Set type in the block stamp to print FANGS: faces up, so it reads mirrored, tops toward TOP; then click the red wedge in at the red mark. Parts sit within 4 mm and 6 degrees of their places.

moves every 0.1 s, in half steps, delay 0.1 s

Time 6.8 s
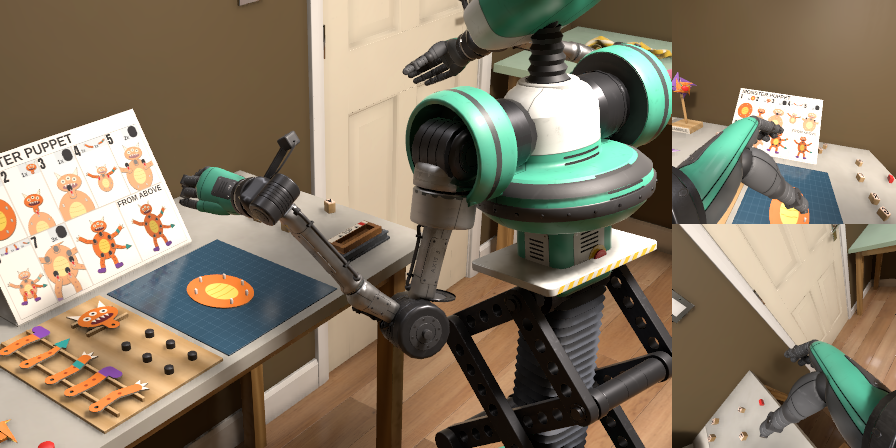C526 R537652747412547499513527595096t515488623i521606624m504606625r487607622l472604602e653652743 L449671624496561579593532480096t515512623i521394624m504394625r487393622l472396602e529712585

hold
B500499502
B500496508
B500493516
B501489525
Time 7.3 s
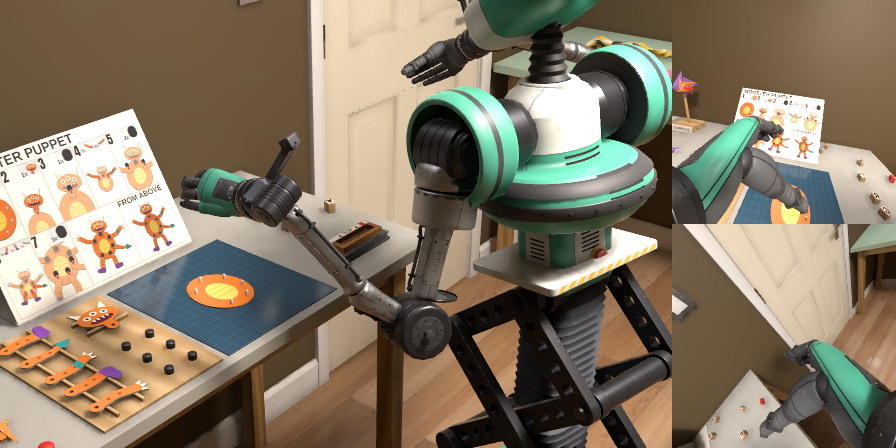C526 R536652746412547498512527596096t515488623i521606624m504606625r487607622l472604602e652652744 L450671622495561579593532481096t515512623i521394624m504394625r487393622l472396602e530712585

B501486533
B501482541
B501479548
B502476555
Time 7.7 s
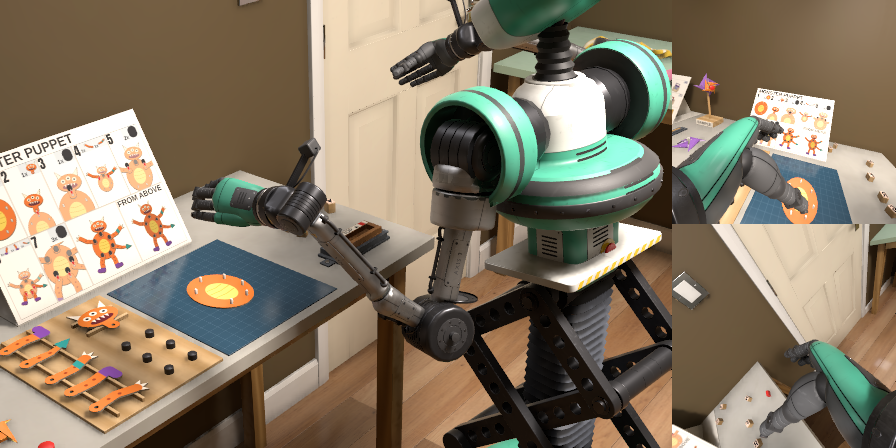C526 R530652744412547490503527596096t515488623i521606624m504606625r487607622l472604602e646652752 L455671613488561578594532489096t515512623i521394624m504394625r487393622l472396602e539712583

B502474561
B502471567
B503469572
B503467577
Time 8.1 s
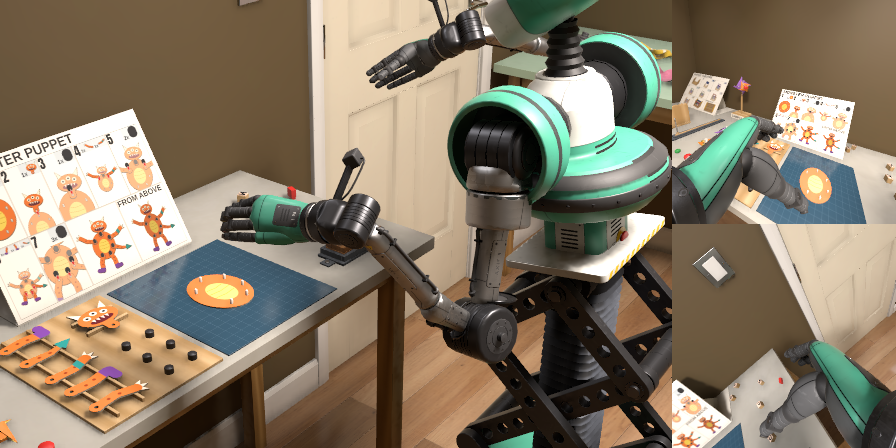C526 R517652737416547473484527595096t515488623i521606624m504606625r487607622l472604602e632652767 L471671594473561574594532509096t515512623i521394624m504394625r487393622l472396602e556712581

B503465580
B504464582
B504464584
B504463585
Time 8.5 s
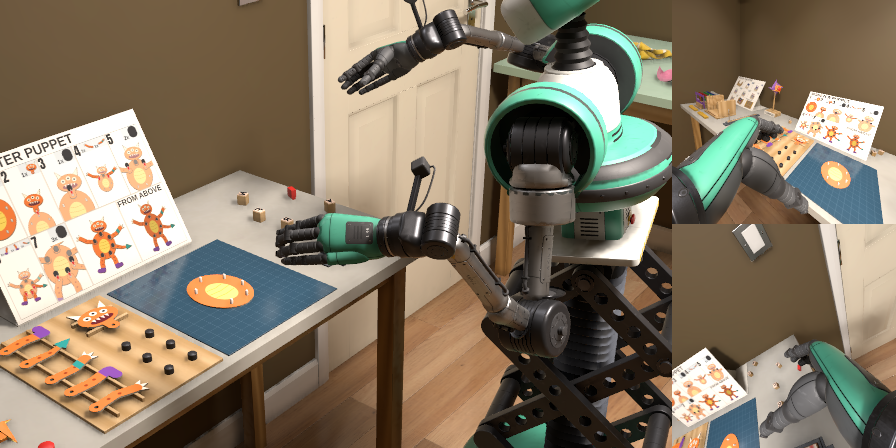C526 R506652728423547456465527590096t515488623i521606624m504606625r487607622l472604602e609652781 L490671578458561567591532528096t515512623i521394624m504394625r487393622l472396602e579712584

B504463586
B504463585
B503464583
B503465580
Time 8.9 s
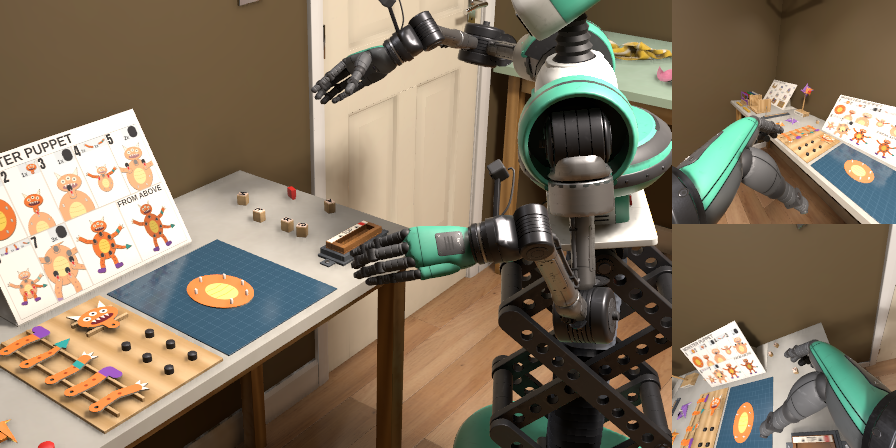C526 R495652712439547436441527576096t515488623i521606624m504606625r487607622l472604602e582652791 L521671563441561552579532552096t515512623i521394624m504394625r487393622l472396602e602712592

B503467577
B503469573
B503471568
B502473563
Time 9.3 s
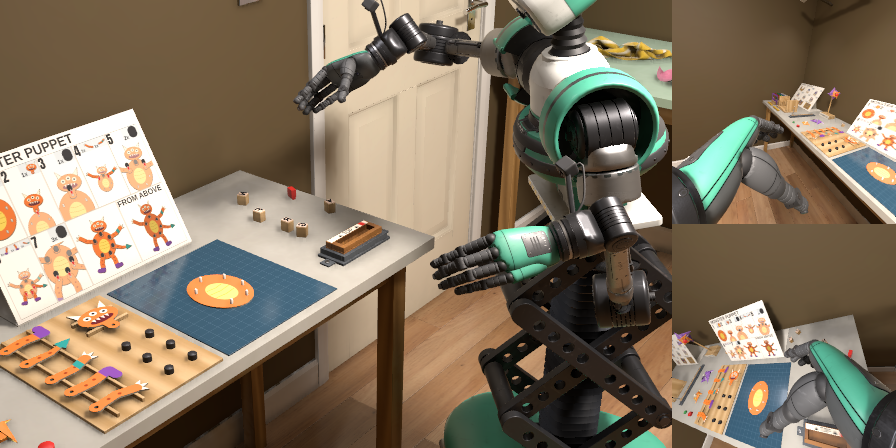C526 R489652697454547424426527561096t515488623i521606624m504606625r487607622l472604602e556652794 L547670558431561538566532568096t515512623i521394624m504394625r487393622l472396602e620712604

B502475557
B501478550
B501482542
B501485534
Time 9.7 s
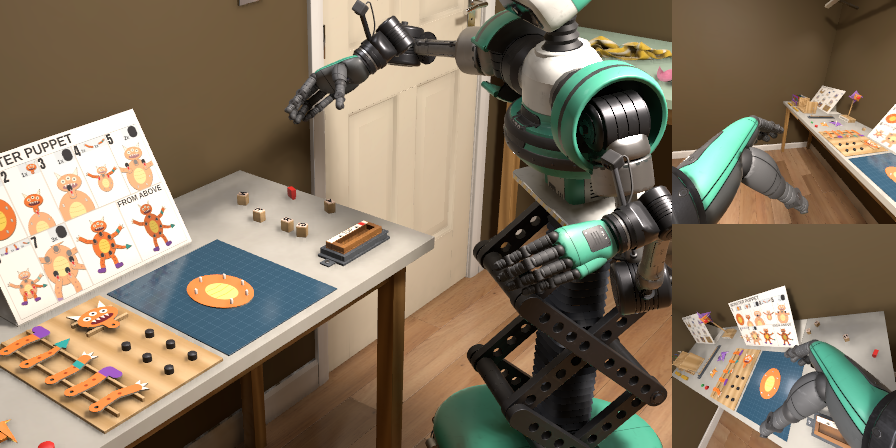C526 R487652686467547418417527549096t515488623i521606624m504606625r487607622l472604602e536652792 L567670558425561526554532578096t515512623i521394624m504394625r487393622l472396602e632712616

B501488527
B500492519
B500496510
hold
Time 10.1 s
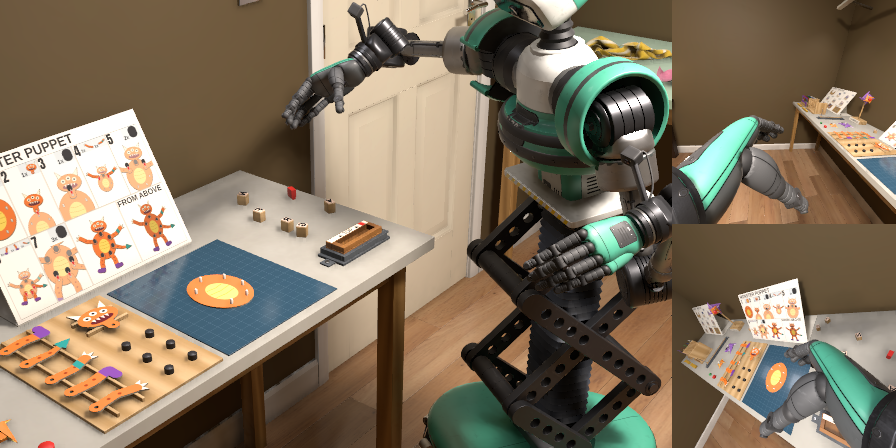C526 R486652681473547416414527542096t515488623i521606624m504606625r487607622l472604602e527652789 L575670559424561521548532582096t515512623i521394624m504394625r487393622l472396602e637712622

hold
hold
hold
hold
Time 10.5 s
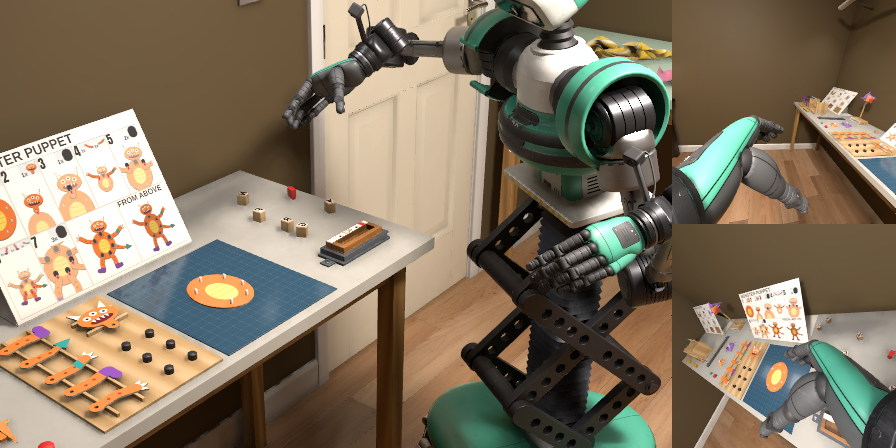C526 R487652680473547416413527542096t515488623i521606624m504606625r487607622l472604602e526652789 L576671559424561521548532582096t515512623i521394624m504394625r487393622l472396602e637712623

Rm500499500
Ri498500500m500485500r500492501l500499501
Ri496500500m500453485r500462496l502480507
Ri495500500m501445465r502437471l505448498
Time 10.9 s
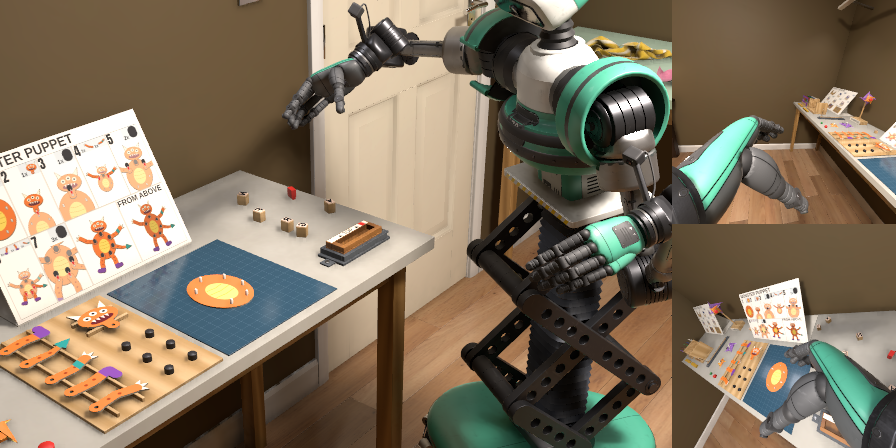C526 R487652680473547416413527542096t515488623i520606624m504597625r487602622l472603603e526652789 L576671559424561521548532582096t515512623i521394624m504394625r487393622l472396602e637712623

Rm502457453r502446450l507437471
Ri498500500m502482464r502473451l505458452
Rr501495472
Rm501499494l500500482
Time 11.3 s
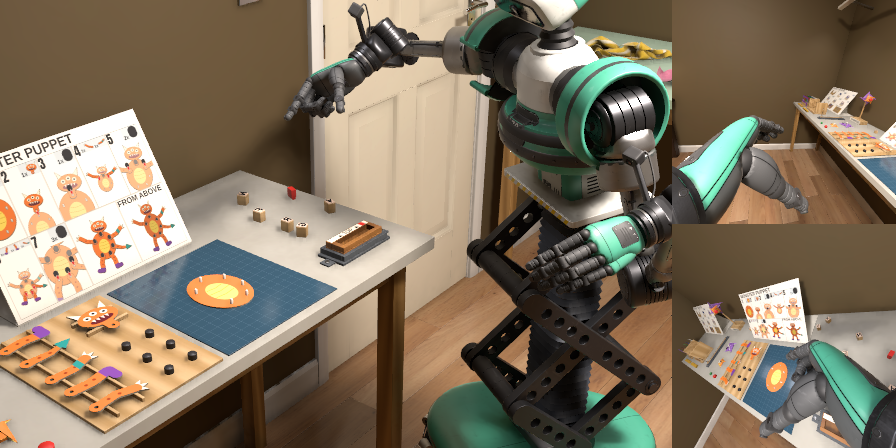C526 R487652680473547416413527542071t515488623i516604624m506545580r489540576l479538579e526652789 L576671559424561521548532582096t515512623i521394624m504394625r487393622l472396602e637712623

hold
R495504504t500505501i499495501r500500499l501500498
R485510511503500501500t500511501i500489501r500500499
R469522520506498499500t500512501i500488501
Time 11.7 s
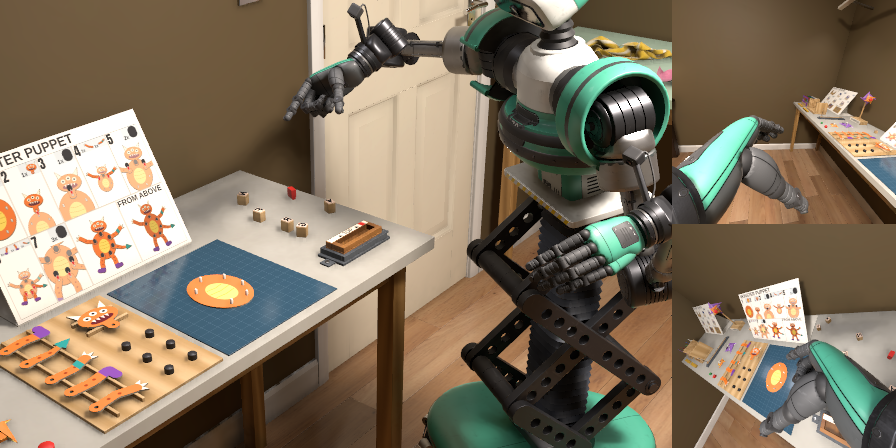C526 R486652681473547416413527542067t515491624i515602625m506544574r490540567l479539560e526652790 L576671559424561521548532582096t515512623i521394624m504394625r487393622l472396602e637712623

R453536528511498500500t500513500i500488500
R437548540513496501500t500512500i500487500
R423558548513496501500t500513500i500487500
R414566554515496500500t500506500i500495500
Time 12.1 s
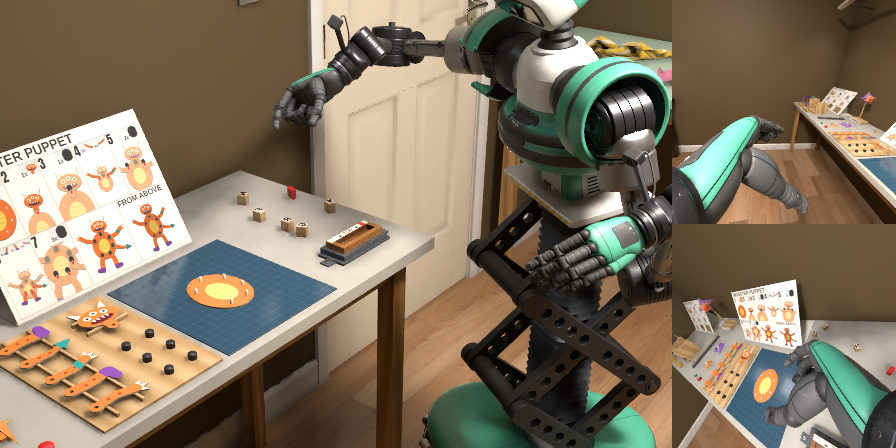C526 R475661688475554419412523542043t515507624i515585625m506544574r490540566l479539560e530653794 L576671559424561521548532582096t515512623i521394624m504394625r487393622l472396602e637712623

R411566555516496502500t501520498i501482498m500500498r500501498l500501498
R411566557517496504500t500503500i500496500m499500500r500501500l500500499
R413566556519496503500t500502500
R412568555519496503500m500500501r500500501l500500501
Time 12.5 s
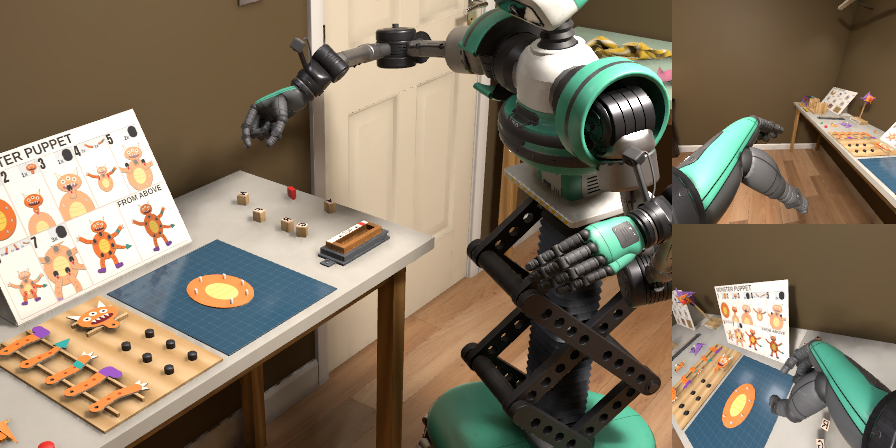C526 R456675699477562426411516542024t516519624i516573625m506544574r490541565l479539559e533655797 L576671559424561521548532582096t515512623i521394624m504394625r487393622l472396602e637712623

R410568554517496504500
R410568554517496504500
R411568555517496504500
R412566555517496504500
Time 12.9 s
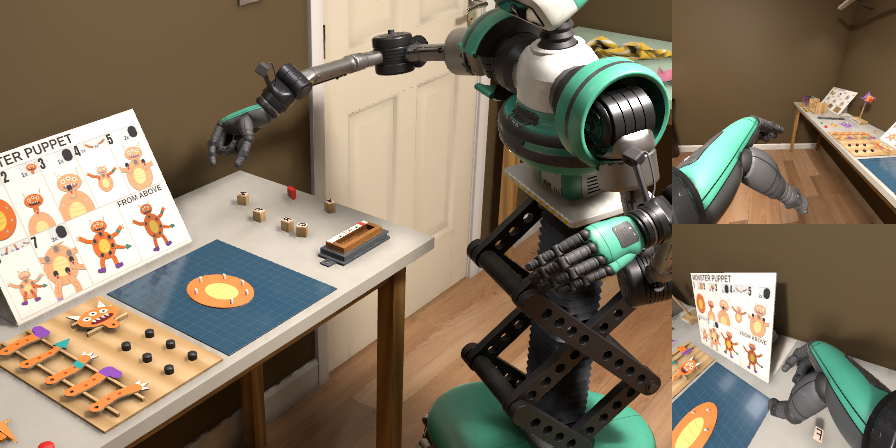C526 R437690711478571433409509540029t515516624i515577625m506544574r490541566l479539560e531658795 L576671559424561521548532582096t515512623i521394624m504394625r487393622l472396602e637712623

R412568555518496506500
R420562547515498505500
R436554538512498503500
R454542526508498503500
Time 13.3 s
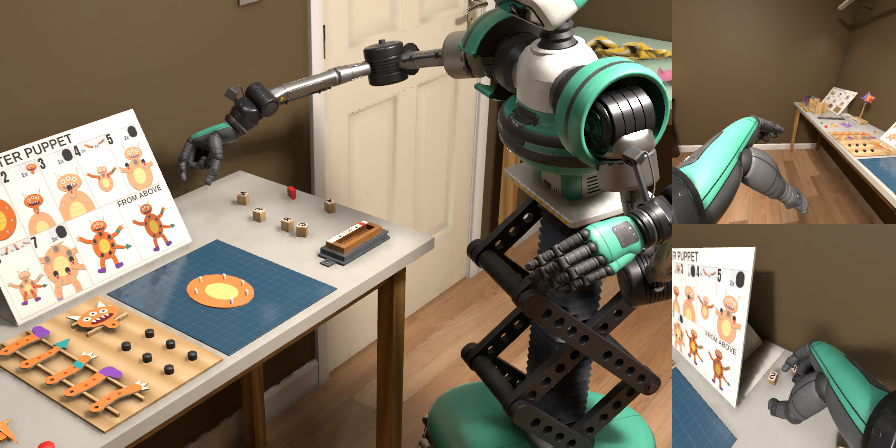C526 R419704722478578441408503538029t515516624i515577625m506544574r490541566l479539560e527661787 L576671559424561521548532582096t515512623i521394624m504394625r487393622l472396602e637712623

R474528515506500504500
R489516505
R496506502
hold
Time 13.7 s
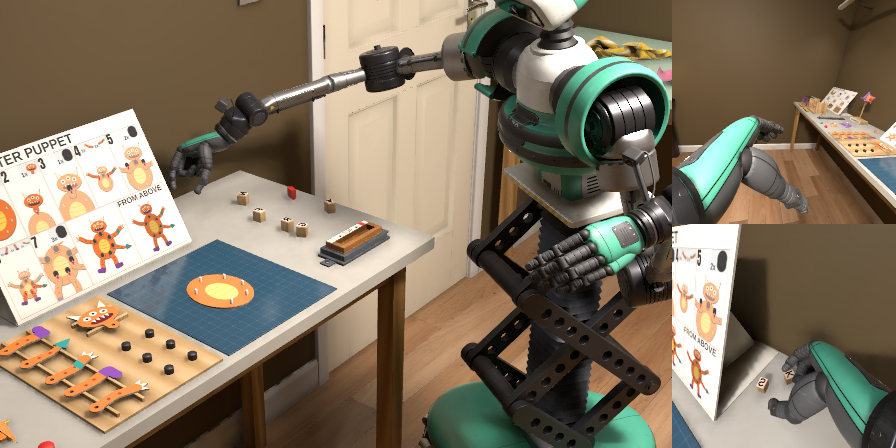C526 R414710725477579444407500537029t515516624i515577625m506544574r490541566l479539560e524663782 L576671559424561521548532582096t515512623i521394624m504394625r487393622l472396602e637712623

hold
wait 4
R499498498
hold
R499498498
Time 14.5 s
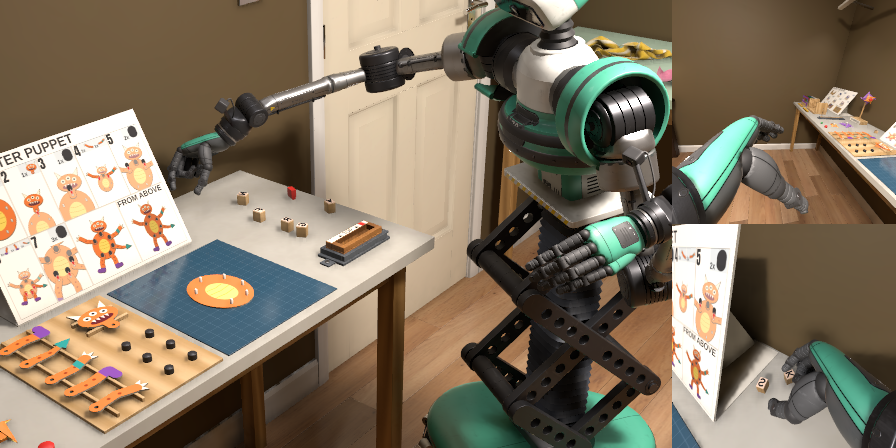C526 R414710725477579444407499538029t515516624i515577625m506544574r490541566l479539560e524663782 L576671559424561521548532582096t515512623i521394624m504394625r487393622l472396602e637712623

hold
hold
R487508484500502500500t500503500i500498500
R473516468500504500500t500505500i500496500
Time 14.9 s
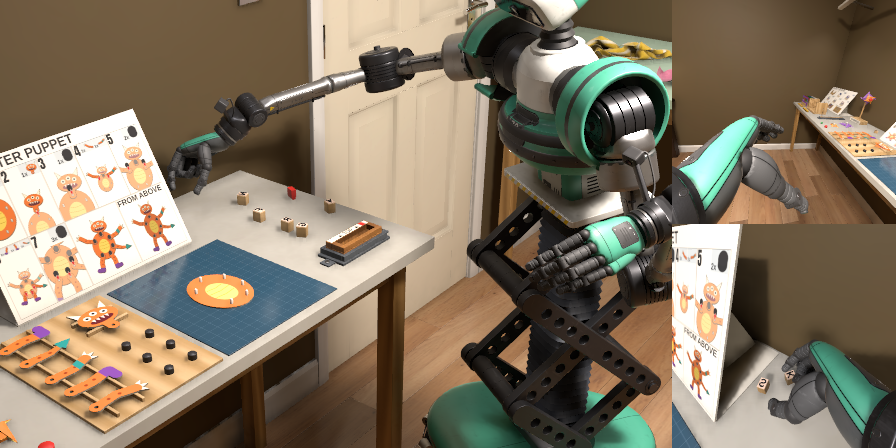C526 R414710725476579444407499538029t515516624i515577625m506544574r490541566l479539560e524663782 L576671559424561521548532582096t515512623i521394624m504394625r487393622l472396602e637712623

R468526461t500505500i500496500
R470532465500504500500t500504500i500496500
R480536474t500504500i500496500
R490534482t501516497i502485497m500500498r500500498l500500498
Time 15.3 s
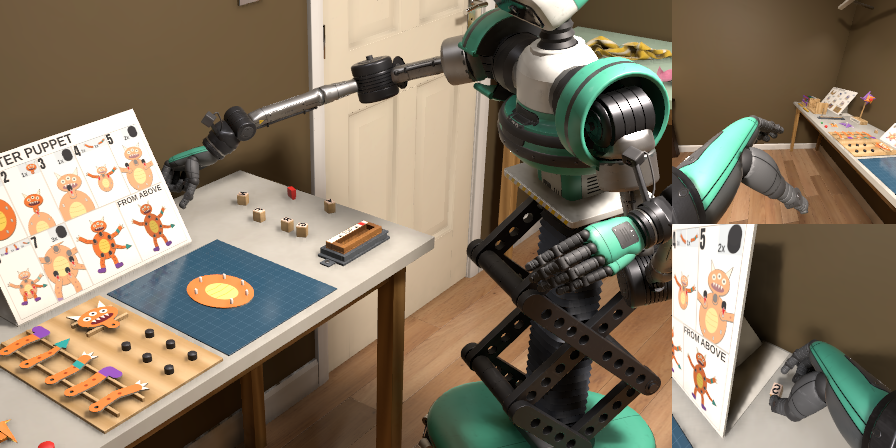C526 R407716717476579444408500540021t516522624i515572625m506544574r490541566l479539560e520666770 L576671559424561521548532582096t515512623i521394624m504394625r487393622l472396602e637712623

R497526493501502502500t500501500i500498500m500499500r500499500l501500500
R499516498t501511497i501489497m500500498r500500498l501500499
Rt499493501i498507501m500500501r500500501l500500501
R500502500i499506501
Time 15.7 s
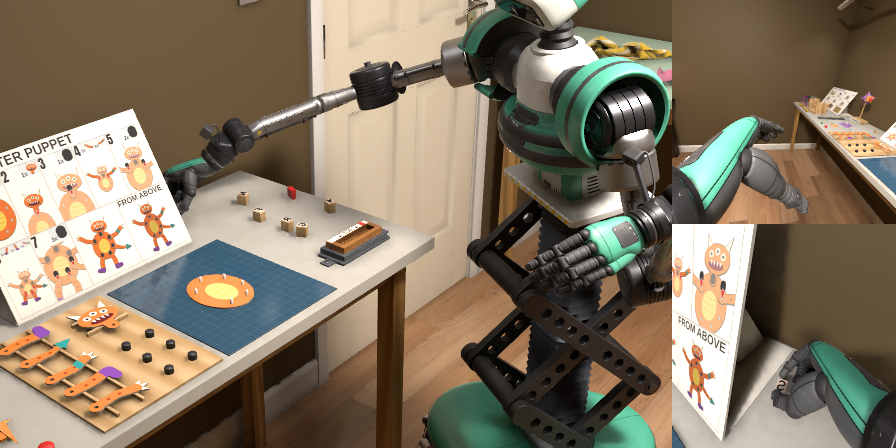C526 R407721716475579445409499541007t516530623i516563624m506543573r490540565l479539559e519668765 L576671559424561521548532582096t515512623i521394624m504394625r487393622l472396602e637712623

Rt499492502i499509502l500500501
Ri499503501
Rt500499500
Ri500499500
R501500502t500505500i500496500
R499502503i500494500
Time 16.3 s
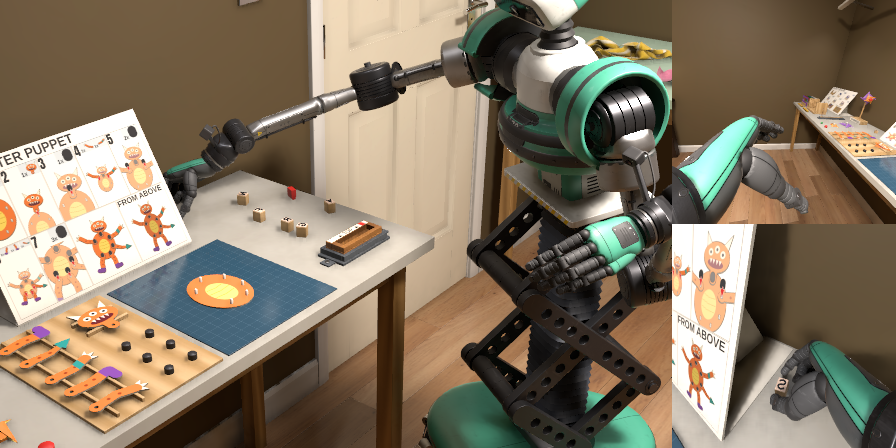C526 R407721716475579445409499541019t515523624i515571626m506544574r490540566l479539560e519668765 L576671559424561521548532582096t515512623i521394624m504394625r487393622l472396602e637712623

R500506504t500504500i500494500
Rt500504500i500494500
Rt500504500i501494500
Rt500504500i501494500
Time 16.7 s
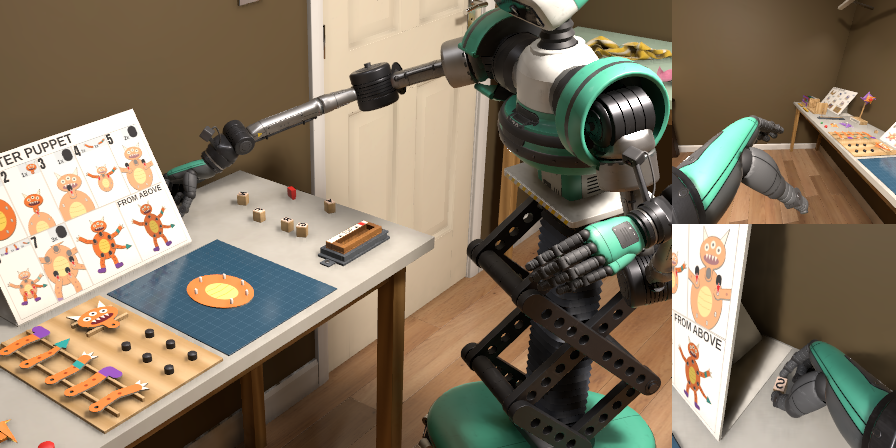C526 R407722716475579445409499541011t515528624i515564626m506544574r490540566l479539560e519668765 L576671559424561521548532582096t515512623i521394624m504394625r487393622l472396602e637712623

R500496500t500503499i501495499
R500486500t500509497i501490496m500500498r500500498l500500498
R504470498t501516495i502484494m500500497r500500497
R516450496499500498500t502518495i503484494m500500497l501500497
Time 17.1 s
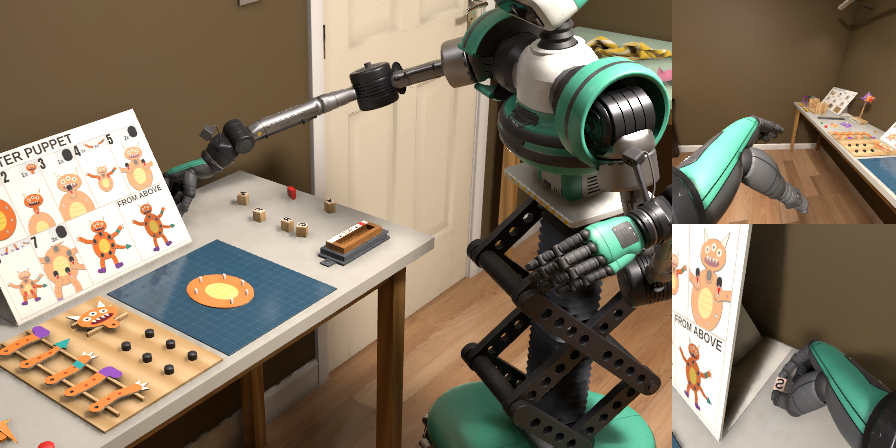C526 R407722716475579445409499541009t515528625i516562626m506544574r490540566l479539560e519668765 L576671559424561521548532582096t515512623i521394624m504394625r487393622l472396602e637712623

R532438489499502498500t502518495m500500497r500500497
R562440476498504496500m500500497r500500497l501501497
R587452465498508494500i502483494m500500497e521480565
R605472460498508494500m500500497r500500497l500500498
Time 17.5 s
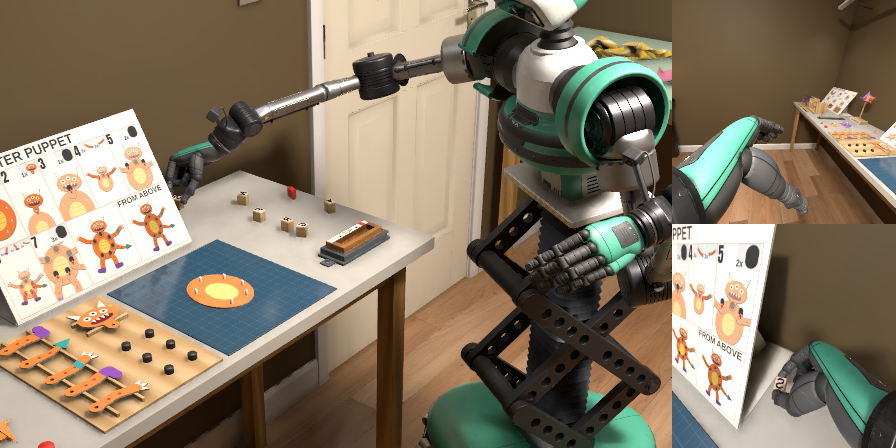C526 R414710713475579445409501542008t515530624i517561625m506544570r490540562l479539556e521664775 L576671559424561521548532582096t515512623i521394624m504394625r487393622l472396602e637712623

R612490457498508494500m500500497l500500498
R613500454497508493500i502484494m500500497r500501497l500500498
R613500454497508493500
R613500454497508493500t503517494m500500497r500501498l500501498
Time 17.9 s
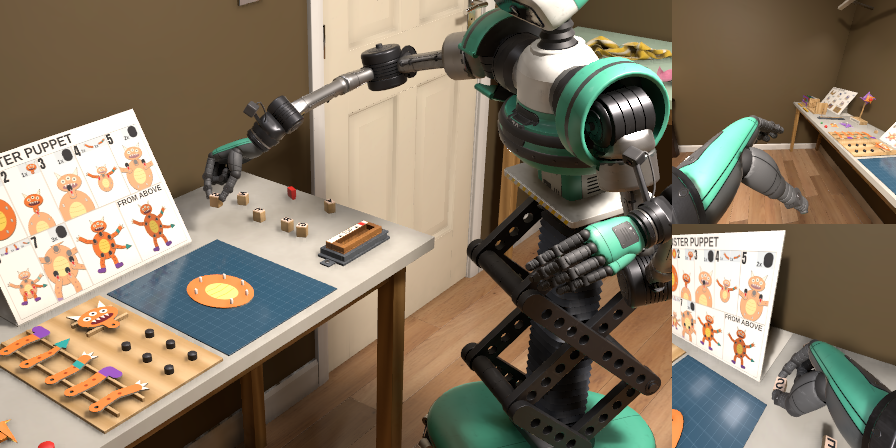C526 R433706706474579445412504548008t515530624i516561625m507544567r490540559l479540554e526663785 L576671559424561521548532582096t515512623i521394624m504394625r487393622l472396602e637712623

R613502454497508493500
R613502454497510493500m500501498r499501498
R614502456497510493500
R613500454498508494500
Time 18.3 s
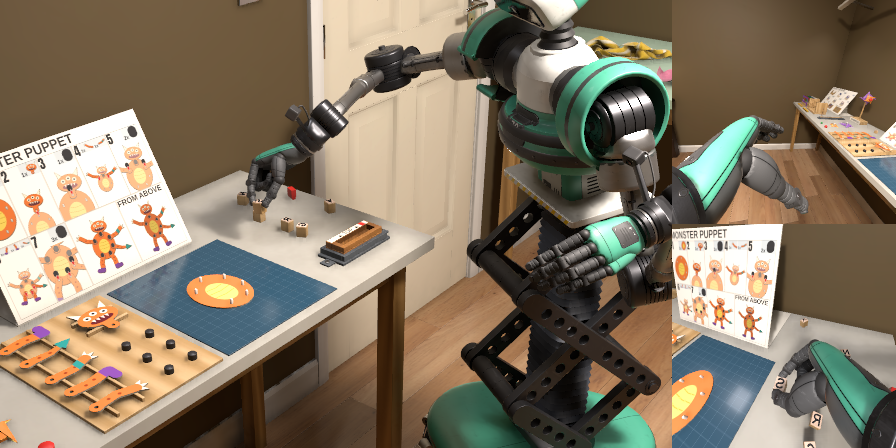C526 R460706696473579445417509554008t516530624i516561625m507544563r490541557l478541551e528665787 L576671559424561521548532582096t515512623i521394624m504394625r487393622l472396602e637712623

R613502454498508494500
R613504454495508493500
R608508457495508493500
R593514463498508494500e486522458
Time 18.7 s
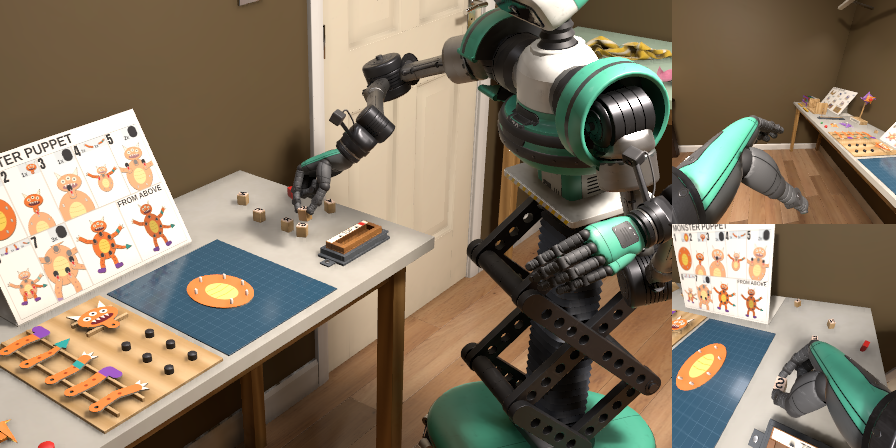C526 R483706687472578444421514559008t516530624i516561625m507545563r490542556l478541551e527669782 L576671559424561521548532582096t515512623i521394624m504394625r487393622l472396602e637712623

R570520470498506496500e484506461
R542522482e487496475
R523520492e493494488
R508512499e496496495
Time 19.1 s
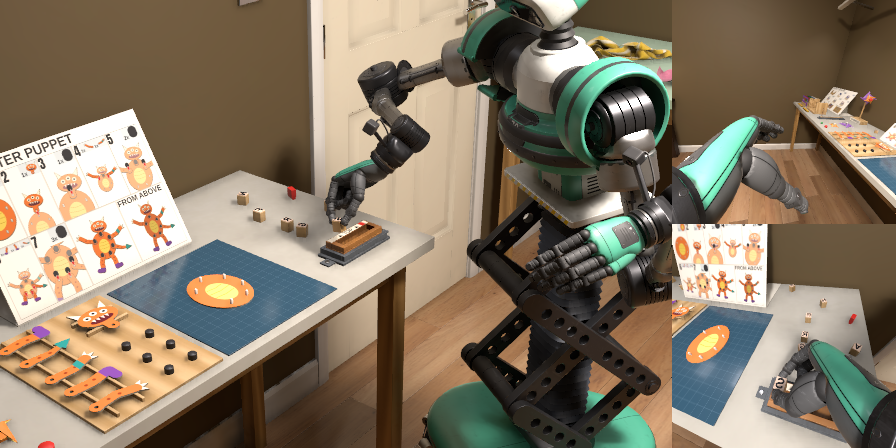C526 R498710680472578444424517562008t516530624i516561625m507545563r490542556l478541551e524672775 L576671559424561521548532582096t515512623i521394624m504394625r487393622l472396602e637712623

R502506499499500498500
hold
hold
hold
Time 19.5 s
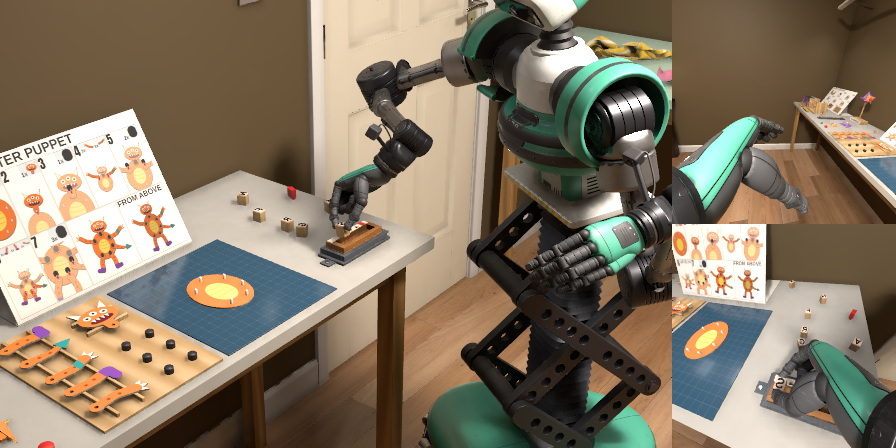C526 R499711680472578444424518562008t516530624i516561625m507545563r490542556l478541551e524671775 L576671559424561521548532582096t515512623i521394624m504394625r487393622l472396602e637712623

hold
hold
R501500502
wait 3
R500502500502502499500
R501506502502504499500
R503508501502506499500e496498491
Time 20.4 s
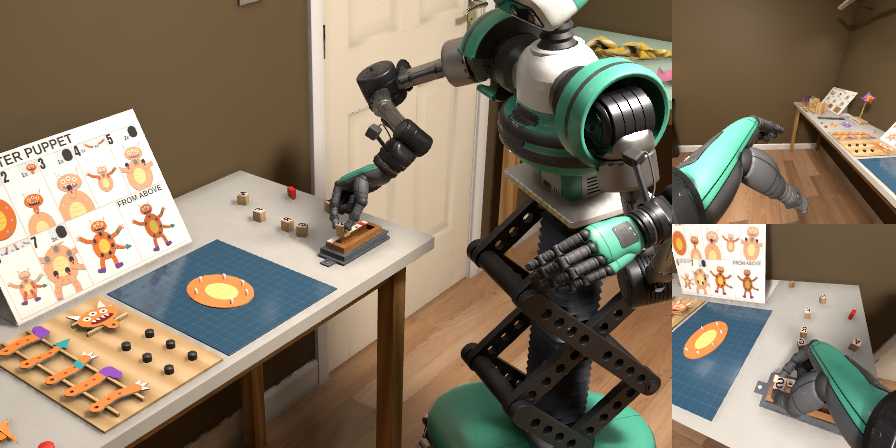C526 R499712680472578445424517563008t516530624i516561625m507545563r490542556l478541551e524671775 L576671559424561521548532582096t515512623i521394624m504394625r487393622l472396602e637712623

R503510501503506497500e495496487
R502510499e493494490
R500510500502502499500e495492493
R498506501502502504500e493490494
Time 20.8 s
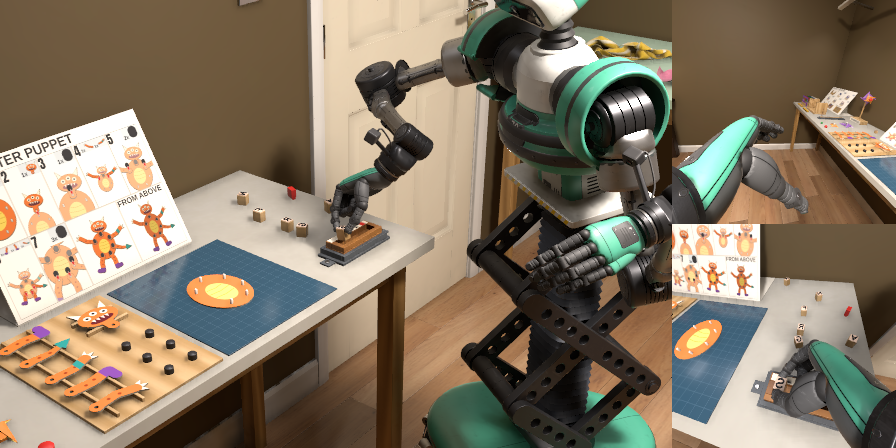C526 R500714681471580447427518566008t516530624i516561625m507545563r490542556l478541551e523671773 L576671559424561521548532582096t515512623i521394624m504394625r487393622l472396602e637712623

R496504502504500505500e492488492
R500502500509500511500e488486481
R503500497514500518500e481480467
R503504497513500516500e483482464
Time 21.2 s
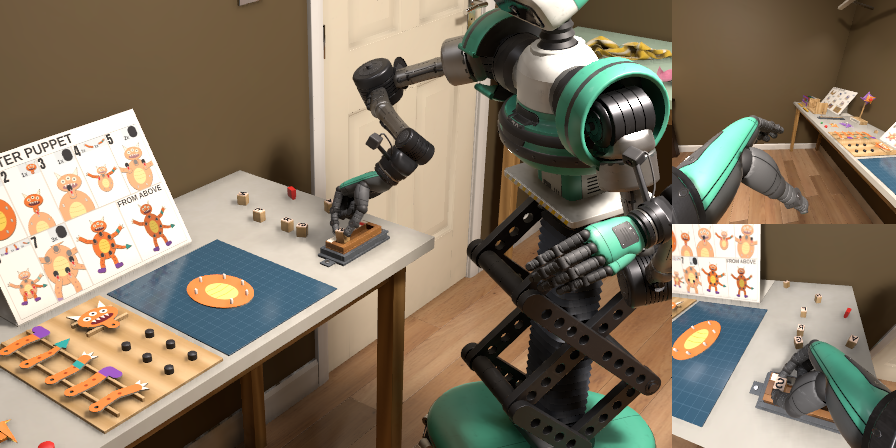C526 R499715681469580449427514566008t516530624i516561625m507545563r490542556l478541551e521668771 L576671559424561521548532582096t515512623i521394624m504394625r487393622l472396602e637712623

R503508497511500511500
R501510497507500506500e491490480
R499510498e494486485
R497506497e493486490
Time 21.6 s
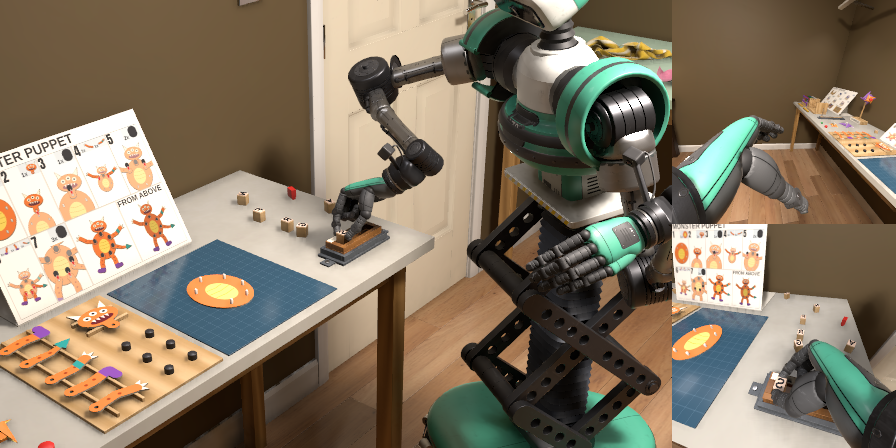C526 R500717680461581456426500567008t516530624i516561625m507545563r490542556l478541551e518666764 L576671559424561521548532582096t515512623i521394624m504394625r487393622l472396602e637712623

R499504498e494488492
R497502499e496492495
Re499496498
hold
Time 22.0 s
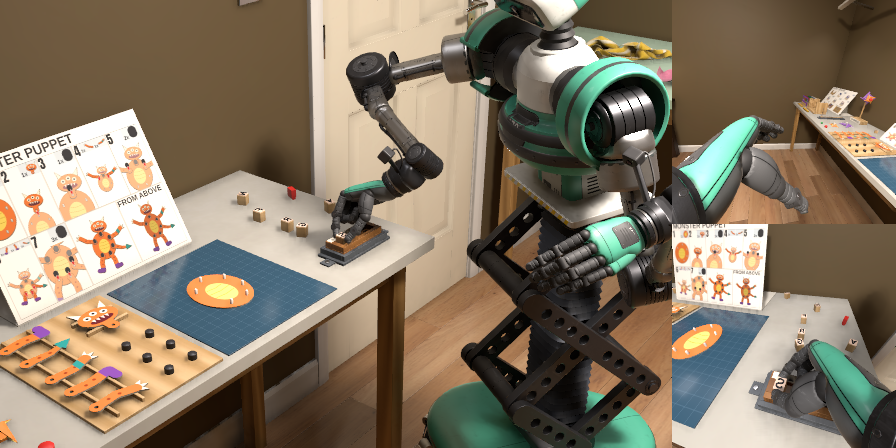C526 R500718679460581456426500567008t516530624i516561625m507545563r490542556l478541551e517663763 L576671559424561521548532582096t515512623i521394624m504394625r487393622l472396602e637712623

hold
R500502500t502515496i502486495r500501500l500501500
Rt501507498i501494498e496490495
Rt500499500i500501500r500499500l500499500e494482492
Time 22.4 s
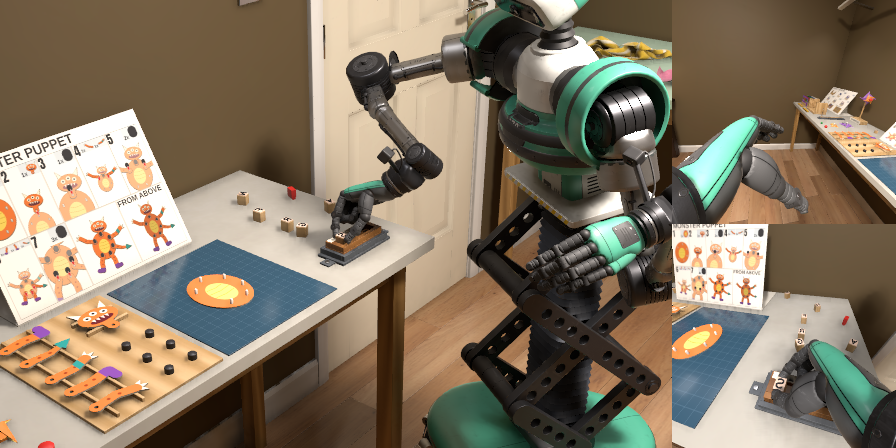C526 R500718679460581456426500567008t516529624i516561625m507545563r490542556l478541551e517663763 L576671559424561521548532582096t515512623i521394624m504394625r487393622l472396602e637712623

Rr500499500l500499500
Rt500498500i500502500e495484493
R500498500t500498500i500502500
R500486500t500496500i500504500e492470492
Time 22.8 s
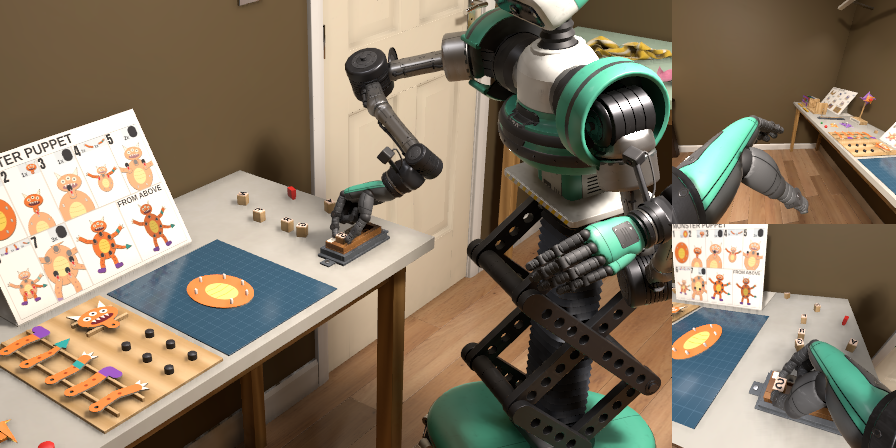C526 R500718679460581456426500567011t517527624i516562625m507545563r490541556l478541551e516660762 L576671559424561521548532582096t515512623i521394624m504394625r487393622l472396602e637712623

R498470501t499491500i499511500m500499505r500499504l500500503e491454493
R498446501t499490500i499513500m500499506r500499503l501499503e491434493
R496424502t499493500m500500506r500499507l501499506e493418499
R492402506500500500500m500500506e501402506
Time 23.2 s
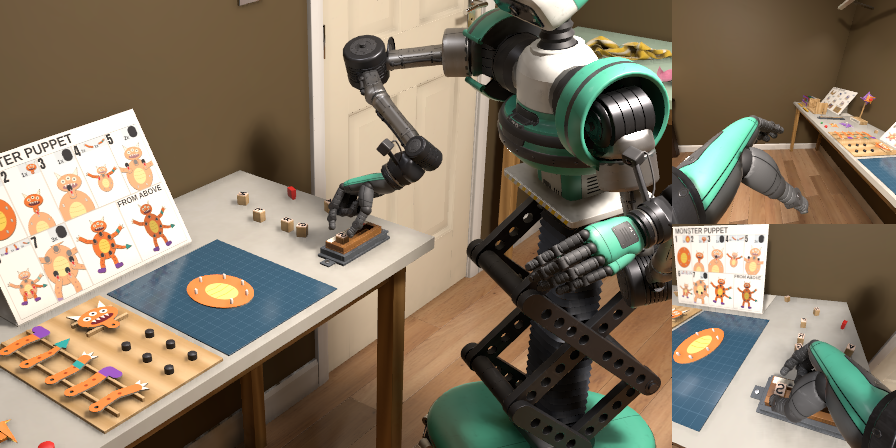C526 R499714679460581456426500567020t516521624i516570625m507544565r490541558l478541553e514651760 L576671559424561521548532582096t515512623i521394624m504394625r487393622l472396602e637712623

R485390511498498501500m500500505l501499504e511412526
R476386519498496501500m500499504r500500502
R466394532499494503500r500500502
R451416553497490503500l500500501
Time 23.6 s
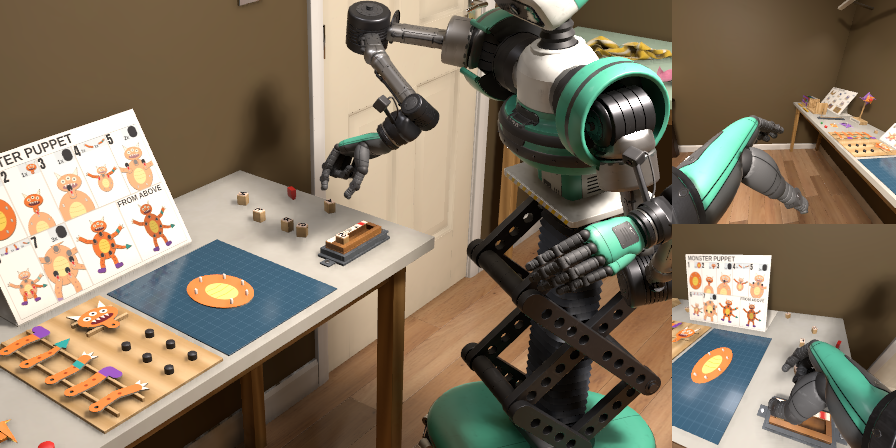C526 R496689681461580454425500566029t515516624i515577625m507544573r490540564l479539558e516633766 L576671559424561521548532582096t515512623i521394624m504394625r487393622l472396602e637712623

R440442573495488504500
R439470591493486503500
R444490604493486505500
R452500612493486505500
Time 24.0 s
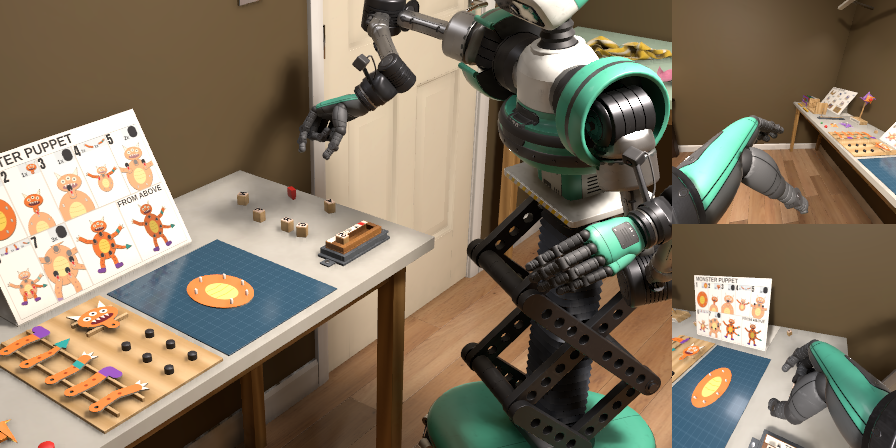C526 R485676696463577449419500559029t515516624i515577625m507543574r490540566l478539559e527632790 L576671559424561521548532582096t515512623i521394624m504394625r487393622l472396602e637712623

R461502612493486505500
R472500614493486503500
R484502615493486503500
R499504600493488505500
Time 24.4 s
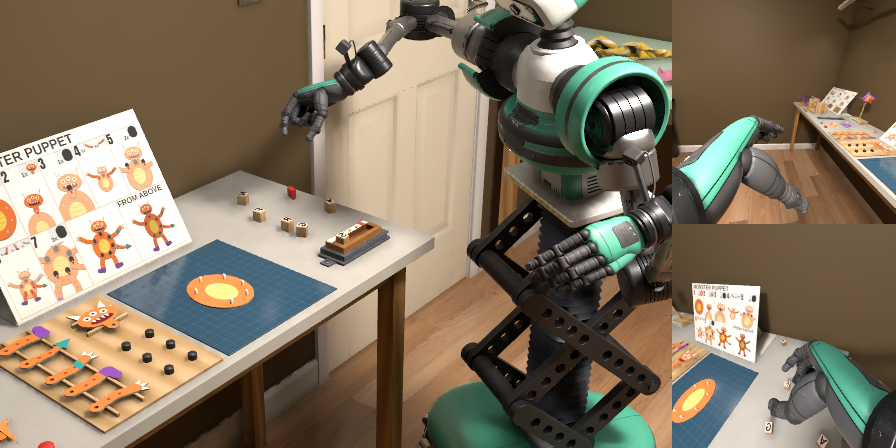C526 R476676716466574442414500551029t515516624i515577625m507543574r490540566l478539559e550641812 L576671559424561521548532582096t515512623i521394624m504394625r487393622l472396602e637712623

R510508576495490504500
R515510546496494502500
R512510523498496501500
R506508508
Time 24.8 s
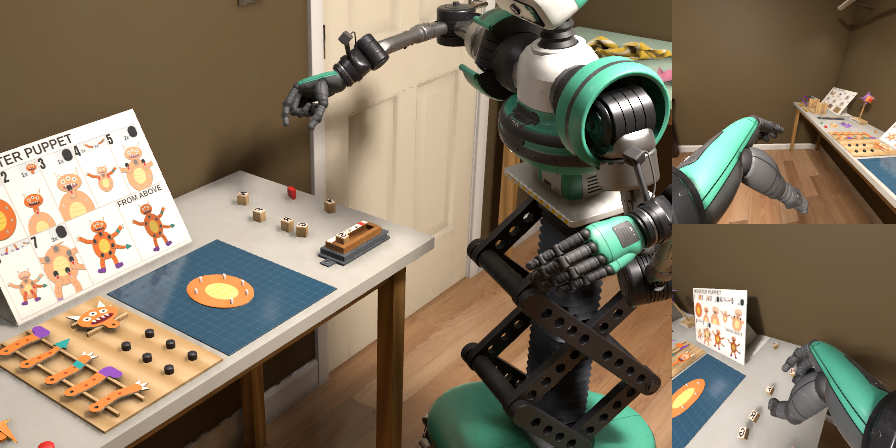C526 R477677735469571437410499544029t515516624i515577625m507543574r490540566l478539559e571648820 L576671559424561521548532582096t515512623i521394624m504394625r487393622l472396602e637712623

hold
hold
hold
B500500498
B500500489
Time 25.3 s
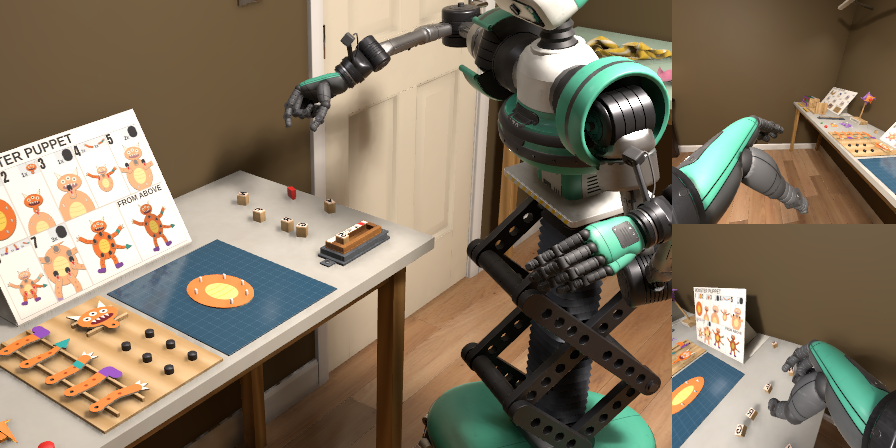C526 R478678737469570436410499543029t515516624i515577625m507543574r490540566l478539559e573648820 L576671559424561521548532582096t515512623i521394624m504394625r487393622l472396602e637712623

B499499477
B499499465
B499499454
B499499443
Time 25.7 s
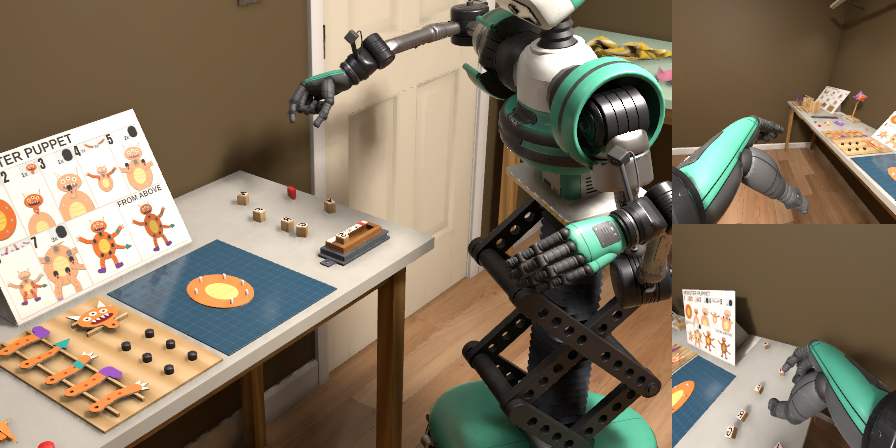C526 R480678746465571438412499548029t515516624i515577625m507543574r490540566l478539559e581648823 L567671562425561526553532579096t515512623i521394624m504394625r487393622l472396602e633712622

B498499435
B498499429
B498498424
B498498421
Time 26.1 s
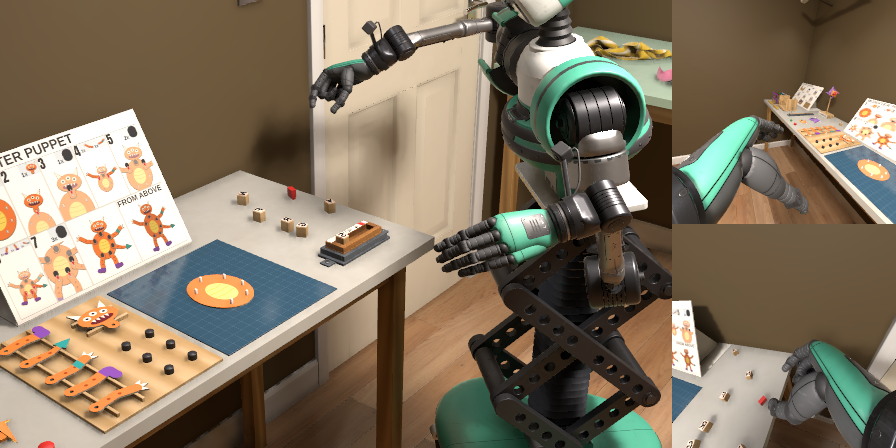C526 R492678771455571446423499564029t515516624i515577625m507543574r490540566l478539559e605648828 L543671574431561539566532568096t515512623i521394624m504394625r487393622l472396602e619712621

B498499420
B498499422
B498498426
B498498432
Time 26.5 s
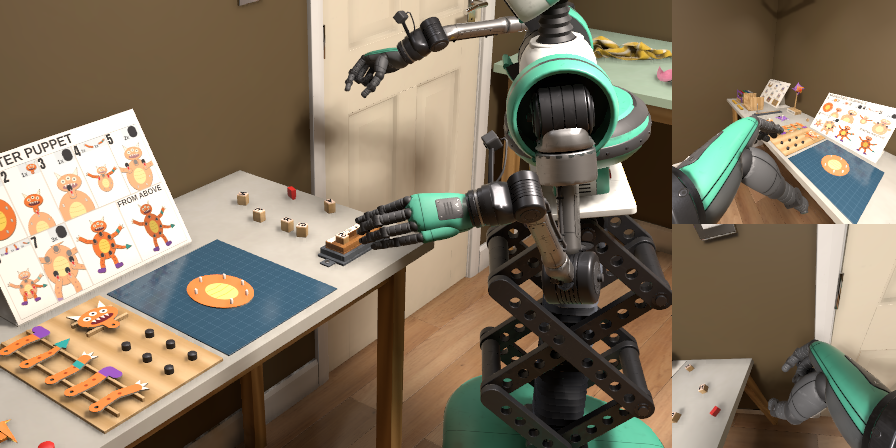C526 R512678798443570457440500580029t515516624i515577625m507543574r490540566l478539559e635648828 L517671595442561554580532550096t515512623i521394624m504394625r487393622l472396602e601712623

B499499439
B499499449
B499499459
B499500471
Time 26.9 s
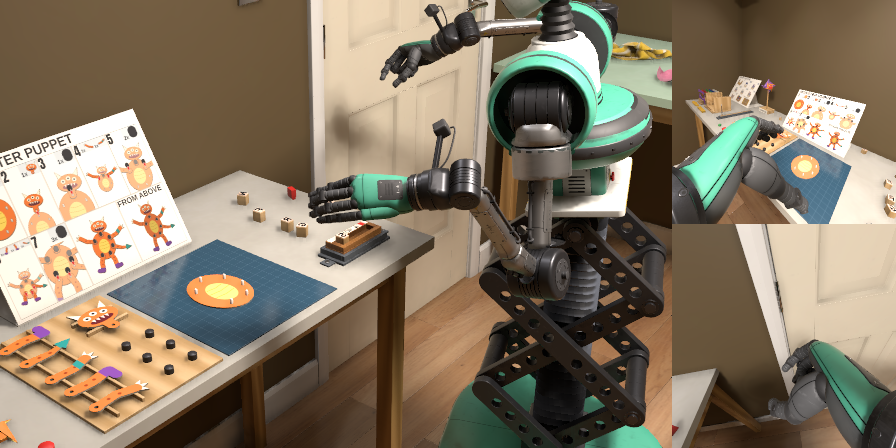C526 R530678815437570467453500589029t515516624i515577625m507543574r490540566l478539559e658648823 L501670614452561562587532536096t515512623i521394624m504394625r487393622l472396602e588712628

B499500483
hold
hold
hold
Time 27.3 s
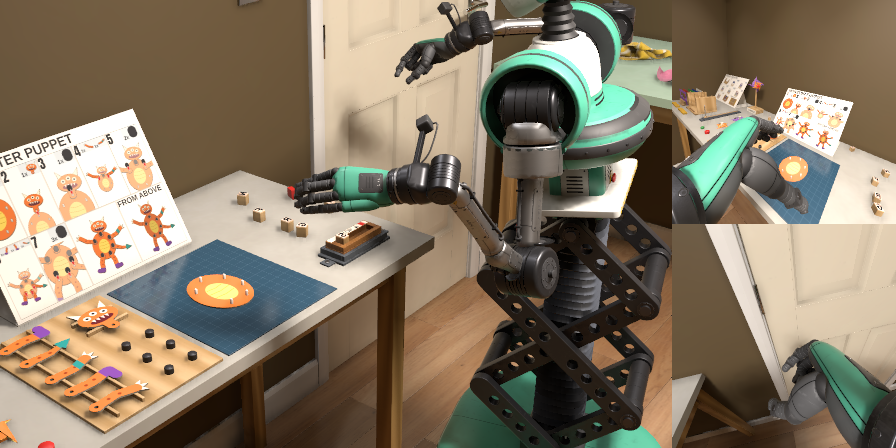C526 R539678821435570472460499592029t515516624i515577625m507543574r490540566l478539559e666648821 L496671622456561566590532530096t515512623i521394624m504394625r487393622l472396602e584712630

hold
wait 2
Li499500500m500505500r500501500
Li497500500m500529496r500518501l500505503
Li495500500m501554477r501547490l503533506
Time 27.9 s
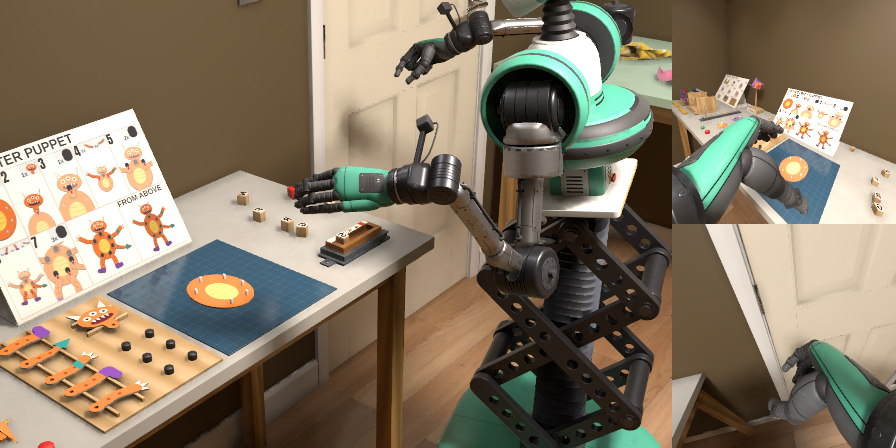C526 R539678821435570472460499592029t515516624i515577625m507543574r490540566l478539559e666648821 L496671622456561566590532530096t515512623i521394624m504395625r487393622l472396602e584712630

Li495500500m502553460r502563461l507560489
Lm502532455r502545449l507558460
Lr501519457l502531454
Lm500501489l501506469
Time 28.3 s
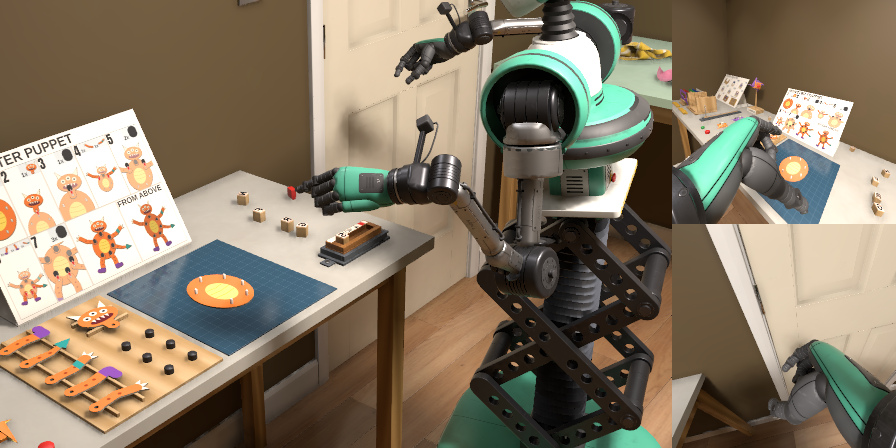C526 R539678821435570472460499592029t515516624i515577625m507543574r490540566l478539559e666648821 L496671622456561566590532530072t515512623i515395624m506454587r489458587l478455592e584712630

Lm500501496r501500493l501499491
Ll501500498
L499500503t500497501i500509502l501500498
L497506512499502498500t500491502i500514502r500500499
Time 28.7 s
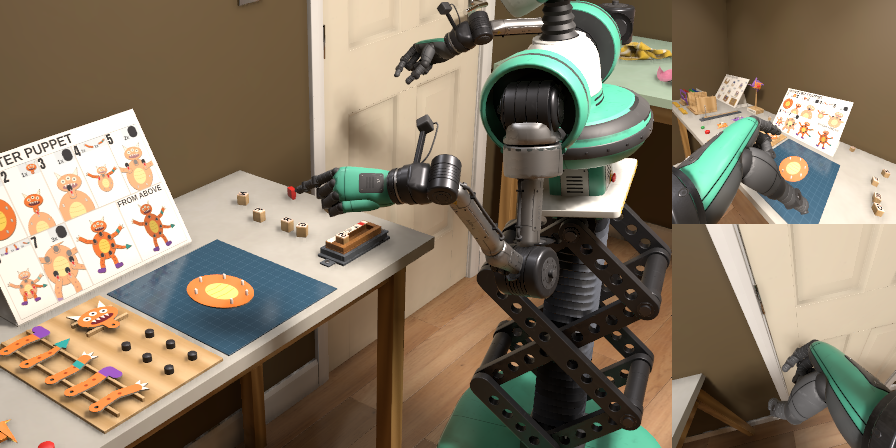C526 R539678821435570472460499592029t515516624i515577625m507543574r490540566l478539559e666648821 L496671622456561566590532530072t515512623i515395624m506457575r490460567l479462562e584712630

L493514525498506496500t500489501i500516501
L488524544499512494500t500488501i500512500
L483532562499514492500t500490500i500511500
L477542579497518488500t500490500i500511500
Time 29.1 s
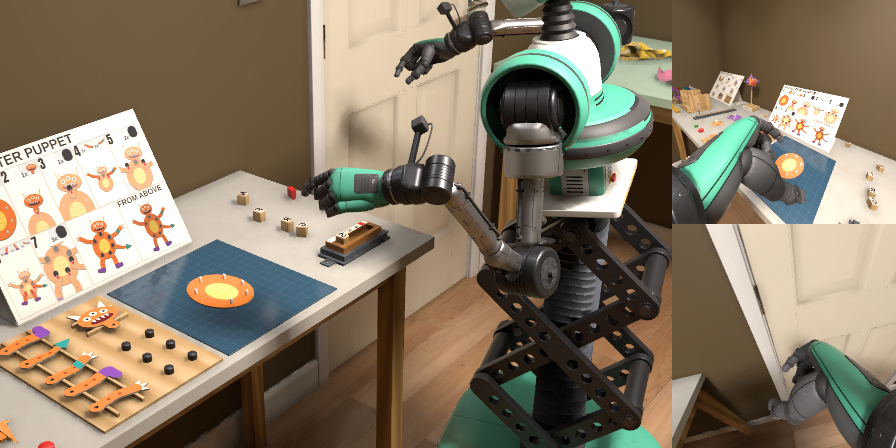C526 R539678821435570472460499592029t515516624i515577625m507543574r490540566l478539559e666648821 L494674628461563567592530526051t515501625i515412625m506457574r490460566l479461560e585713631

L474550592496522486500t500490500i500505500
L472552597496522486500t500490500i500504500
L472552599496522486500t500501500i500502500
L472552599495522487500t500490499i501515498m500500499r500500498l500499498
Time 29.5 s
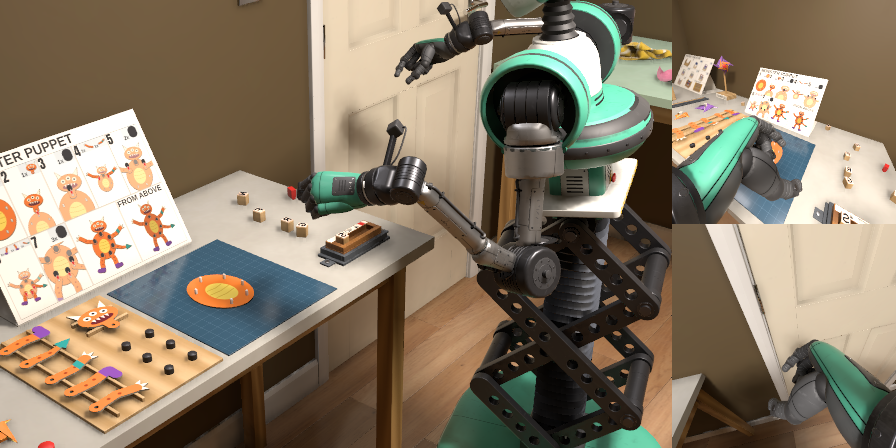C526 R539678821435571472460499592029t515516624i515577625m507543574r490540566l478539559e666648821 L489684646477567571597521511035t515489625i515421626m506457574r490460566l479461560e584713633

L472552599495524487500t500500499i500501500m500499500r499500500l500500499
L470550599495524487500t500497499e463500511
L470552598495522487500t500499500m500500501r500500501e458500514
L470554598493522488500t500498500e454498515
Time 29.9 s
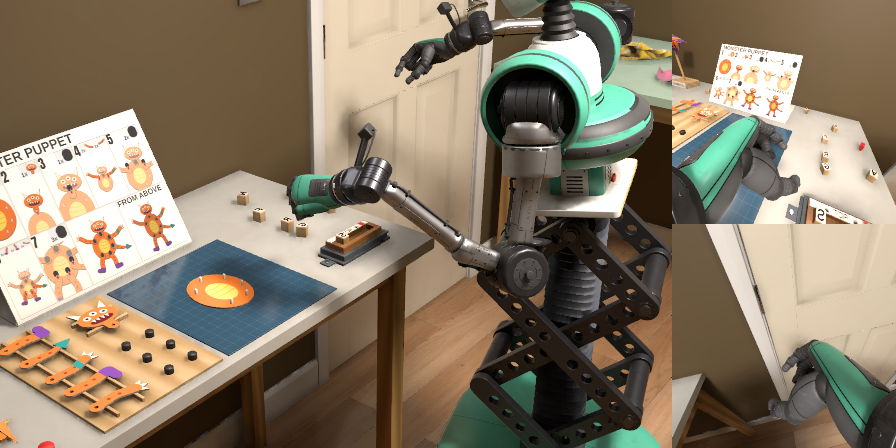C526 R539678821435570472460499592029t515516624i515577625m507543574r490540566l478539559e666648821 L484695667496571570599512493030t515486624i515425625m506456574r490460565l479461559e579713634

L473552594493520488500
L477546579494516492500
L482538560495512493500
L489528535497508497500
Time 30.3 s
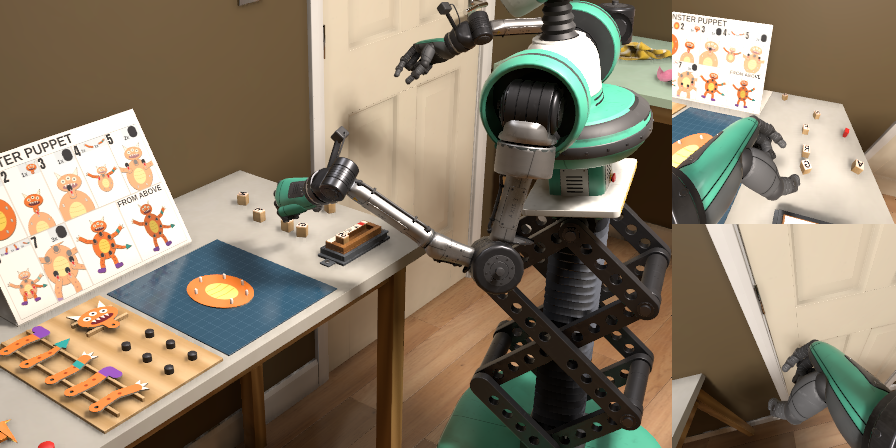C526 R539678821435571472460499592029t515516624i515577625m507543574r490540566l478539559e666648821 L479707686513574566598502478029t515484624i515423626m506457574r490460566l479461559e570713637

L494520518499504498500
L499510507
L499502503500500500500
hold
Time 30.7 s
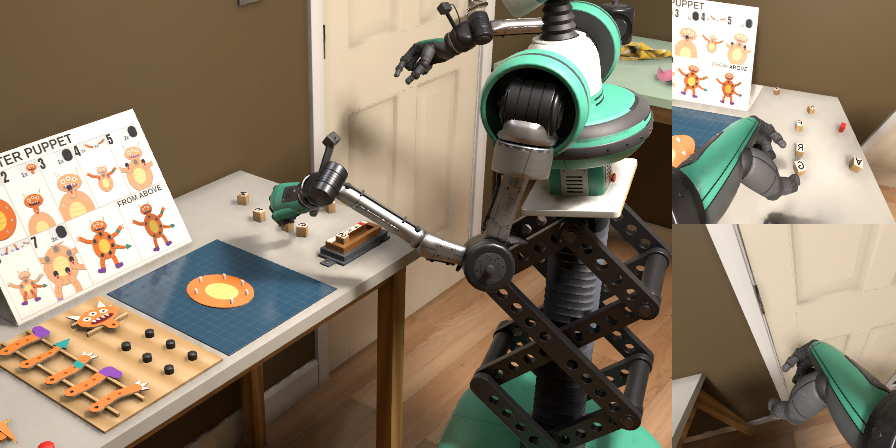C526 R539678821435570472460499592029t515516624i515577625m507543574r490540566l478539559e666648821 L478711692517574565597500474029t515484624i515423626m506457574r490460566l479461559e567712639

hold
hold
L501508513t500497500i500504500
L503518527499498498500t500495500i500505500
L503528533i500505500
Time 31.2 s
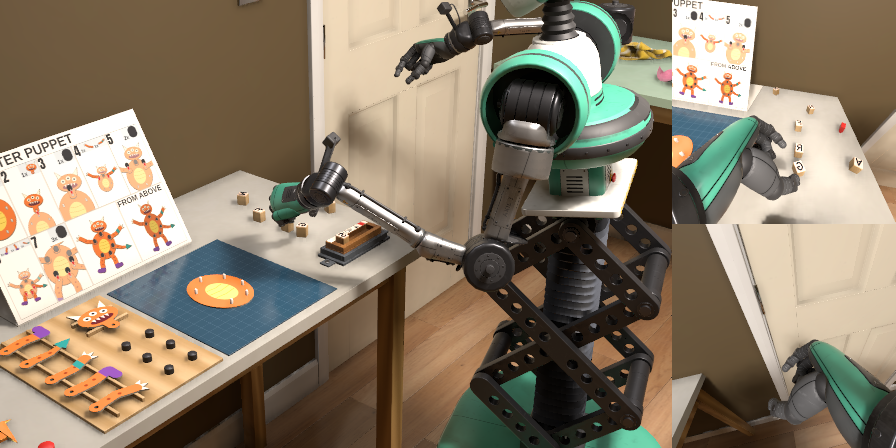C526 R539678821435570472460499592029t515516624i515577625m507543574r490540566l478539559e666648821 L478712693517574565597500474027t515483624i515425626m506457574r490460566l479461559e567712639

L503534532t500496500i500504500
L503540523t499500500i500502500
L503538512t500493499i501509498m500500499r500500499l500499499
L502530504t500499500i500501500m500499500r500500501l500499500
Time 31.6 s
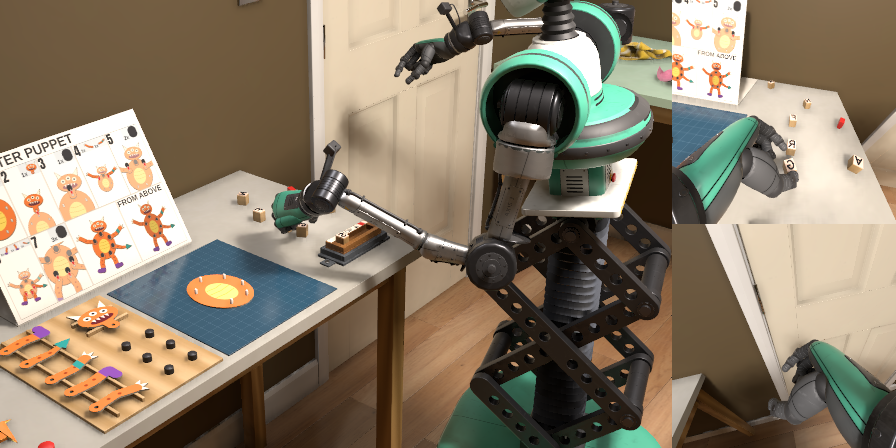C526 R539678821435570472460499592029t515516624i515577625m507543574r490540566l478539559e666648821 L478719699518575564597499475021t515479624i515429626m506457574r490460566l479461559e570714642

L501518502t500496499i500505499r499500500
Lt500501501i499496501m500500501r500500501l500500501
L500502500
hold
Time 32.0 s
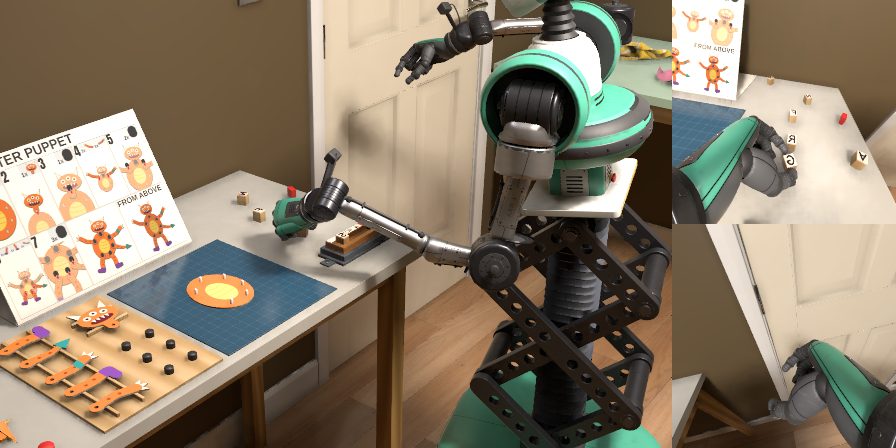C526 R539678821435570472460499592029t515516624i515577625m507543574r490540566l478539559e666648821 L479723700517575564597499475017t515476624i515432625m506456574r490460566l478461559e571714642

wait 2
L500502500t500494500i500506500
L500504500
L502504499t500494500i500506500
Lt500495500i500506500
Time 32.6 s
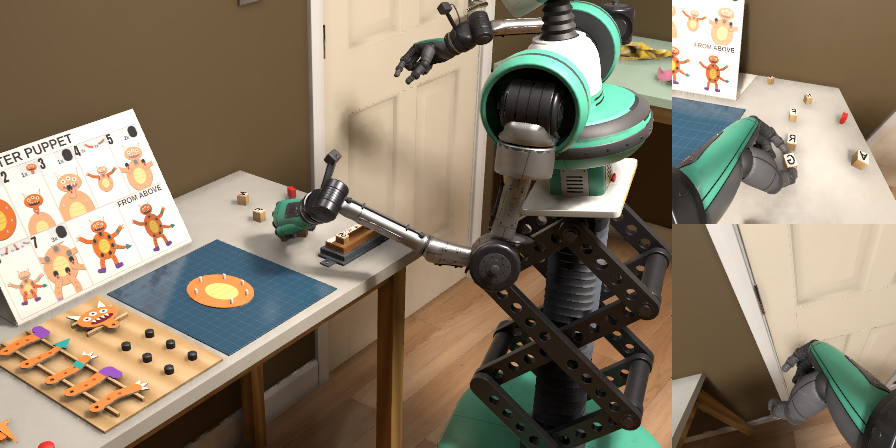C526 R539678821435570472460499592029t515516624i515577625m507543574r490540566l478539559e666648821 L479724700517575564597499475015t515474625i515432626m506457575r490460566l478461560e571714642

Lt500495500i501506500
L500498500t500497499i501505499
L500490500t500491497i501510497m500500498r500500498l501500498
L502476499499500498500t501484494i502516494m500500497r500500497
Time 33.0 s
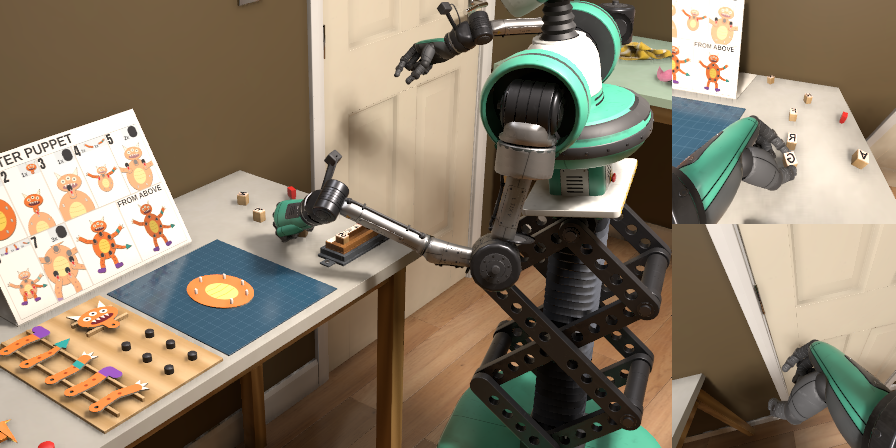C526 R539678821435570472460499592029t515516624i515577625m507543574r490540566l478539559e666648821 L479724699517575564597499475009t515470625i516437626m506457575r490460566l478461560e572714642

L505458496499502498500t501482494i502517494m500500497l501500497
L511446491499506498500t502481494i503518494m500500497r500500497
L526442480499516494500m500500497r500500497l501500497
L541446469498524490500m500500497r500500497e476488475
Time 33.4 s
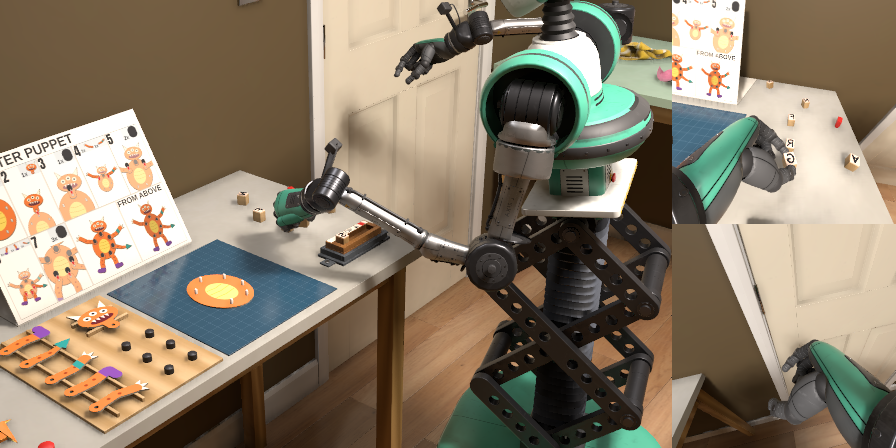C526 R539678821435570472460499592029t515516624i515577625m507543574r490540566l478539559e666648821 L480717699519575564596498473007t515470624i515438626m506456571r490460563l479461557e569713641

L551462461495530489500m500500497r500500497l500500498e482488473
L555482459495534489500m500500497r500500497l500500498
L556498457495534487500
L554508458493532488500m500500497r500499498l500499498
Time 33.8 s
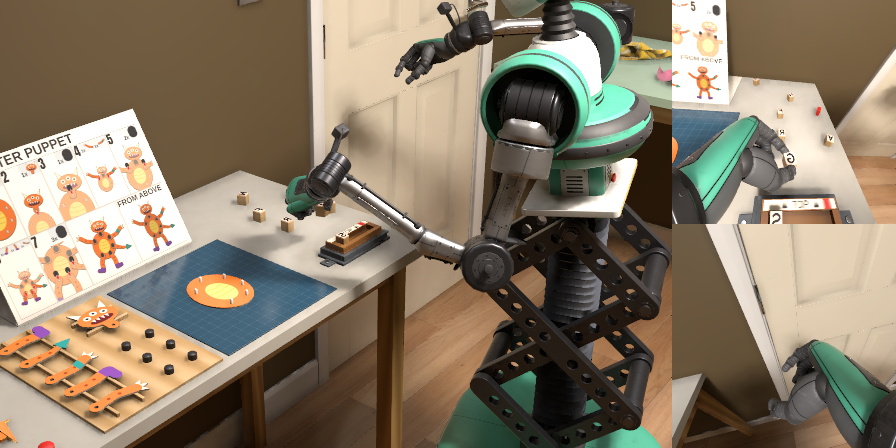C526 R539678821435570472460499592029t515516624i515577625m507543574r490540566l478539559e666648821 L491708691536574556589491455007t515469624i515438626m506456568r490460560l479461554e566711635

L548516464493528490500
L537522474497522493500e508490468
L522522484498514494500m500499498r499499499l500499499e506490469
L509518492e505490476
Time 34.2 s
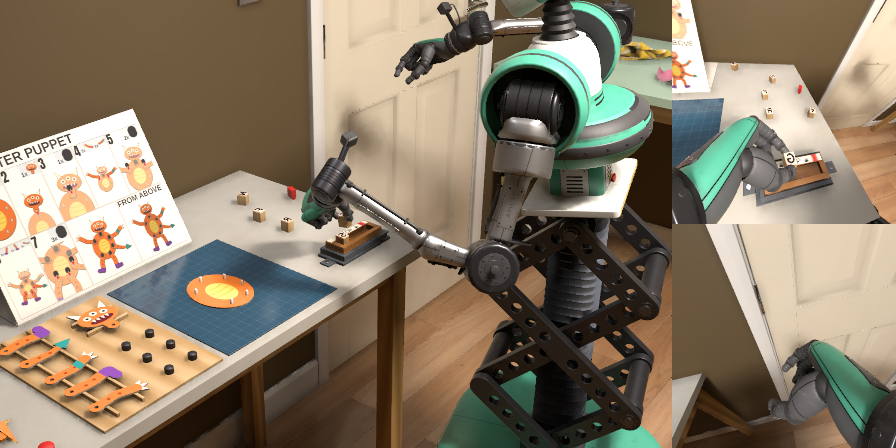C526 R539678821435570472460499592029t515516624i515577625m507543574r490540566l478539559e666648821 L500710684550573546579483441007t515469624i515438626m506456565r491459558l479460552e567709629

L503510497499502498500e502494488
L500504500500502500500m500500499r500499499l500499499
hold
hold
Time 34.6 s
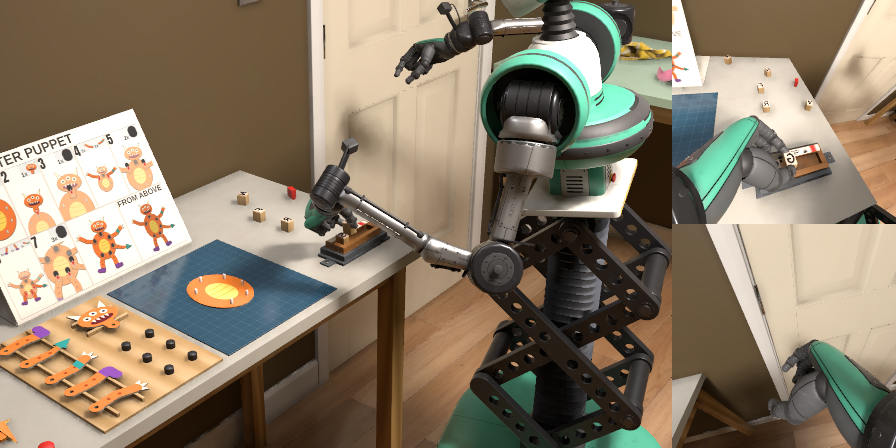C526 R539678821435570472460499592029t515516624i515577625m507543574r490540566l478539559e666648821 L502714682554573543575481437008t515469624i515438626m507455563r490458557l478459551e568708625

hold
L500500500500496500500
L501506497500492500500
L500510496498490501500
L500510496
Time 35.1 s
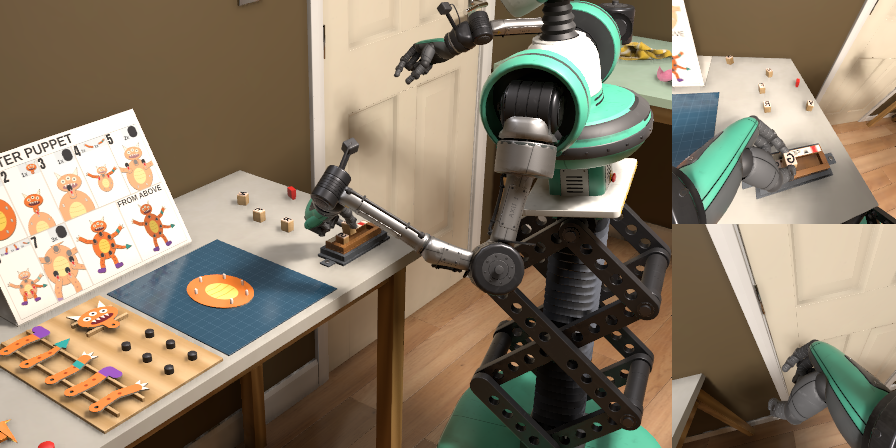C526 R539678821435570472460499592029t515516624i515577625m507543574r490540566l478539559e666648821 L502714682553573544577481439008t515469624i515438626m507455563r490458556l478458551e569708625

L498508496501498502500
L497506499503500503500
L498504501504500505500
L500502500509498511500
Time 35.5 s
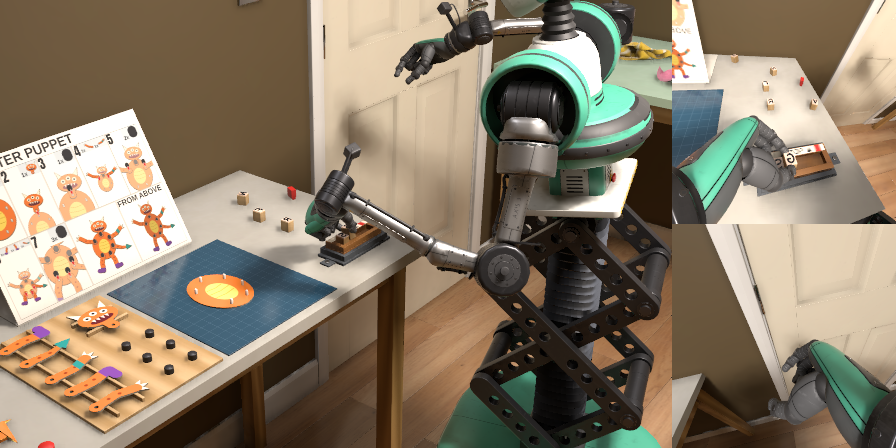C526 R539678821435570472460499592029t515516624i515577625m507543574r490540566l478539559e666648821 L502716682551573545579482441008t515469624i515438626m507455563r490458556l478458551e571709626

L503502497514498518500
L505506496514500518500
L505508496509500511500
L501510497504500505500
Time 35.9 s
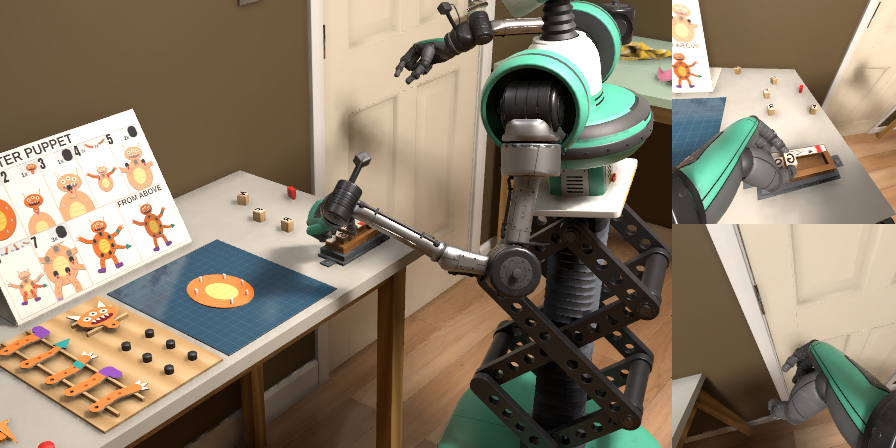C526 R539678821435570472460499592029t515516624i515577625m507543574r490540566l478539559e666648821 L502717681543574551580494441008t515470624i515438626m507455563r490458556l478458551e577710627

L499510498
L498508496
hold
hold
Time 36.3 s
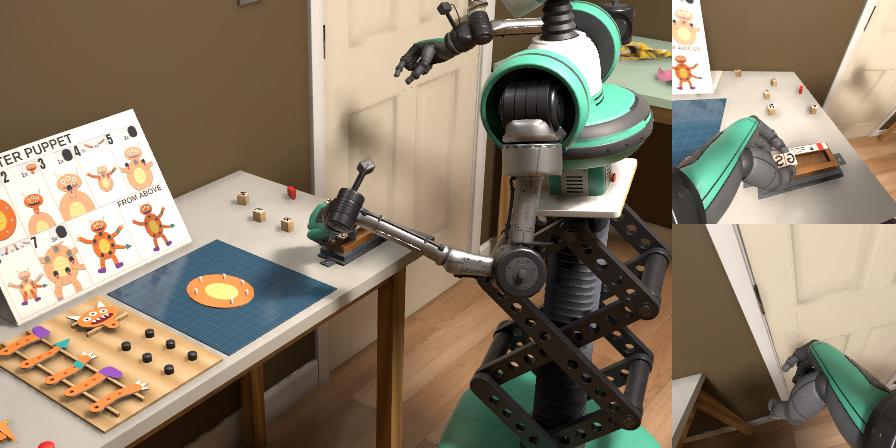C526 R539678821435570472460499592029t515516624i515577625m507543574r490540566l478539559e666648821 L502719681541574553580499441008t515469624i515438626m507455563r490458556l478458551e579711627

hold
L499502498t501489497i501511497
Lt500498500i500502500
Lt500501500i500499500
L500504500500500500500t500501500i500498500
L500502500t500502500i500498500
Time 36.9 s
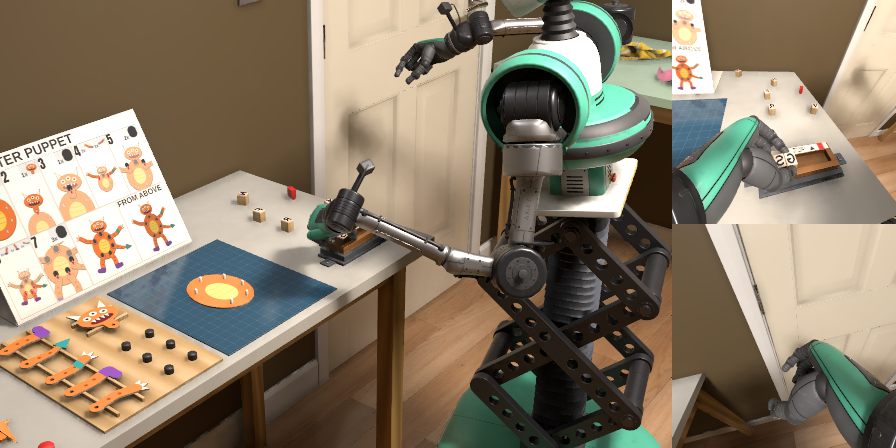C526 R539678821435570472460499592029t515516624i515577625m507543574r490540566l478539559e666648821 L502719681541574553580499441009t516471625i515437626m507455563r490458556l478458551e579711627

L500498500t500502500i500497500
L497488503t499508500i499491500m500501503r500501502l500501502
L491476510500498500500t499513499i499485499m500500504r500501504l500501503
L476468525500496500500t500510499i500488499m500500506l501502506
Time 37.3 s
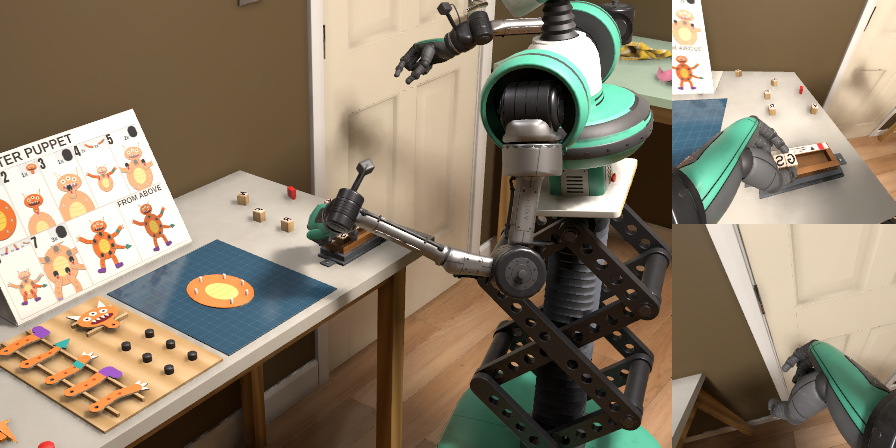C526 R539678821435570472460499592029t515516624i515577625m507543574r490540566l478539559e666648821 L502718681541574553580499441014t516474625i515433626m507456563r490458557l478458551e578711627

L458466544499492503500t500506500i500494500m500500506r500501506l500501503
L438474563499490503500m500500506
L424484578496488502500m500501505r500500504l500500502
L417494585496486502500i500501500r500500502e429494552
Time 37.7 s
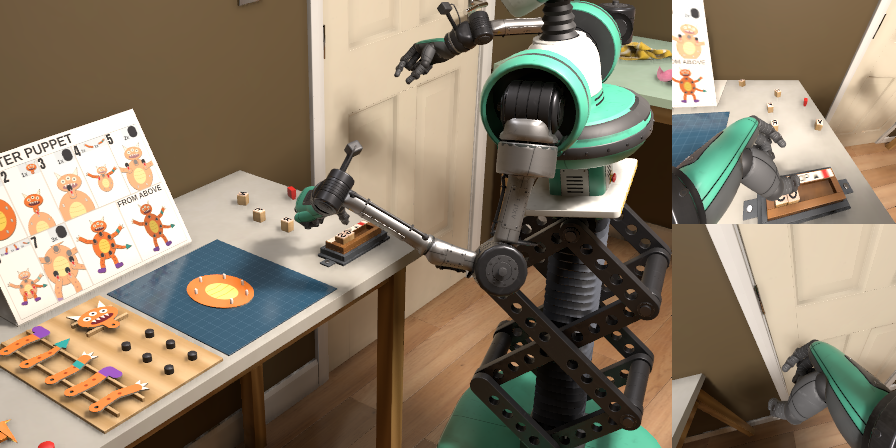C526 R539678821435570472460499592029t515516624i515577625m507543574r490540566l478539559e666648821 L495713687538575555583499444030t515484624i515422625m507456570r490460562l478460556e569710630

L417496585497484503500t500499500r500500502
L417498587497484503500l500500502
L417498585497484503500
L417498585497484503500
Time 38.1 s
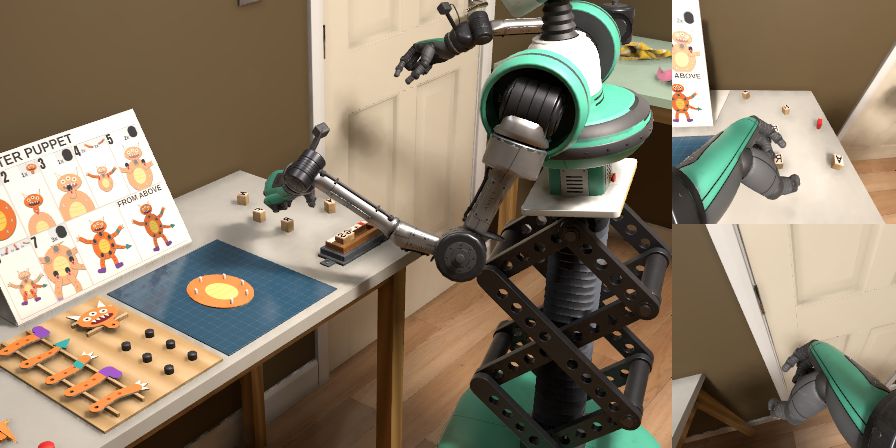C526 R539678821435571472460499592029t515516624i515577625m507543574r490540566l478539559e666648821 L475711707532577556588498453029t515484625i515423626m507457574r490460566l478460558e553708641

L416498588497484503500l501501501
L416502588497484503500
L421506586497484503500
L435514571497486503500e456458545
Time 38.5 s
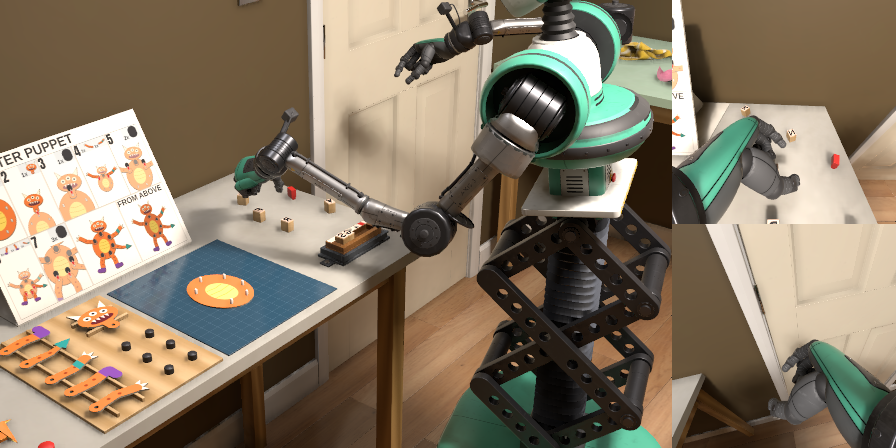C526 R539678821435571472460499592029t515516624i515577625m507543574r490540566l478539559e666648821 L457712725525578557592498462029t515484624i515423626m507457574r490460566l479461560e540701655

L449520554497490503500e465466530
L467524529499492503500e481480517
L487522514e494494507
L495512504e499498498
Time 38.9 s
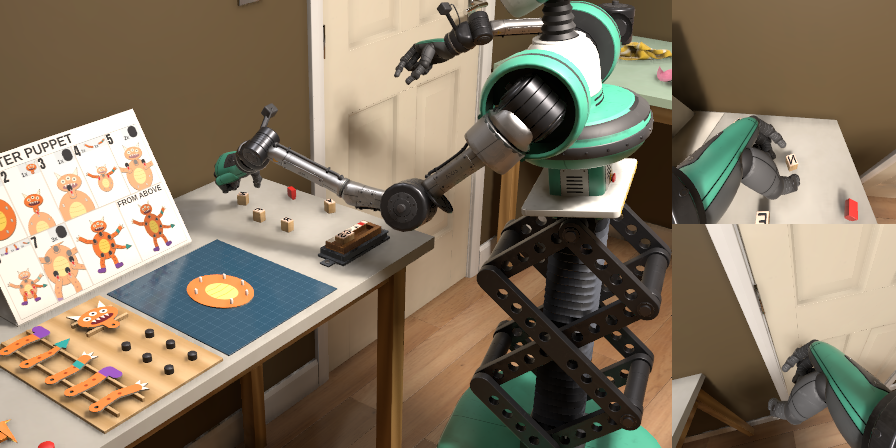C526 R539679821435571472460500592029t515516624i515577625m507543574r490540566l478539559e666648821 L446716737520580557595498468029t515484624i515423626m507457574r490460566l479461560e532693663

hold
hold
hold
hold
L498516510t500495500i500506500
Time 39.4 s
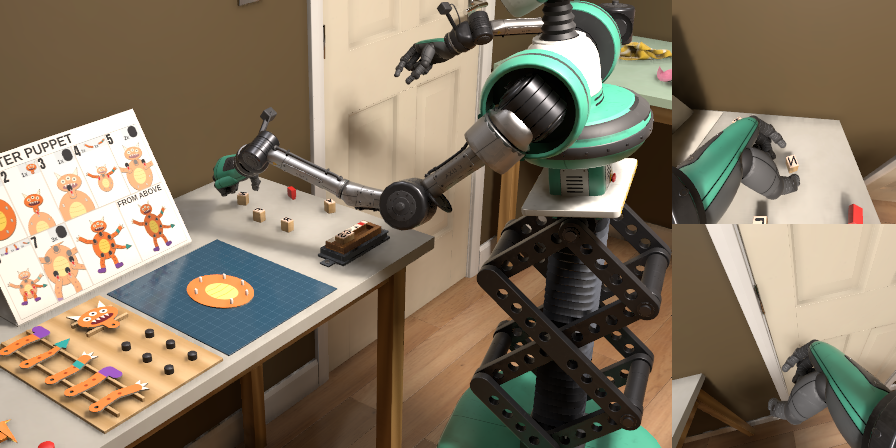C526 R539678821435570472460499592029t515516624i515577625m507543574r490540566l478539559e666648821 L445717738519580557595499469029t515484624i515423626m507457574r490460566l479461560e532693663

L493530518e493492509
L494532518t500495500i500506500e493492505
L498524512498498501500t500496500i500506500e496496500
L501516506t500496500i500506500
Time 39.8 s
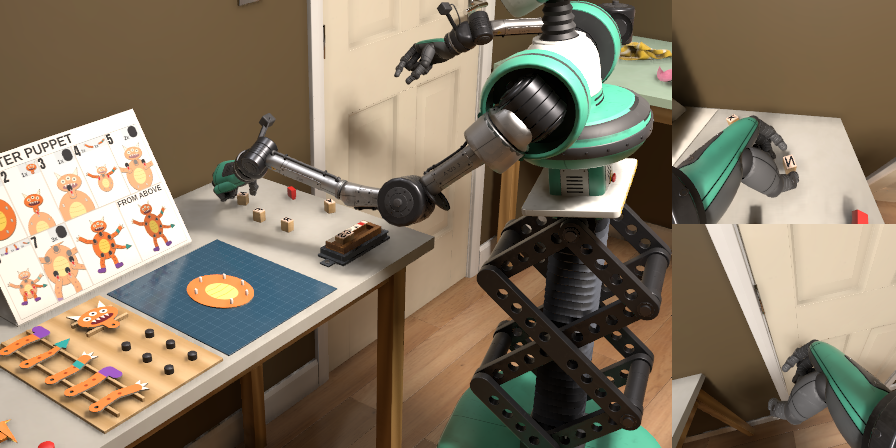C526 R539678821435570472460499592029t515516624i515577625m507543574r490540566l478539559e666648821 L444721740520580557595499469022t515480625i515428626m507457574r490460566l479461560e531692664

L501508502t500496500i500506500
Lt500495500i500506500
Lt500495500i501506500
Lt500495500i501507500
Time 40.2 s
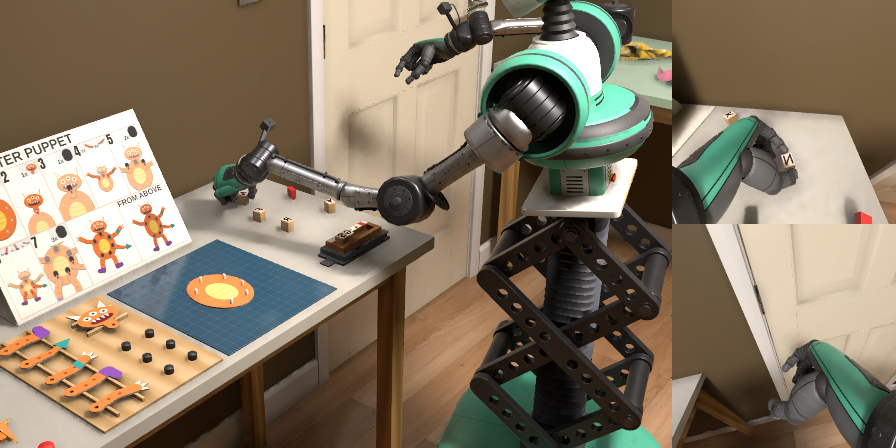C526 R539678821435570472460499592029t515516624i515577625m507543574r490540566l478539559e666648821 L444724741519580557595499470014t515475625i515435626m507457574r490460566l479461560e531692664

L502498499t500495500i501507500
L502484499t500494498i501507497l500500499
L505468496t501487496i502512495m500500497r500500497l500500497
L514446487500504500500t502481494i503517493
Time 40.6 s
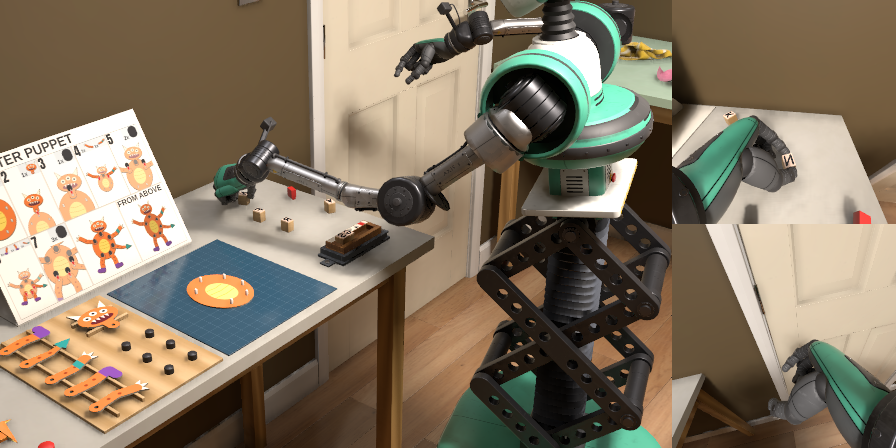C526 R539678821435570472460499592029t515516624i515577625m507543574r490540566l478539559e666648821 L444723741519580557595499470009t515472625i516439627m507457574r490460566l479461560e531692664

L530434474499506498500i502516494m500500497r500500497l501500497
L555438451499510494500i502517494m500500497r500500497l501499498
L579456430499516492500m500500497r500500497l501499498
L593476417497518493500m500500497r500500497l500500498
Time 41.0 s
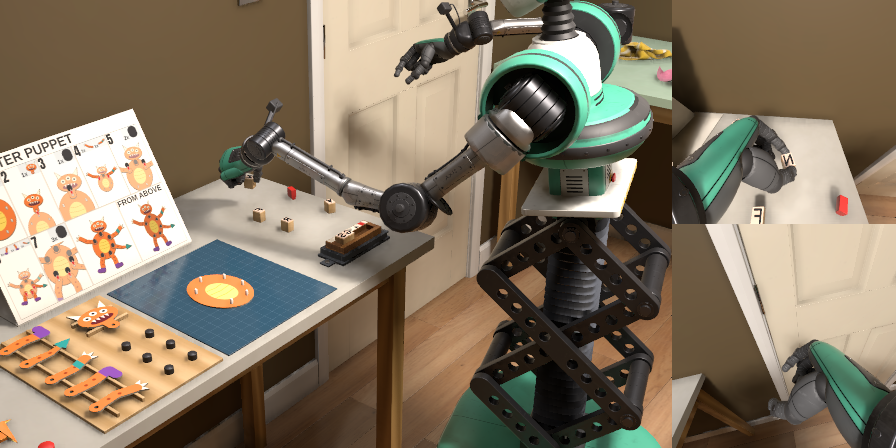C526 R539678821435570472460500592029t515516624i515577625m507543574r490540566l478539559e666648821 L450711736522580556594497467008t515471624i516440625m507457570r490460562l479461556e532694657

L596490414496520491500m500500497r500500497l500500498
L597500411496520491500
L595502412496520491500m500500497r500499497l500499498
L598500413496520491500
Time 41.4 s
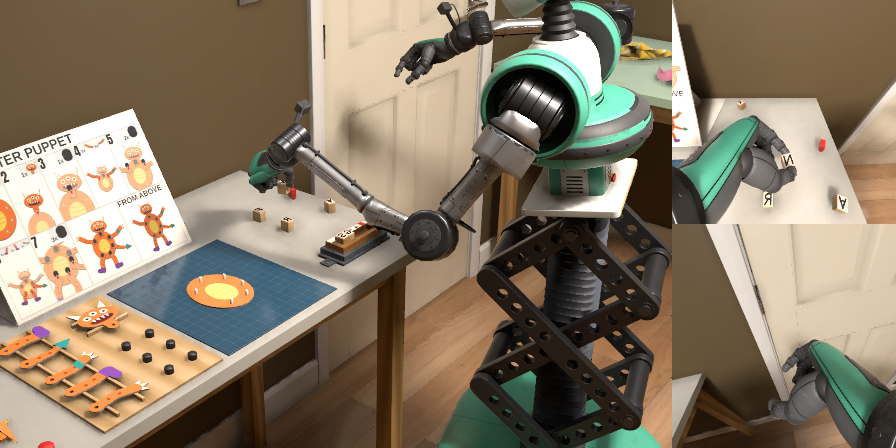C526 R539678821435570472460500592029t515516624i515577625m507543574r490540566l478539559e666648821 L471708718532580551589492456008t515471624i516440625m507457567r490460559l479460553e542700640

L598500413496520491500
L598504413496520491500m500499498r499499499l500499499
L593506417496520491500
L579512430496518491500
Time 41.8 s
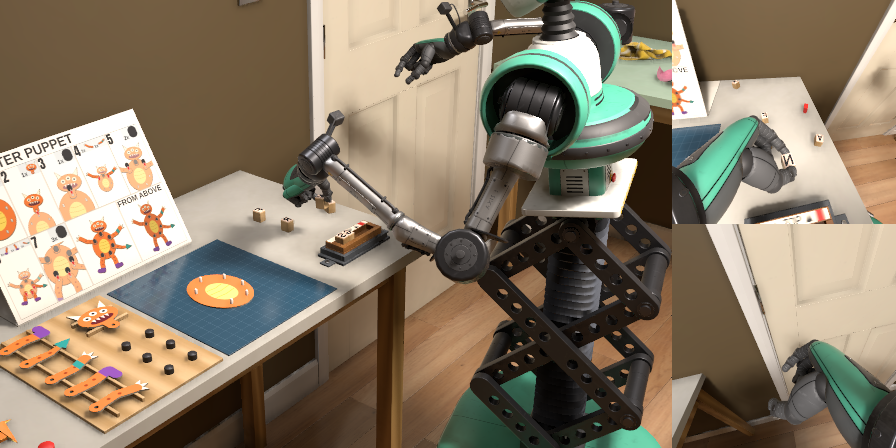C526 R539678821435570472460500592029t515516624i515577625m507543574r490540566l478539559e666648821 L489708702541579545584487447008t515471624i516440625m507456565r490459557l479459552e556702623

L561518444495514493500m500499499r500498499
L538522467498510494500
L519522483
L506514493
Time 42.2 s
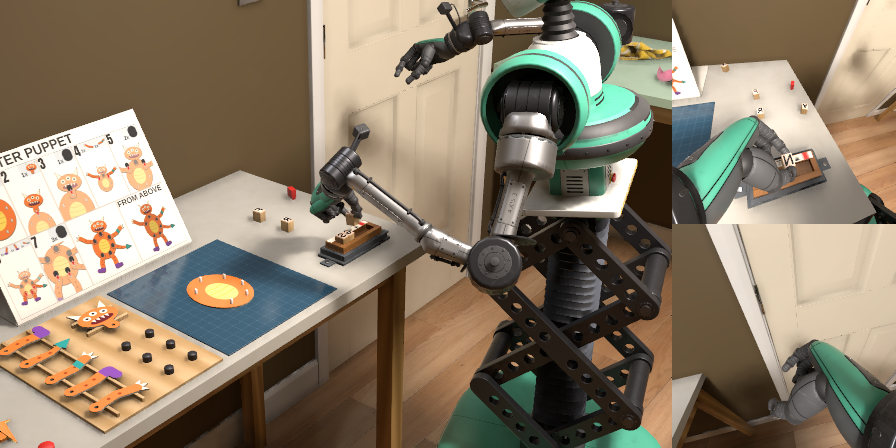C526 R539678821435570472460499592029t515516624i515577625m507543574r490540566l478539559e666648821 L505711688549578538576482438009t515471624i516440625m507455563r490457556l478458551e567701615

hold
hold
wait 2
L500502500
L497506499498498501500
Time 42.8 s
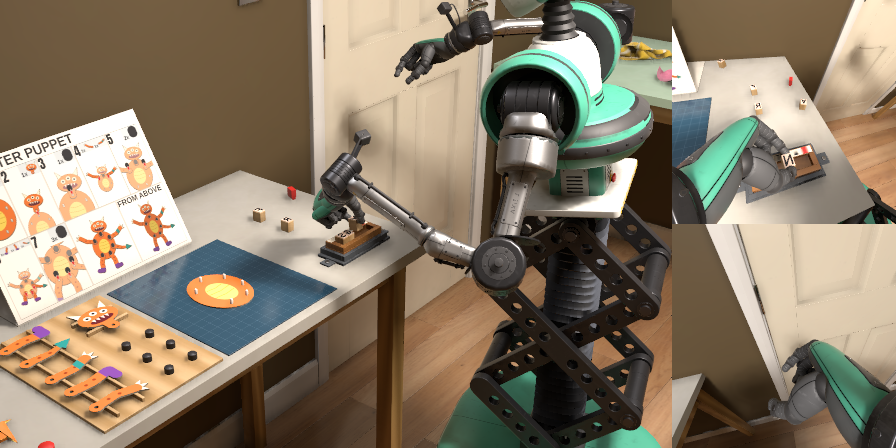C526 R539678821435570472460499592029t515516624i515577625m507543574r490540566l478539559e666648821 L506713687550578538576481437009t515471624i516440625m507455563r490457556l478458551e568702615

L497510497
L497510497498498501500
L497510499
L497508499
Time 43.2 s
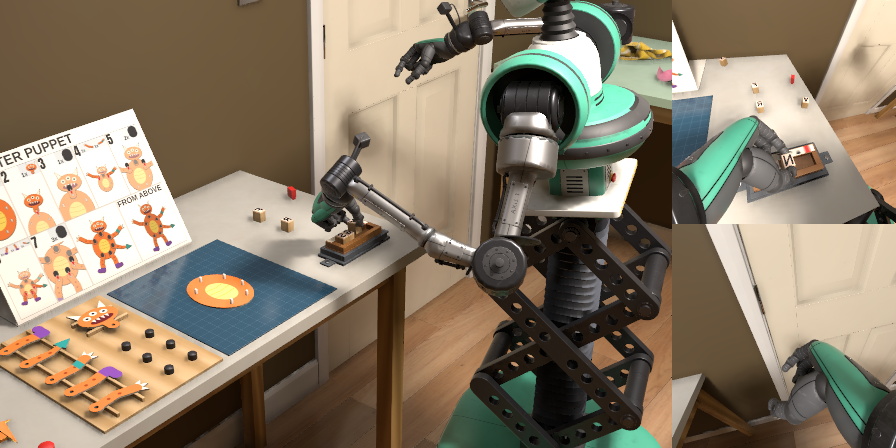C526 R539678821435570472460499592029t515516624i515577625m507543574r490540566l478539559e666648821 L505715686550578537576481438009t515471624i516440625m507455563r490457556l478458551e568702614

L498504501503500503500
L500502500508500508500
L502502499513500514500
L505502496514498518500
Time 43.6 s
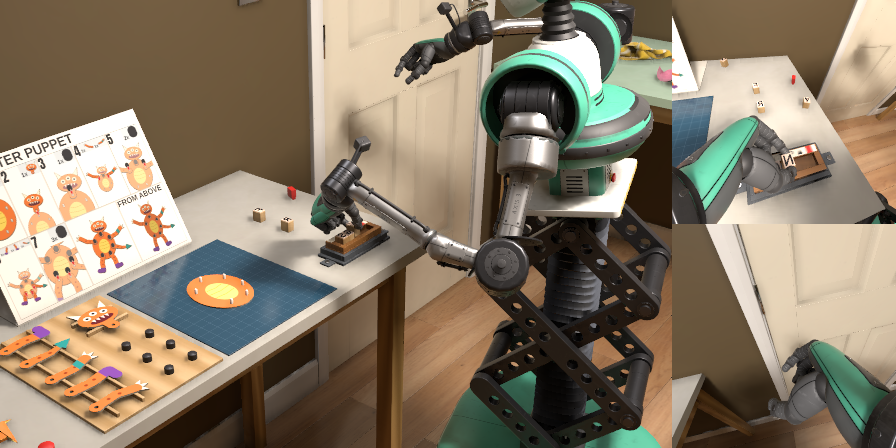C526 R539678821435570472460499592029t515516624i515577625m507543574r490540566l478539559e666648821 L505716686547579539577484438009t515471624i516440625m507455563r490457556l478458551e570702615

L505506496511498515500
L503510497507500510500
L501510497504500505500
L498508496
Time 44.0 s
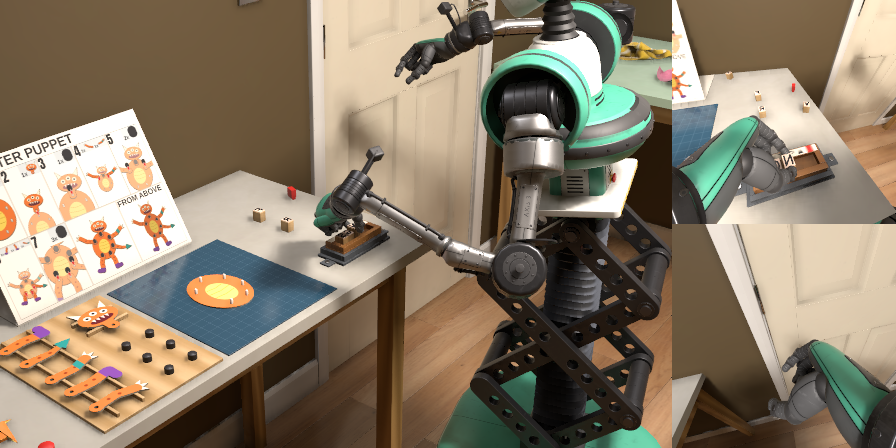C526 R539678821435570472460499592029t515516624i515577625m507543574r490540566l478539559e666648821 L505718686539580545578497438009t516471624i516440625m507455563r490457556l478458551e578704616

L498506496
L498504496
hold
hold
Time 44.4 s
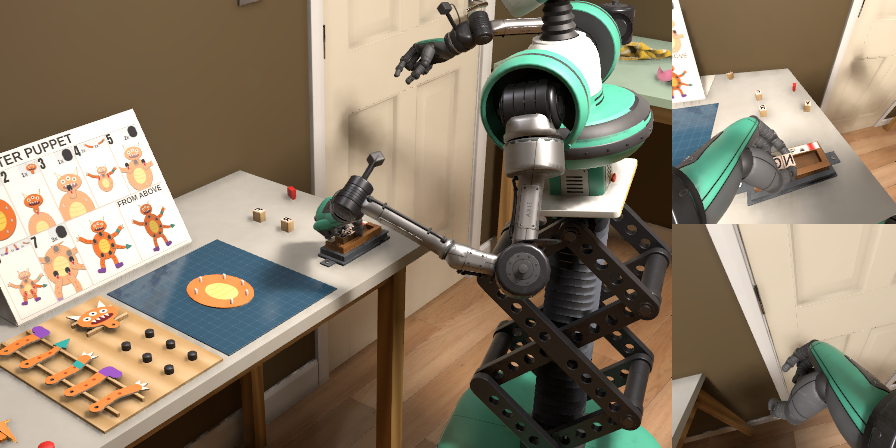C526 R539678821435570472460499592029t515516624i515577625m507543574r490540566l478539559e666648821 L505719685538580546579498438009t516471624i516440625m507455563r490457556l478458551e579705616

Lt501483495i502515495
L500502500t500492498i501508498
Lt500501500i501500500
Li500499500
Lt500502500i500498500
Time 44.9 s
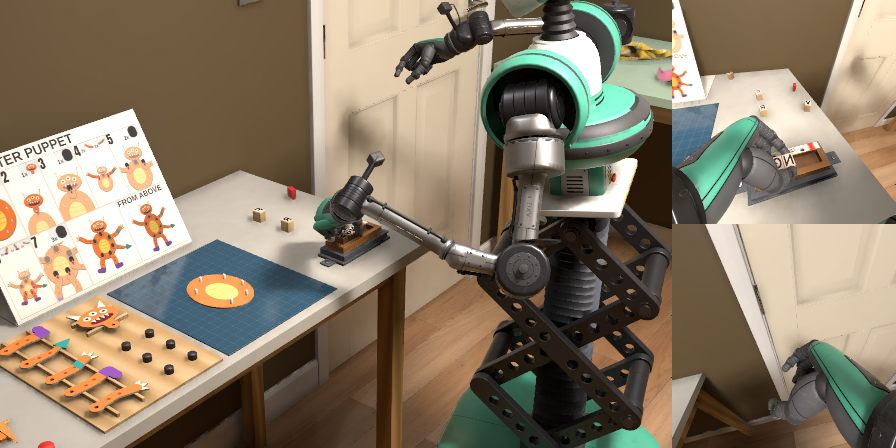C526 R539678821435570472460499592029t515516624i515577625m507543574r490540566l478539559e666648821 L505719685538580546579498438010t516472624i516439626m507455563r490457556l478458551e579704616

Lt500502500i499498500
L500498500t500503500i499496500
L499490503500502500500t499509500i499487500m500500502r500501502l500501503
L498478510t499512500i499481499m500502507r500502506
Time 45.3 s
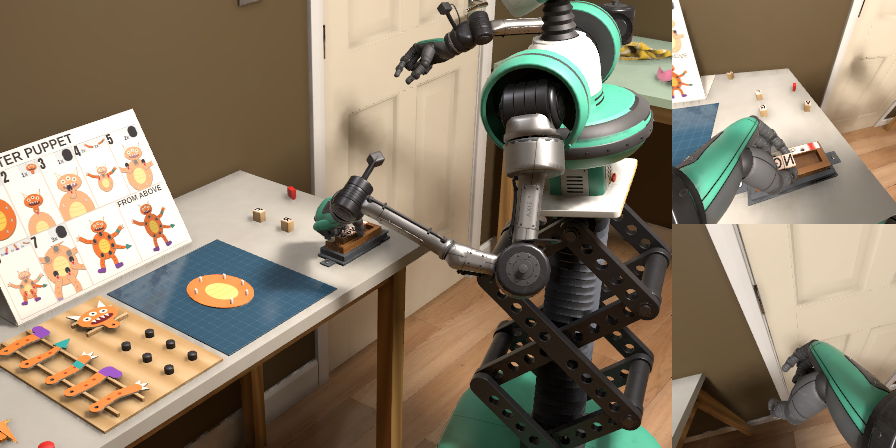C526 R539678821435570472460499592029t515516624i515577625m507543574r490540566l478539559e666648821 L505719685538580546579498438013t516474624i516437626m507455563r490457556l478458551e579704616

L492470527500508500500t499508500i500488500m499501506r500501504l501502506
L485468547498512501500t500503500i500496500m499500506r500501503
L475474569499518503500m500500506r500502504l500500503
L471482586499522503500l500500502e414500547
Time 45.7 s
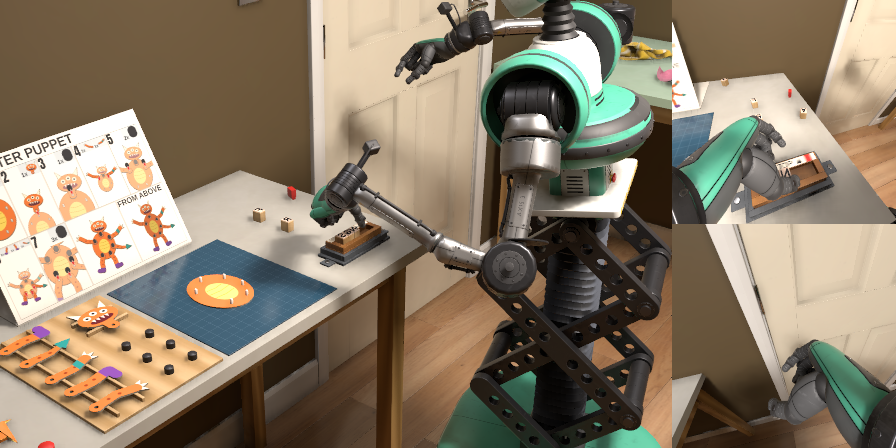C526 R539678821435570472460499592029t515516624i515577625m507543574r490540566l478539559e666648821 L503714691540580544575498434031t515484624i515422625m506456569r490459561l479461557e571704617

L468490594499524503500r500501503l500500502e414500563
L469496596501524502500m500500501r500500502
L469502596501524502500
L470508593499524503500r500499501
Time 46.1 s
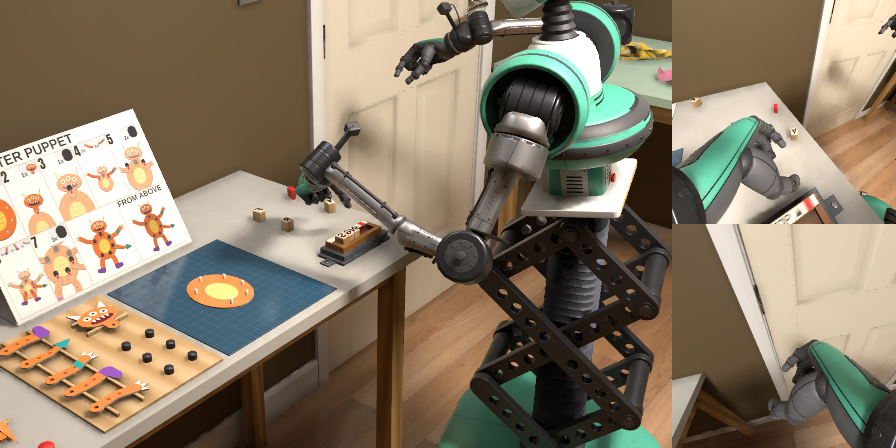C526 R539678821435571472460499592029t515516624i515577625m507543574r490540566l478539559e666648821 L497711709547581536562498422029t515484625i515423625m507456574r490461565l478461559e553703628

L475516580499520503500
L482522560502514504500
L489522535
L495518515501502502500
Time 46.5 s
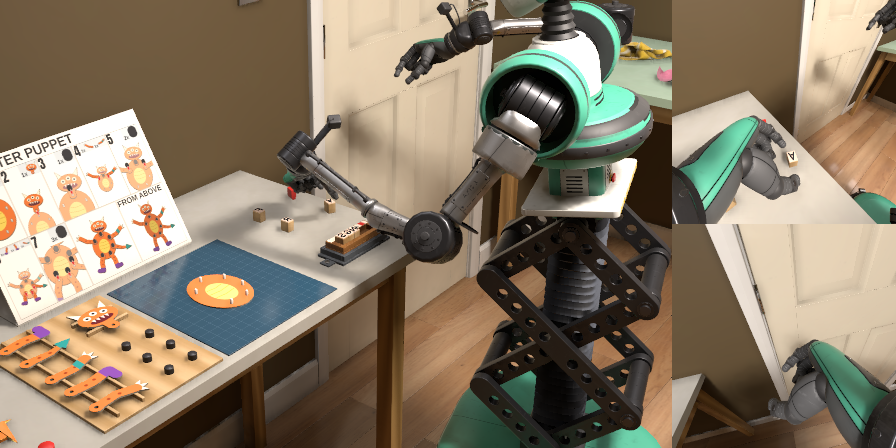C526 R539678821435571472460499592029t515516624i515577625m507543574r490540566l478539559e666648821 L492715725551582528550498413029t515484625i515423625m507456574r490460566l478461559e542701642

L500510504
hold
L500500500
hold
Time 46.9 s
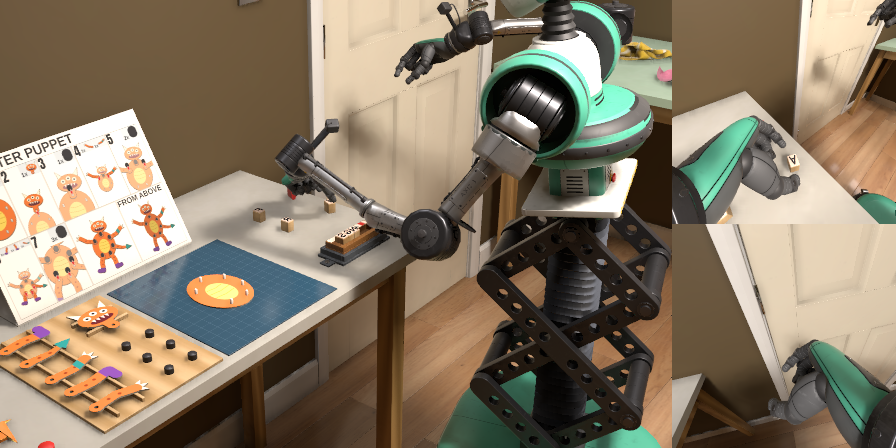C526 R539678821435570472460499592029t515516624i515577625m507543574r490540566l478539559e666648821 L491717727550582527549499413029t515484625i515423625m507456574r490460566l478461559e541701644

hold
L504514509t500495500i500505500
L508528518
L510530518t499495500i500505500
L509524511t499496500i500505500
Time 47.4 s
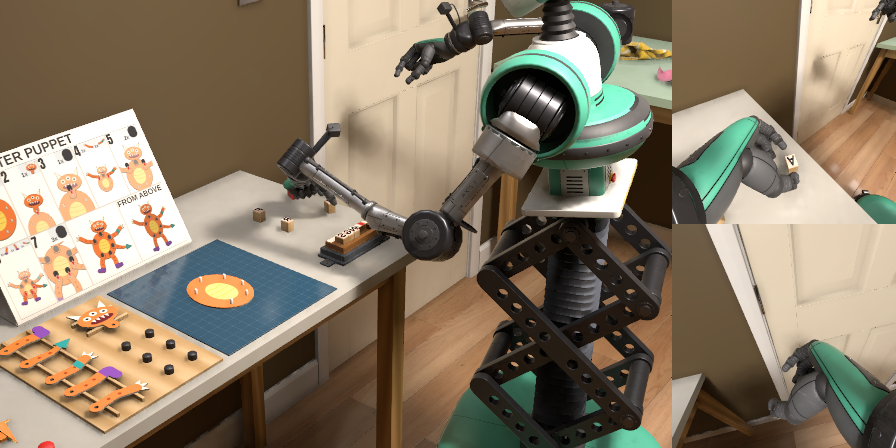C526 R539678821435570472460499592029t515516624i515577625m507543574r490540566l478539559e666648821 L492721730550582527549499413023t515480625i515427625m507456574r490460566l478461559e542701645

L506516504t500496500i500505500
L503508501t500496500i500505500
Lt500495500i500506500
Lt500495500i500506500
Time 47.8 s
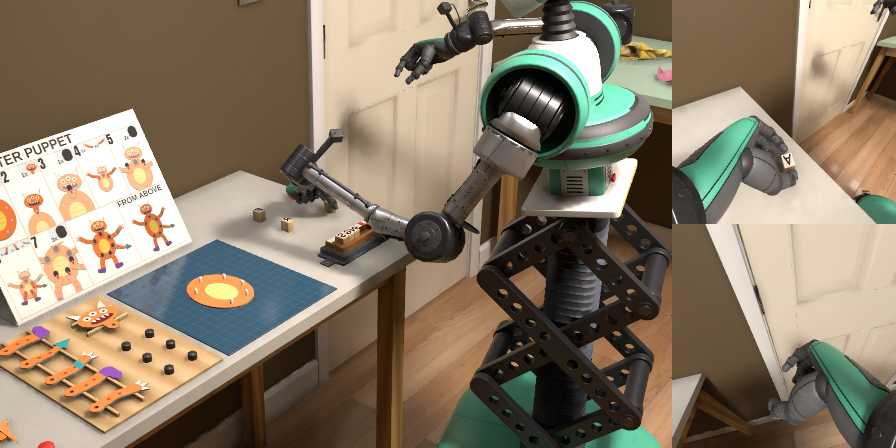C526 R539678821435570472460499592029t515516624i515577625m507543574r490540566l478539559e666648821 L493724731550582527549499413017t515476625i515432626m507456574r490460566l478461559e543703645

Lt500495500i500506500
L502496499t500495500i500506500
L502484499500502500500t500499500i500502500
L501470497500506500500t500493498i501508498m500500499r500500499
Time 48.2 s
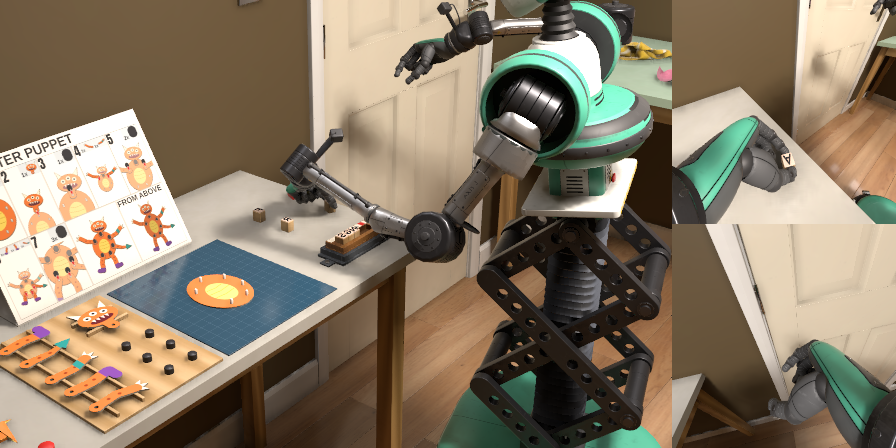C526 R539678821435570472460499592029t515516624i515577625m507543574r490540566l478539559e666648821 L493723731550582527549499413010t515472625i515437626m507456574r490460566l478461559e543703645

L502452490498520501500t501486496i502514495m500500497r500500497l500500497
L506440484497536499500t502482494i503517493l501500497
L510446476497554499500m500500497r500500497
L514460472495568498500t502481494i503518494m500500497r500500497l501499498
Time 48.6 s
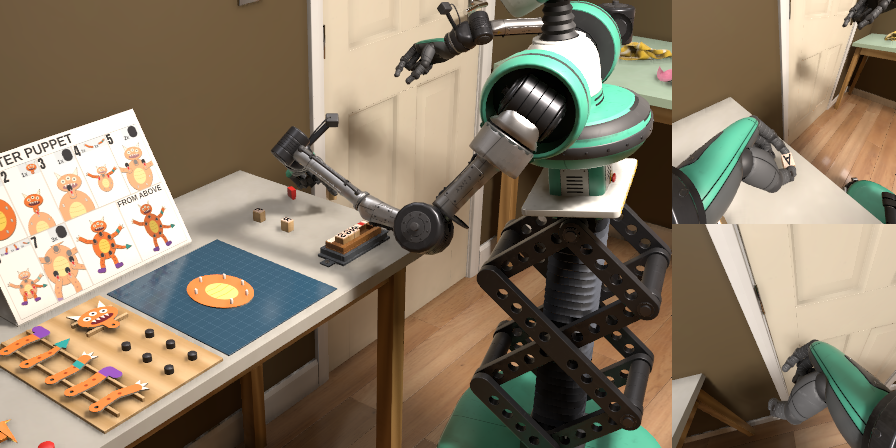C526 R539678821435570472460499592029t515516624i515577625m507543574r490540566l478539559e666648821 L494713728554582517532498405008t515471624i515439625m507456572r490460563l479460557e538699647

L516474471495574498500m500500497l501499498e448446535
L518484471496574500500m500500497r500500497l500500498e447438525
L518492471496574500500m500500497r500500497l500500498e451434517
L517494469496574502500e457434516
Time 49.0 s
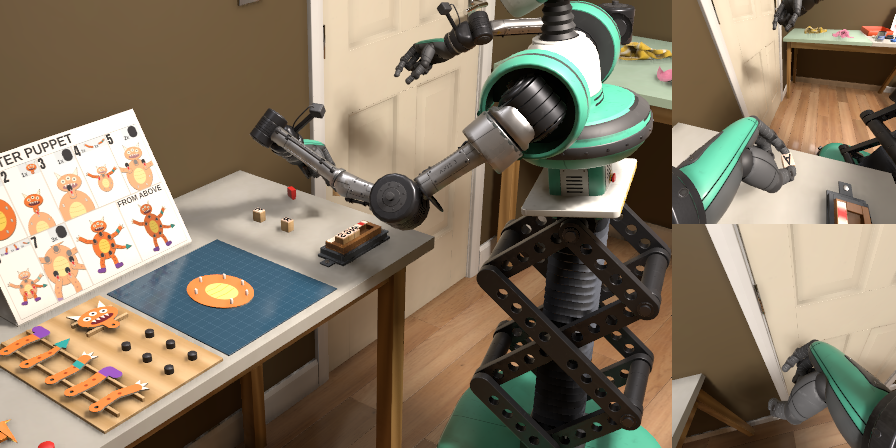C526 R539678821435570472460499592029t515516624i515577625m507543574r490540566l478539559e666648821 L498708720555582485480495402008t515470624i515439626m507456568r490460560l479460554e527688652

L519498468496574502500m500500497r500499498l500499498e465438519
L521500467494572502500e469434513
L522500469494572502500m500500497r500499498l500499498e468426507
L521500467497572503500e469420504
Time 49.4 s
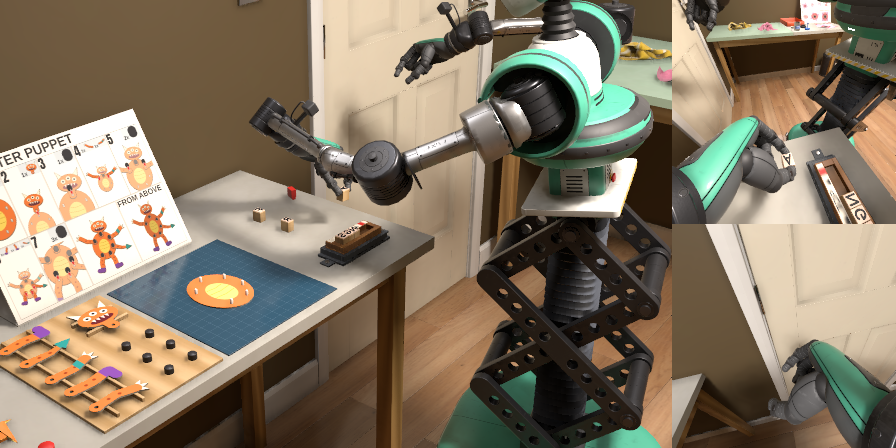C526 R539678821435570472460499592029t515516624i515577625m507543574r490540566l478539559e666648821 L501708713538582457433492426008t515470624i515439626m507456565r490459558l479459552e519674655

L522500465499572503500e477424501
L523500462499572503500m500499499r499498499e483430501
L526502463497572503500e487440501
L524502464498572505500e490446498
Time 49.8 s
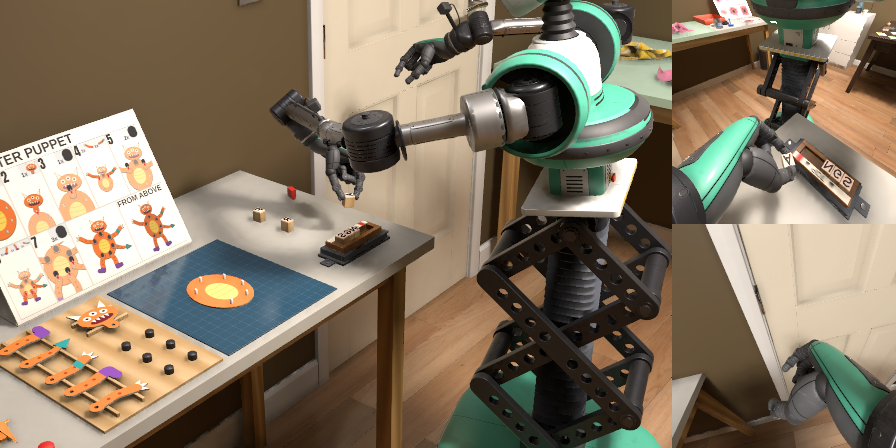C526 R539678821435570472460499592029t515516624i515577625m507543574r490540566l478539559e666648821 L504708705509582443405490470008t515470624i515439626m507455563r490458556l478459551e514658656

L524502464500574504500e493442494
L525502461502574504500e496436491
L524506459502574504500e499432492
L524510459502570504500e502430495
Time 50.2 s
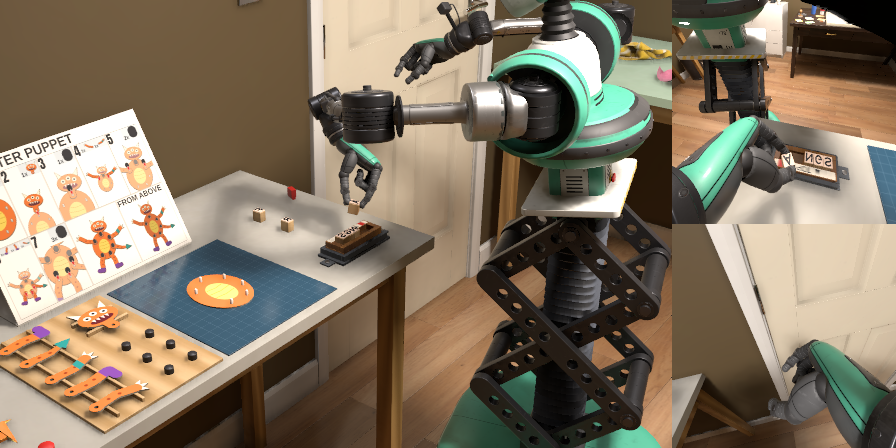C526 R539678821435570472460499592029t515516624i515577625m507543574r490540566l478539559e666648821 L507708698480582446402487516008t515470624i515439626m507455563r490457556l478458551e512646654

L520514465501560502500e504440494
L514514472503548501500e505458496
L510518483503532501500e502482495
L507518491500516500500
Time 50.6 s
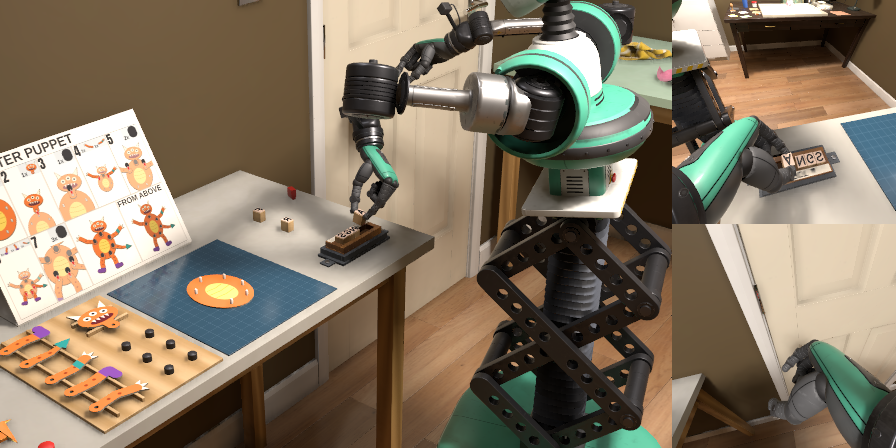C526 R539678821435570472460500592029t515516624i515577625m507543574r490540566l478539559e666648821 L511711691456582463421484559008t515470624i515439626m507455563r490457556l478458551e513634653

L505512496500506500500
hold
hold
hold
hold
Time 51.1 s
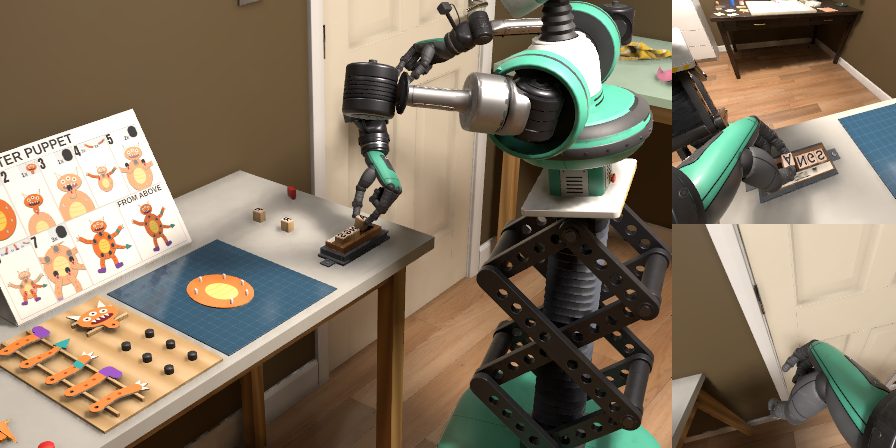C526 R539678821435570472460499592029t515516624i515577625m507543574r490540566l478539559e666649821 L511713690454582465424483563008t515470624i515439626m507455563r490457556l478458551e513633652

L497502499500498500500
L496506500501494502500
L496510500501494502500
L497510499
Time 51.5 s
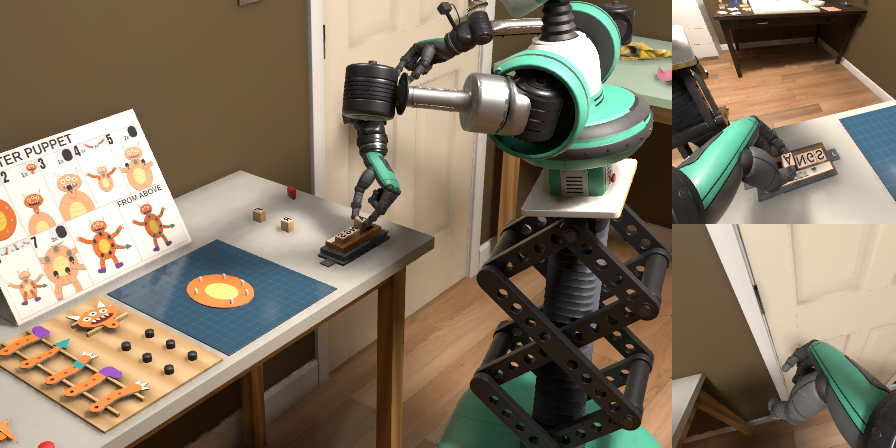C526 R539678821435570472460499592029t515516624i515577625m507543574r490540566l478539559e666649821 L511714690454581464422483561008t515470624i515439626m507455563r490457556l478458551e513634652

L499508498498498501500
L501504497497500497500
L501502497492500492500
L498500501487500484500
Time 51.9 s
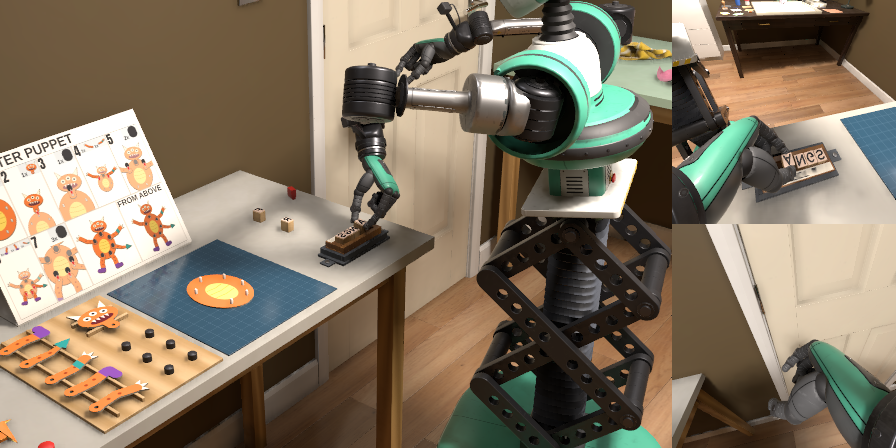C526 R539678821435570472460499592029t515516624i515577625m507543574r490540566l478539559e666649821 L511716689456581463422485560008t515470624i515439626m507455563r490457556l478458551e513635653

L495504504486500482500
L495506504489500485500
L496508502492500492500
L496508500
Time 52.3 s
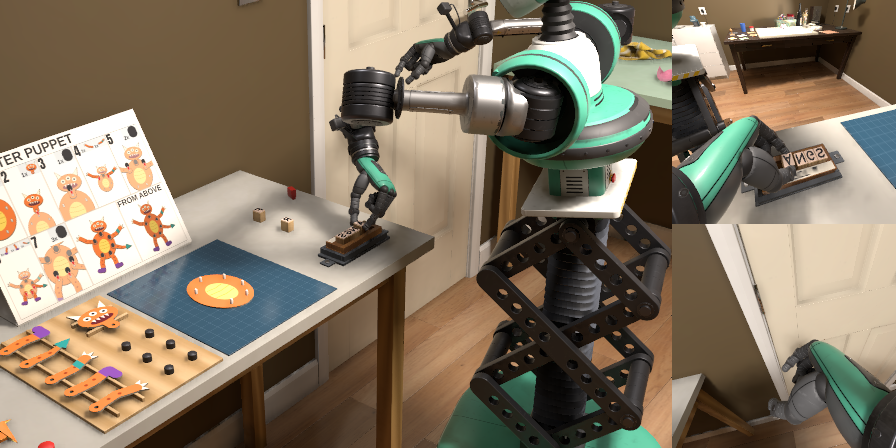C526 R539678821435571472460500592029t515516624i515577625m507543574r490540566l478539559e666649821 L510716690464582456421498561008t515470624i515439626m507455563r490457556l478458551e512638657

L495508498
L497506499
L499504498
hold
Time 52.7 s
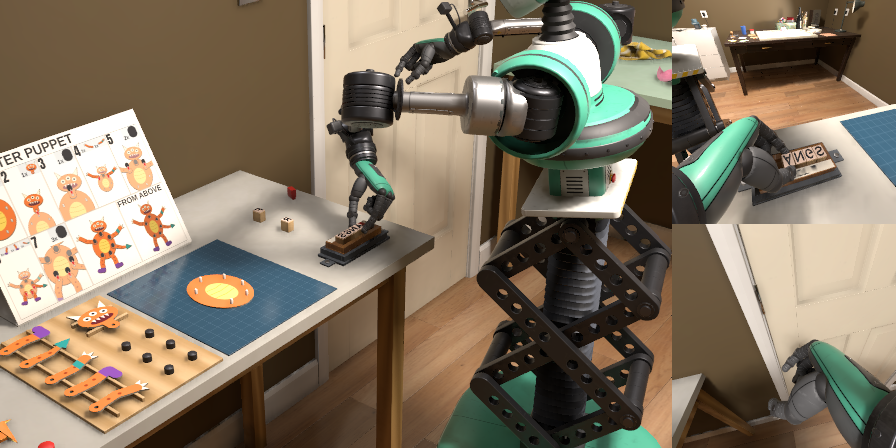C526 R539678821435570472460499592029t515516624i515577625m507543574r490540566l478539559e666649821 L509718690465582454421500561008t515470624i515439626m507455563r490457556l478458551e512640658

Lt503482495
hold
hold
L499500498t502489497i502511496
L499498498t500498500i500502500
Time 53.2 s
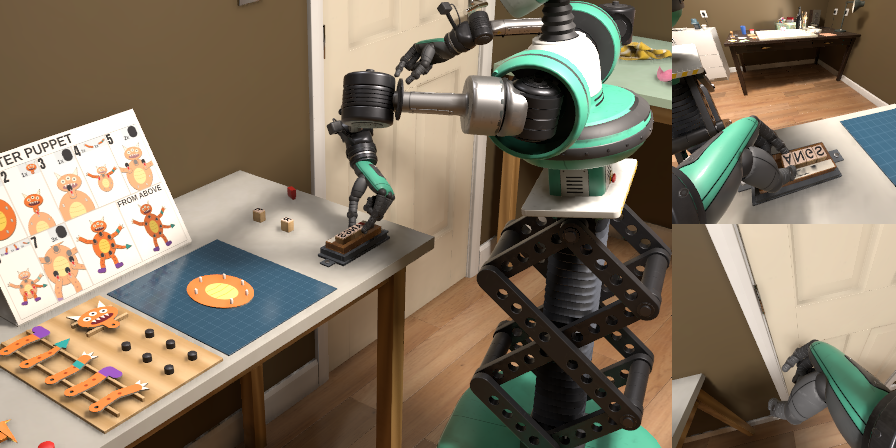C526 R539678821435570472460499592029t515516624i515577625m507543574r490540566l478539559e666649821 L509718690465582455421500561008t516471624i515439626m507455563r490457556l478458551e512640658

Lt500501500i500499500
Lt500501500i500499500
L500500500t500502499i500498499
L500498500t500502500i500498500
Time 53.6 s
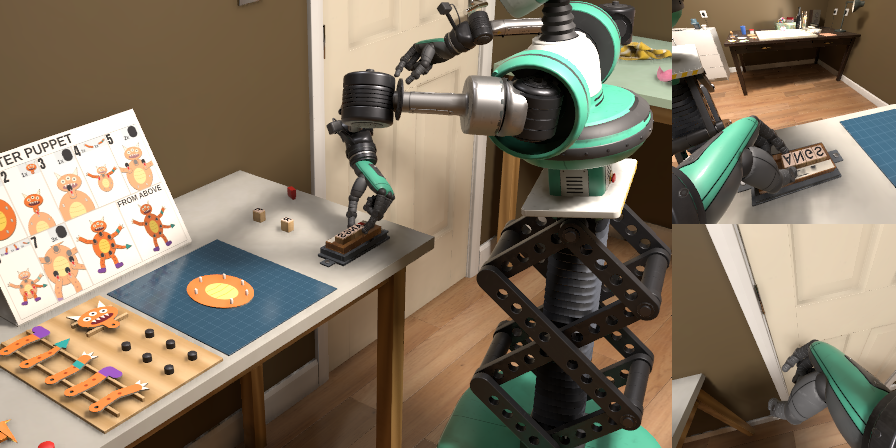C526 R539678821435570472460499592029t515516624i515577625m507543574r490540566l478539559e666649821 L509718689465582455421500561012t515473625i515437626m507455563r490457556l478458551e512639658

L498488501500494500500t500507500i500491500m500501503r500501502l500501501
L493476503500486500500t500511500i500487500m500500504r500501504l501503503
L485474506502472499500i500488500m499501508r500503505l501502505e501490497
L478476509502458499500t500505500m499501507r500501506l500501503e501494497
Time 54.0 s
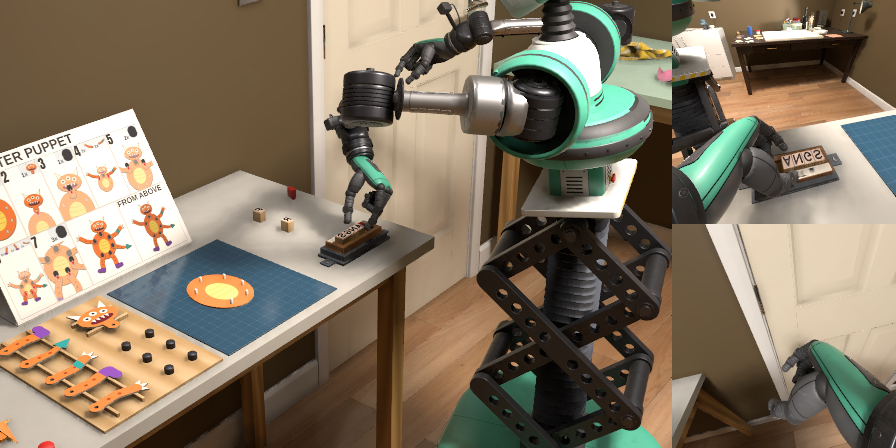C526 R539678821435570472460499592029t515516624i515577625m507543574r490540566l478539559e666649821 L509715690468582452417500555025t515481624i515427626m507455566r490458559l478461553e512639658

L471482513500446500500m500501506l500500502e500506500
L466488512500436500500m500500504r500499504l500500502e498516501
L463492516500432500500r500500502e499518503
L461494516502432499500r500500502l501500502e500518500
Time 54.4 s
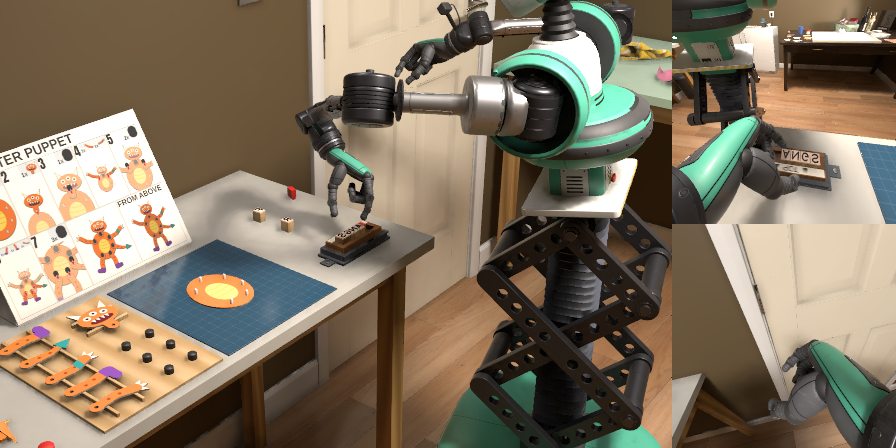C526 R539678821435570472460499592029t515516624i515577625m507543574r490540566l478539559e666648821 L503711692491582444401500516029t515484625i515422626m506456573r490459564l478461557e512639657

L461498516502432499500l501500502e500522500
L461500516501432502500e499522498
L459500517501432502500l500500502e501520497
L459500517501430502500l500500501e499520494
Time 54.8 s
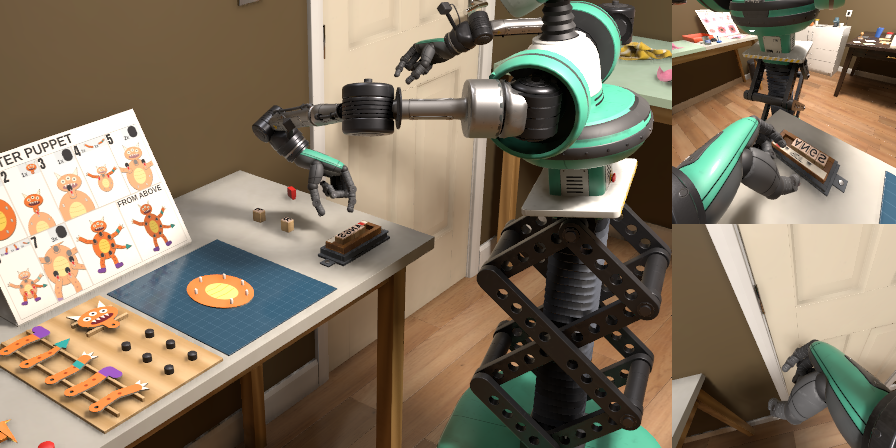C526 R539678821435570472460499592029t515516624i515577625m507543574r490540566l478539559e666648821 L497711695516582446404500472029t515484625i515422626m506456574r490459566l479461559e512644658

L459500517503430501500e498516490
L459502517503432501500
L458500518501432502500
L458500518501430502500
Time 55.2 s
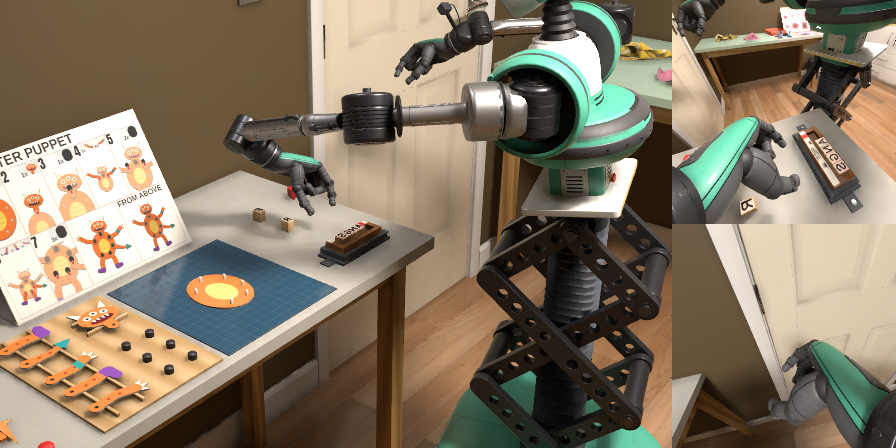C526 R539678821435570472460499592029t515516624i515577625m507543574r490540566l478539559e666648821 L488711700542583463434500425029t515484625i515422626m506456574r490459566l479461560e512648656

L458500518501430502500e504518453
L458500518501432502500e507526445
L455500517501432502500e510520441
L455500517501430502500
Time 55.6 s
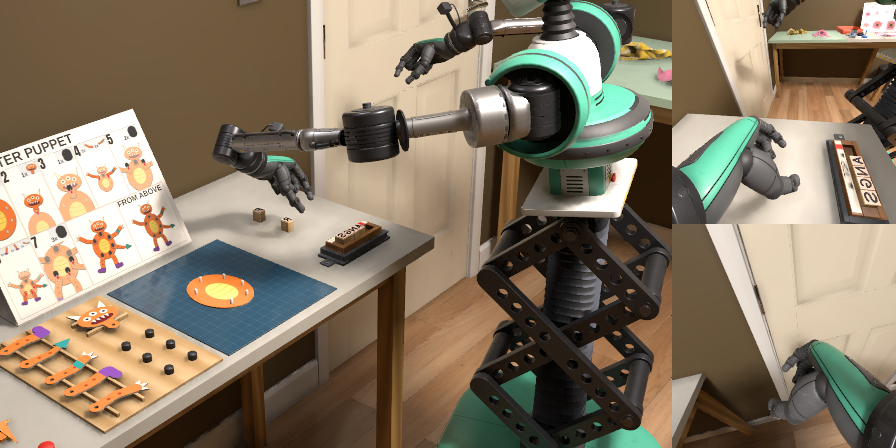C526 R539678821435570472460499592029t515516624i515577625m507543574r490540566l478539559e666648821 L480711704554583484473500404029t515484625i515422626m506456574r490459566l479461560e513652648

L455500517499430503500
L455500517499430503500
L455502517502430504500
L453504518502430504500e515486448
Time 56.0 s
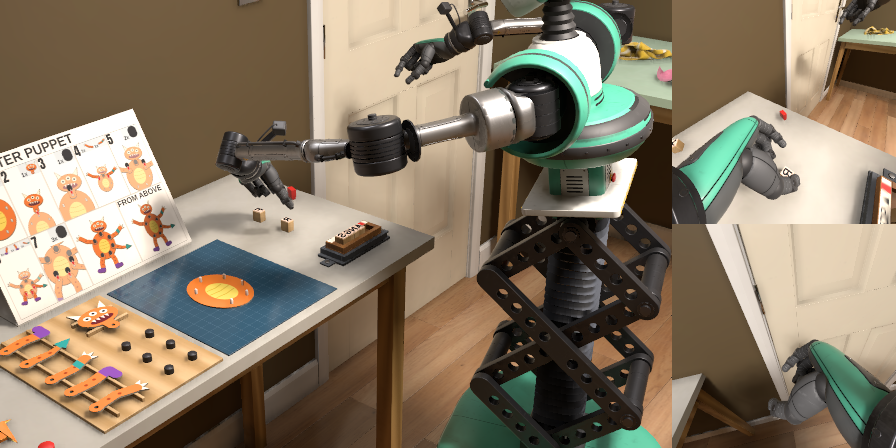C526 R539678821435570472460499592029t515516624i515577625m507543574r490540566l478539559e666648821 L469711709553583515529498404029t515484625i515422626m506456574r490459566l479461560e516652636

L451506518499430503500
L454508520499432503500
L462512518501442502500
L469516515501454502500
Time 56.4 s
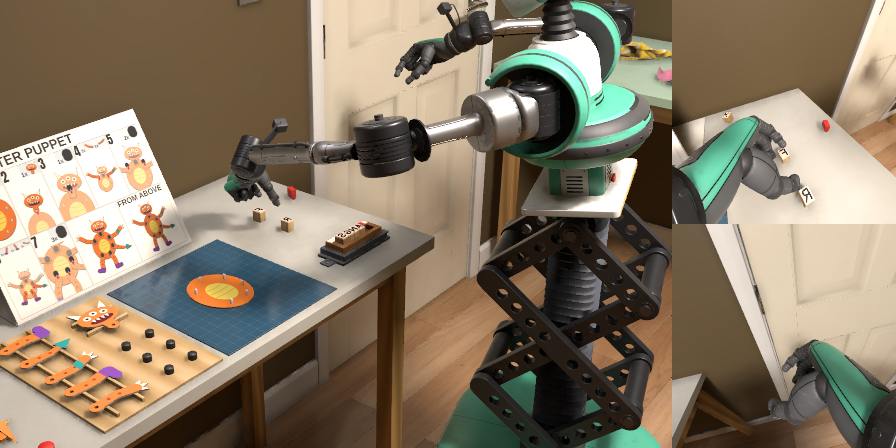C526 R539678821435570472460499592029t515516624i515577625m507543574r490540566l478539559e666648821 L459713713541584535567498426029t515484625i515422626m506456574r490459566l479461560e518650628

L481518510499470503500
L490518507499484503500
L497512503
L500506500501498502500
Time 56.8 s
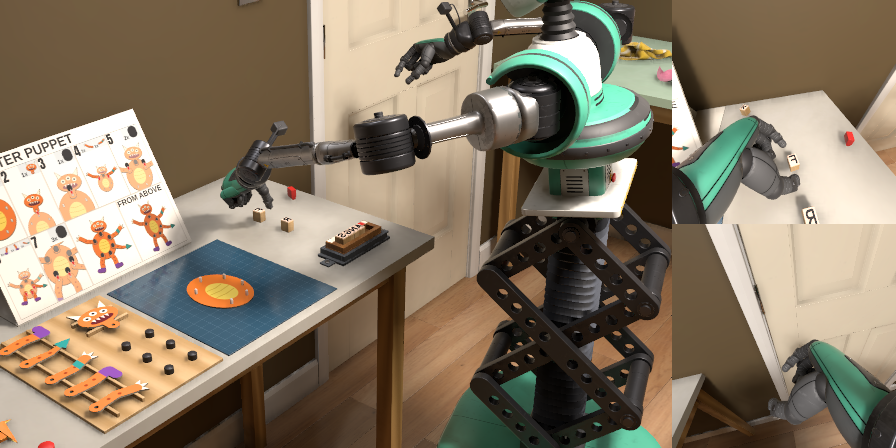C526 R539678821435570472460499592029t515516624i515577625m507543574r490540566l478539559e666648821 L454716715531585544583498444029t515484625i515422626m506456574r490459566l479461560e518649627

hold
L500498500
hold
hold
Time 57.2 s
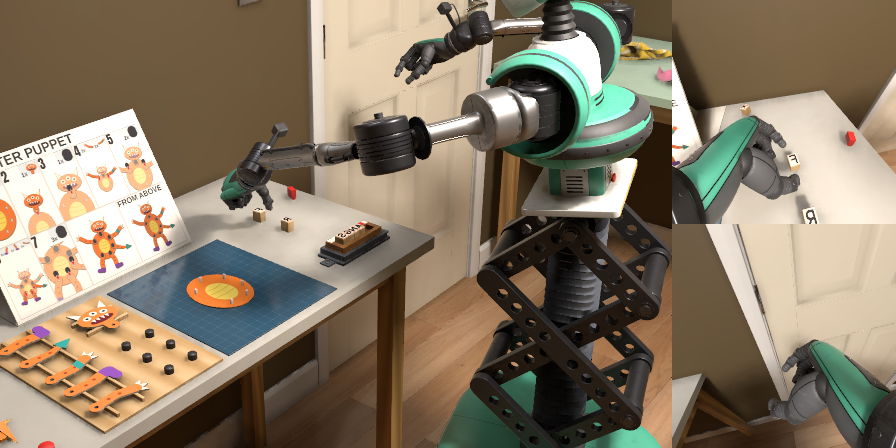C526 R539678821435570472460499592029t515516624i515577625m507543574r490540566l478539559e666648821 L454717716530585544584499445029t515484625i515422626m506456574r490459566l479461560e518649627

hold
L499514509t500495500i500506500
L497526519
L500530520t500495500i500506500
L501522513t500495500i500507500e497504512
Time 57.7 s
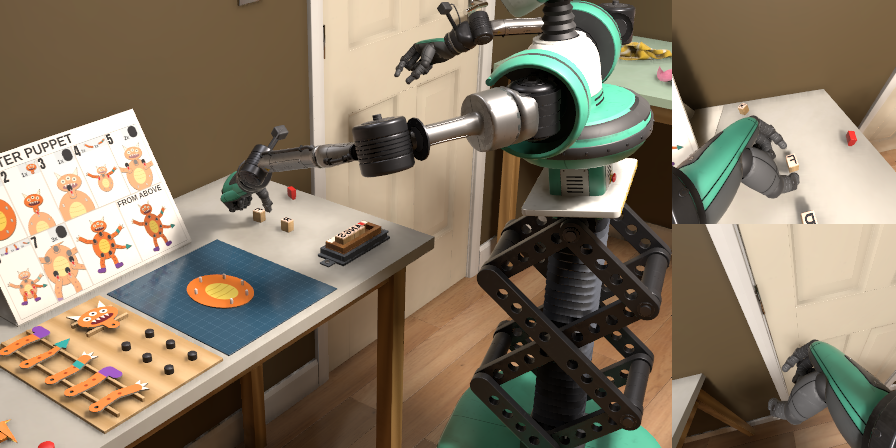C526 R539678821435570472460499592029t515516624i515577625m507543574r490540566l478539559e666648821 L454720717530585544583499445024t515481625i515426626m506456574r490459566l479461560e518651629

L505514507t500496500i500507500
L501506502t500496500i500507500
Lt500495500i500507500
Lt499495500i500507500
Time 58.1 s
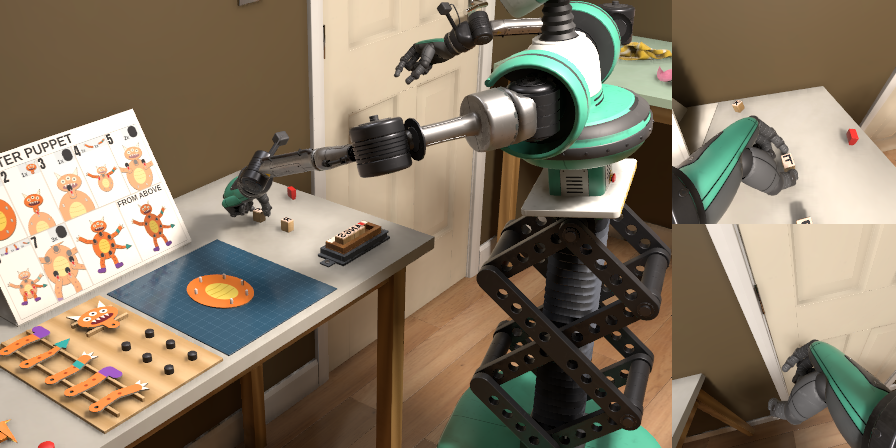C526 R539678821435571472460499592029t515516624i515577625m507543574r490540566l478539559e666648821 L454723719530585544583499445016t515476625i516434626m506456574r490459566l479461560e517652631

Lt499495500i500507500
L502498499t500499499i500504499
L502486499t501492498i502509497m500500499l500500499
L506470498t502485496i503514495m500500497r500500497l501500497
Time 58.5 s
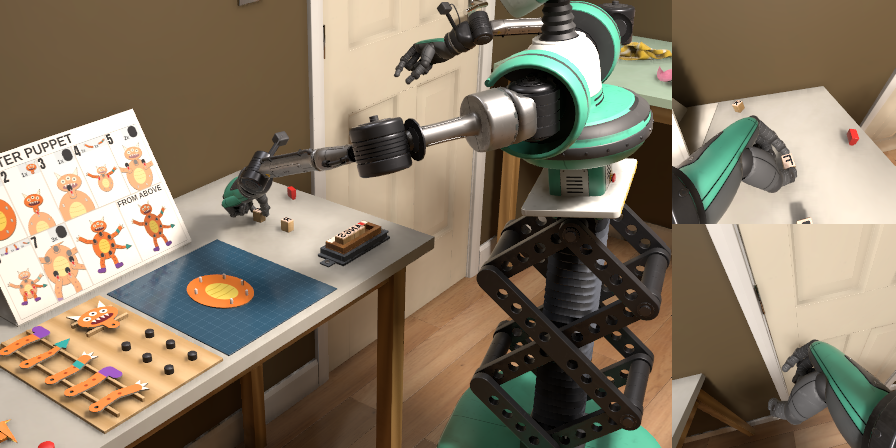C526 R539678821435570472460499592029t515516624i515577625m507543574r490540566l478539559e666648821 L454723719530585544584499445010t515473625i515439627m506456574r490459566l479461560e517652631

L517450493t502480494i503517493
L533438486497502499500m500500497r500500497
L560440472496504495500i502518493m500500497r500500497l501499497
L588452461495506493500t502482495m500500497e538452430
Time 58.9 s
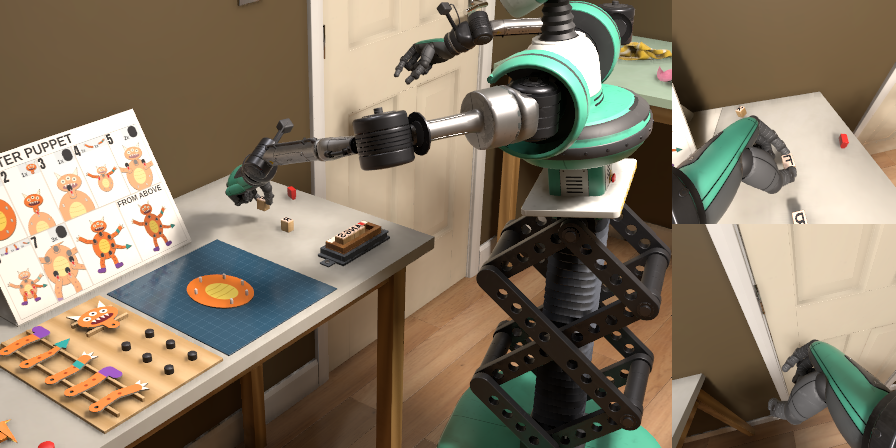C526 R539678821435570472460500592029t515516624i515577625m507543574r490540566l478539559e666648821 L457714718530585544583499445008t515472624i516440626m506456571r490459563l479461557e519645626

L603472452494506492500m500500497r500500497e545464427
L609488449493508490500m500500497r500500497l500500498e551482426
L612500450493508490500e558506426
L612502450493508490500m500500497r500499497l500500498
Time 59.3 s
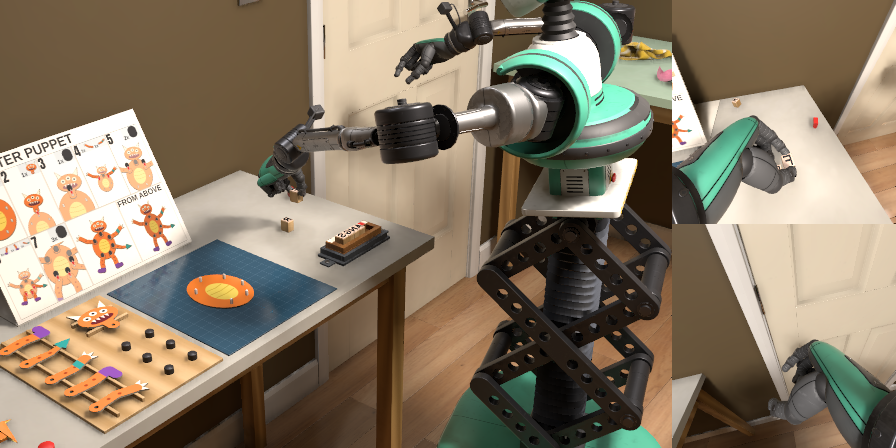C526 R539678821435570472460499592029t515516624i515577625m507543574r490540566l478539559e666648821 L478707709535585539581493442009t515472624i516440626m506456568r490459560l479460554e528638611

L609502449493508490500
L607508450493508490500
L591514459494506492500m500499498r500499499l500499499
L570520470495506493500
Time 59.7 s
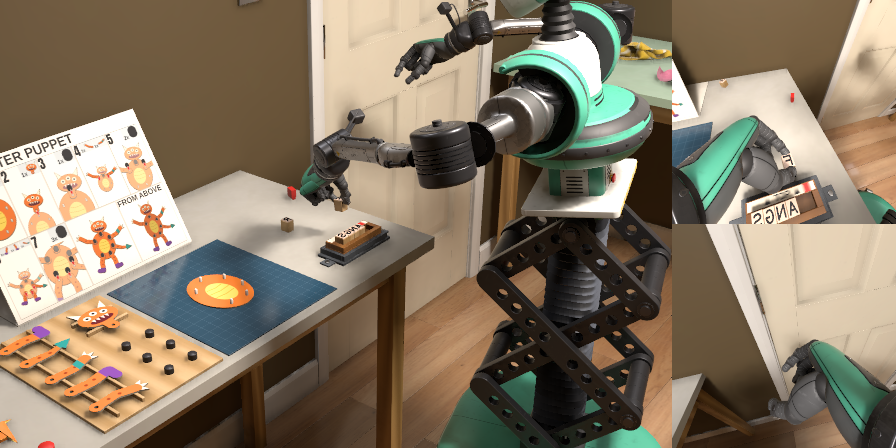C526 R539678821435570472460499592029t515516624i515577625m507543574r490540566l478539559e666648821 L498708699542584535578486439009t515472624i516440626m506456565r490459557l479460552e542642597

L542524482
L520522491m500500499r499499499l500499499
L507514497
hold
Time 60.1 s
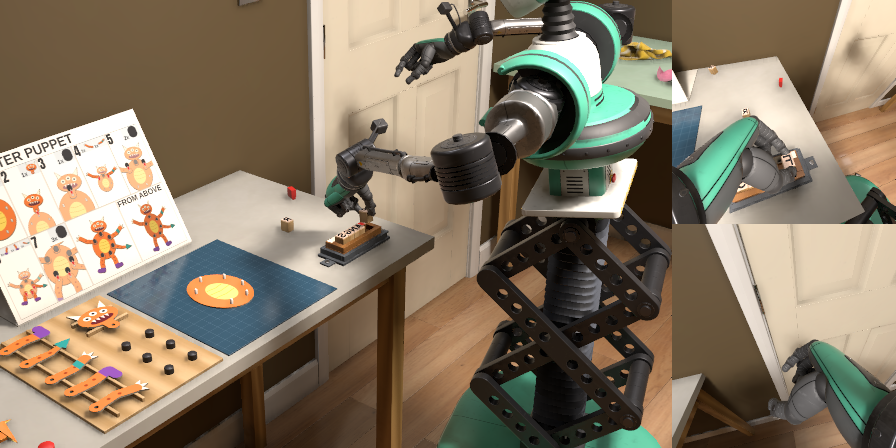C526 R539678821435570472460499592029t515516624i515577625m507543574r490540566l478539559e666648821 L511712694545583531576482438009t515472624i516440626m506455563r490458556l478459551e549645592

hold
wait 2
L499500498
L497506497499498498500
L495510498
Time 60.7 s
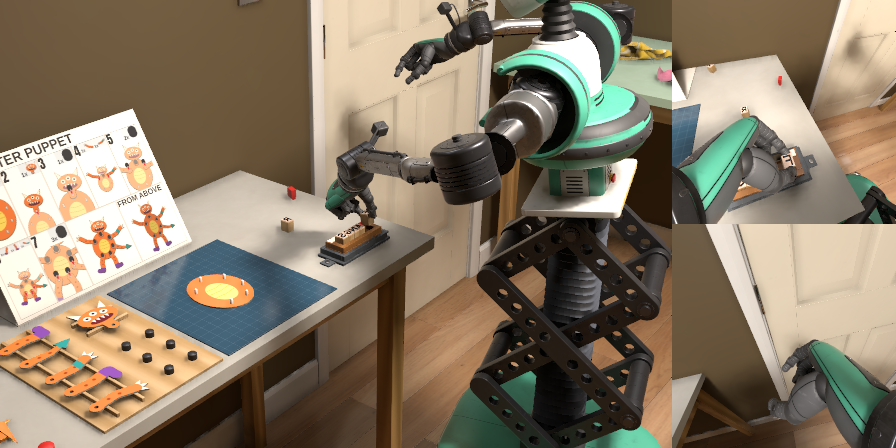C526 R539678821435570472460499592029t515516624i515577625m507543574r490540566l478539559e666648821 L511713694546583531576482437009t515472624i516440626m506455563r490457556l478458550e549645592

L495510498
L497508497
L499508498
L500506500503500503500
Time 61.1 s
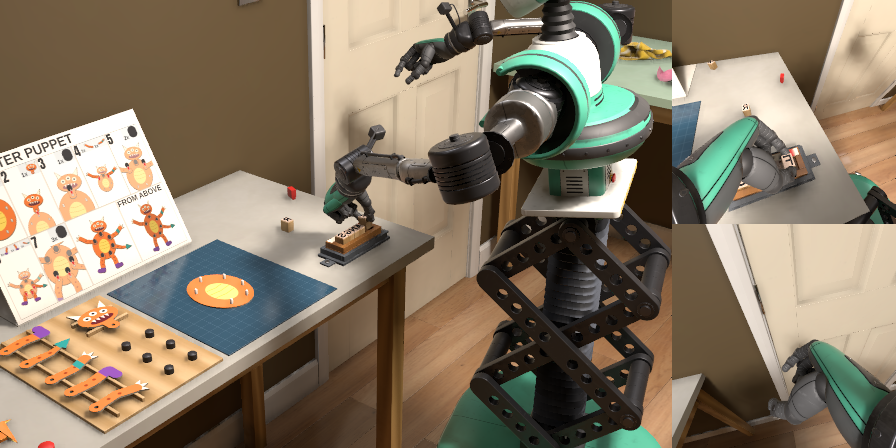C526 R539678821435570472460499592029t515516624i515577625m507543574r490540566l478539559e666648821 L510715693546583531576481438009t515472624i516440626m506455563r490457556l478458550e548645593

L498502501508500508500
L502500499513500514500
L505500496514498518500
L505504496513498516500
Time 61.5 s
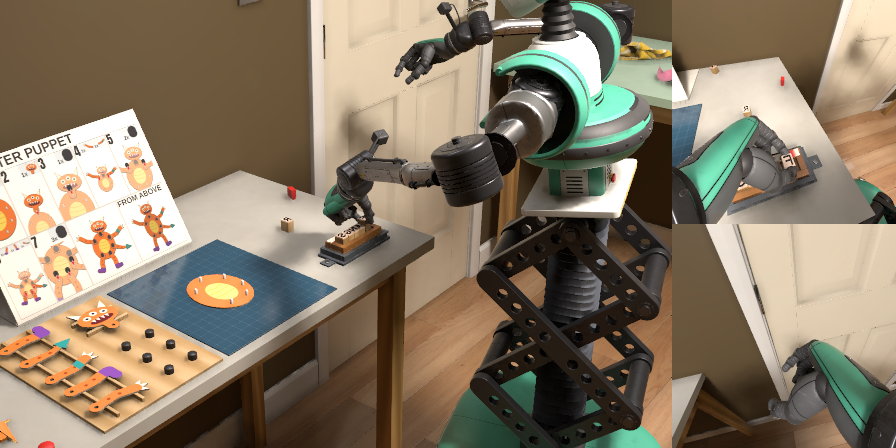C526 R539678821435570472460499592029t515516624i515577625m507543574r490540566l478539559e666648821 L510716693542584535577488437009t515472624i516440626m506455563r490457556l478458550e550646592

L505508496508500509500
L500510496
L498510496
L498506496
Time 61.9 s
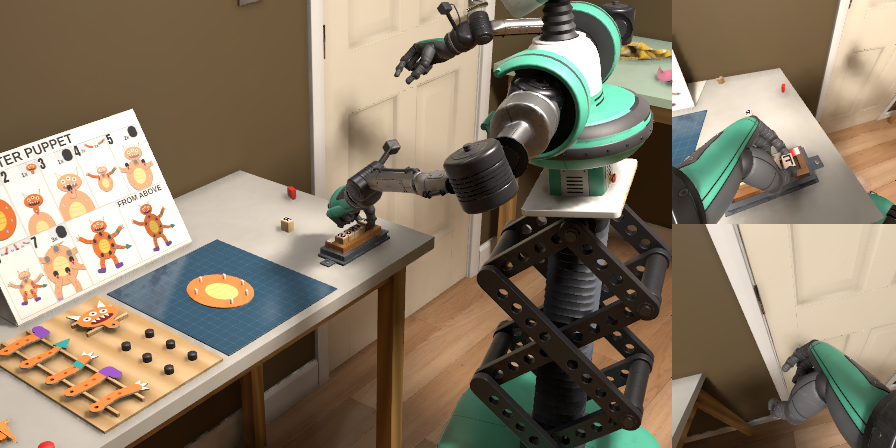C526 R539678821435570472460499592029t515516624i515577625m507543574r490540566l478539559e666648821 L511718692535584541578498437009t515472624i516440626m506455563r490457556l478458550e554647590

L501504497
hold
hold
Lt502483495i503516494
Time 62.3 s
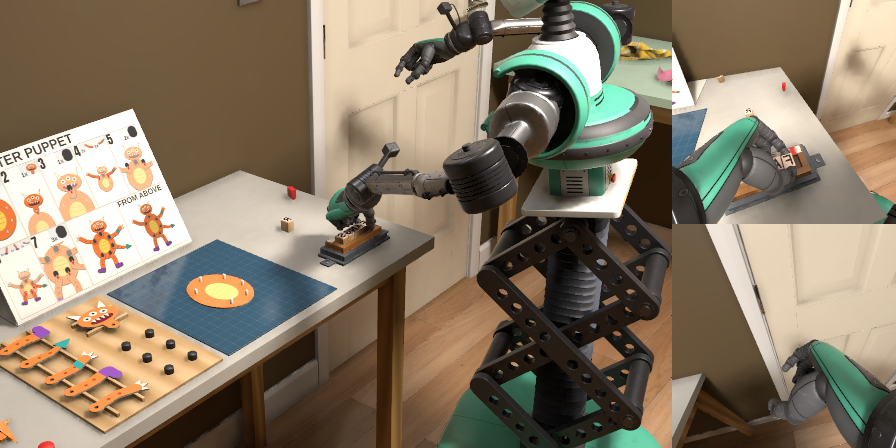C526 R539678821435570472460499592029t515516624i515577625m507543574r490540566l478539559e666648821 L510719692535584541578498437009t515472624i516440626m506455563r490457556l478458550e554647590

L500502500t501492498i501507498
Lt500501500i500499500
hold
Lt500502500i500498500
L500498500t500502500i500498500
L497488503500502500500t500504500i499496500
L491474510t500509500i499487500m500502503r500502504l500501503
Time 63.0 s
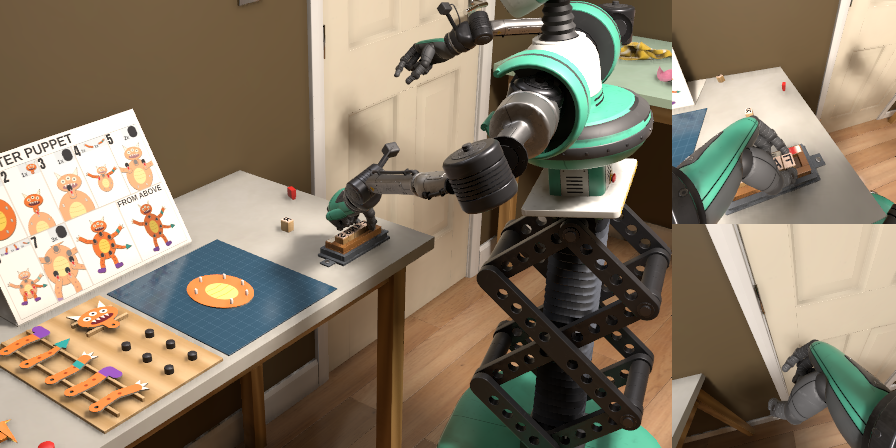C526 R539678821435570472460499592029t515516624i515577625m507543574r490540566l478539559e666648821 L511719692535584541578498437013t516474624i516438626m506455563r490457556l478458550e554647590

L478466529500506500500t499511500i499485500m500501504r500501504
L463468551500510500500t500507500i500489500m500501508r500502507l501502506
L442478574500514500500l501501503
L430488591501518502500m500500506r500500504
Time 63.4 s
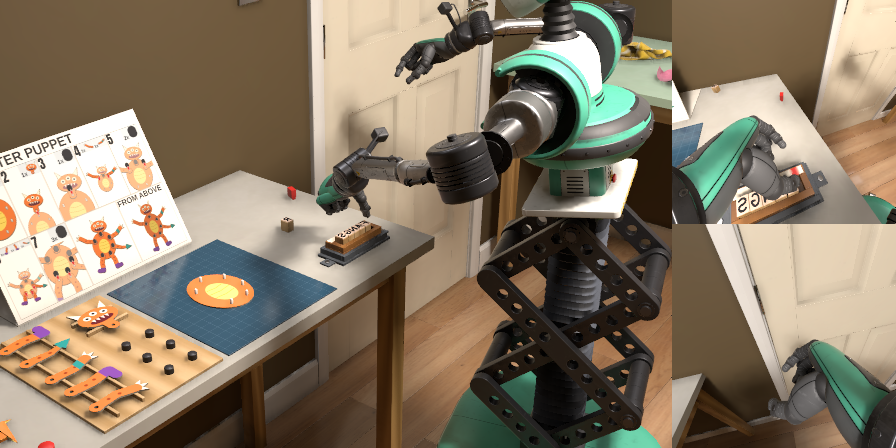C526 R539678821435570472460499592029t515516624i515577625m507543574r490540566l478539559e666648821 L505712700537584539574498433030t515484624i515423626m506456569r490459561l478460555e547645593

L426494597501520502500t500499500m500500504r500500502l500500502
L426498597501520502500r500500502l500500503
L426500597501518502500r500500502l500500502
L426500597501518502500l500500502
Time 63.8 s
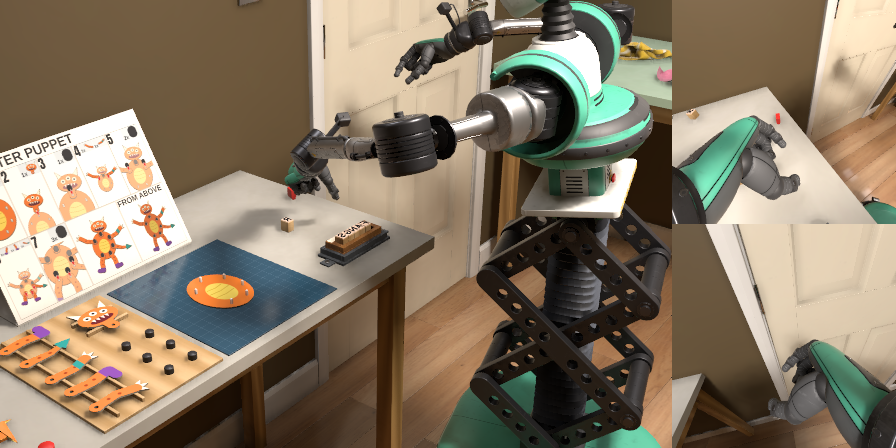C526 R539678821435571472460499592029t515516624i515577625m507543574r490540566l478539559e666648821 L489711720543584533563498422029t515484624i515423626m506457574r490460565l478461558e526643613

L424504597501518502500r500500501
L425508595501518502500
L438518579499514503500
L455524558499510503500l501500500
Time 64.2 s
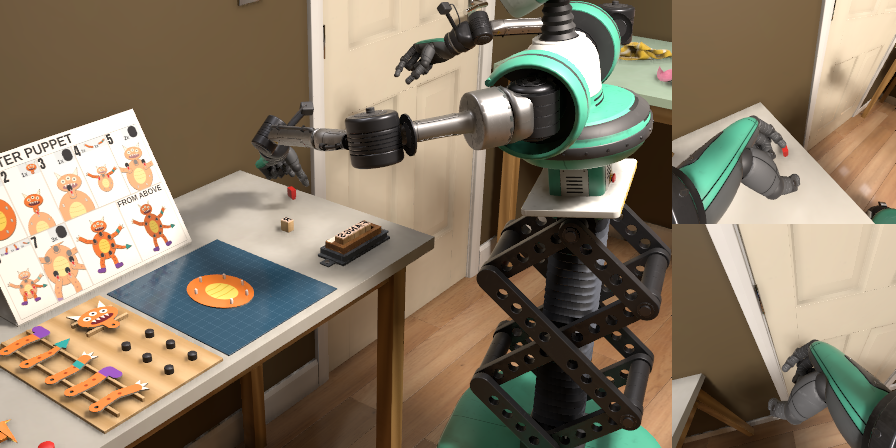C526 R539678821435571472460499592029t515516624i515577625m507543574r490540566l478539559e666648821 L474712740547584527552499414029t515483624i515423626m506456574r490460566l478461559e515651639

L474526531501506502500
L488524512
L494514502
hold
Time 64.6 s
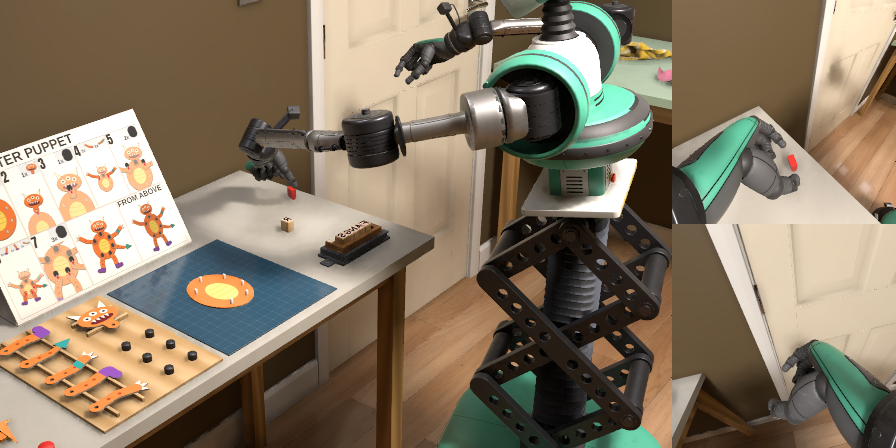C526 R539678821435571472460499592029t515516624i515577625m507543574r490540566l478539559e666648821 L469717746548584525548499412029t515483624i515423626m506456574r490460566l479461559e513656654

hold
hold
hold
L503514507t500495500i500506500
L506526515e502508519
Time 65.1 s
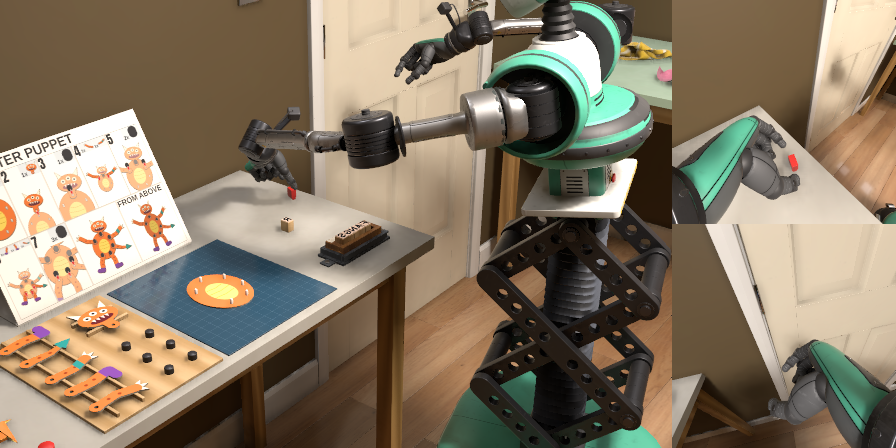C526 R539678821435570472460499592029t515516624i515577625m507543574r490540566l478539559e666648821 L469718746547584525548499413029t515483624i515423626m506456574r490460566l479461559e513657654

L509530516t500495500i500506500
L506524508t500496500i500506500
L506516504t500496500i500506500
L503506501t500496500i500507500
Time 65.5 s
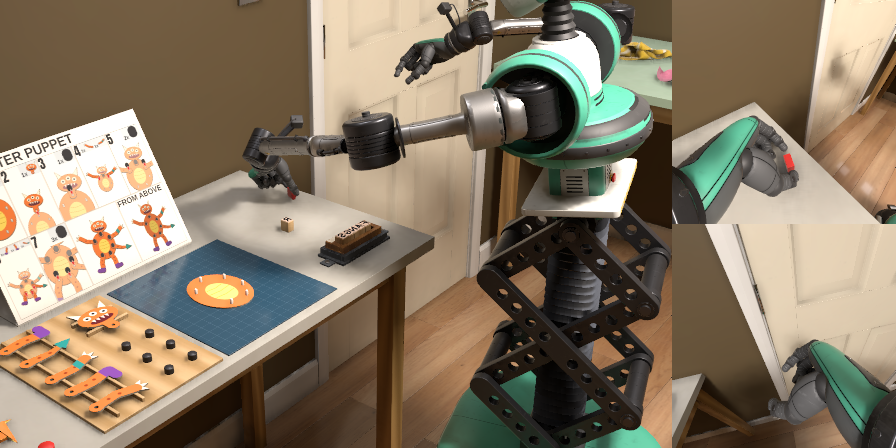C526 R539678821435570472460499592029t515516624i515577625m507543574r490540566l478539559e666648821 L470723749547584525548499412020t515478625i515430626m507456574r490460566l479461559e514659657

Lt499496500i500507500
Lt499495500i500507500
Lt500495500i501507500
Lt500498500
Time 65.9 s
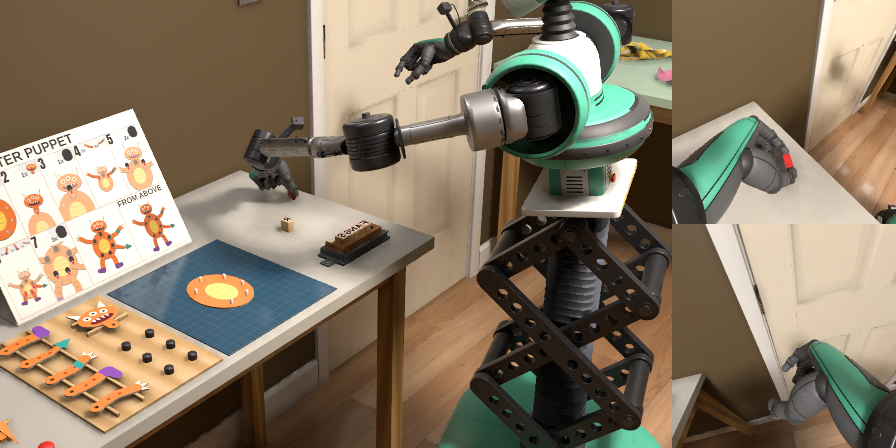C526 R539678821435570472460499592029t515516624i515577625m507543574r490540566l478539559e666648821 L471724749547584525548499412011t515473625i515438626m507456574r490460566l479461559e514659658

L501486497t500494498i501508497r500500499
L505468496498498501500t501487496i502514495m500500497r500500497l500500498
L512446486498496501500t502481494i503517493
L524434470497494499500m500500497r500500497l501500497
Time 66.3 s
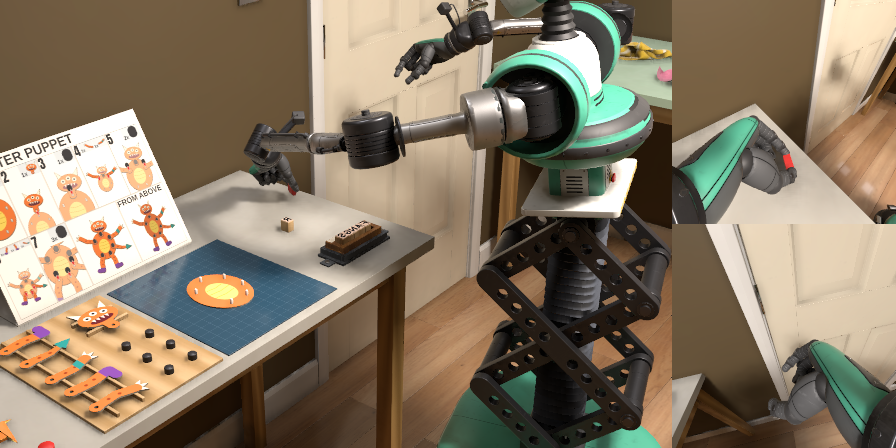C526 R539678821435570472460500592029t515516624i515577625m507543574r490540566l478539559e666648821 L471721748547585525549499413010t515473624i516441626m507456573r490460565l479461559e514658656

L544436440497490497500t502481495i503517494m500500497r500500497e504438403
L564452414494484496500m500500497l501499498e518434379
L574474399493482494500m500500497r500500497l500500498e535446372
L579492395492480492500e547462380
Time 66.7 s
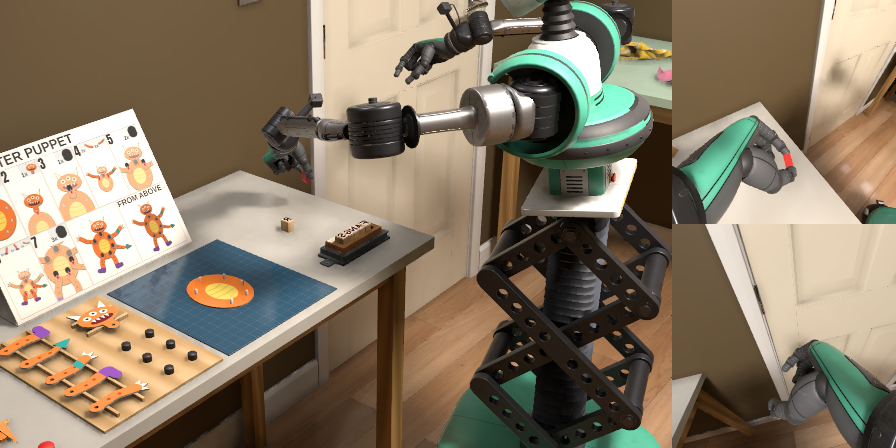C526 R539678821435570472460500592029t515516624i515577625m507543574r490540566l478539559e666648821 L481708735545585527557495418008t515471624i516440626m507456569r490460561l479460555e515645636

L579498395492480492500i502518493m500500497r500499497l500500498e557474389
L579500395492482492500e571486390
L579502395492482491500m500500497r500499497l500499498e580500397
L578506397492482491500
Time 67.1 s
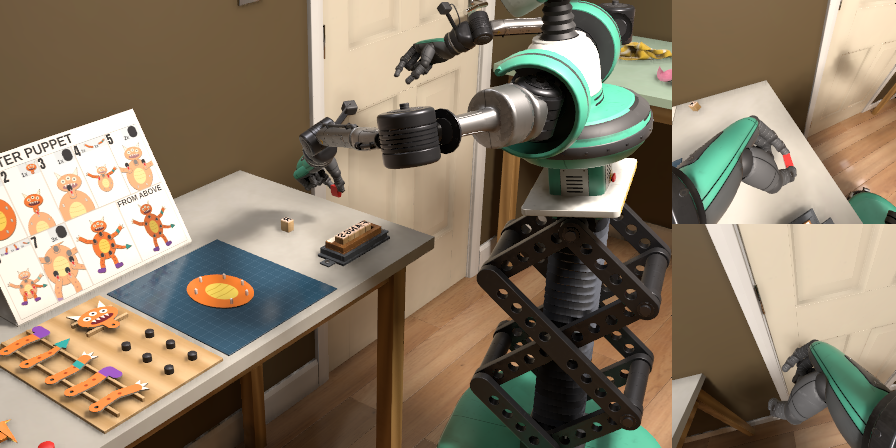C526 R539678821435570472460500592029t515516624i515577625m507543574r490540566l478539559e666648821 L498707713545585530569489428008t515472624i515440626m507456566r490459558l479460553e527639611

L565510414492484492500i503518493m500499498r500499498l500499498
L550514433495488493500
L532518458496494495500
L517520478497498497500
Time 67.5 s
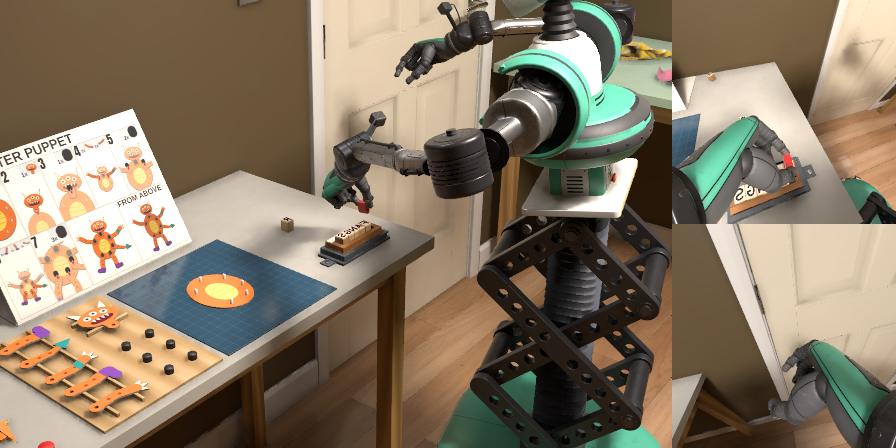C526 R539678821435570472460499592029t515516624i515577625m507543574r490540566l478539559e666648821 L511710696545583532576483437009t515472624i516440626m507455564r490458556l478459551e546644594

L505512491
L501504497
hold
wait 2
L500502500500498500500
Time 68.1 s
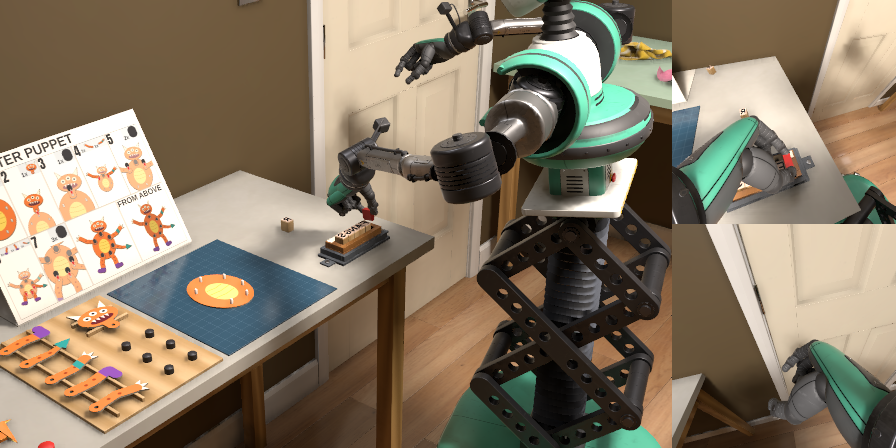C526 R539678821435570472460499592029t515516624i515577625m507543574r490540566l478539559e666648821 L512712695546583531576482437009t515472624i516440626m507455564r490458556l478459551e548645593

L501506502500496500500
L502510504500494500500
L500510504
L502510504500496500500
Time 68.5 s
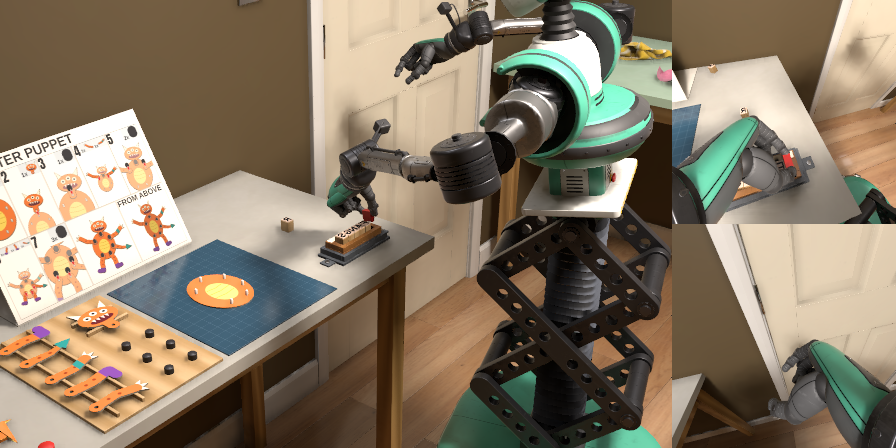C526 R539678821435570472460499592029t515516624i515577625m507543574r490540566l478539559e666648821 L512713695545583532577482439009t515472624i516440626m507455564r490458556l478459551e548645593

L501512502500498500500
L500512500
L500510500
L500508500501500502500
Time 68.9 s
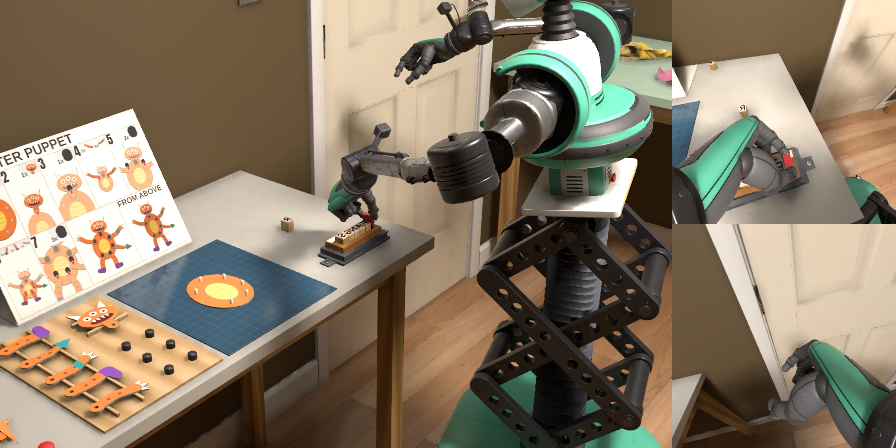C526 R539678821435570472460499592029t515516624i515577625m507543574r490540566l478539559e666648821 L512715695544583533578482440009t515472624i516440626m507455564r490458556l478459551e547645593

L498504501504500505500
L498502501508500508500
L502500499513500514500
L505502496514500518500
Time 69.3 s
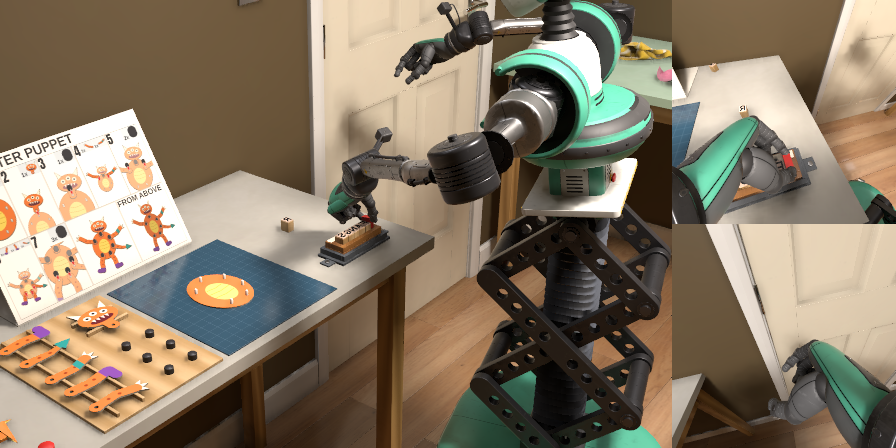C526 R539678821435570472460499592029t515516624i515577625m507543574r490540566l478539559e666648821 L512717696542584535578486440009t515472624i516441626m507455564r490458556l478459551e548645593

L504506494513500514500
L503508497508500509500
L501510497
L499508498
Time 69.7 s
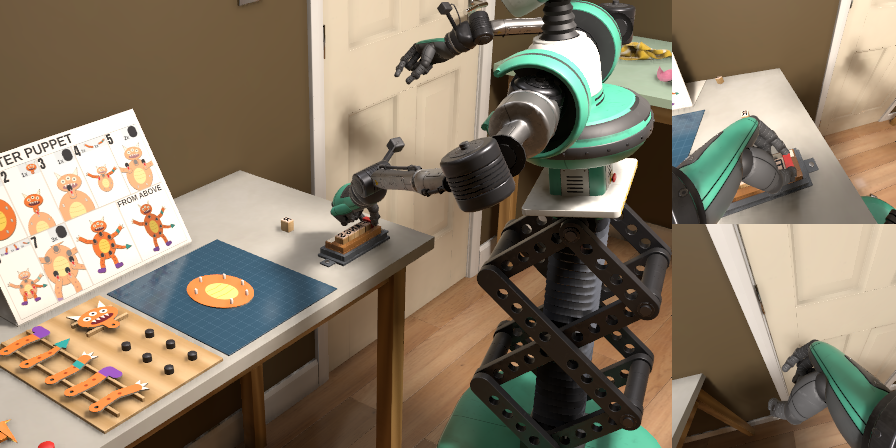C526 R539678821435570472460499592029t515516624i515577625m507543574r490540566l478539559e666648821 L513717695534585541579498439009t515472624i516441626m507455564r490458556l478459551e553647590

hold
L500502500
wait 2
L500500500t502488497i502511496m500500499r500499500
Lt500497499i500503499m500500499r500499500
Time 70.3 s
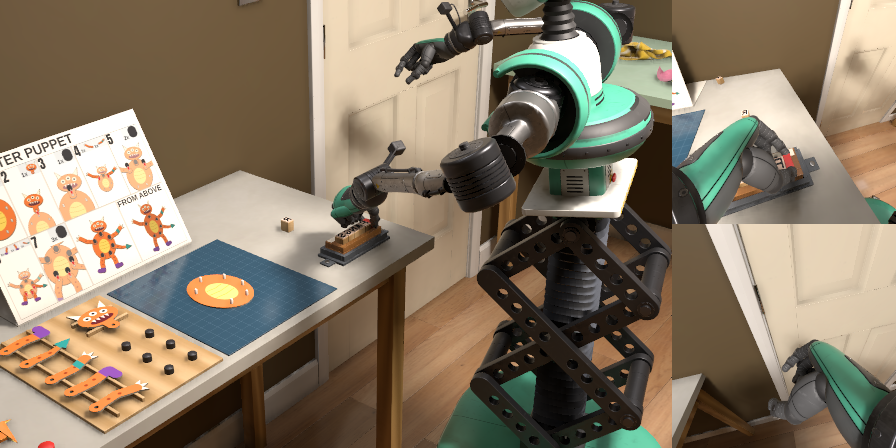C526 R539678821435570472460499592029t515516624i515577625m507543574r490540566l478539559e666648821 L512719695533585542579500439009t515472625i516441626m507455564r490458556l478459551e553647590

Lt500501500i500499500m500500501r500501500
Lt500501500i500499500m500500501r500501500
Lt500502500i500498500
L500498500t500502500i500498500
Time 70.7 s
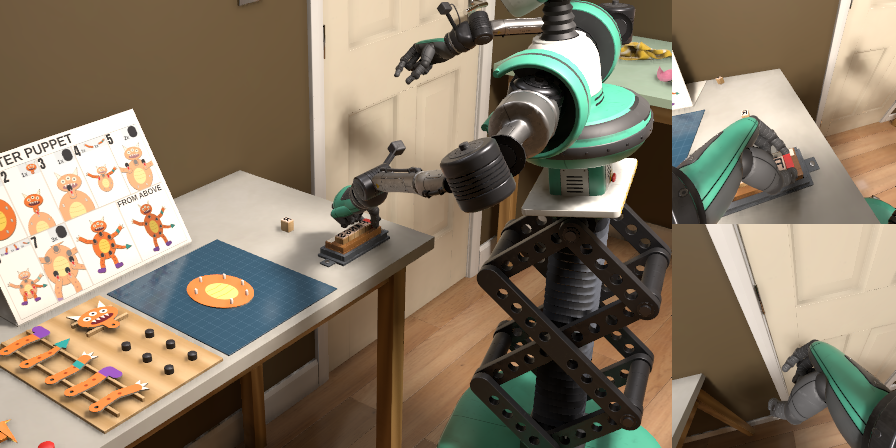C526 R539678821435570472460499592029t515516624i515577625m507543574r490540566l478539559e666648821 L512719695533585542579500439012t516474625i515439626m507455564r490458556l478459551e553647590

L500492500t499507500i499491500m500500502r500501502l500501501
L502484499t499509500i499488500m500501505r500502503l501503503
L507480495500502500500t500505500i500491500m500500504r500501506l501502505
L513480490500504500500t500501500m499501506
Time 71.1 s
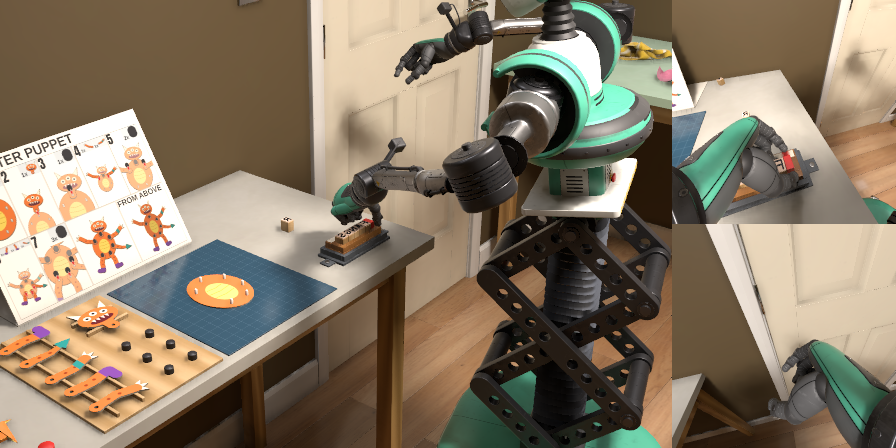C526 R539678821435570472460499592029t515516624i515577625m507543574r490540566l478539559e666648821 L513717695533585542579499439024t515481625i515429626m507456567r490460559l479461553e554647590

L522486484500504500500t500498500m499500505r500500503l500500503
L526492480498504501500m500501505r500500502
L521502482m500500502r500500502l500500502
L513508490m500500502
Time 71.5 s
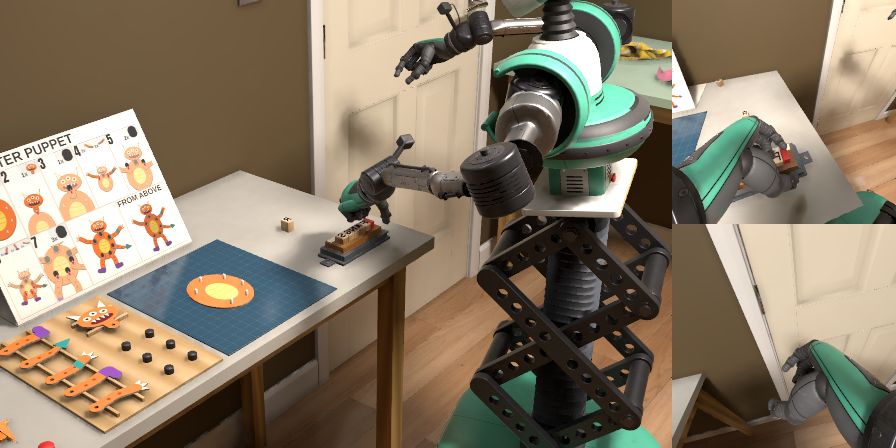C526 R539678821435570472460499592029t515516624i515577625m507543574r490540566l478539559e666648821 L517714691534585540577499437024t515480625i515427626m506456573r490460563l479461557e560648587

L505512496r500500502l501500502
L502514499r500500502l500500502
L500518500
L501520497499500498500i499499500
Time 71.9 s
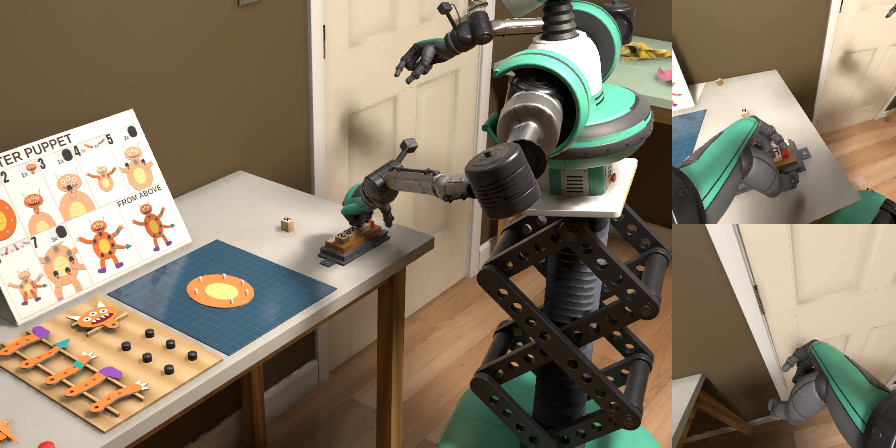C526 R539678821435570472460499592029t515516624i515577625m507543574r490540566l478539559e666648821 L518716691533585541577500437023t515480625i516428626m506456574r490460565l479461559e562648587

L501522497i498498500
L501524497
L503524497i497497501
Li496496501
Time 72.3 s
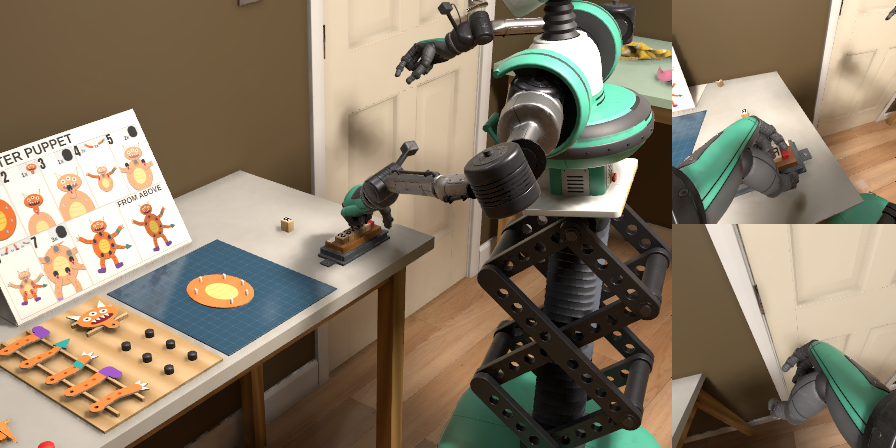C526 R539678821435570472460499592029t515516624i515577625m507543574r490540566l478539559e666648821 L518716691532585542577502437022t515480625i517430625m506456574r490460566l478461560e561648587

Li496495501
hold
L502522495i496494501
L502512495i495494501
L500498496i495493501
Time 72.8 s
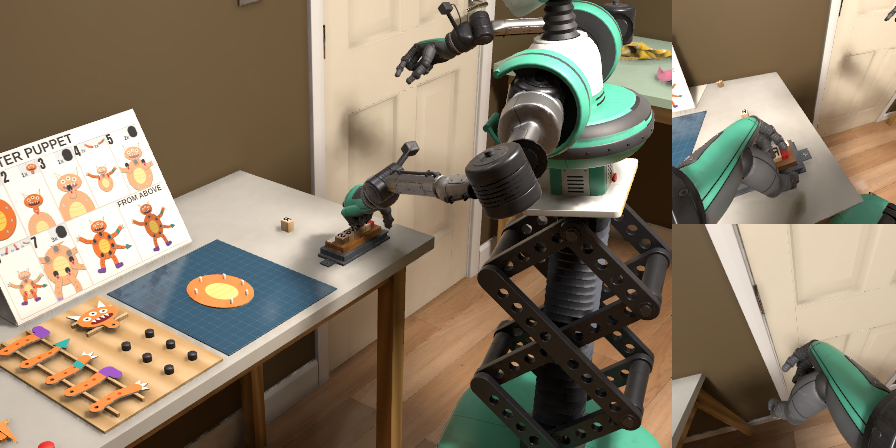C526 R540678821435570472460499592029t515516624i515577625m507543574r490540566l478539559e666648821 L518716691532585543577502437022t515480625i516429625m506456574r490460566l478461560e562648587

L498472496
L493444494
L488416492i500502500
L486402487i501504500
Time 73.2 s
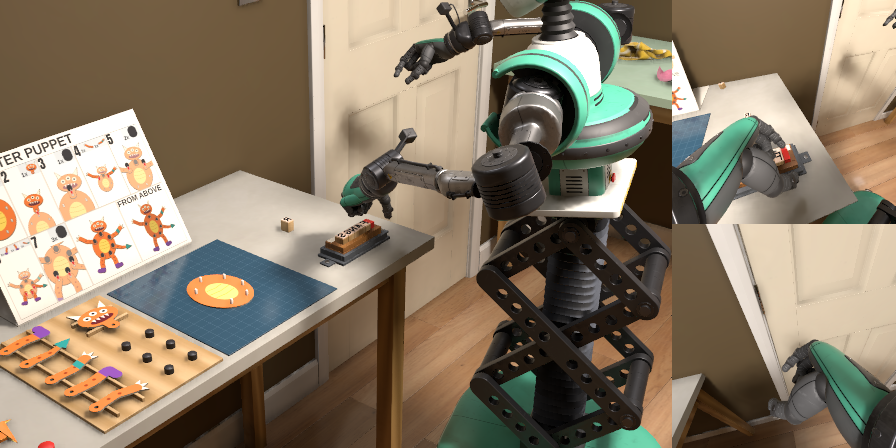C526 R539678821435571472460499592029t515516624i515577625m507543574r490540566l478539559e666648821 L518710690534585541577500437026t515480625i513422626m506456574r490460566l478461560e564648586

L485400476
L487408460i501503500
L492432436
L497460416
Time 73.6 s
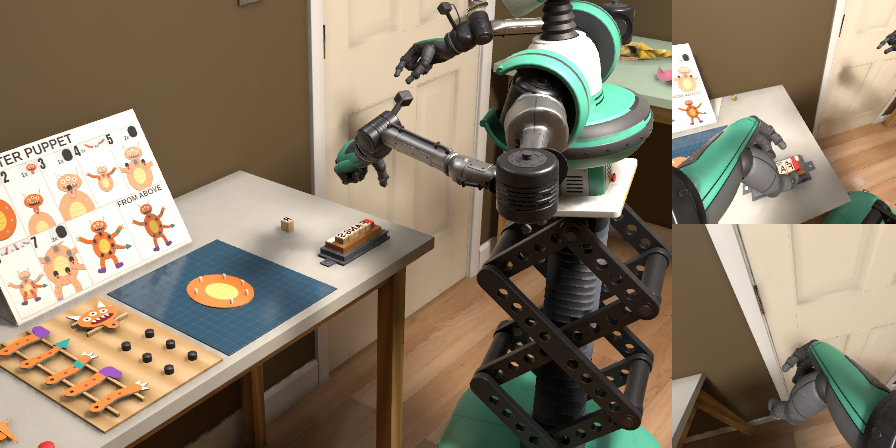C526 R539678821435570472460499592029t515516624i515577625m507543574r490540566l478539559e666648821 L515690685534585541578499437024t515480625i514425626m506456574r490460566l478461560e571649584

L504486418e566524496
L509502433
L505512456
L503512477
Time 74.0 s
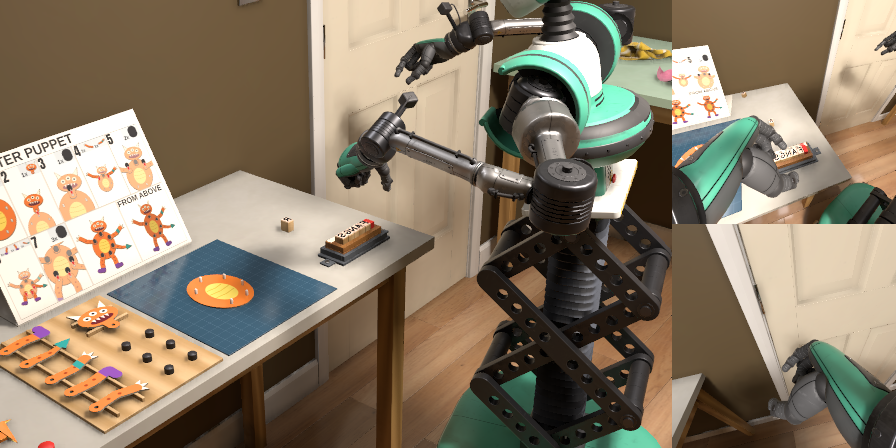C526 R539678821435570472460499592029t515516624i515577625m507543574r490540566l478539559e666649821 L516685668534585541578500437024t515480625i515426626m506456574r490460566l478461560e585653583

L502510490
hold
hold
hold
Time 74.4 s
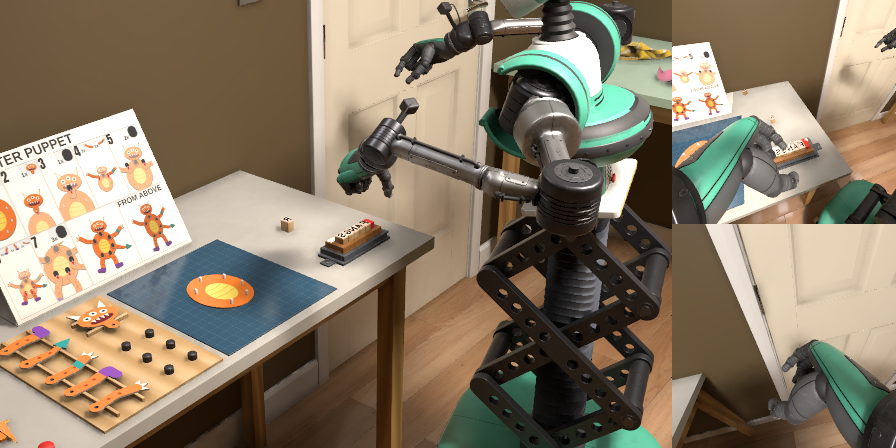C526 R539678821435570472460499592029t515516624i515577625m507543574r490540566l478539559e666649821 L516687666534585541577499437024t515480625i515426626m506456574r490460566l478461560e587654583

hold
hold
hold
hold
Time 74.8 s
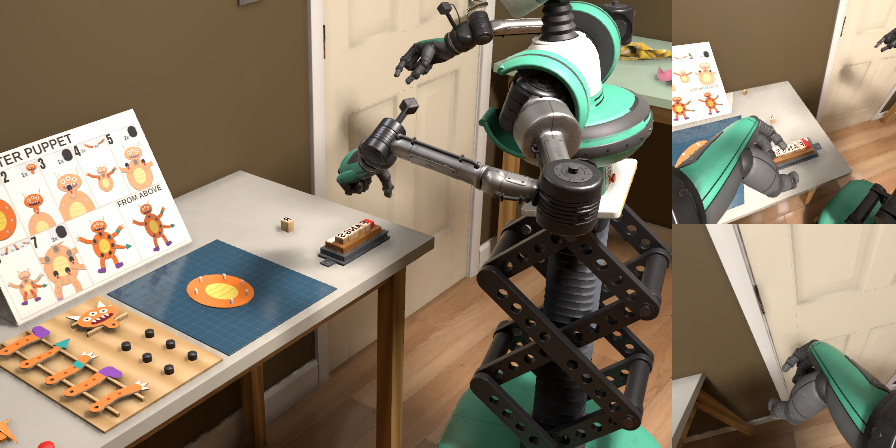C526 R539678821435570472460499592029t515516624i515577625m507543574r490540566l478539559e666649821 L516687666534585541577499437024t515480625i515426626m506456574r490460566l478461560e587654583

hold
hold
hold
hold
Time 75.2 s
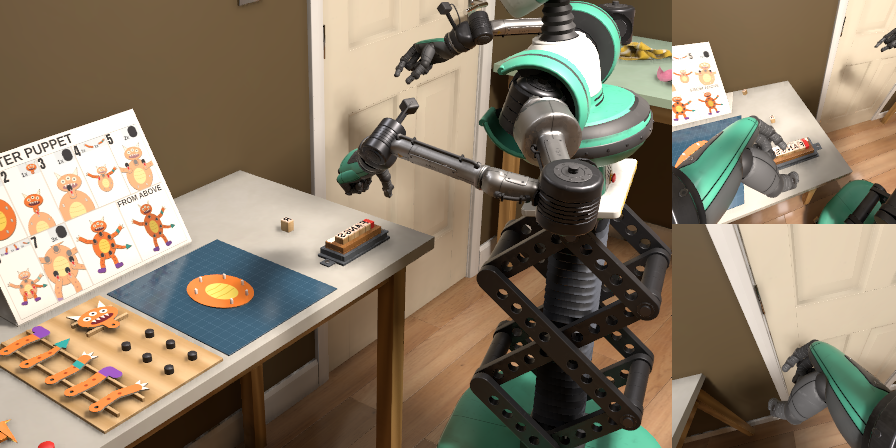C526 R539678821435570472460499592029t515516624i515577625m507543574r490540566l478539559e666649821 L516687666534585541577499437024t515480625i515426626m506456574r490460566l478461560e587654583

done
